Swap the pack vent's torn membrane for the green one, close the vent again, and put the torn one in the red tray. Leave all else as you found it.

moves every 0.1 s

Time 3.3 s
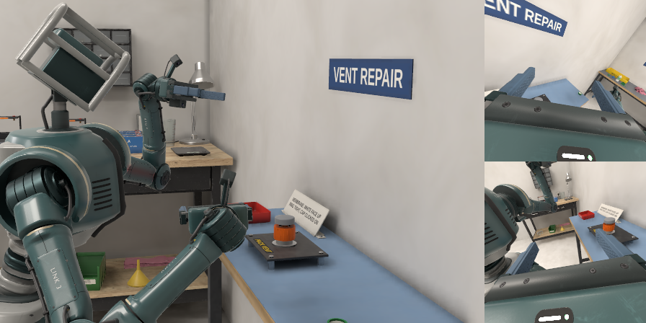C509 R482578567486507599599497515110e433617489 L478524658586508449451486414110e429587718

R500500500500500500460 L500500500500500500462
R506503504496502503460 L505507498506500500500
R515508511491504507460 L514518495514500499500
R527513519484508512462 L524531492527502499500
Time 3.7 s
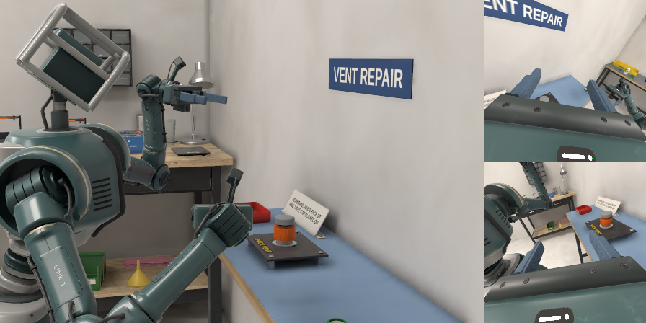C509 R486580570489516598599506510083e436615488 L482529656586515451450500413084e428587719

R538518526477513516500 L531542490540505499500
R544521528474518517500 L531545490545509499500e494477509
R545523527474522516500 L528543491546513499500e509479502
R546523525475525513500 L526540492545516500500e524484494
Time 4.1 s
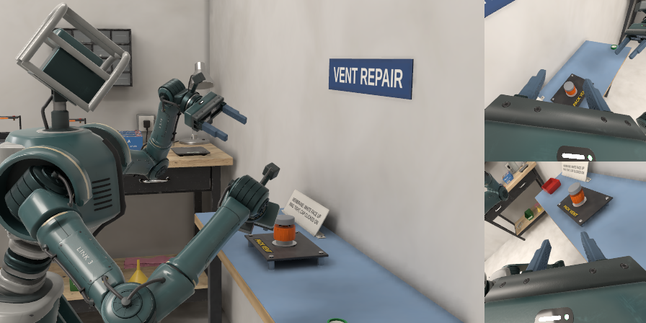C509 R505590582507551586593528476058e452603491 L495549652579545458438553441072e428579721

R548523524475529510500e537475527 L525539493545520502500e535490487
R549523523477533505500 L524538493543524504500
R549521521479536500500 L523536493541527505500
R546515517483535496500 L521535492538531506500
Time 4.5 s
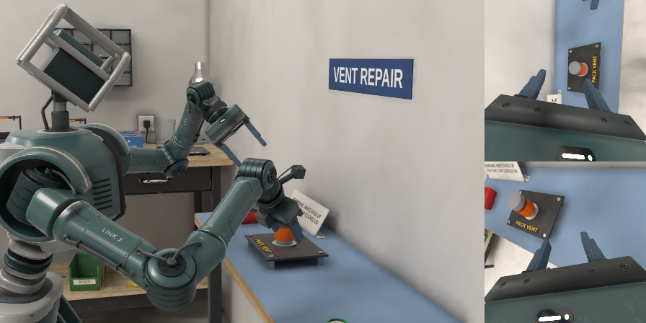C509 R526599591538576553567516428058e467593504 L506565649561574471425565509072e443576714

R540510513488531492500 L520535492536534507500
R530506510492524491500 L520533493533536509500e525485483
R520503507495517492500 L519532492529538511500e521476485
R511500504497510494500 L519532493525540512500e522478481
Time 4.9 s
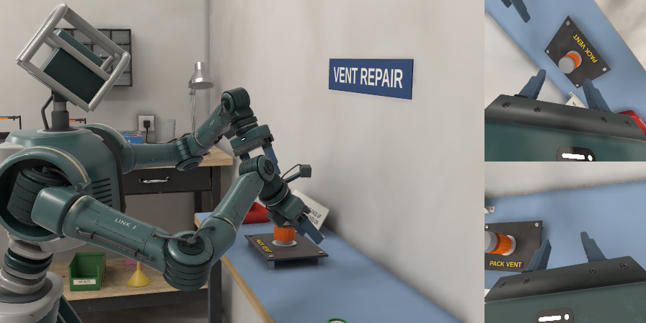C509 R538602595560575528542501409058e473588517 L514580646534593484441534573072e455569706

R504500502 L520533492522542513500e523479478
Re501500502 L519531492518540514500e522480475
Re500500500 L517527493513535513500e520483475
L513522495508528511500e516489478
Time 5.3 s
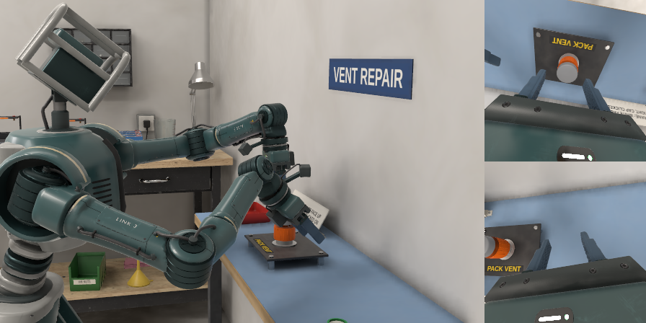C509 R538602595561574527540500408058e473588518 L522593643507600497487504599072e465561695

Re499502500 L510517496505520508500e512495482
L506511497502512505500e507498488
R500501500 L503504499e503499495
hold
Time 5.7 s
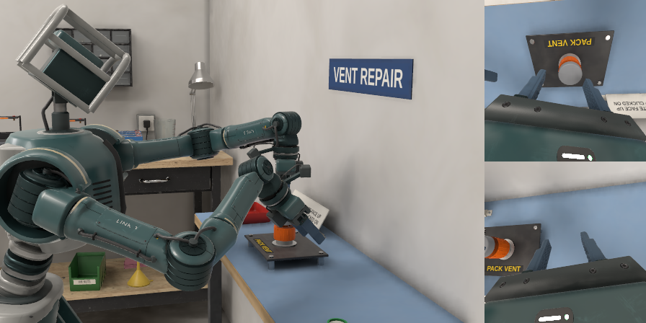C509 R539601595561574527540500408058e473589519 L525596642500600500502500600072e469560689

hold
hold
hold
L502513506500513499500
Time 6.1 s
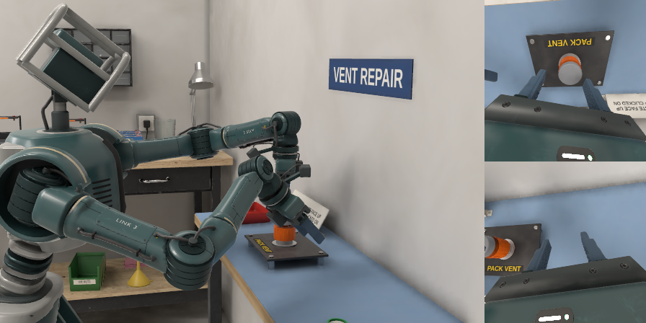C509 R538602595561574527540500408058e473589519 L525597642500600499505501600072e469559690

L503526510500526499500
L502535508500530499500
L501537503500528499500
L500531500500518500500
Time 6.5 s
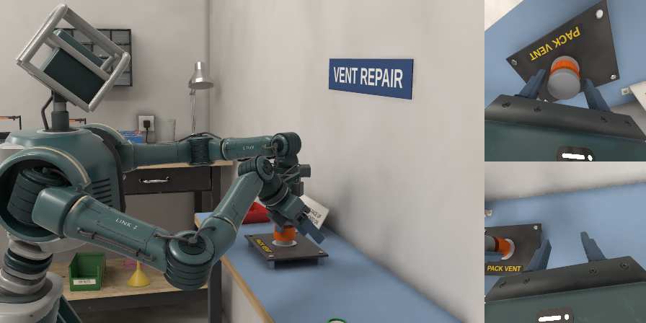C509 R538602595561574527540500408058e473589518 L525612645500600500545500589072e467566692

L501520500500506500460
L500510500500501500460
L500503500500500500460
L500500500500499500460
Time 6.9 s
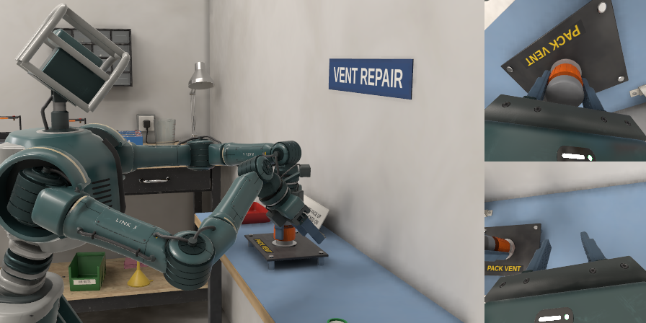C509 R538602595561574527540500408058e473589518 L525616645500600500548501588055e467568692

L501500502501499500460
L501500502500499500490
L501500501500499500490
L501500502500499500490
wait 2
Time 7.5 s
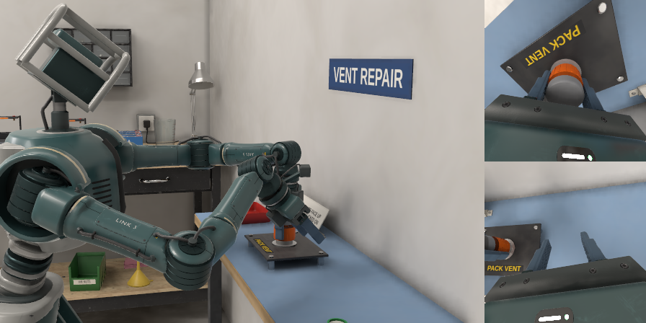C509 R538602595561574527540500408058e473589518 L525616645500600500547500588055e467568692

hold
hold
L501500501500486500500
L500500501500470501500
L500500501500458501500
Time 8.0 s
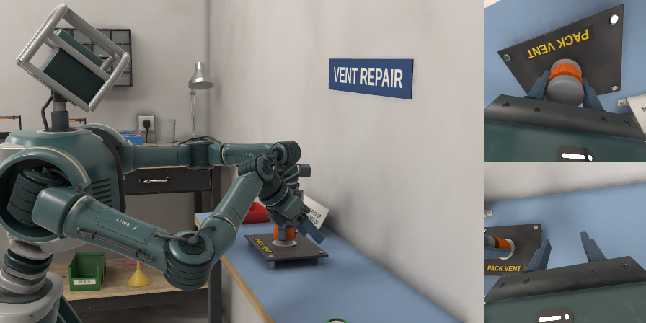C509 R538602595561574527540500408058e473589519 L525616645500600500520500598055e467568692

L500500501500449502500
L500500501499445502500
L500500501499445502500
L500500501499446501500
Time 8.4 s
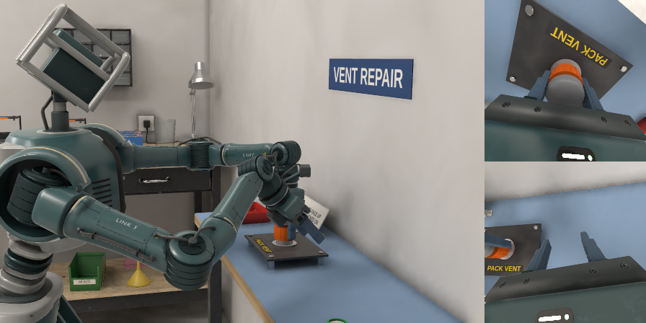C509 R538602595561574527540500408058e473589518 L525616645500600500442500582054e467569692

L500500501500446501500
L500500501500445502500
L500500500500445502500
L500500500500445502500
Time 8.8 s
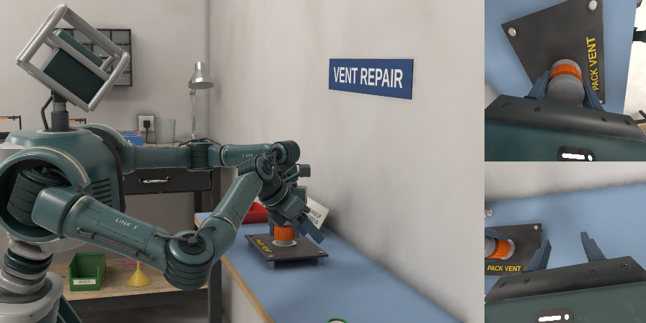C509 R538602595561574527540500408058e473589519 L525616645501600500401501513054e467570692

L501500500500445502500
L501500501500445503500
L501500501499445503500
L501500501499445503500
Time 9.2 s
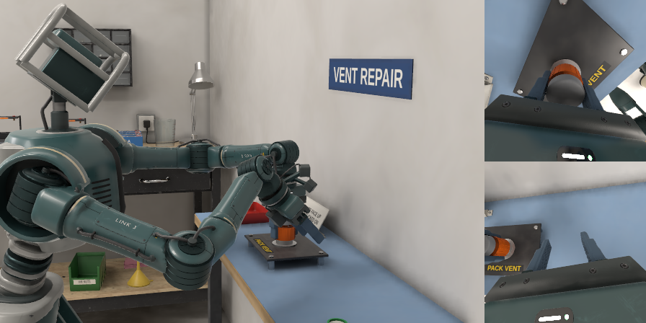C509 R538601595561574527540500408058e473589518 L525615645502600501424502435054e467571692

L501500500499445503500
L501500500498445503500
L501501501498445503500
L501501501498445503500
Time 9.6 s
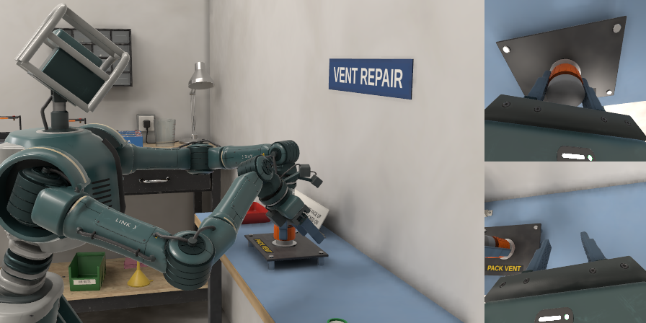C509 R538601595561574527540500408058e473589518 L525615645502600502485502401054e467571692

L502501501497445503500
L502501501497445502500
L502501501498445501500
L502501501498445501500
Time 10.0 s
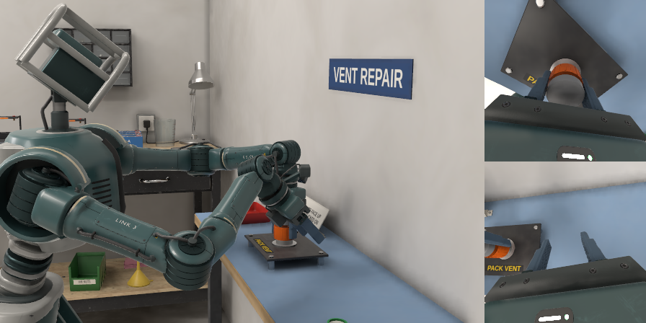C509 R538601595561574527540500408058e473589518 L525615645500600502571501429054e467572691

L502501502498445501500
L502501502498445501500
L502501502499445501500
L501501503500444501500
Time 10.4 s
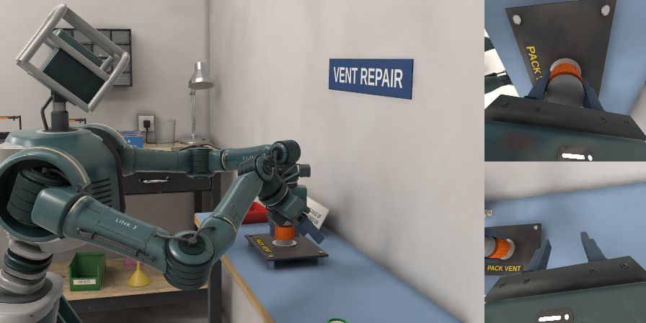C509 R538602595561574527540500408058e473589518 L525615644501600500600499505054e467574691

L501501503500448502500
L501501503500462502500
L500501503499479502510
L500501503499493502509
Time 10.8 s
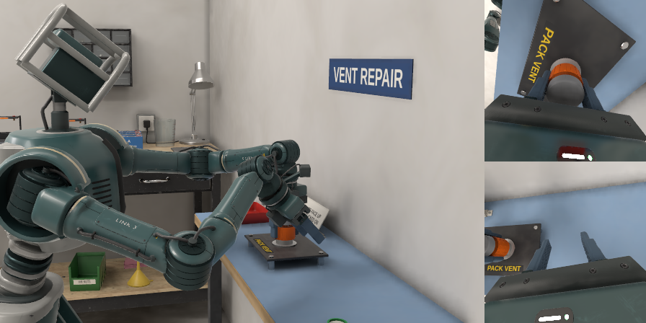C509 R538602595561574527540500408058e473589518 L525615644502600500587499550054e467575691

L500501503500505502500
L500501503500526501500
L500501502500545500500
L500501503500553500500
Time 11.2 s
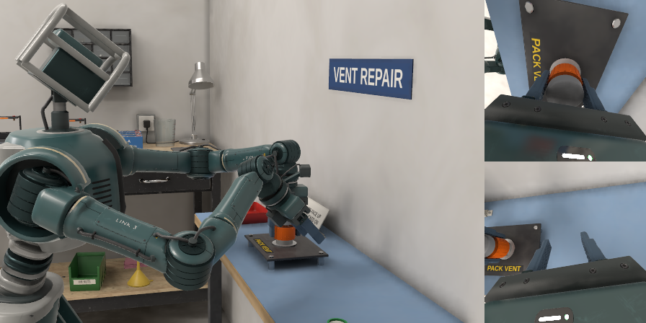C509 R538602595561574527540500408058e473589518 L525615645501600500600499507063e467574691

L500501502500555499500
L500499499500555499500
L500500499500555499500
L500500500500555499500
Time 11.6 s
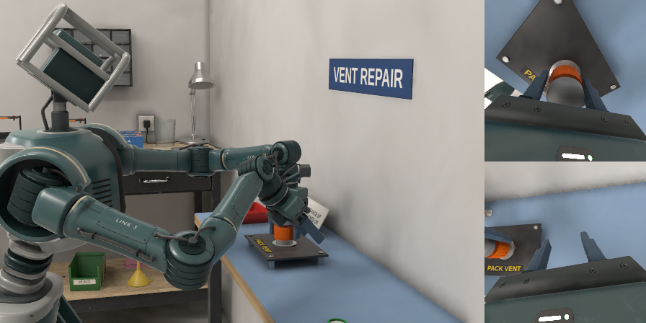C509 R538602595561574527540500408058e473589519 L525616645500600500572500430063e467573691

L500500500500555498500
L500500499499554498500
L500500500500554499500
L500500500500554499500
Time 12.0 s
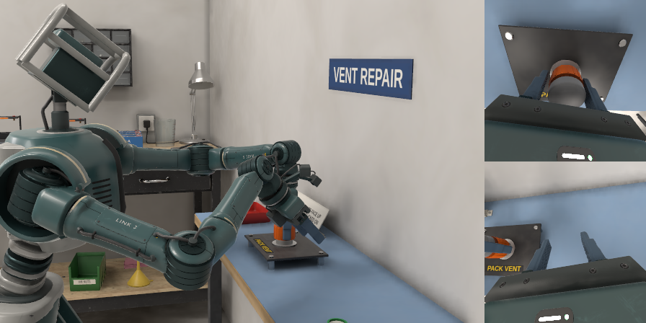C509 R538602595561574527540500408058e473589519 L525615645500600500498500400063e467572692

L500500500500554498500
L500500500500554498500
L500500500500554499500
L500500500500555499500
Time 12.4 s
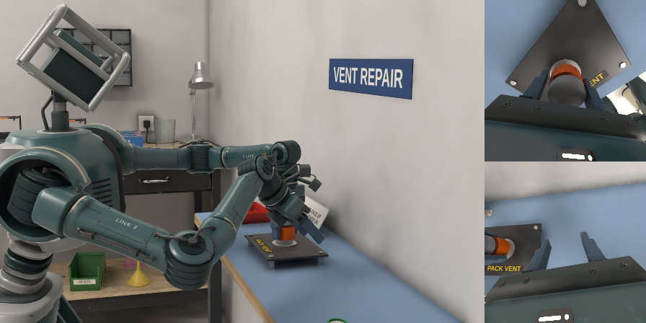C509 R538602595561574527540500408058e473589519 L525615645500600500425500434063e467571692

L500500500500554499500
L500499500499554499500
L500499500499554499500
L500500500500554498500
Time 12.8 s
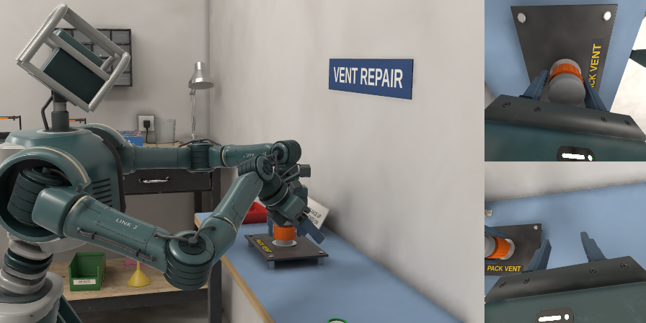C509 R538602595561574527540500408058e473589518 L525615645500600500400500510063e467570692

L500501500500555498500e500494501
L500500500500555498500
L500500500500552499460
L500500500500537499460
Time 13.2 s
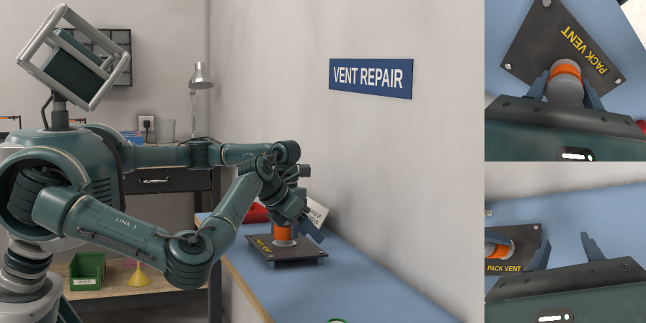C509 R538602595561574527540500408058e473589518 L525615645500600500436500577055e467569692

L501500500500520500460
L500499500500509500490
L500499500500503499490
L500499500500500499490
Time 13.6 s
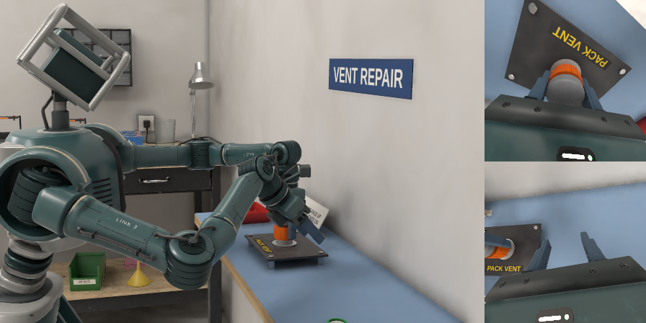C509 R539602595561574527540500408058e473589518 L525615645500600500446500584054e467568692

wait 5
L500499501
hold
hold
L500498501500478500500
L500498501500456501500
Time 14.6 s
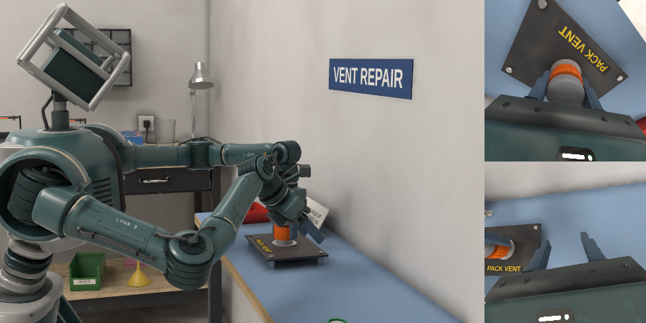C509 R538602595561574527540500408058e473589518 L525615645500600500428500570054e467569692

L500498501500449501500
L500498501500449501500
L500498500500449502500
L500498500500449502500
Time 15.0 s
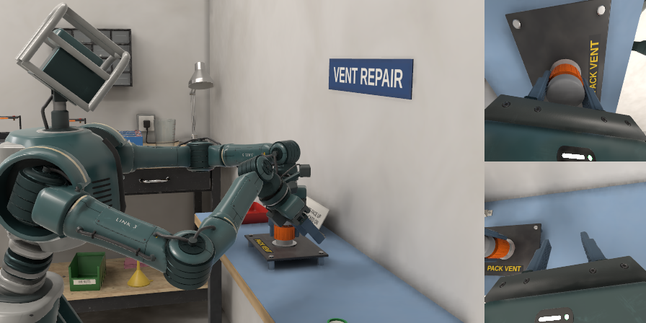C509 R538602595561574527540500408058e473589518 L525615645501600500400501501054e467569692

L500499500500449502500
L501499501499450502500
L501499501499450503500
L501499501499450503500
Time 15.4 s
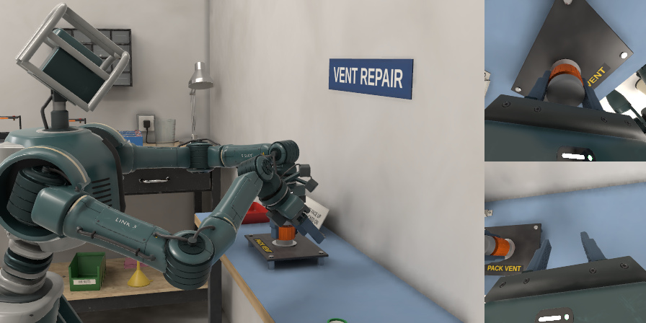C509 R538601595561574527540500408058e473589518 L525615645502600501427502432054e467570692

L501499501499449503500
L501499501498449503500
L501499501498449503500
L501499501498449503500
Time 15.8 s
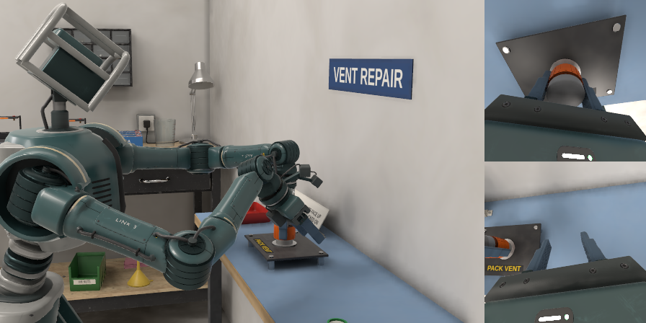C509 R538602595561574527540500408058e473589518 L525615645501600502494502400054e467571692

L502499501498449502500
L502499501498449502500
L502499501498449502500
L502499502498449501500
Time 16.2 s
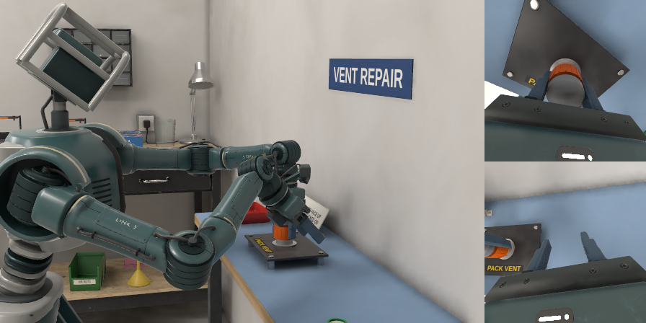C509 R538602595561574527540500408058e473589518 L525615644500600501565501424054e467572691

L502499502499450501500
L502499502499449501500
L501499502499449501500
L501499503499450501500
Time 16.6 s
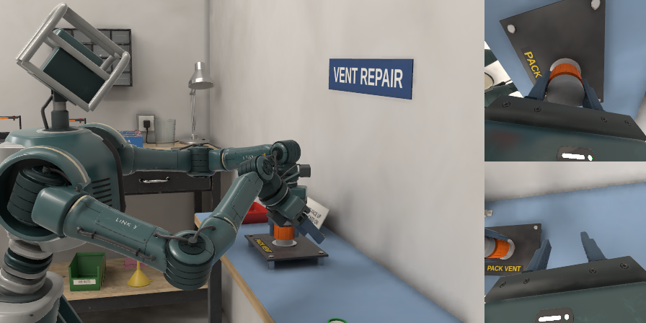C509 R538602595561574527540500408058e473589518 L525615644500600500599500489054e467573691

L501499503499449501500
L501499503500452502500
L501499503500465502500
L500499503500480502510
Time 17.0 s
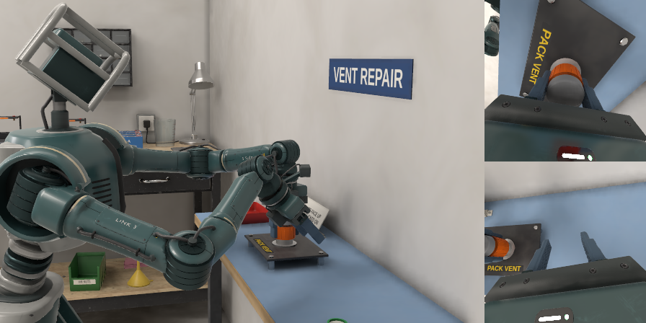C509 R538602595561574527540500408058e473589518 L525615644502600500588498547054e467574691

hold
L500499502499505502500
L500500499499526501500
L500500499500545499500
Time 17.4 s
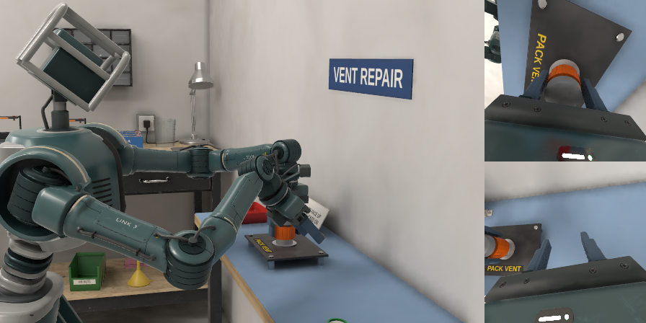C509 R538602595561574527540500409058e473589519 L525615645500600500594500535064e467574691

L500500499500553498500
L499500500500554499500
L499501500500554499500
L500501500500554499500
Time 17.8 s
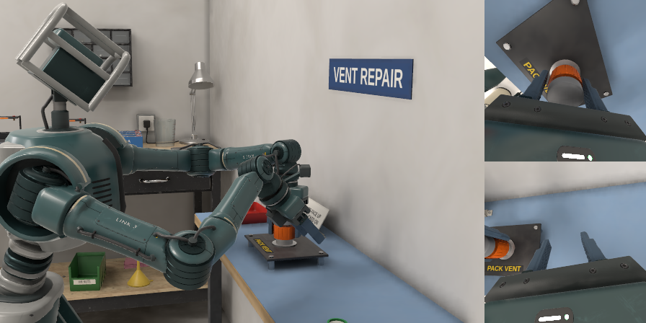C509 R538602595561574527540500408058e473589518 L525615645500600500585500447064e467573691

L500500500500554498500
L500499500500555498500
L500500500500555498500
L500500500500555499500
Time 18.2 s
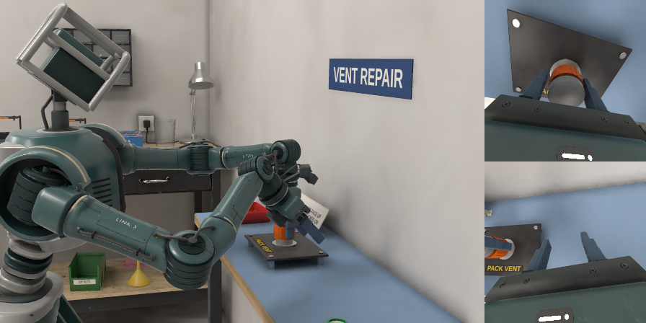C509 R538602595561574527540500408058e473589518 L525615645500600500518500402064e467572692

L500500500500554499500
L500500500500554499500
L500500500500554498500
L500500500499554498500
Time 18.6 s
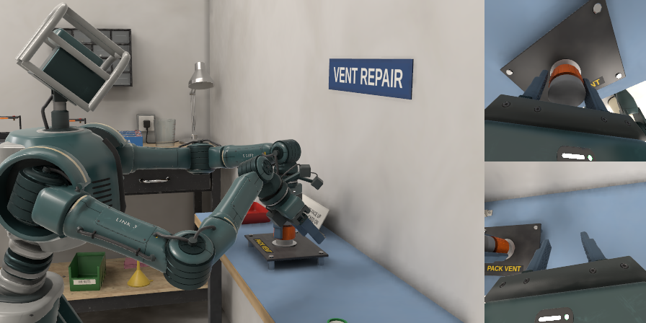C509 R538602595561574527540500408058e473589518 L525615645500600500440500420064e467571692

L500500500500555499500
L500500500500555499500
L500499500500554499500
L500500500500554498500
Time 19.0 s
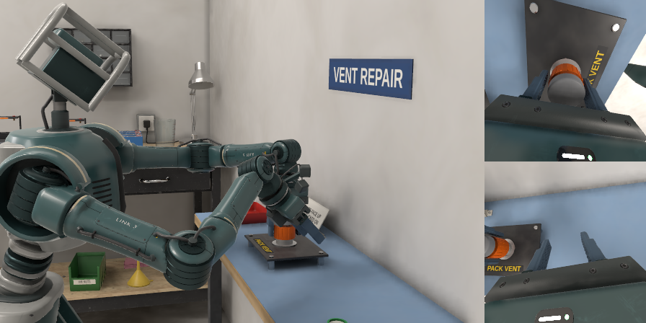C509 R538602595561574527540500408058e473589518 L525615645500600500401500490064e467570692

L500500500500554498500
L500500500500554499500
L500500500500554499500
L500500500500552499460
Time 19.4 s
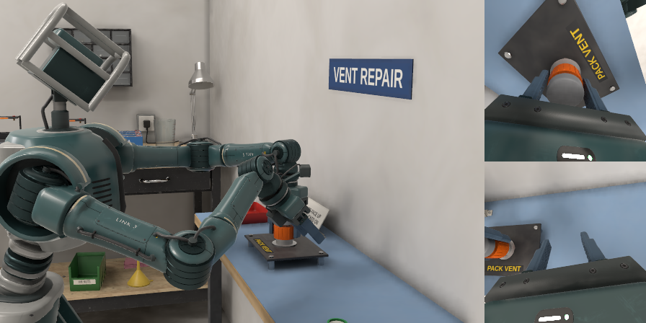C509 R538602595561574527540500408058e473589518 L525615645500600500424500566064e467569692

L500500500500537499460
L500500500500520500460
L500500500500509500460
L500500500500503500490
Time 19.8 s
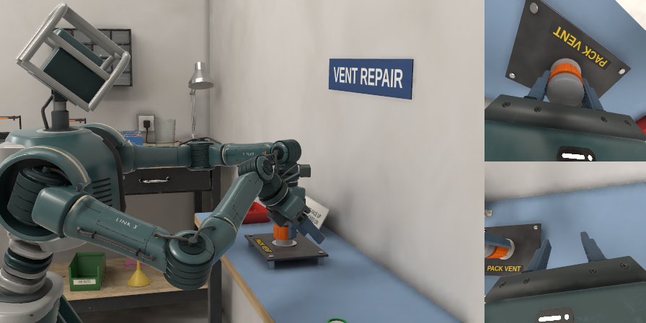C509 R538602595561574527540500408058e473589518 L525615645500600500446500584055e467569692

L500500500500500500490
L500500500499499500490
hold
L500500501500500500500
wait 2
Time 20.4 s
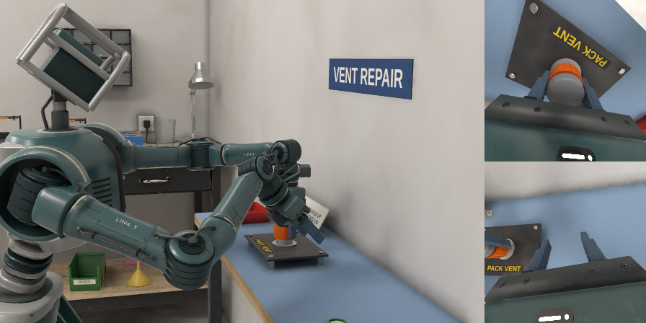C509 R538602595561574527540500408058e473589518 L525615645500600500446500584054e467569692

L500500500500478500500
L500500500500456501500
L500500500500449501500
L500500500500449501500
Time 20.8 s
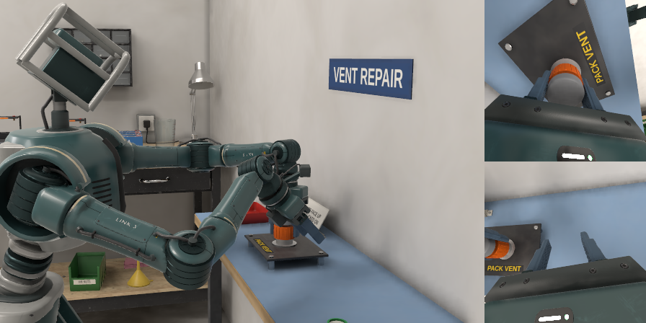C509 R538602595561574527540500408058e473589519 L525615645501600500407500537054e467570692

L500500500500449502500
L500500500499450502500
L500500500499450502500e500499500
L501500500499450503500
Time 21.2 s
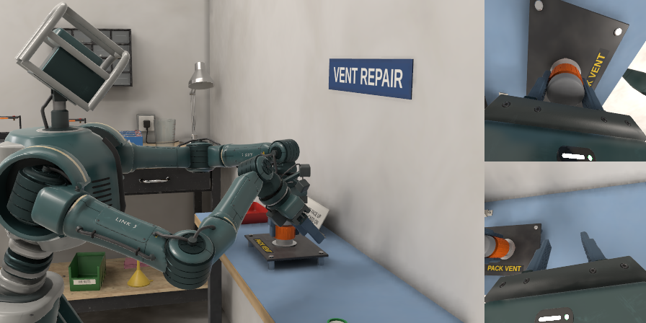C509 R538601595561574527540500409058e473588518 L525615645502600500407502463054e467570692

L501500500499450503500
L501500500499450503500
L501500500499449503500
L501500500498449503500
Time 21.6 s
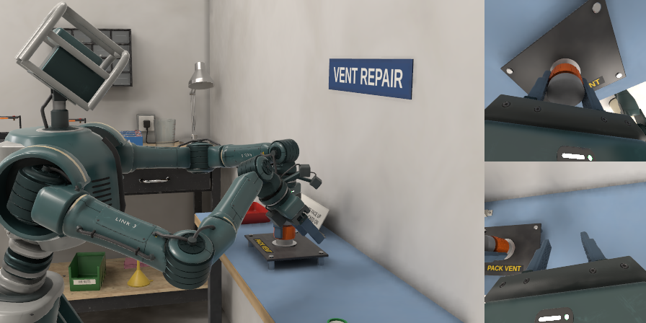C509 R538602595561574527540500408058e473588518 L525615645502600502458502409054e467570692

L502500501498449503500
L502500501498450503500
L502500501497450502500
L502500501498449501500
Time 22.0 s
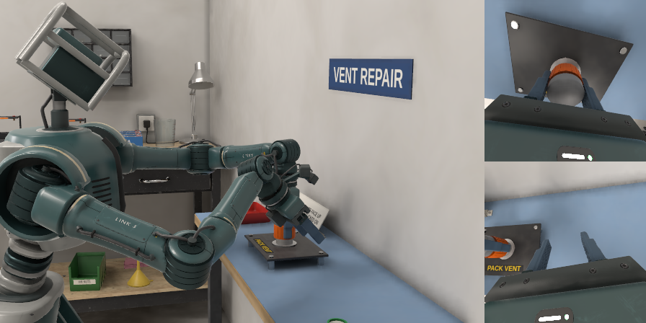C509 R538602595561574527540500408058e473588518 L525615645500600502532502405054e467571691

L502500501498450501500
L502500502498449501500
L502500502498449501500
L502500502499449501500
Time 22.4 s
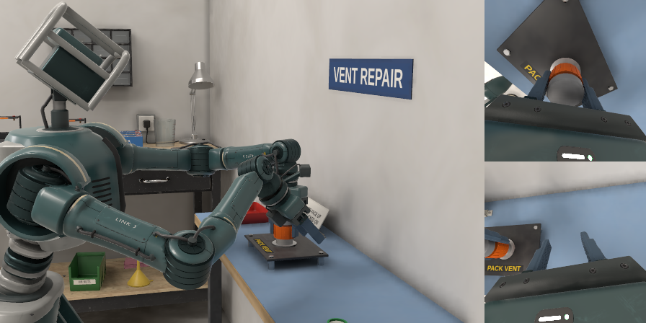C509 R538602595561574527540500408058e473588518 L525614644500600501588500453054e467572691

L502500503499449501500
L501500503499449501500
L501500503500449501500
L501500503500452502500
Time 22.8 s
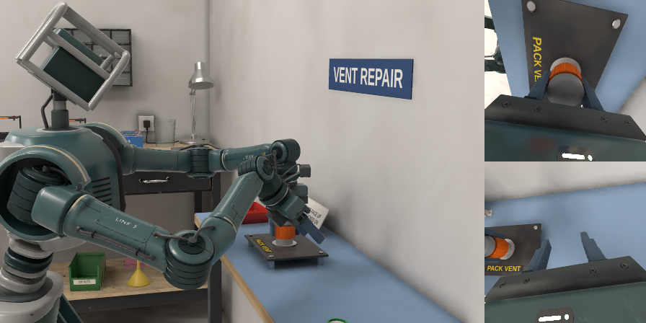C509 R538602595561574527540500408058e473588518 L525614644501600500596499527054e467574691

L500500503499465502500
L500501503499480502510
L500501503499493502509
L500501503500505502500
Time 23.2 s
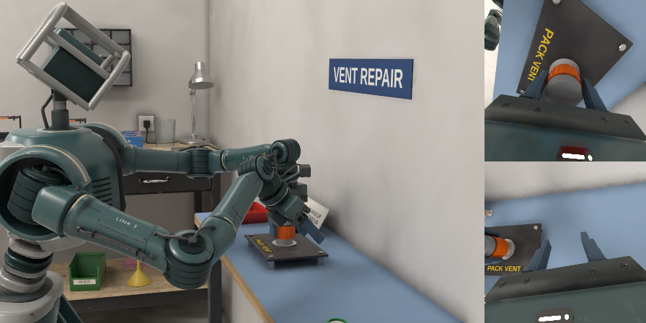C509 R538602595561574527540500409058e473588518 L525615645501600500587499550063e467574691

L499500500500526500500
L500499499499544499500
L500500500499552499500
L500500500500553499500
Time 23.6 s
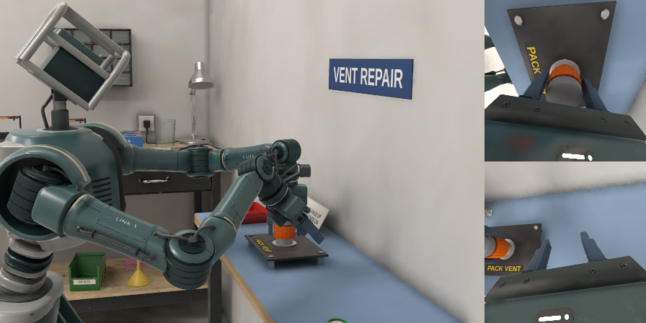C509 R538602595561574527540500408058e473588518 L525615645500600500599500487063e467574691

L500500500500553499500
L500500500500554498500
L500500500500554498500
L500500500500553499500
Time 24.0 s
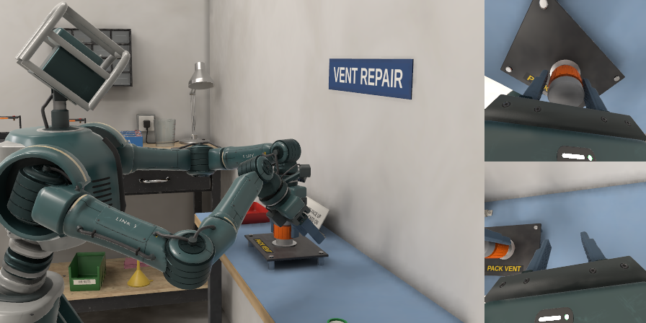C509 R538602595561574527540500408058e473588518 L525615645500600500559500419063e467572691

L500500499500553499500
L500500499500554498500
L500500500500554498500
L500500501500554499500
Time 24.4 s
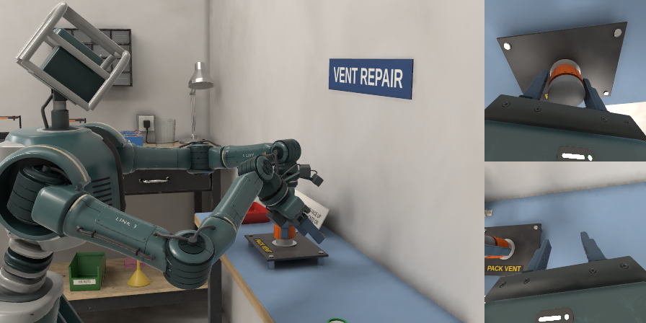C509 R538602595561574527540500408058e473588518 L525615645500600500481500402063e467571692

L500500500500554499500
L500500500499553498500
L500500500499554498500
L500500500500554499500
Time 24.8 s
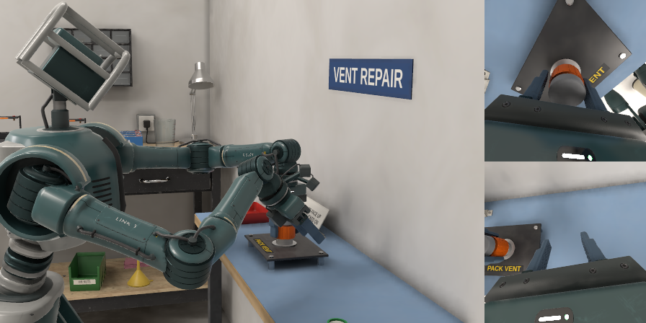C509 R538602595561574527540500408058e473588518 L525615645500600500416500446063e467570692

L500500500500553499500
L500499500500553498500
L500499500500554498500
L500500500500553499500
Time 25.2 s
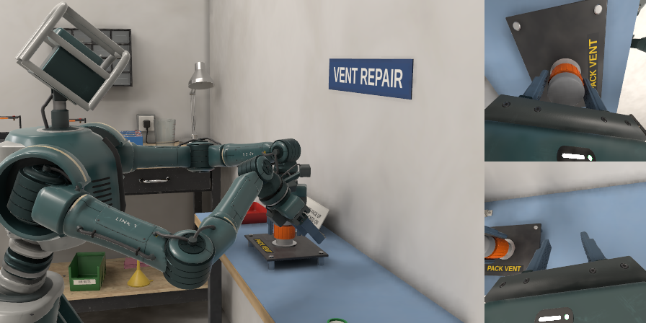C509 R538602595561574527540500408058e473588518 L525614645500600500403500524063e467570692

L500501500500554499500
L500500500500554498500
L500500500500553498500
L500500500500553499500
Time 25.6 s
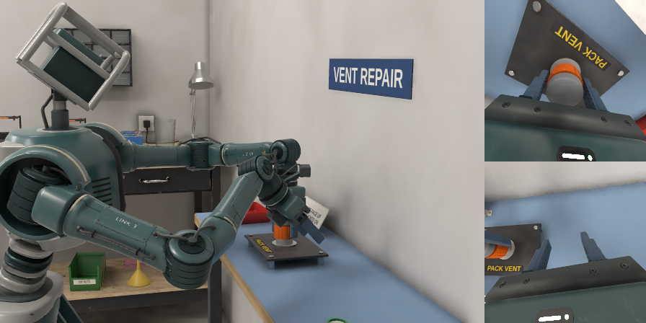C509 R538602595561574527540500408058e473588518 L525615645500600500451500587063e467569692

L500500500500554499500
L500500500500551499460
L500500500500536499460
L500500500500520499460
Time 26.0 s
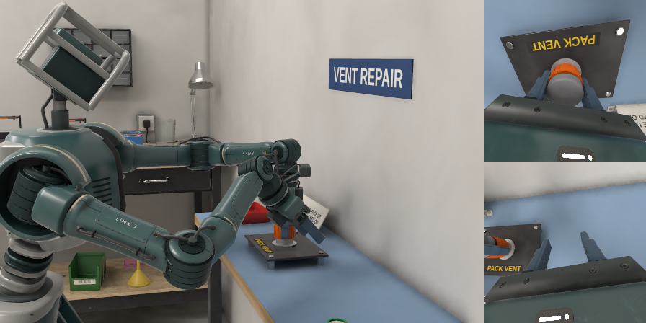C509 R538602595561574527540500408058e473588518 L525615645500600500512500599054e467568692

L500500501500509500460
L500500501500502500490
L500500501500500500490
L500500501500499500490
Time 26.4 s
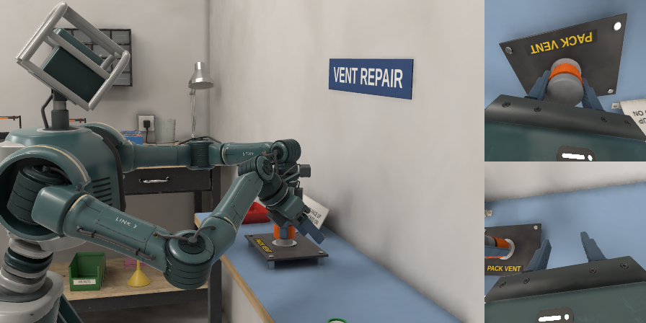C509 R538602595561574527540500408058e473588518 L525615645500600500517500599054e467568692

hold
hold
hold
L500500501500483501500
L500500501500466501500
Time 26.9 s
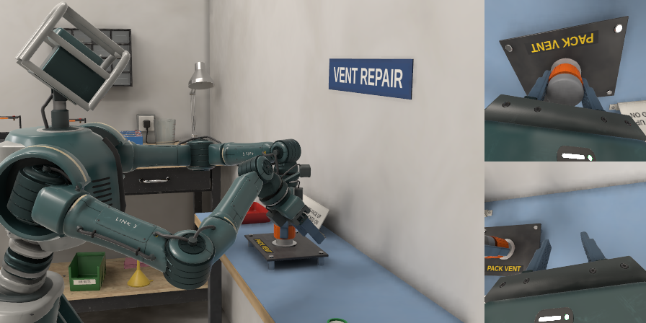C509 R538602595561574527540500408058e473588518 L525615645500600500507500600054e467568692

L500500501500455501500
L500500501500449502500e499499501
L500500501499446502500
L500500501499446502500
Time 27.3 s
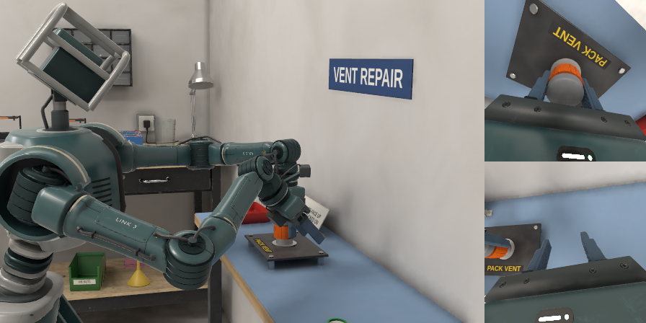C509 R538602595561574527540500408058e473589518 L525615645500600500438500579054e467568692

L500500501500446502500
L500500501500446502500
L500500501500446502500
L500500501500446502500
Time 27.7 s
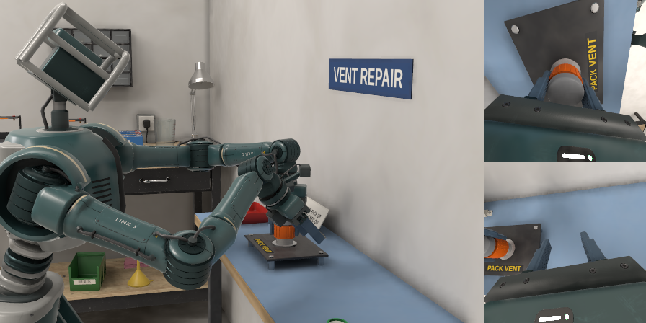C509 R538602595561574527540500408058e473589518 L525614645501600500400501508054e467569692

L500500501500446503500
L501500501500446503500
L501500501500446503500
L501500501499446503500
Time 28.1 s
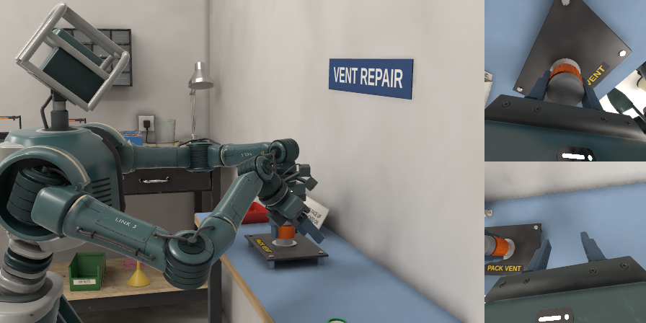C509 R538601595561574527540500408058e473589518 L525614645502600501426502433054e467570692

L501500501499446503500
L501500501498446503500
L501499501498446503500
L501499501497446503500
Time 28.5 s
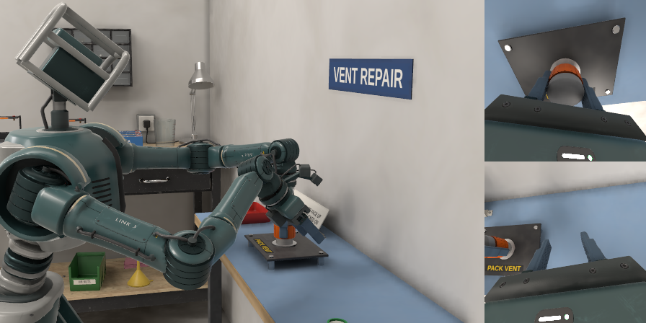C509 R538602595561574527540500408058e473589518 L525614645501600502497502400054e467571692

L502499501497446502500
L502499501498446502500
L502498502498445501500
L502498502498446501500
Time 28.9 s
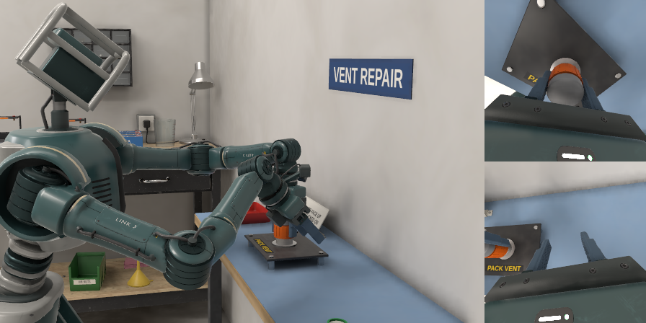C509 R538602595561574527540500408058e473589518 L525614644500600501571501430054e467572691

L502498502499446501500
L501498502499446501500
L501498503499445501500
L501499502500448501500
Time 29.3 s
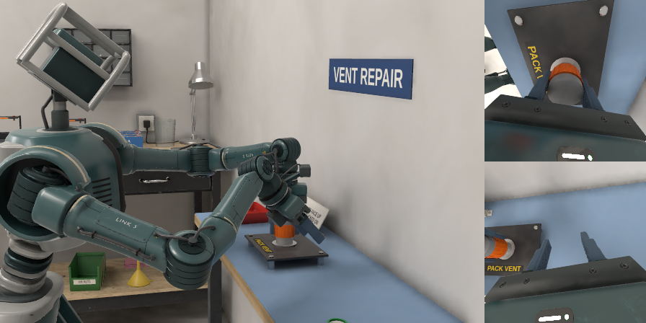C509 R538602595561574527540500408058e473589518 L525614644500600499600500504054e467573691

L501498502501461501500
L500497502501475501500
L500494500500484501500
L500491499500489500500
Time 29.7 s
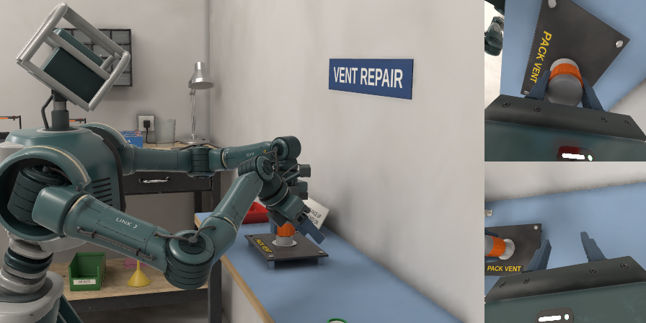C509 R538602595561574527540500409058e473589518 L525612645500600500588500547054e467573691

L500489499500494500500
L500488500
L500489500
L500493500
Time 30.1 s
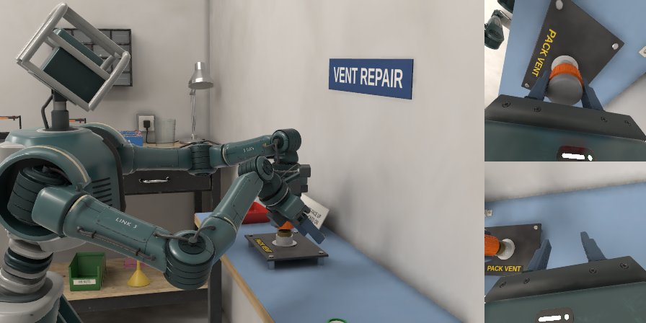C509 R538602595561574527540500408058e473589518 L525607645500600500586500552054e468571690

L500497500
hold
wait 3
L500501500
hold
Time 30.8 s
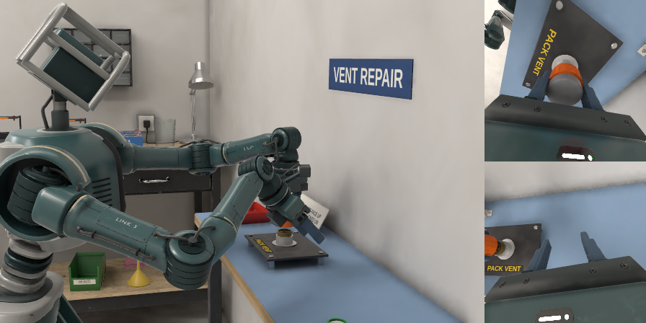C509 R538602595561574527540500408058e473589518 L525607645500600500586500552053e468571690

hold
hold
L496499514500498500500
R500500502 L492499530500496500500
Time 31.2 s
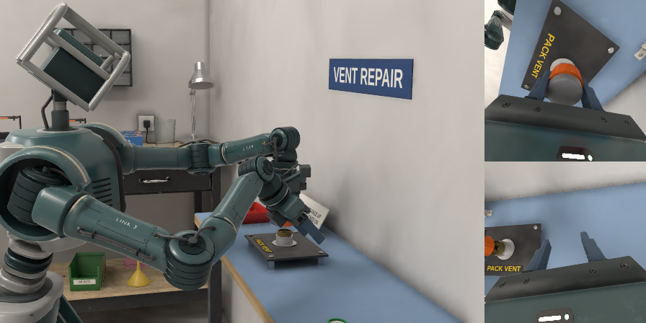C509 R539602595561574527540500408058e473589518 L524607649500600500585500553053e467571692

R497500513500498500500 L489498542500494500500
R494500525500496500500 L488498549500493500500
R491499536500494500500 L488498552500492500500
R490499543500492500500 L487498552500492500500
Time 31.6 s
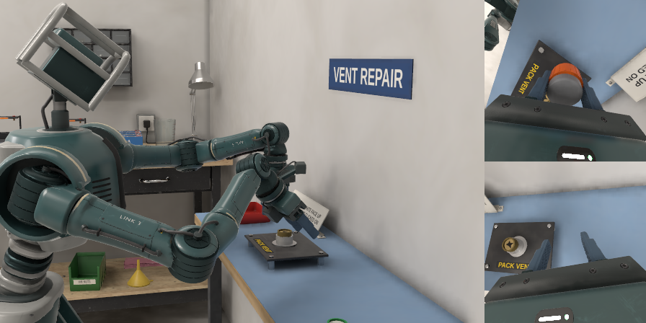C509 R536602608559574531547500412058e475588525 L519606671500600500578500562053e457571705

R489499547500491500500 L487497551500492500500
R488499548500491500500 L488497550500493500500
R488500547500492500500 L490498541500494500500
R488500547500492500500 L493499530500495500500
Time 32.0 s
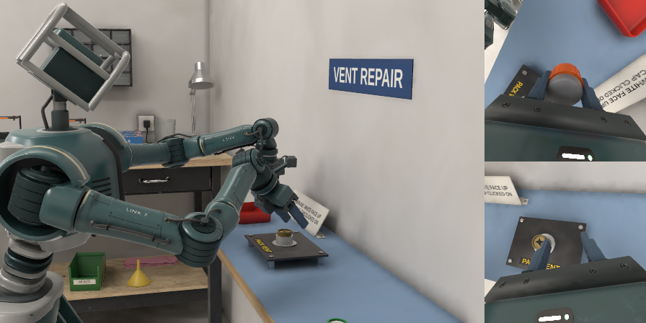C509 R531602629555575538558500418058e476586539 L514605690500600499571500570053e445570714

R489500546500492500500 L496499515
R490502543501492500500
R492506532501494500500 L500500500
R495510519500496500500
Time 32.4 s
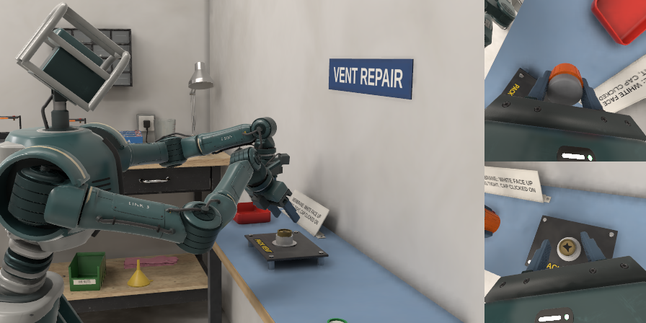C509 R527603645550575544566500425058e475583553 L513605693500600499570500571053e444570715

R498507508
hold
R500500500
hold
R500502499500500500496
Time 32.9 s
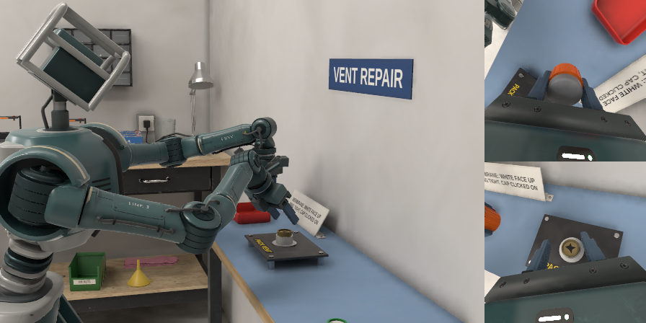C509 R527605646550575544567500425058e474584554 L513605693500600499570500571053e444570715

R500509497
R500516494
R501517496
R501514498
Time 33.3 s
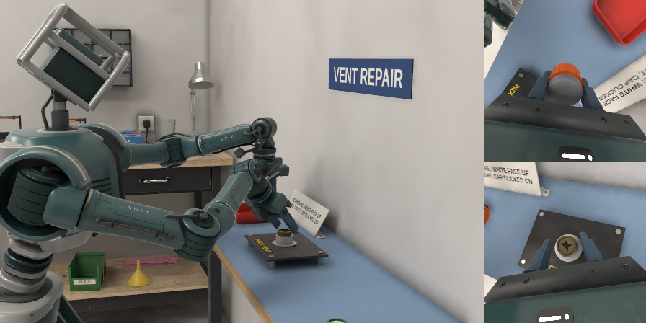C509 R527611645550575544567500425054e474587552 L513605693500600499570500571053e444570715

R500508500
R500502500500500500497
R500500500500500500497
R500500500500500500496
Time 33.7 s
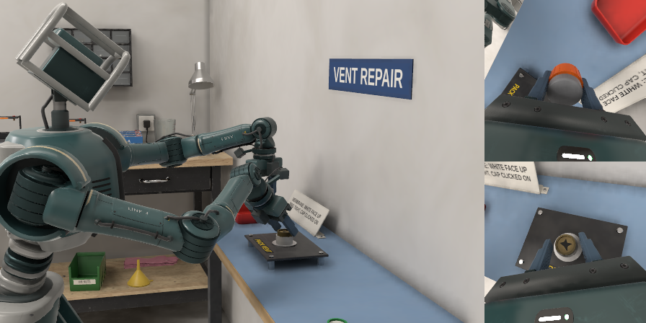C509 R527612644550575544567500425049e473588552 L513605693500600499570500571053e444570715

R500500500500500500496
R500500500500500500496
R500500500500500500496
R500500500500500500496
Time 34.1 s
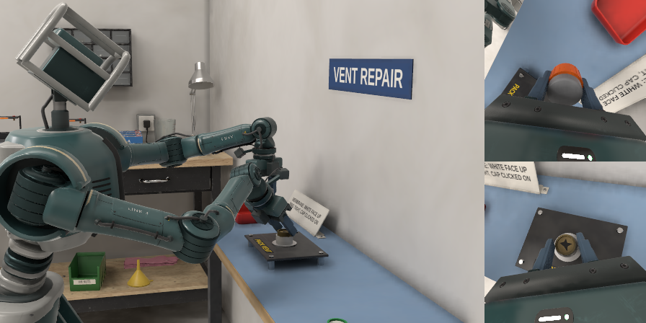C509 R527612644550575544567500425043e473588552 L513605693500600499570500571053e444570715

R500500500500500500496
R500500500500500500496
R500500500500500500496
hold
hold
R500500500500500500496
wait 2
R500489499
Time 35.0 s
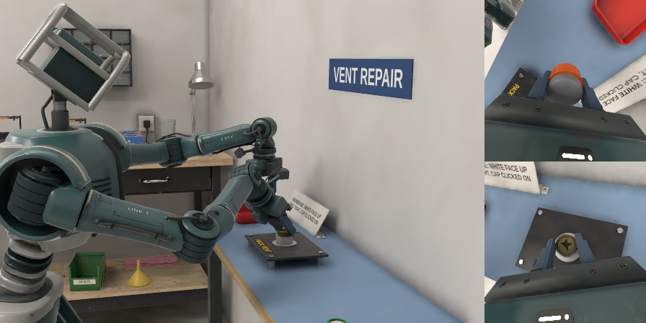C509 R527612645550575544567500425038e473588552 L513605693500600499570500571053e444570715

R501480495500501500500
R506483480500504500500
R511492464500507500500e503505475
R515499455500508500500
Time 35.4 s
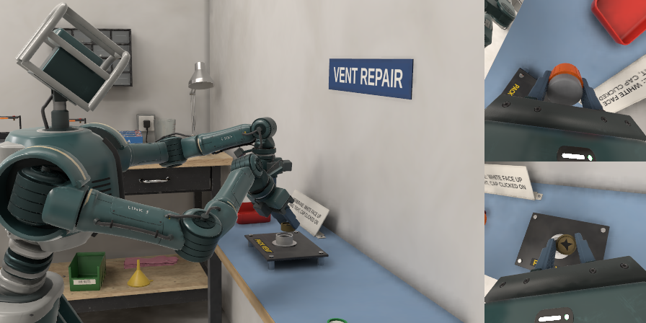C509 R529606636552575541562500422038e475587546 L513605693500600499570500571053e444570715

R515504453500509500500
R515506452500509500500
R515507453500509500500
R513514457500508500500
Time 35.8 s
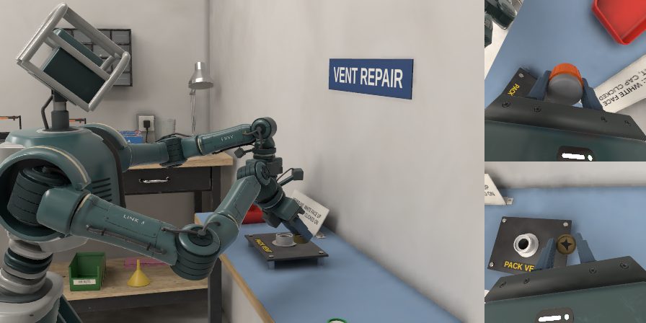C509 R536608615557574534551500414038e475590531 L513605693500600499570500571053e444570715

R512522462500507500500
R508529476500505500500
R503533490
R501527498
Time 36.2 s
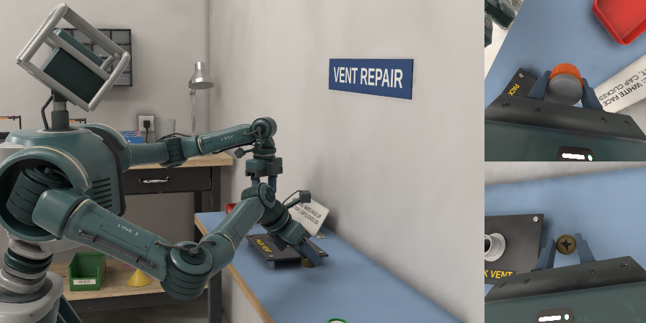C509 R539620604560574530545500411038e471596523 L513605693500600499570500571053e444570715

R500517499
R500508500
R500503500
hold
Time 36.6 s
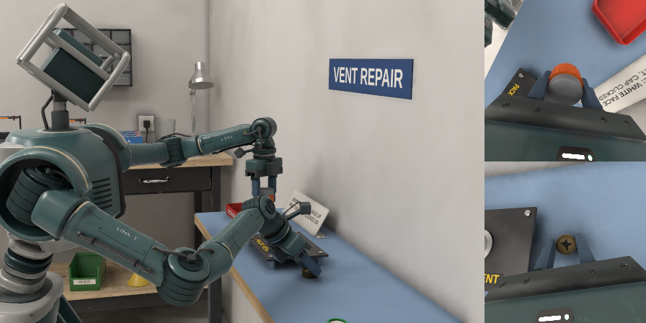C509 R539625604560574530545500411038e470598523 L513605693500600499570500571053e444570715

hold
R500500500500500500517
hold
R500499500
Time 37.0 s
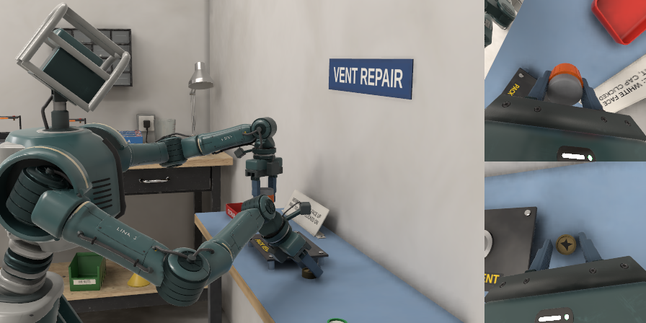C509 R539625604560574530545500411051e470598523 L513605693500600499570500571053e444570715

hold
hold
hold
R500492500
R500479499
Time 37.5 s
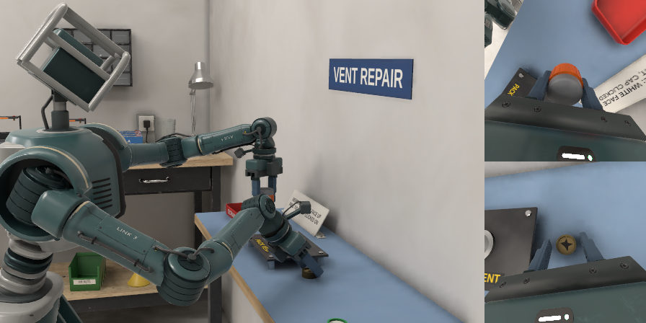C509 R539623604560574530545500411055e470598523 L513605693500600499570500571053e444570715

R501472489500502500505
R503475472500506500500
R505483458500508500500
R505493450500509500500
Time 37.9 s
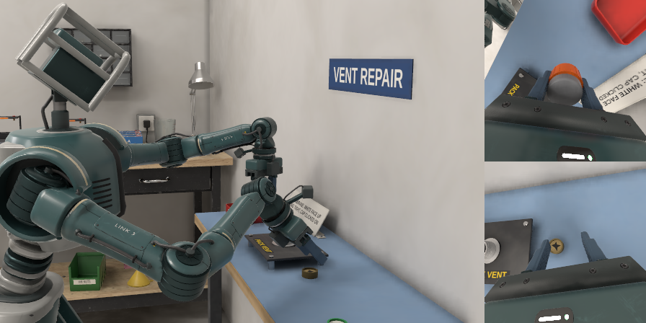C509 R540613593562574525538500408060e471594516 L513605693500600499570500571053e444570715

R505499448500510501500
R506501447500511501500
R506500448500511500500
R505501448500510500500
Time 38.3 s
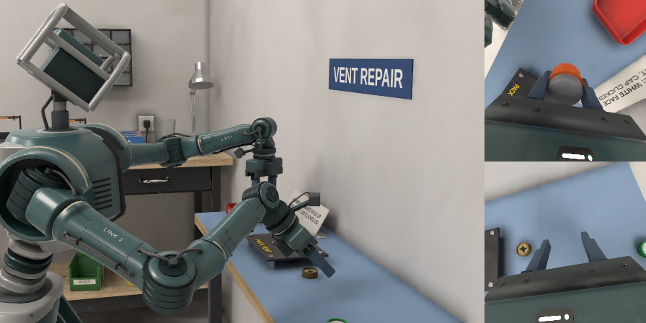C509 R543613570565575515523500403060e465594503 L513605693500600499570500571053e444570715

R505500447499510500500
R505500447499510500500
R505500448500510500500
R505501448500510500500
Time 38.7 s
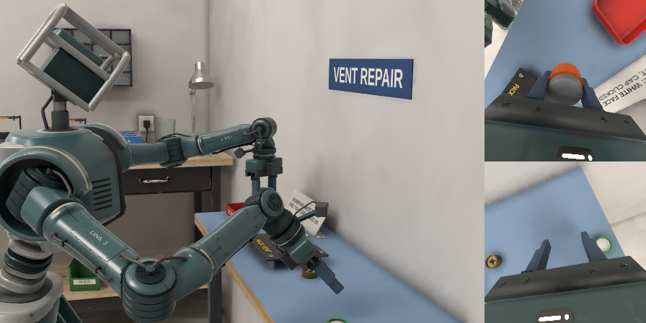C509 R545613546566575505508500400060e459593491 L513605693500600499570500571053e444570715

R504504456500509500500
R503510470500506501500
R502510484500504500500
hold
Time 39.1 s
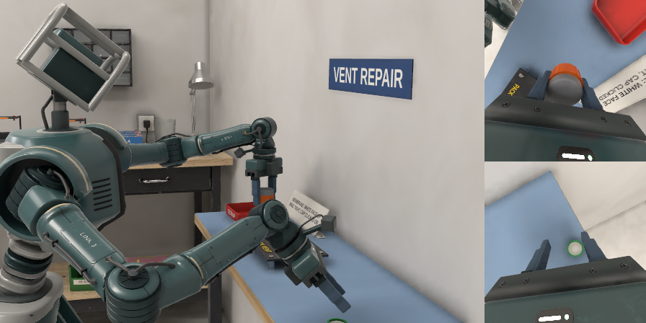C509 R546616532566575499498500400060e454593486 L513605693500600499570500571053e444570715

hold
R500500500
hold
R498505497500500501496
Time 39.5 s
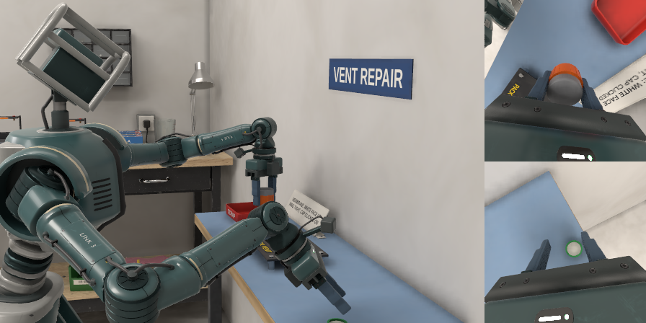C509 R546616532567575498498500400060e454593486 L513605693500600499570500571053e444570715

R495514491500501501500
R494519490500502500500
R497519495500501499497
R499513499
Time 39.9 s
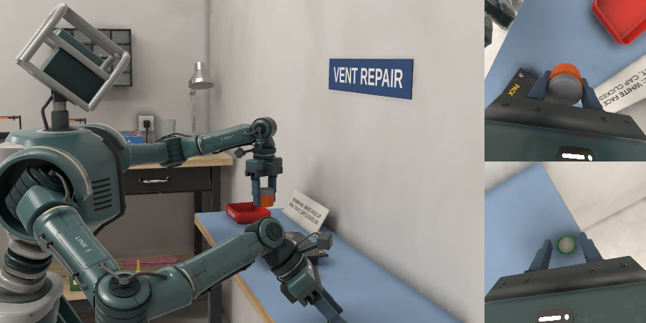C509 R544624529567575497496500400053e450595484 L513605693500600499570500571053e444570715

R500506500
hold
hold
R500500500500500500496
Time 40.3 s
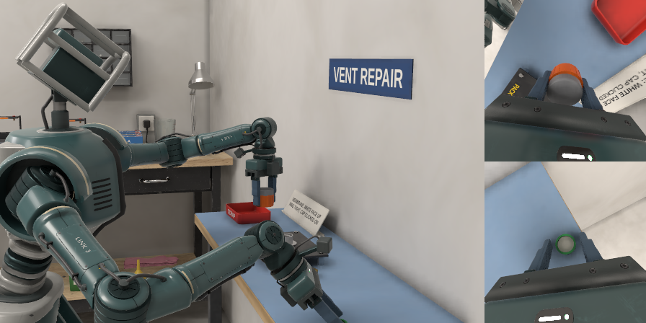C509 R544625529567575497496500400049e450596484 L513605693500600499570500571053e444570715

hold
R500500500500500500496
hold
R500500500500500500496
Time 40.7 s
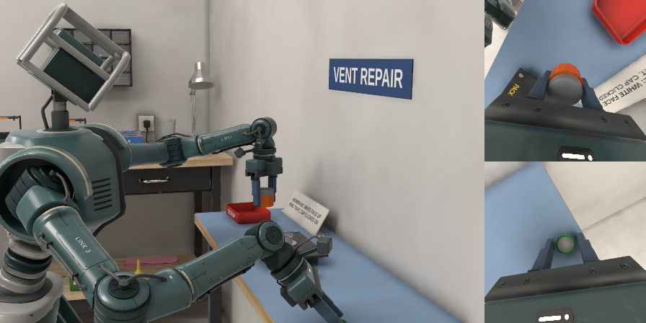C509 R544625529567575497496500400041e450596484 L513605693500600499570500571053e444570715

hold
R500499500500500500496
hold
R500500500500500500496
hold
R500500500
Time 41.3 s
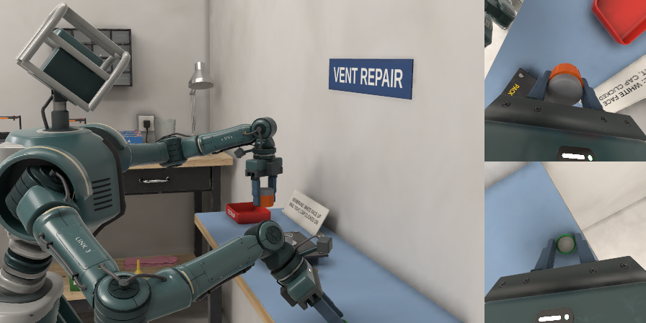C509 R544625529567575497496500400038e450596484 L513605693500600499570500571053e444570715

hold
hold
R500485500
R500469501
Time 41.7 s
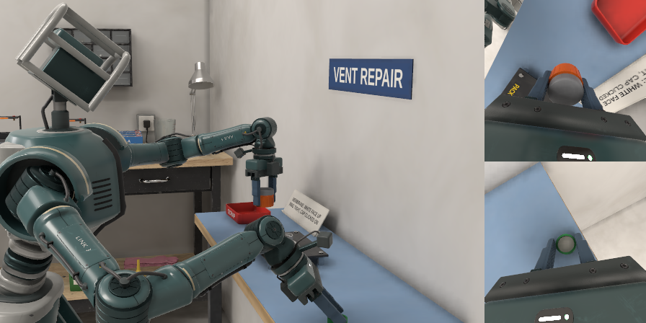C509 R544620529567574497496500400038e451595484 L513605693500600499570500571053e444570715

R498459509500499500500
R496459521500496501500
R495472536500493500500
R493488550500491500500
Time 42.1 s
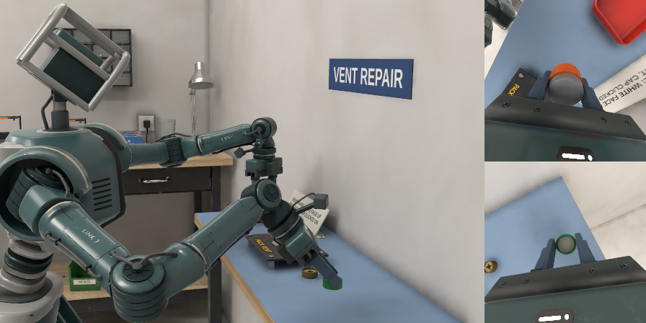C509 R542606541566575502503500400038e457590487 L513605693500600500570500571053e444570715

R492498556500490500500
R492499556500489500500
R492499555500489500500
R492499555500489500500
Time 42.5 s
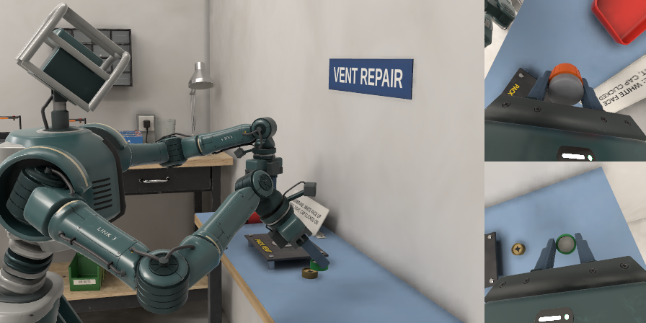C509 R539605566565575513520500402038e464591498 L513605693500600500570500571053e444570715

R491499556500489500500
R491499556500489500500
R491499555501490500500
R492499555501490500500
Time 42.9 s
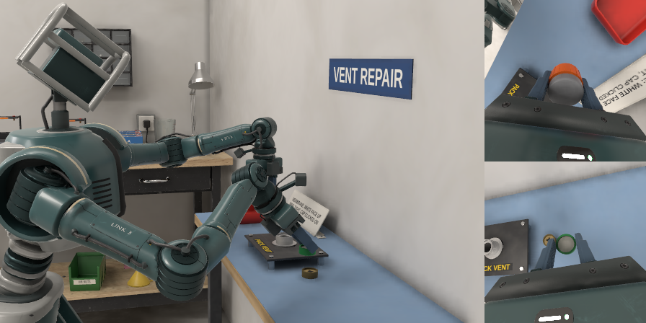C509 R535605590562575523535500406038e471591513 L513605693500600500570500571053e444570715

R491499556500489500500
R491499556500489500500
R491499556500489499500
R491499555500489499500
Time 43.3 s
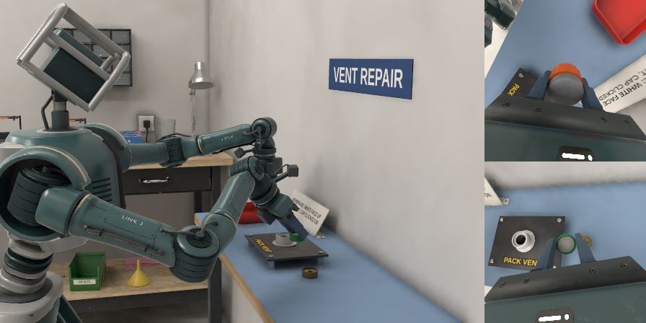C509 R532605615558575533550499413038e475589529 L513605693500600500570500571053e444570715

R491499554500490500500
R491498555501490500500
R491500551501490500500
R492503544500491500500
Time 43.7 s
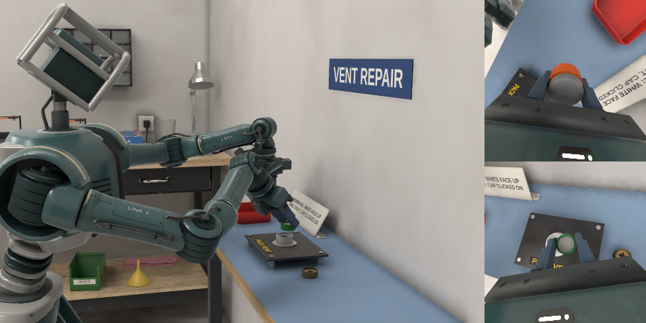C509 R528605638552575541562500422038e475586546 L513605693500600500570500571053e444570715

R495509529500494500500
R498515514
R499511505501499500500
R500503501
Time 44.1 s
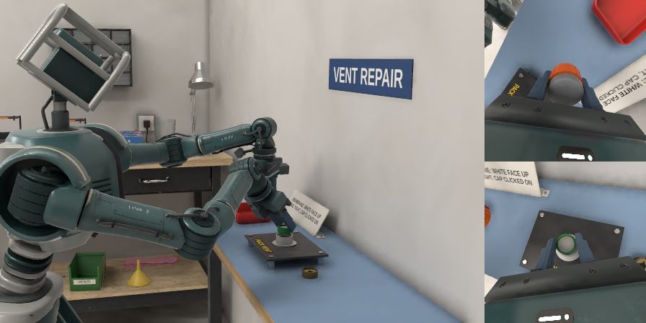C509 R527609645550575544566500425038e474586552 L513605693500600499571500571053e444570715

R500500499
hold
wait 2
R499501499
R499503499
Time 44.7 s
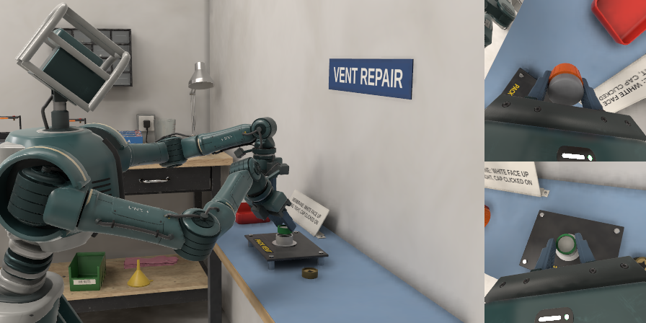C509 R527609644550575544566500425038e474587552 L513605693500600499570500571053e444570715

R499505500
R500506501
R500505500
R500504500
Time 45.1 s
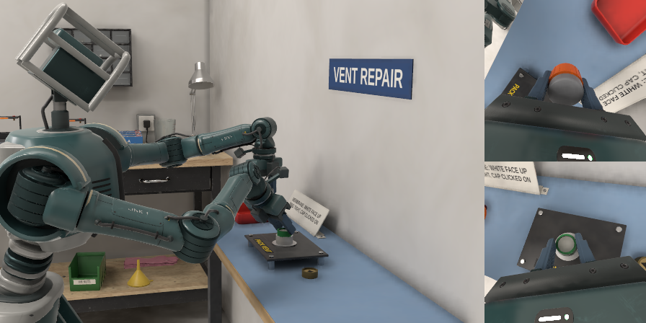C509 R526612644550575544566500425038e474588552 L513605693500600499570500571053e444570715

R500503499499500500515
hold
R500501500500500500500
hold
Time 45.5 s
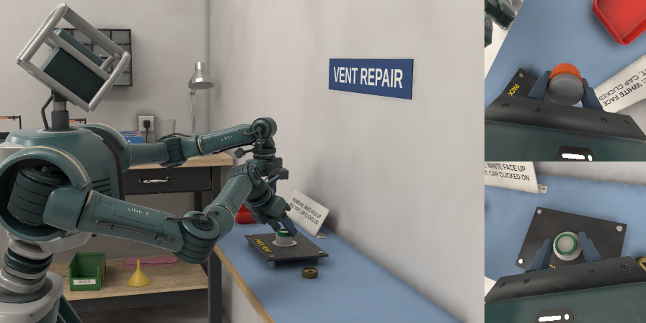C509 R526612644550575544566500425053e473588552 L513605693500600499570500571053e444570715

R500500500
hold
hold
R500487499500500500505
R501475494500501500500
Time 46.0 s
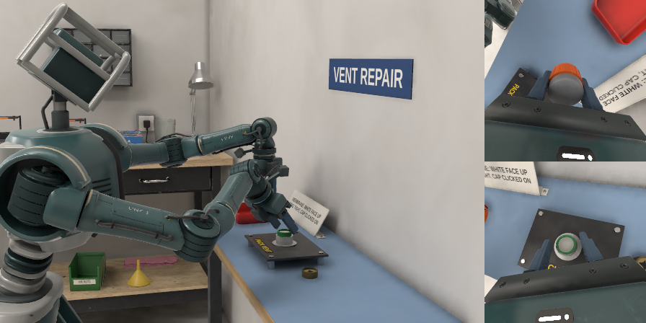C509 R527609644550575544566500425057e474587552 L513605693500600499570500571053e444570715

R505477478500504500500
R510486461500507500500 L501500497
R513491453500509500500 L504500485501502500500
R513493451500509500500 L507499472501505500500e514497491
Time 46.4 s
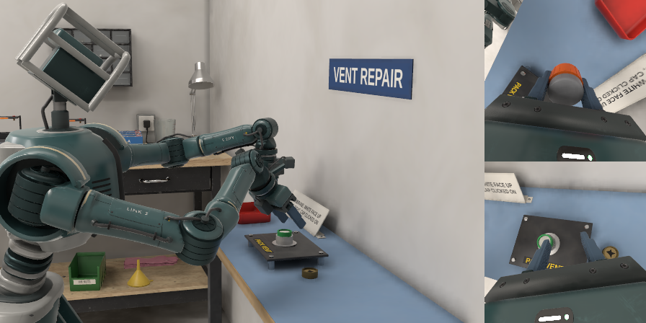C509 R531602627555575538557500418058e476585541 L514605688500600500572500569053e445570714

R513495450500509500500 L510499459500506500500
R512496451500509500500 L512499451500507500500
R512495452500508500500 L513500448500508500500
R512495453500508501500 L513500448499508500500
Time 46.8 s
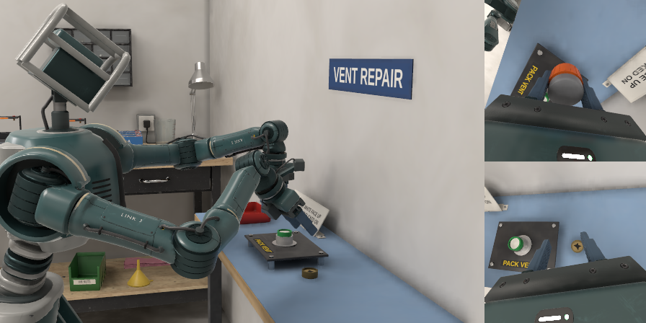C509 R536600605559575531546500411058e475586526 L520605667500600500579500561053e456570706

R510496462500507500500 L512500448499507500500
R507497473499505500500 L512500450500507500500
R504499486 L510504459500506500500
R501499496500501500500 L507508470500505500500
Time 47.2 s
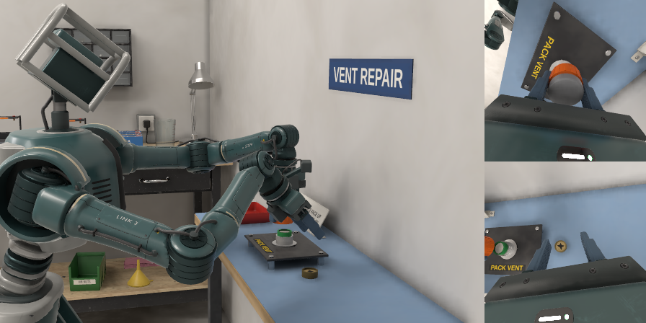C509 R539599595561575527540500409058e474586518 L524606649500600500585500553053e466570693

L504514484
L502517495
L500512500
hold
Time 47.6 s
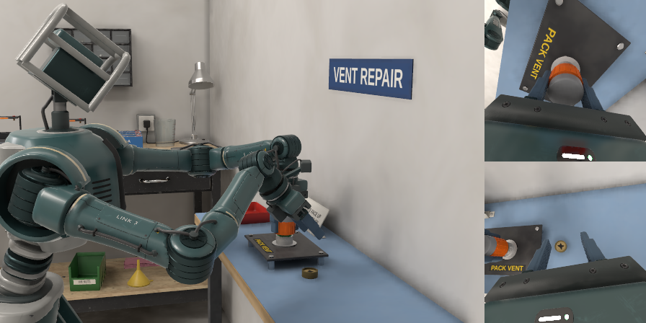C509 R539599595561575527540500408058e474586518 L525612645500600500586500551053e468573690

hold
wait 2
L500502500
L500505499
L499505499
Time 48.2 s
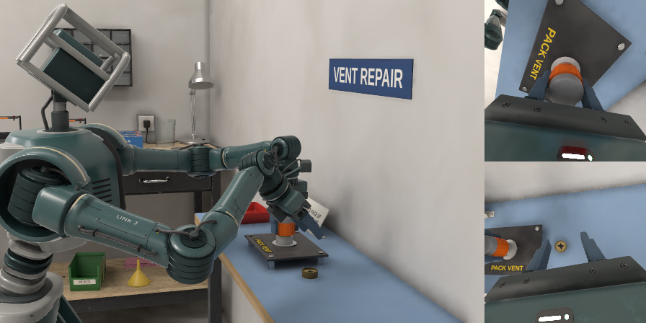C509 R539599595561575527540500408058e474586518 L525613644500600500586500551053e468573691

hold
L500501500
hold
hold
L500501501
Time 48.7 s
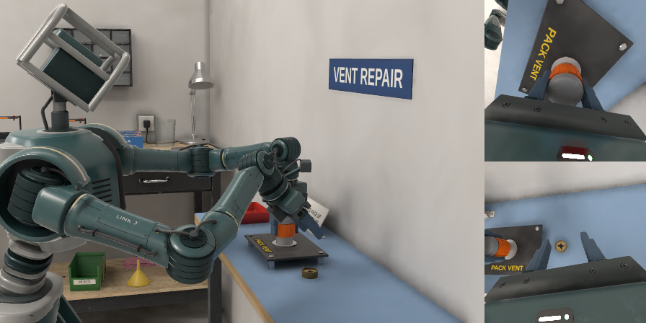C509 R538599595561575527540500408058e474586518 L525613644500600500586500551053e467573691

hold
L500501500
hold
hold
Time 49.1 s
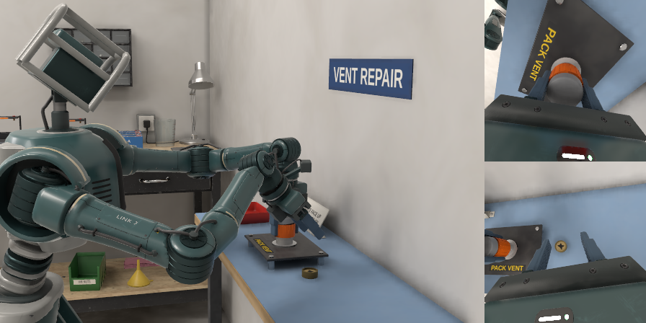C509 R538599595561575527540500408058e474586518 L525613644500600500586500551053e467574691

L500501500
hold
L500502500
L500503500
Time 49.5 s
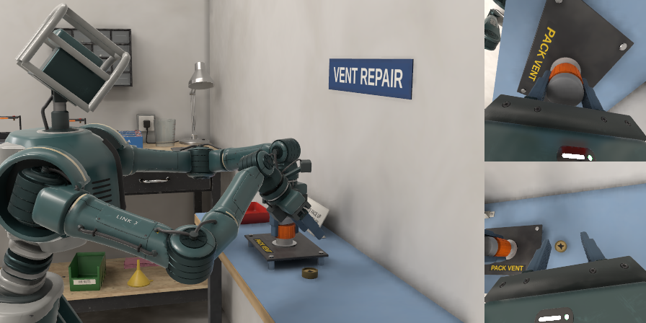C509 R538599595561575527540500408058e474586518 L525614644501600501586499551054e467574691

hold
hold
L500502500499514501500
L500502501499529500500
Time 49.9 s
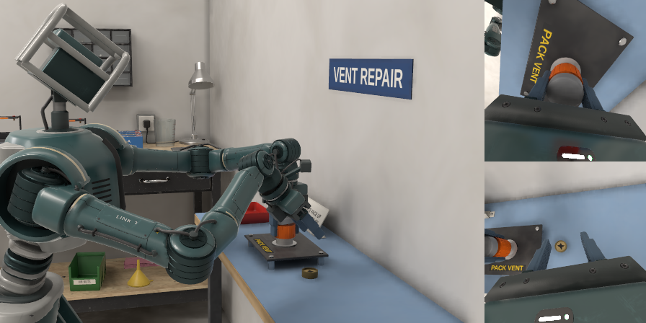C509 R538599595561575527540500408058e474586518 L525614644501600501592499538054e467574691

L500502501499542500500
L500502501499550499500
L500502501499554499500
L501503502499555499500
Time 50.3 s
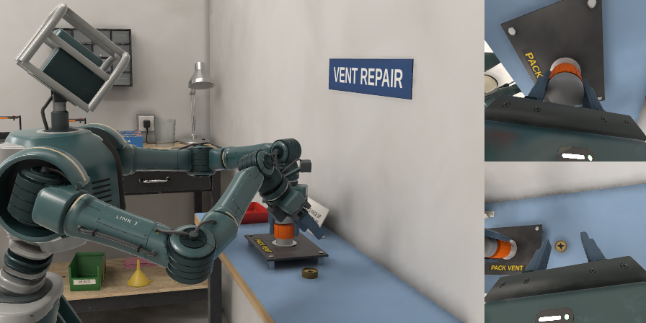C509 R538599595561575527540500408058e474586518 L525614644499600501594501465054e468573691

L501503502499555498500
L502503502499555498500
L502503502498555497500
L502503502498554497500
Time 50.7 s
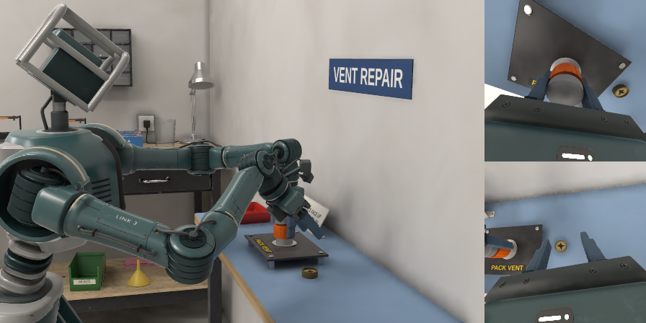C509 R538599595561575527540500408058e474586518 L525614645499600502539502408054e468571691

L502503502498555497500
L502503501497555497500
L502503501497555498500
L502503501497555499500
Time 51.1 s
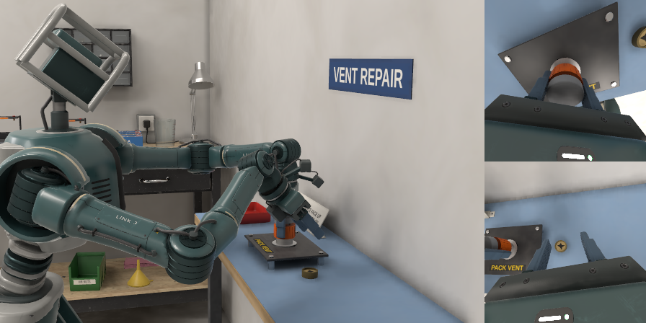C509 R538599595561575527540500408058e474586518 L525614645500600502458502409054e468571691

L502503501497555499500
L502503500497555499500
L502503500497555499500
L501503500497555499500
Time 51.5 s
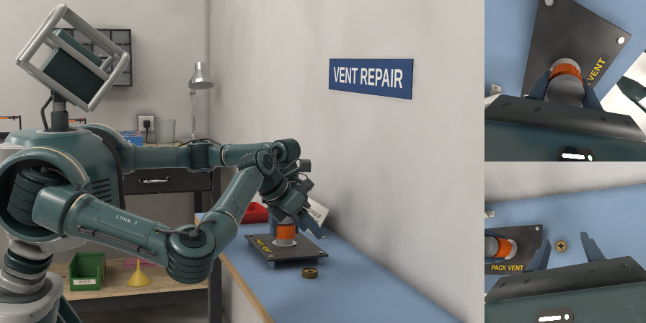C509 R538599595561575527540500408058e474586518 L525614645500600501405501469054e467570692

L501503500498556499500
L501503500499556499500
L501502500499555499500e498497502
Re500501502 L501502500499554498500
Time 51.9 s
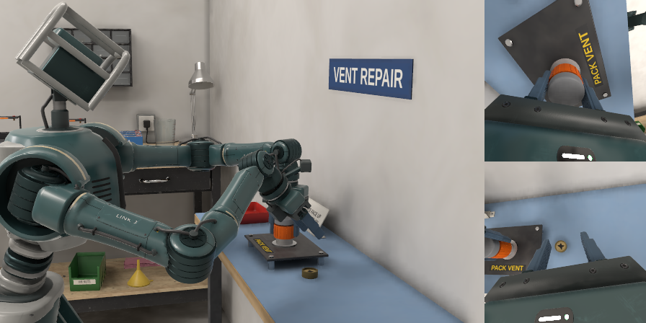C509 R539599595561575527540500408058e474586518 L525614645499600501413499549054e467569692

L501502500498555498500
L500502500498555498500
L500502500498555498500
L500502500498555498500
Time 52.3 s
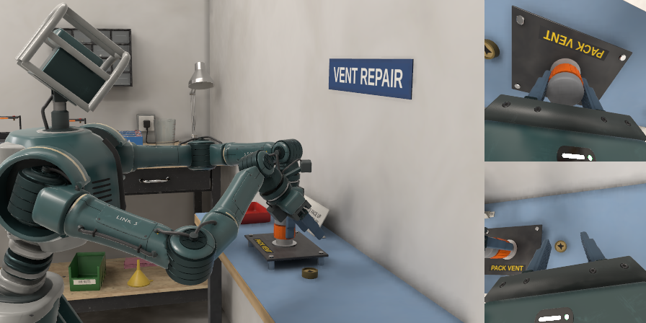C509 R539599595561575527540500408058e474586518 L525614645499600502477498597054e468568691

L500502500497555497500
L500502500497552498500e498497504
L500502501497537499500
L500502501497521499510
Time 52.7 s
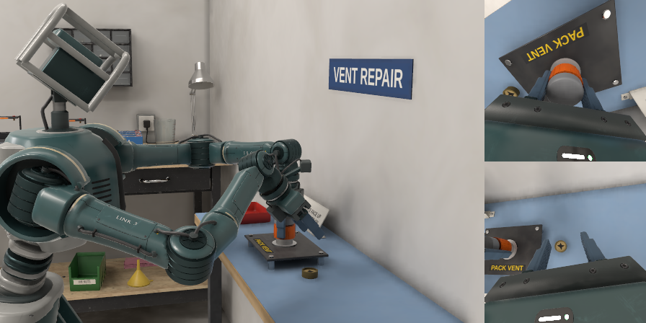C509 R538599595561575527540500408058e474586519 L525615645500600502540498592054e468567691

L500502501497507500500
L500501500497495500500
L500499500499474500500
L500499499500456501500
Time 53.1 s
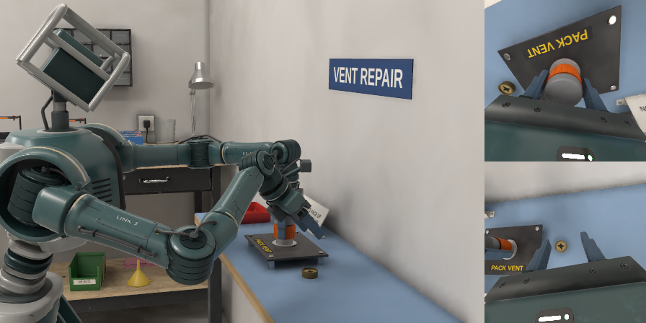C509 R538599595561575527540500408058e474586519 L525615645500600501518499598064e467567692

L500500500499448501500
L500500500499446501500
L500500500500445502500
L500500500500445502500
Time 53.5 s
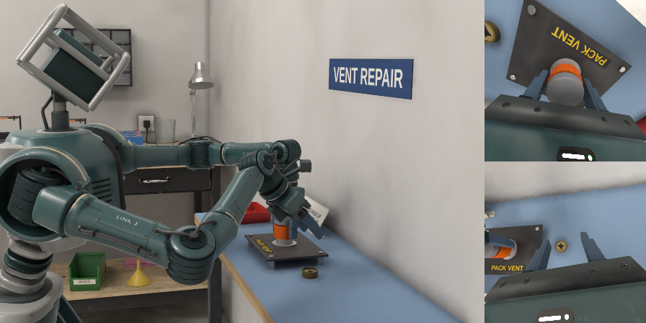C509 R538599595561575527540500408058e474586519 L525615645500600500440500580064e467568692

L500501500500446501500
L500500500500446501500
L500500500500446502500
L500500500500446502500
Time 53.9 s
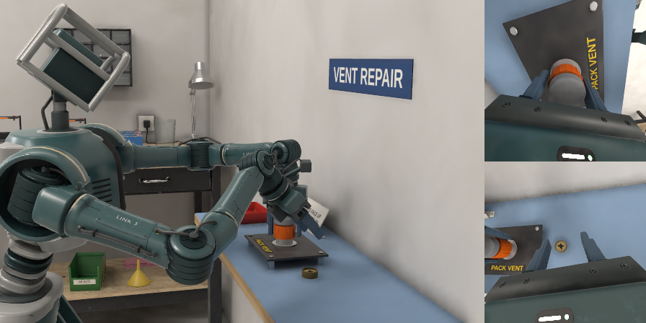C509 R538599595561575527540500408058e474586519 L525615645500600500402500521064e467569692

L500500500500445502500
L500500500500445501500
L500500500500445501500
L500500500500446501500
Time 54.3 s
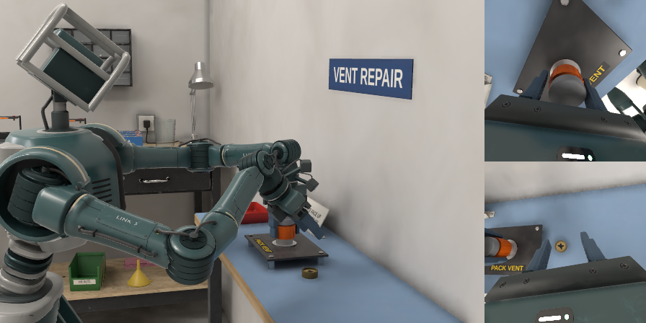C509 R538599595561575527540500408058e474586519 L525615645500600500425500434064e467570692

L500500500500446502500
L500500500500446502500
L500500500500445502500
L500500500501445501500
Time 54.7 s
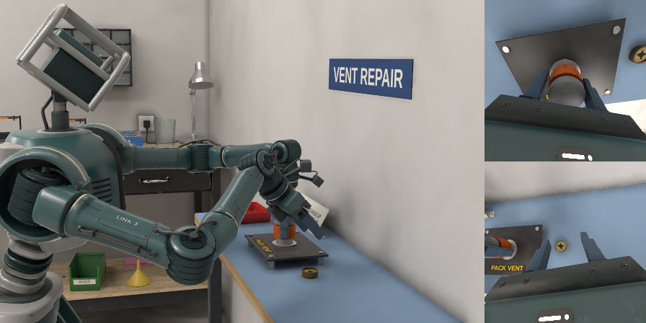C509 R538599595561575527540500408058e474586519 L525615645500600500497500400064e467571692

L500500500501446501500
L500500500500446502500
L500500500500445502500
L500501500500448501460
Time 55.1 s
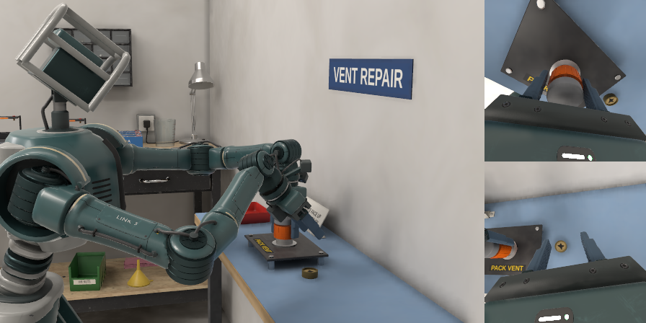C509 R539599595561575527540500408058e474586519 L525615645500600500571500430064e467572691

L500500500500463501460
L500500501500479501460
L500500500500491500460
L500500500500498500490
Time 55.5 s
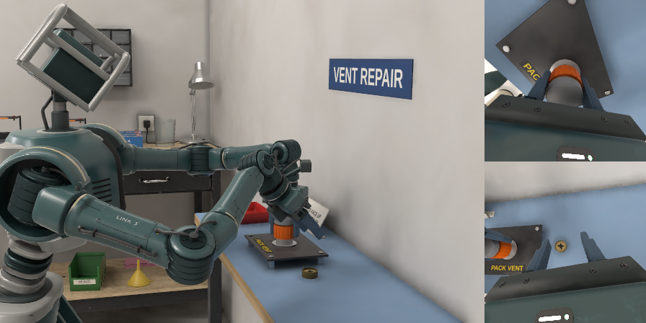C509 R539599595561575527540500408058e474586519 L525615645500600500588500453054e467572691

L500500500500500500490
L500500500500500500490
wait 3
L500500500500523499500
L500500500500545498500
L500500500500553498500
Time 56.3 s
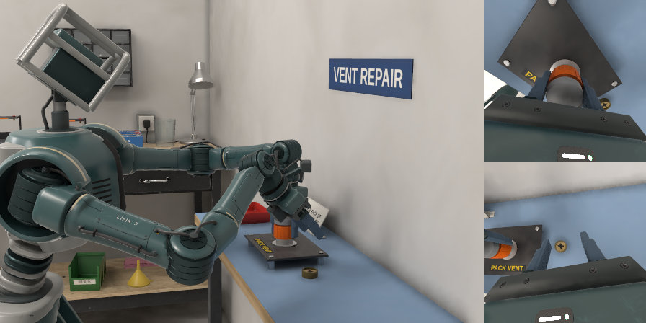C509 R539599595561575527540500408058e474586519 L525615645499600500568501426054e467572691

L500500500499554498500
L500500500499555498500
L500500500498555497500
L499500501498556497500
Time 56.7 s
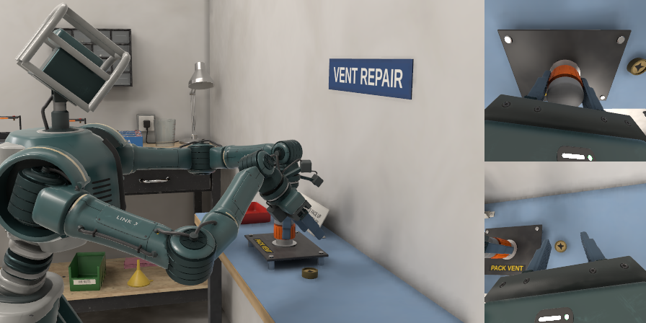C509 R539599595561575527540500408058e474586519 L525615645499600501492501400054e468571691

L499500501498556498500
L499500501499555499500
L499500502499555499500
L500500502499555499500
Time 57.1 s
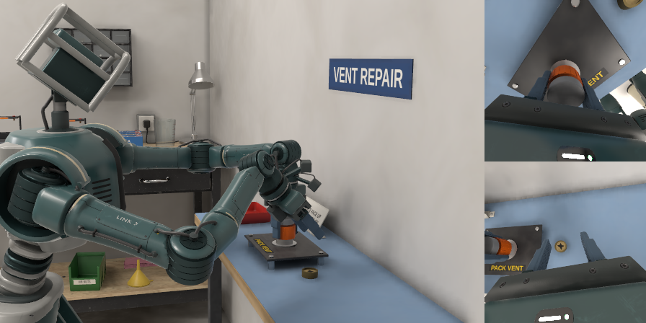C509 R539599595561575527540500408058e474586519 L525615644500600500420500439054e467570692

L500500502499555499500
L500500503499555498500
L500500503500555498500
L501500503500555498500
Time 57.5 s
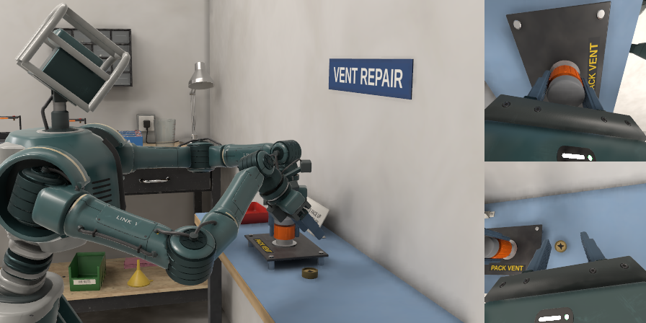C509 R539599595561575527540500408058e474586519 L525615644499600500402499518054e467570692

L501500503500555497500
L502500502499555497500
L502500502499556497500
L502500502498556497500
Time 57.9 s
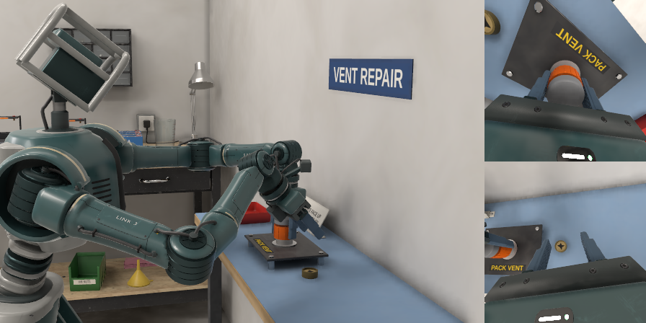C509 R538599595561575527540500408058e474586519 L524615645498600501448498585054e468569691

L502500502498555497500e498495504
L503500501498555497500
L503500501497552497500
L502499501497538498500
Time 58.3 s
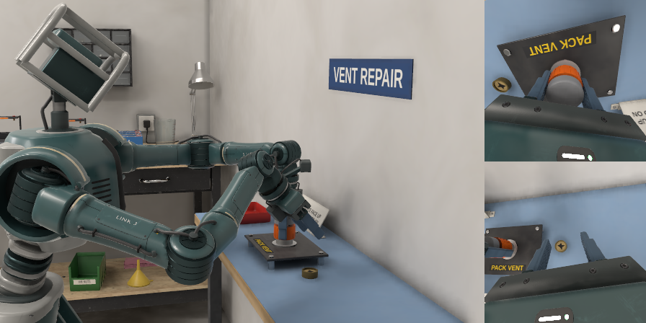C509 R538599595561575527540500408058e474586519 L525615645500600502526498596054e467567692

L502499500498521499510
L502499500498506500509
L501500500498495500500
L500500500499474500500
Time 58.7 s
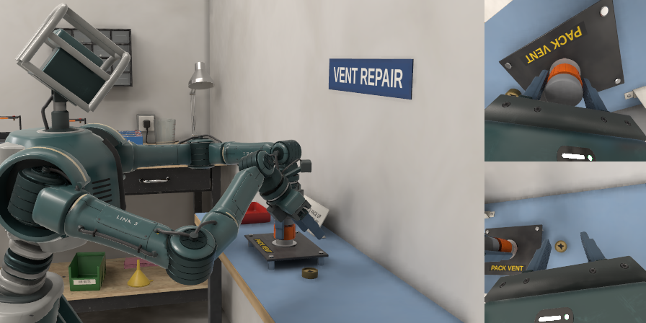C509 R539599595561575527540500408058e474586519 L525615645500600501540500592063e467567692

L500500500499455501500
L500500500499448502500
L500500500500446502500
L500500500501445501500
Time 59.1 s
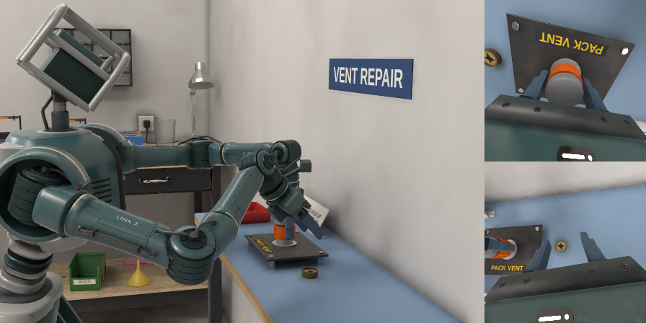C509 R539599595561575527540500408058e474586519 L525615645500600500468500595063e467568692

L500500500500446501500
L500500500500446501500
L500501500500445502500
L500500500500446502500
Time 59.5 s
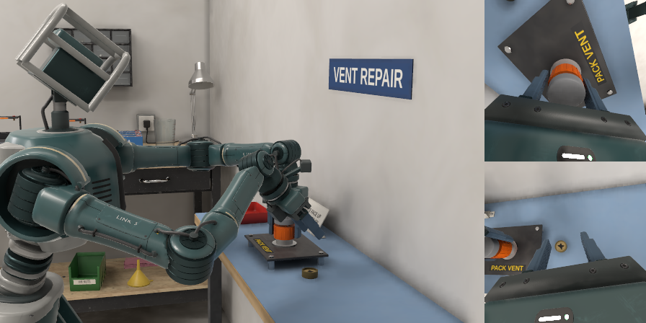C509 R538599595561575527540500408058e474586519 L525615645500600500413500550063e467569692

L500500500500446501500
L500500500500446501500
L500500500500445501500
L500500500500445502500
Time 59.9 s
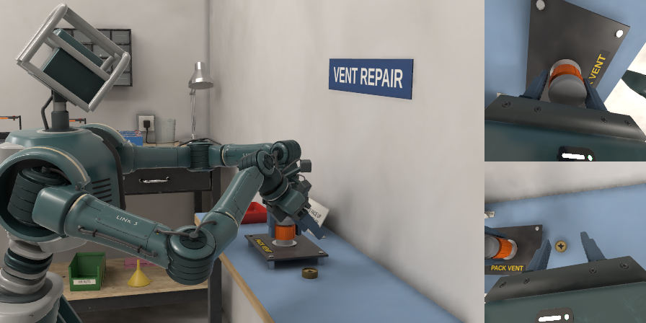C509 R538599595561575527540500408058e474586519 L525615645500600500408500460063e467570692

L500500500500446502500
L500500500500446501500
L500500500500445501500
L500500501500445502500
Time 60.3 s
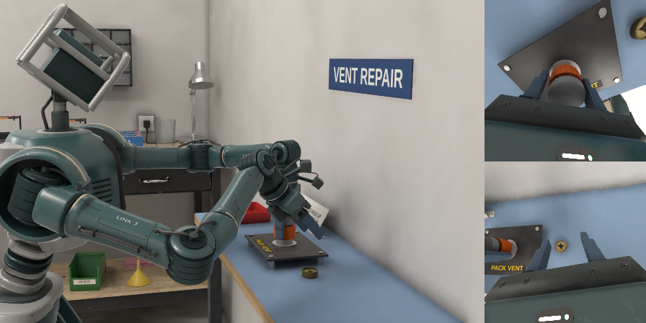C509 R538599595561575527540500408058e474586519 L525615645500600500467500406063e467571692

L500500500500446502500
L500500500501446501500
L500500500501446501500
L500500500500446502500
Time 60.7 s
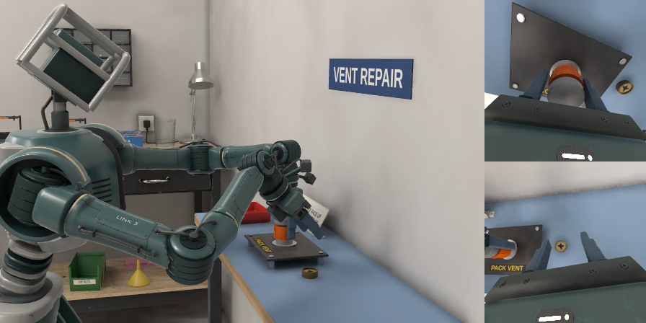C509 R538599595561575527540500408058e474586519 L525615645500600500547500412063e467572692

L500500500500448502460
L500500500500462501460
L500500500500479500460
L500500500500492500490
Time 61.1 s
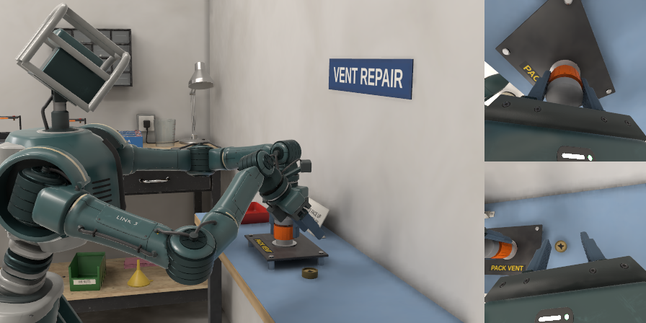C509 R539599595561575527540500408058e474586519 L525615645500600500587500451054e467572691

L500500500500498500490
L500500500500500500490
L500500500500500500500
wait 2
L500500500500522499500
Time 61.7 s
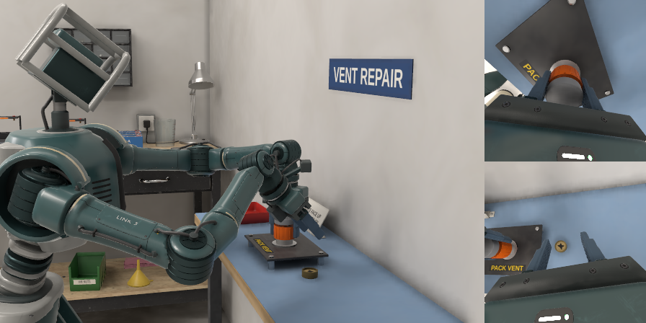C509 R539599595561575527540500408058e474586519 L525615645500600500586500449054e467572691

L500501500500545499500
L500501500500553498500
L499500500499554498500
L499500500499555498500
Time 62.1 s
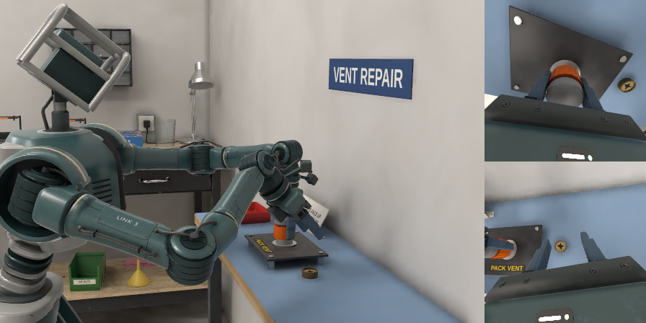C509 R539599595561575527540500408058e474586519 L525615645499600501523501403054e468571691

L499500500498555498500
L499500501498555498500
L499500501498556498500
L499500501498555498500
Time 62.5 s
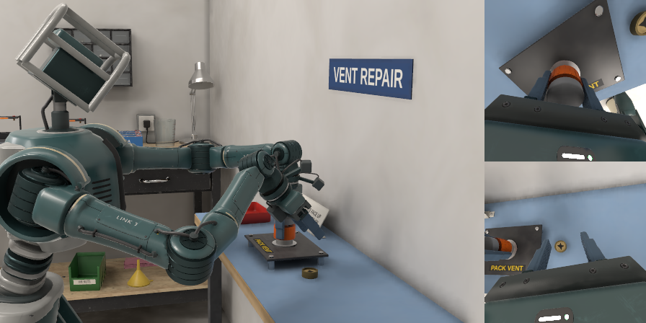C509 R539599595561575527540500408058e474586519 L525615644500600502443501418054e468571691

L499500502498555499500
L499500502498555499500
L499500503499555499500
L500500503499556499500
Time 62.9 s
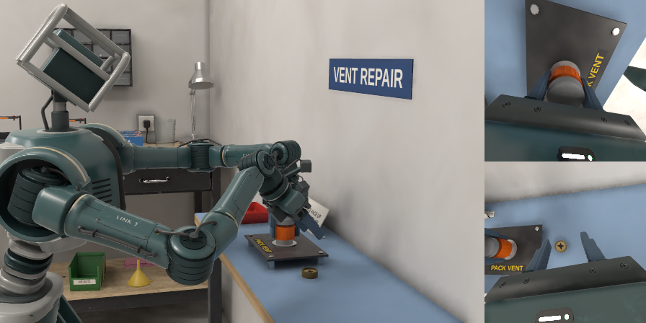C509 R539599595561575527540500408058e474586519 L525615644500600500401500487054e467570692

L500500503500555499500
L501500503500555498500
L501500503499554498500
L502500503499555497500
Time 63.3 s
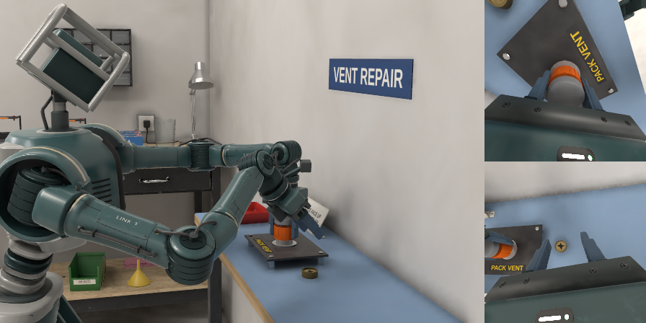C509 R538599595561575527540500408058e474586519 L524615644498600500424499565054e467569691

L502500503499555497500e498494504
L503500503499555497500
L503500502498555497500
L503500502498555496500
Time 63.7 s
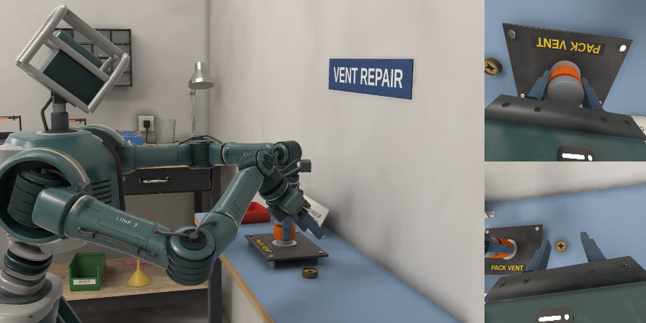C509 R538599595561575527540500408058e474587519 L524616645498600502497498600054e468568691

L503500501498552497500
L503500501498537498500
L503500500497520499510
L503500500497507499509
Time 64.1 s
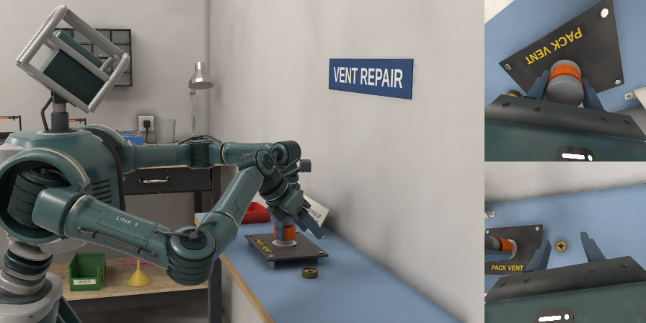C509 R538599595561575527540500408058e474587519 L525615645500600501543499590061e467568692

L502500500498495499500
L500500500499474500500
L499499500500456501500
L500500500500448502500
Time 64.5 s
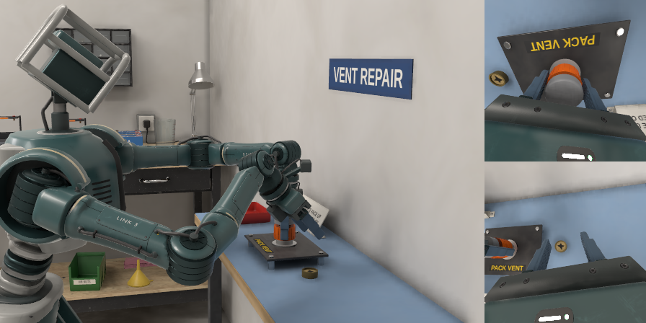C509 R539599595561575527540500408058e474587519 L525615645500600500498500600063e467568692

L500500500500446501500
L500500500500445501500
L500500500500446501500
L500500500500446502500
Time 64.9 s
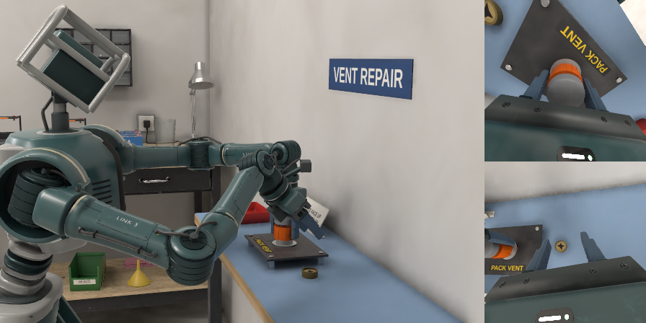C509 R538599595561575527540500408058e474587519 L525615645500600500425500567063e467569692

L500500500500446502500
L500500500500446501500
L500500500500446501500
L500500500500446501500
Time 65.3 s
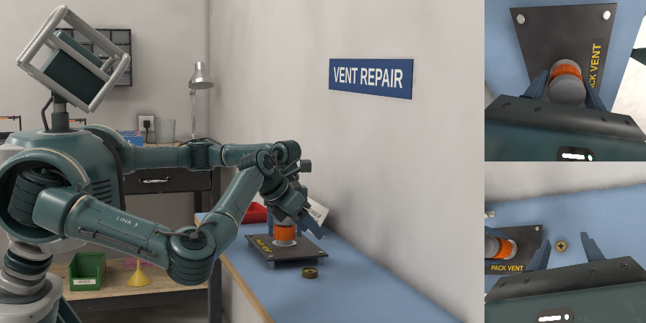C509 R538599595561575527540500408058e474587519 L525615645500600500400500491063e467569692

L500500500500446501500
L500500500500446502500
L500500501500445502500
L500500500500446501500
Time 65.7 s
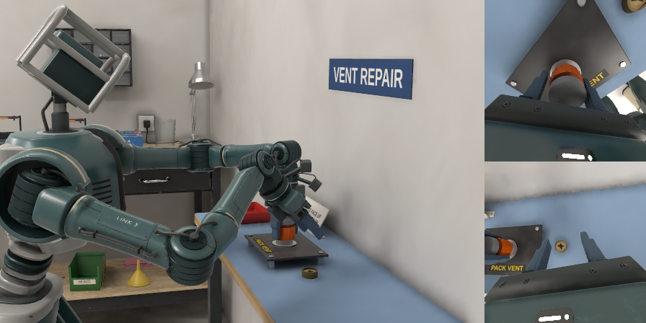C509 R539599595561575527540500408058e474587519 L525615645500600500439500421063e467570692

L500500500500446501500
L500500500500446502500
L500501500500446502500
L500501500501446501500
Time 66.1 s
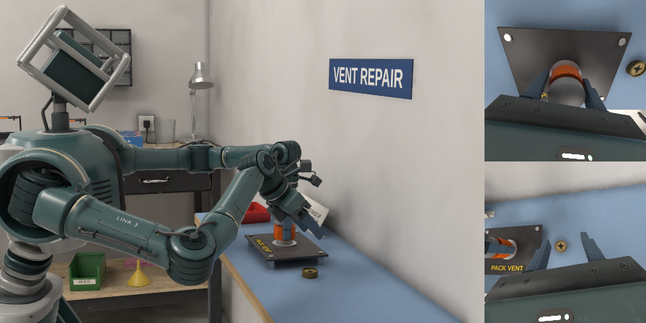C509 R539599595561575527540500408058e474587519 L525616645500600500516500401063e467571692

L500500500501446501500
L500499500500446502500
L500500500500446502500
L500500500500446501500
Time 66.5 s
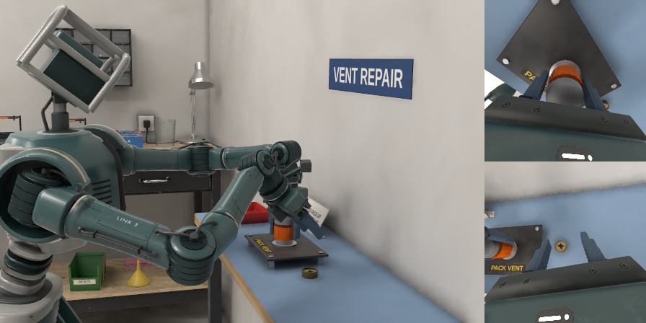C509 R539599595561575527540500408058e474587519 L525616645500600500583500445063e467572692

L500500500500446501500
L500500500500446502500
L500500500500449502460
L500500500500463501460
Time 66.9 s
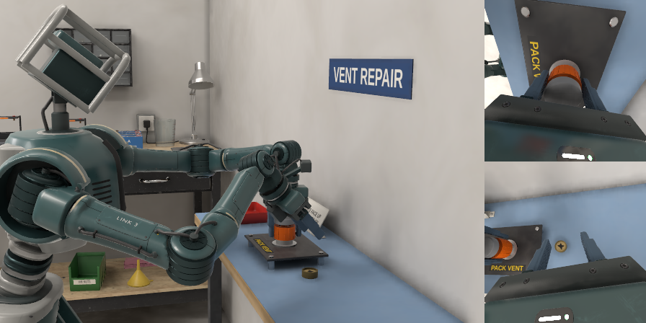C509 R539599595561575527540500408058e474587519 L525615645500600500598500518057e467573691

L500500500500480500460
L501500500500491500460
L501500500500497500490
L501500500500500500490
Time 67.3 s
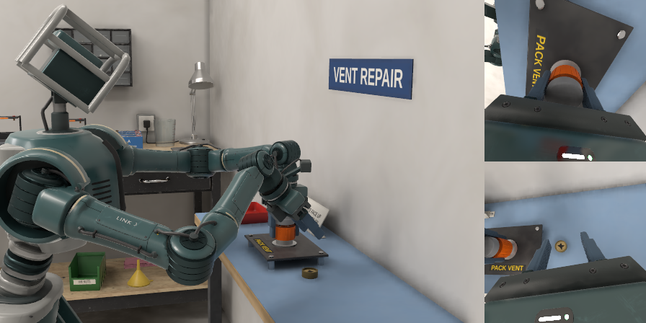C509 R538599595561575527540500408058e474587519 L525615645500600500595500530054e467574692

L501500500500501500490
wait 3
L501500500500523499500
L501500500500545499500
L501500500500552498500
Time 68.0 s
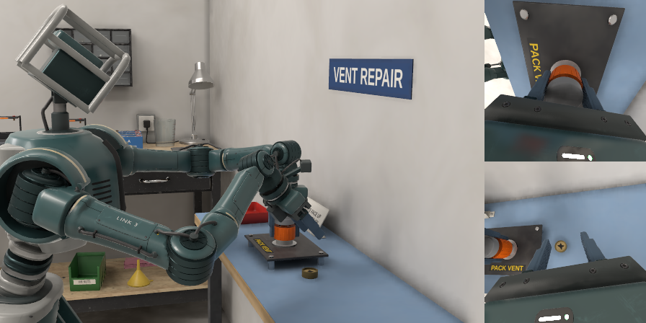C509 R539599595561575527540500408058e474587519 L525615645499600500600501498054e467573691

L501500500500552498500
L501500500499552497500
L501500500499552497500
L500500500499552497500
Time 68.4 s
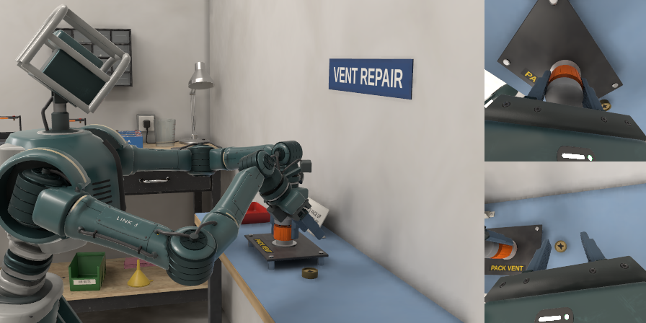C509 R539599595561575527540500408058e474587519 L525616645498600501569502427054e468572691

L500500500498552497500
L500500500498553497500
L500500500498553498500
L499500501498552498500
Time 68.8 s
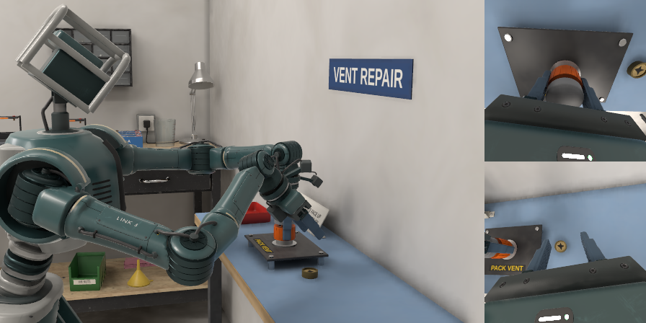C509 R539599595561575527540500408058e474587519 L525616645499600502496502400054e468571691

L499500501497552498500
L499500501498552499500
L499500502498552499500
L499500502498552499500
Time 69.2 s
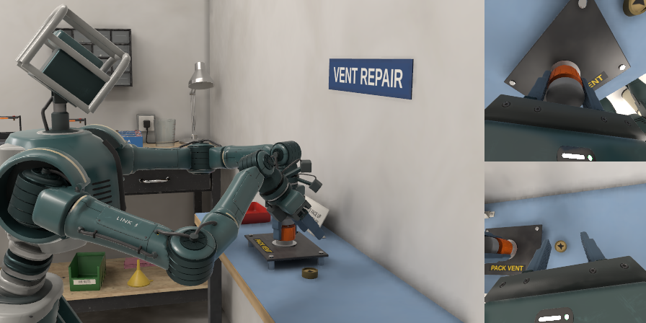C509 R539599595561575527540500408058e474587519 L525616644501600501426501432054e467571692

L499500502499552499500e499496502
L500500503500552499500
L500500503500551499500
L501500503500552498500
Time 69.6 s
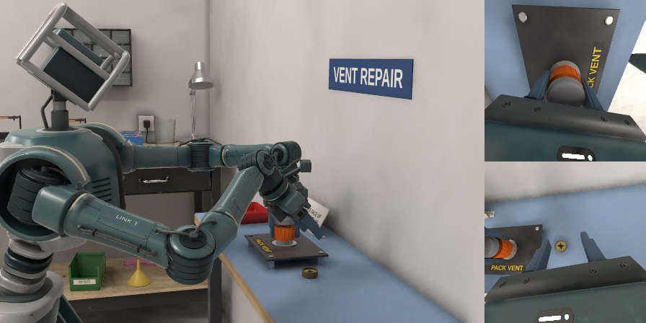C509 R538599595561575527540500408058e474586519 L525616644499600500400499504054e467569692

L501500503499552498500
L501500503499552497500
L502500503499551497500
L502499502499547497500
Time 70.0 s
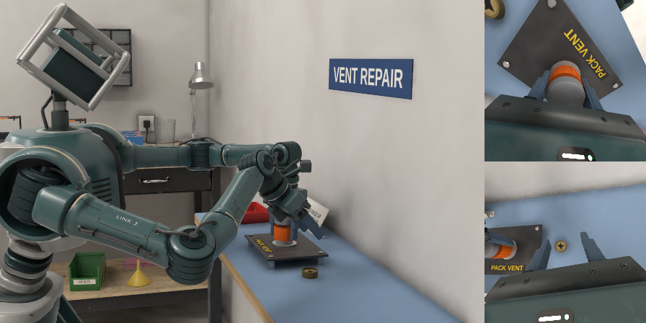C509 R538599595561575527540500408058e474586519 L525616645498600501432499573055e467569692

L502499502499543497500
L499499500499536497500
L499499500498530498500
L500499500498525498500
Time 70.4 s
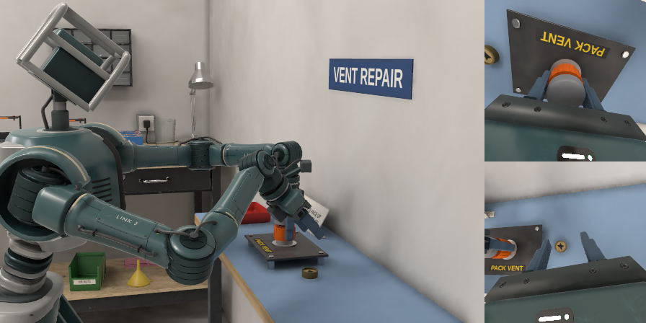C509 R539599595561575527540500408058e474586518 L525616645499600501478498598055e468568691

L500500500498519498500
L500500501498511498500
hold
hold
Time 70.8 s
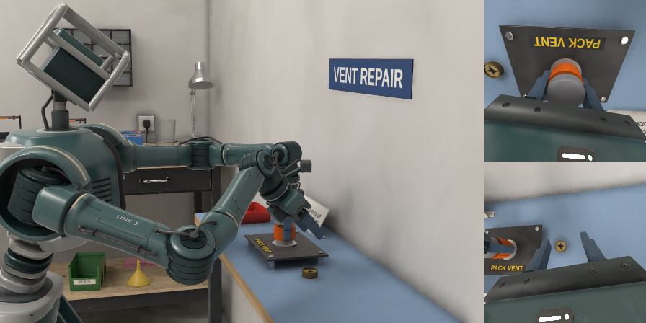C509 R539599595561575527540500408058e474586518 L525616645500600501494499600054e467568692

R496497488500502500512 L499500501498502500518
R493494474500505500500 L499499501
R490492461500507500500
R489490455500508500500 L500498499
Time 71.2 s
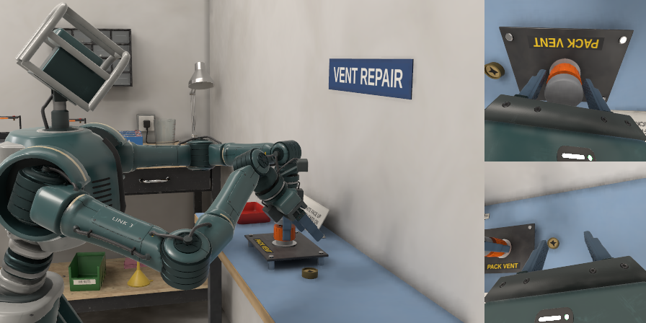C509 R536597585563575523534500406070e472587511 L525616645500600500496500600072e467568692

R488489452500509500500 L500492499
R488489452500509501500 L500485500
R488489451500509501500 L499477500
R488490453500509500500 L499471500
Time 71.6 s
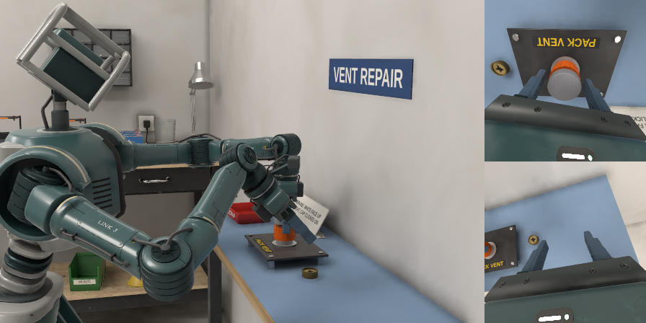C509 R530592564565575514521500402070e465585496 L525609645500600499496501600072e467566692

R490492463499507500500 L500466500
R493494474499505500500 L501465499500499500486
R497497486500503500500 L502476493499491498500
L504490485499481496500
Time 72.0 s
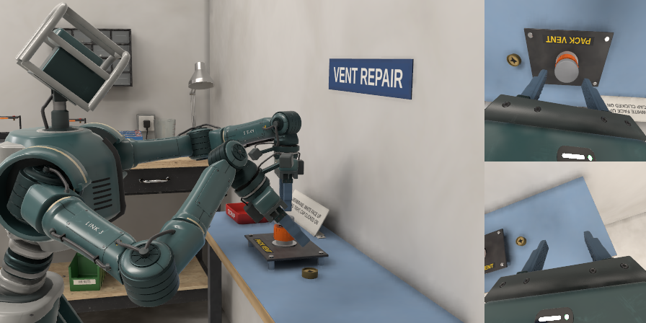C509 R527589551566574509513500401070e460584488 L525596644501600499490501599063e468560690

R501500500 L507496479497470494500
L509496475494461493500
L508496475492457493500
L508497477491456493500
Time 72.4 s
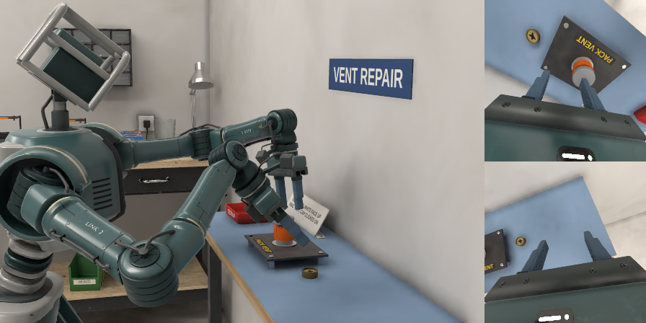C509 R527589551566575509513500401070e460584488 L529594633514599495441512580058e470560687

L508499479489457493500
L508500480487458494500
L507502480485458495500
L507504480483458495500
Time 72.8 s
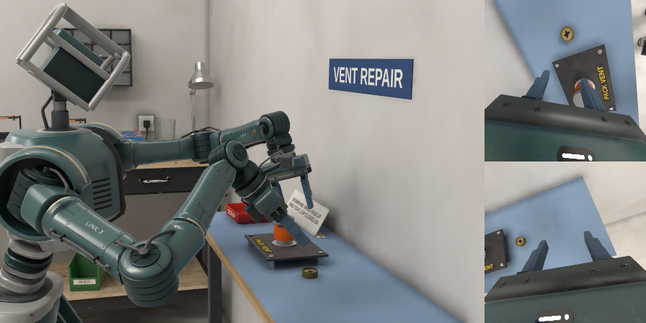C509 R527589551566575509513500401070e460584488 L532594624530595491408531525058e471562686

L507506481482459495500
L507508482480459496500
L507511481478460497500
L507514481477462497500
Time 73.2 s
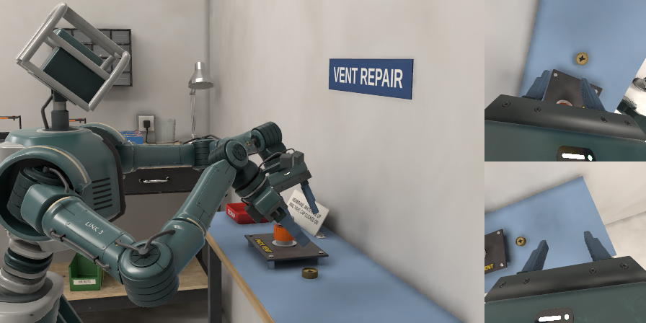C509 R527589551566575509513500401070e460584488 L535598616544589485416535458058e471568685

L508519481476462498500
L508525482475463499500
L506530484477468499500
L505531486480475499500
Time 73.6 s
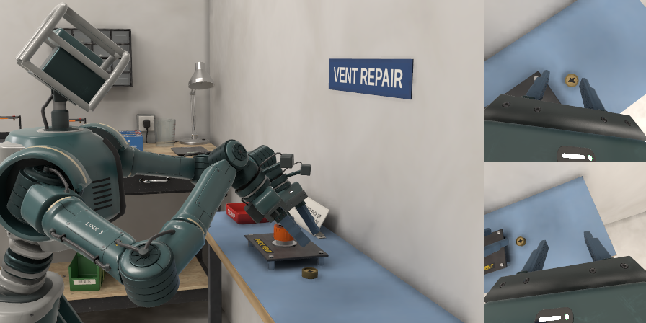C509 R527589551566575509513500401070e460584488 L538608607556581481452513413058e471579682

L504525490486483499500
L502518494492490499500
L501510497496496500500
L500504499499499500500
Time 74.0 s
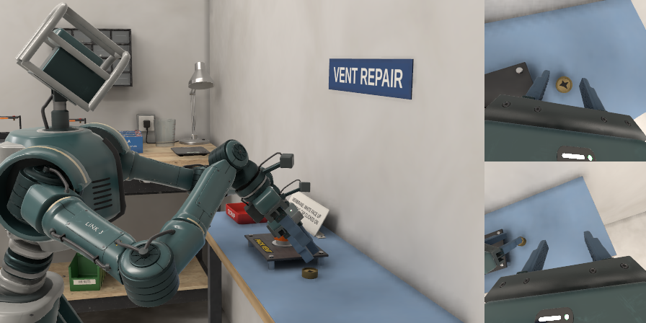C509 R527589551566575509513500401070e460584488 L539616604561577480468500405058e470587680

hold
hold
L500510499500500500496
L499520497
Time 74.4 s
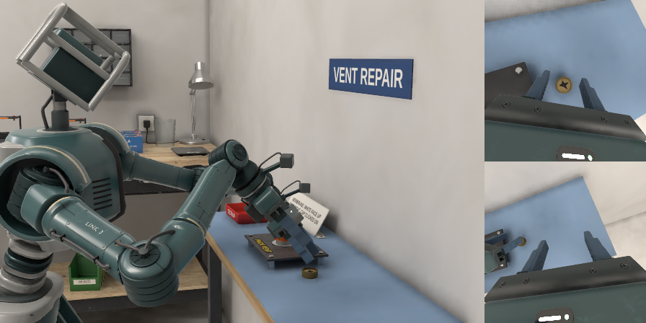C509 R527589551566575509513500401070e460584488 L539618604561577480468500405055e469588680

L499521497500501500497
L500516499
L500509501
hold
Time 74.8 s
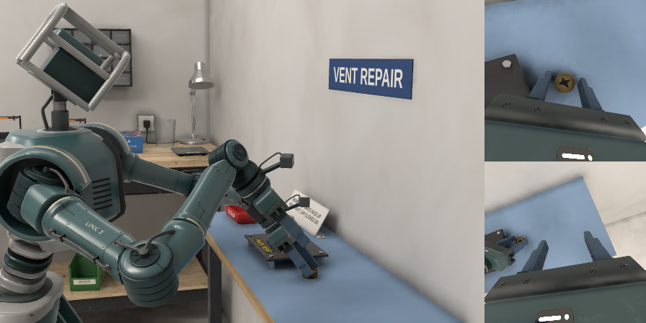C509 R527589551566575509513500401070e460584488 L539625603561577479468500405052e468591680

hold
L500500500500500500496
hold
L500500500500500500496
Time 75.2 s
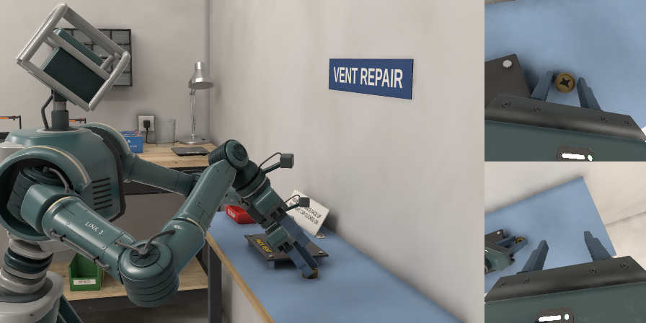C509 R527589551566575509513500401070e460584488 L539625603561577479468500405048e468591680

hold
L500500500500500500496
hold
L500500500500500500496
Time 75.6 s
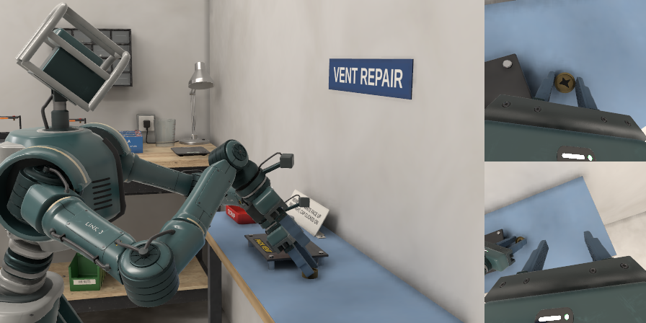C509 R527589551566575509513500401070e460584488 L539625603561577479468500405040e468591680

hold
L500500500500500500496
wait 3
L500484500
L500467500e507482500
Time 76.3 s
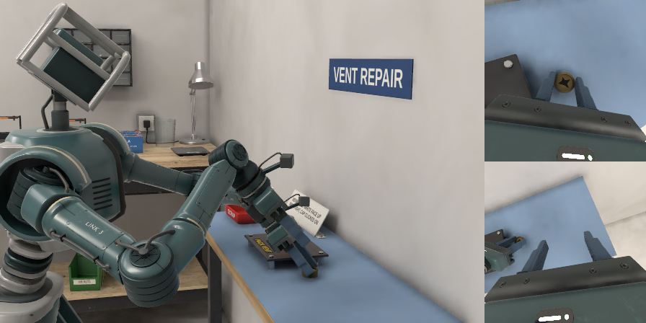C509 R527589551566575509513500401070e460584488 L539623603561577479468500405037e469590680

L499455500e509475500
L499449500
L498447506500499501500
L496450514500497501500
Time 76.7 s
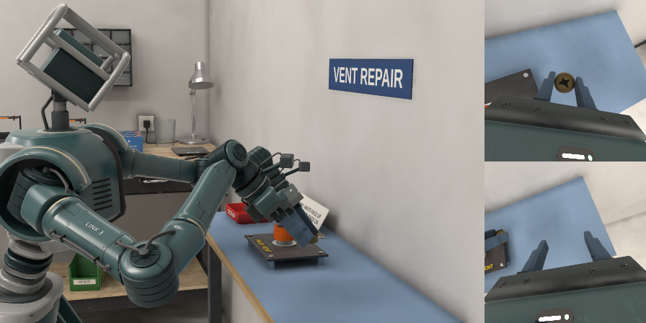C509 R527589551566575509513500401070e460584489 L539601604561577480469500405037e472579680

L493462530500493500500
L489477544500490500500
L488490553500488500500
L487497555501487500500
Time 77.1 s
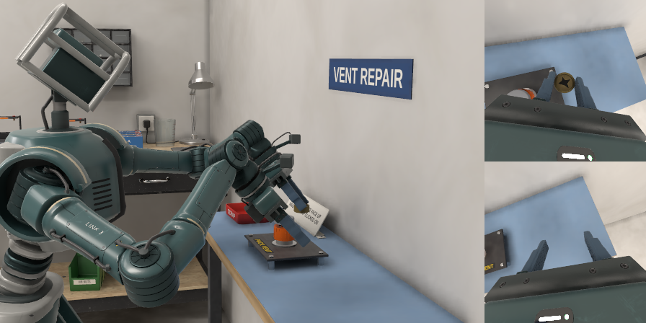C509 R527589551566575509513500401070e460584489 L535589622563577488482499402037e467574691

L487501555501486500500
L487501555500487500500
L487501556500487501500
L487500556500487501500
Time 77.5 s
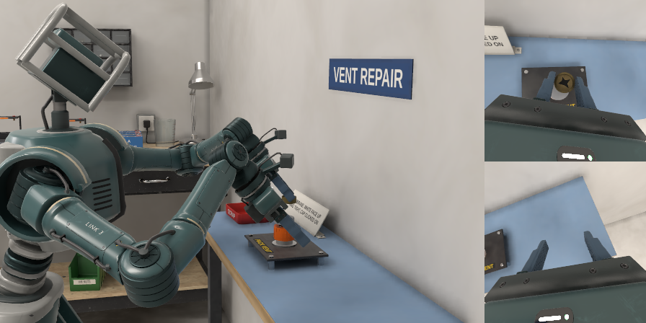C509 R527589551566575509513500401070e460584488 L529589646564577501502499400037e456574705

L486500556501487500500
L486500556501486500500
L486500556500486500500
L486501555500487500500
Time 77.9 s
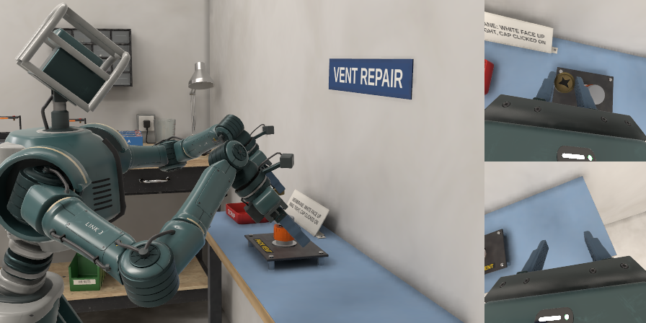C509 R527589551566575509513500401070e460584488 L523589671563577514523500403037e441572716

L486501555500487500500e465490518
L487501555500487501500e467489515
L487504554500488500500
L486510554500488500500
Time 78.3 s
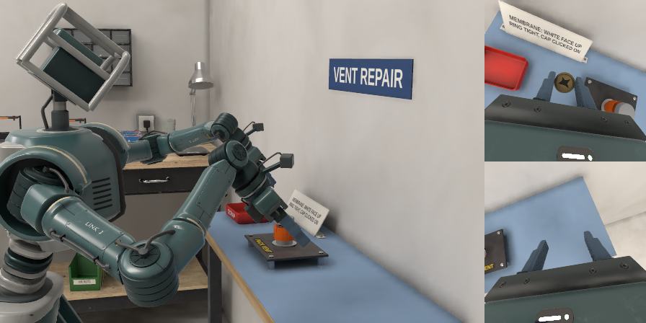C509 R527589551566575509513500401070e460584488 L517590695558577526541499409037e425568724

L486516552501489500500
L487521550501490500500
L488524549500490500500
L488526549500490500500
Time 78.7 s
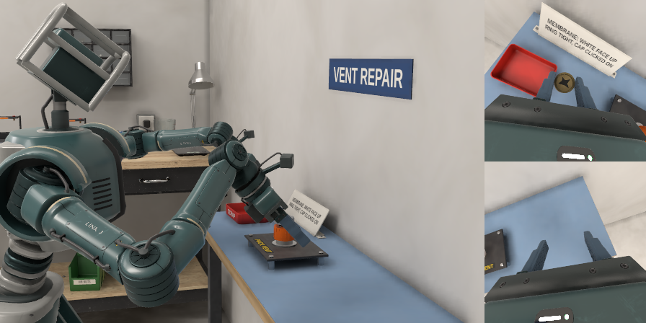C509 R527589551566575509513500401070e460584488 L510599718553577535555500416037e412565727

L488526548500491500500
L488525546500492500500
L490520537500493500500
L493515528500494500500
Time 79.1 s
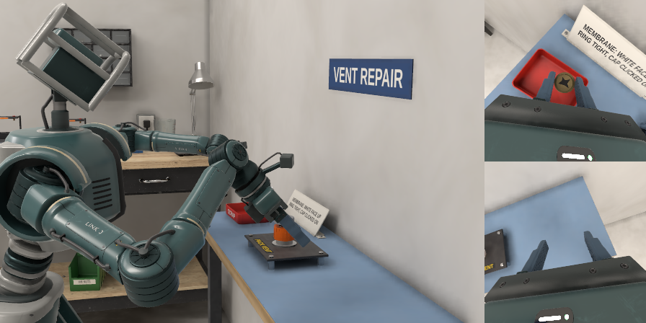C509 R527589551566575509513500401070e460584488 L505610738549577541565500424037e405562727

L497508515
hold
hold
hold
hold
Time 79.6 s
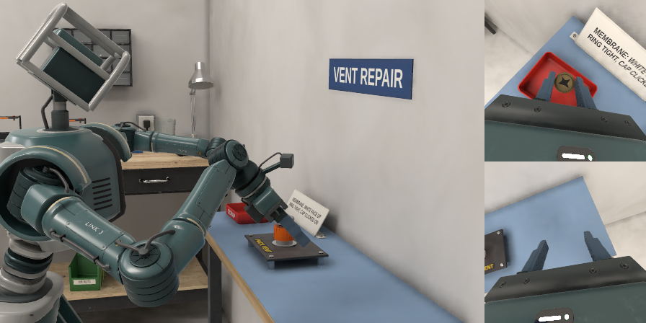C509 R527589551566575509513500401070e460584488 L504612741547577543567500426037e404561727

hold
L500499499
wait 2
L500500500
hold
L499502500
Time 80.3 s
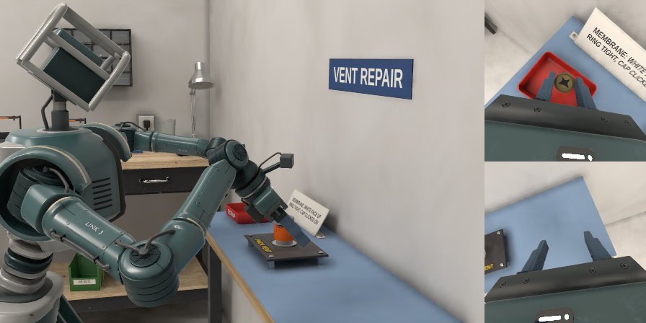C509 R527589551566575509513500401070e460584488 L504612741548577543567500426037e404561727

L496509499
L493516499
L495521500
L499523500
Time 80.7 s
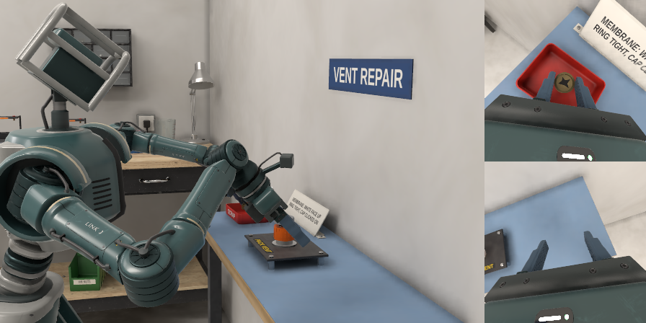C509 R527589551566575509513500401070e460584488 L502619741547577542567500425037e403561727

L500520500
L500514500500499500515
L500507500
L500502500500500500500
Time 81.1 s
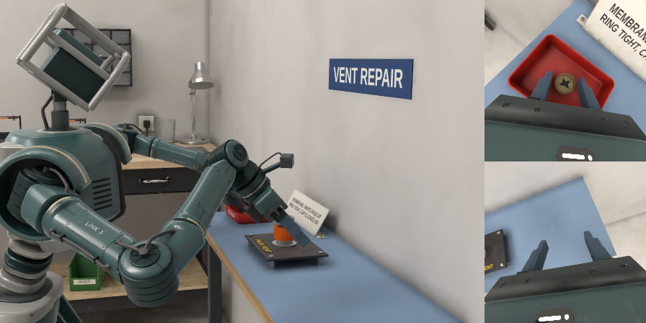C509 R527589551566575509513500401070e460584488 L502625741547577543567500426052e404562727

hold
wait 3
L500499500
L500496500
L500486500
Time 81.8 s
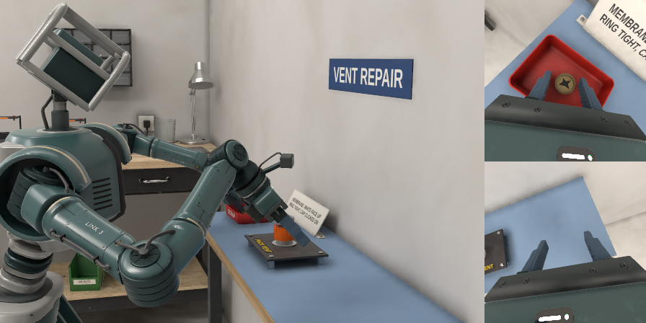C509 R527589551566575509513500401070e460584488 L502624741547577543567500426052e404562727

L500474499500500500517
L497463496
L492458492
L483461486e483491499
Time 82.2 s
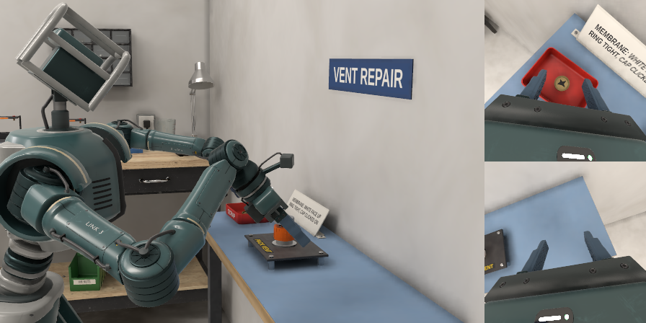C509 R527589551566575509513500401070e460584488 L501609739547577543567500426069e401559727

L477469479e480491498
L478479480500501500500e480493498
L483487485e485495498
L491494492e493498499
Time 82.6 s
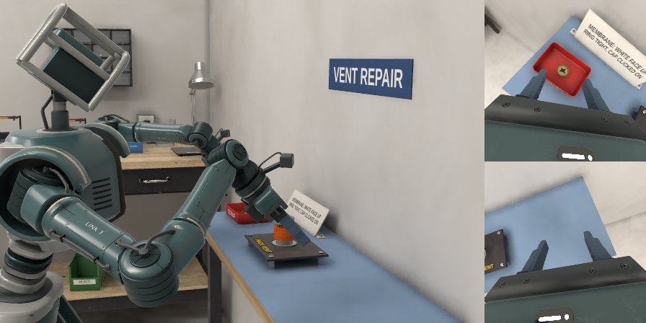C509 R527589551566575509513500401070e460584489 L492598731548577542567500425069e392556726

Le498500500
hold
hold
hold
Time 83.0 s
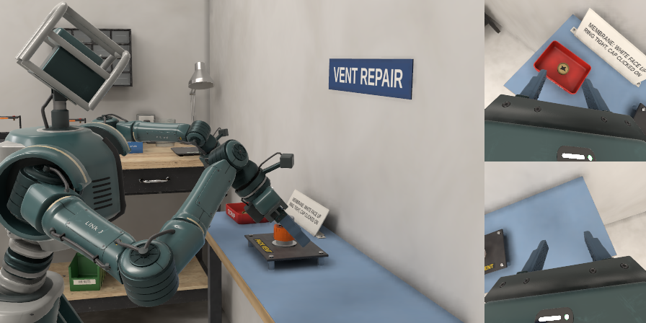C509 R527589551566575509513500401070e460584488 L491598731548577542567500425069e392556726

hold
hold
hold
hold
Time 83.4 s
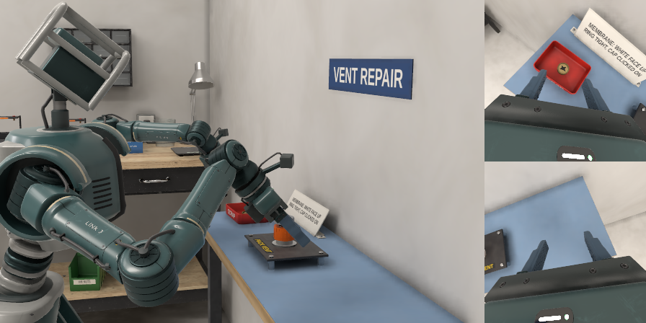C509 R527589551566575509513500401070e460584488 L491598731548577542567500425069e392556726

hold
hold
hold
hold
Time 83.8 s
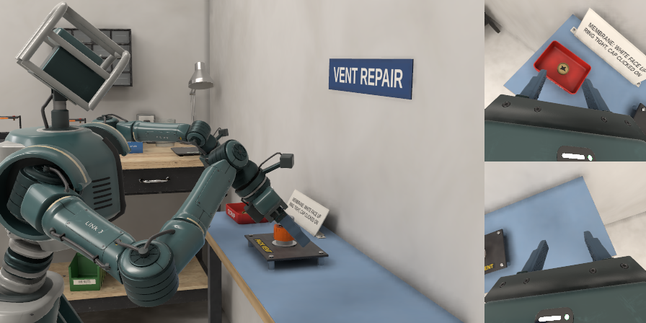C509 R527589551566575509513500401070e460584488 L491598731548577542567500425069e392556726

done
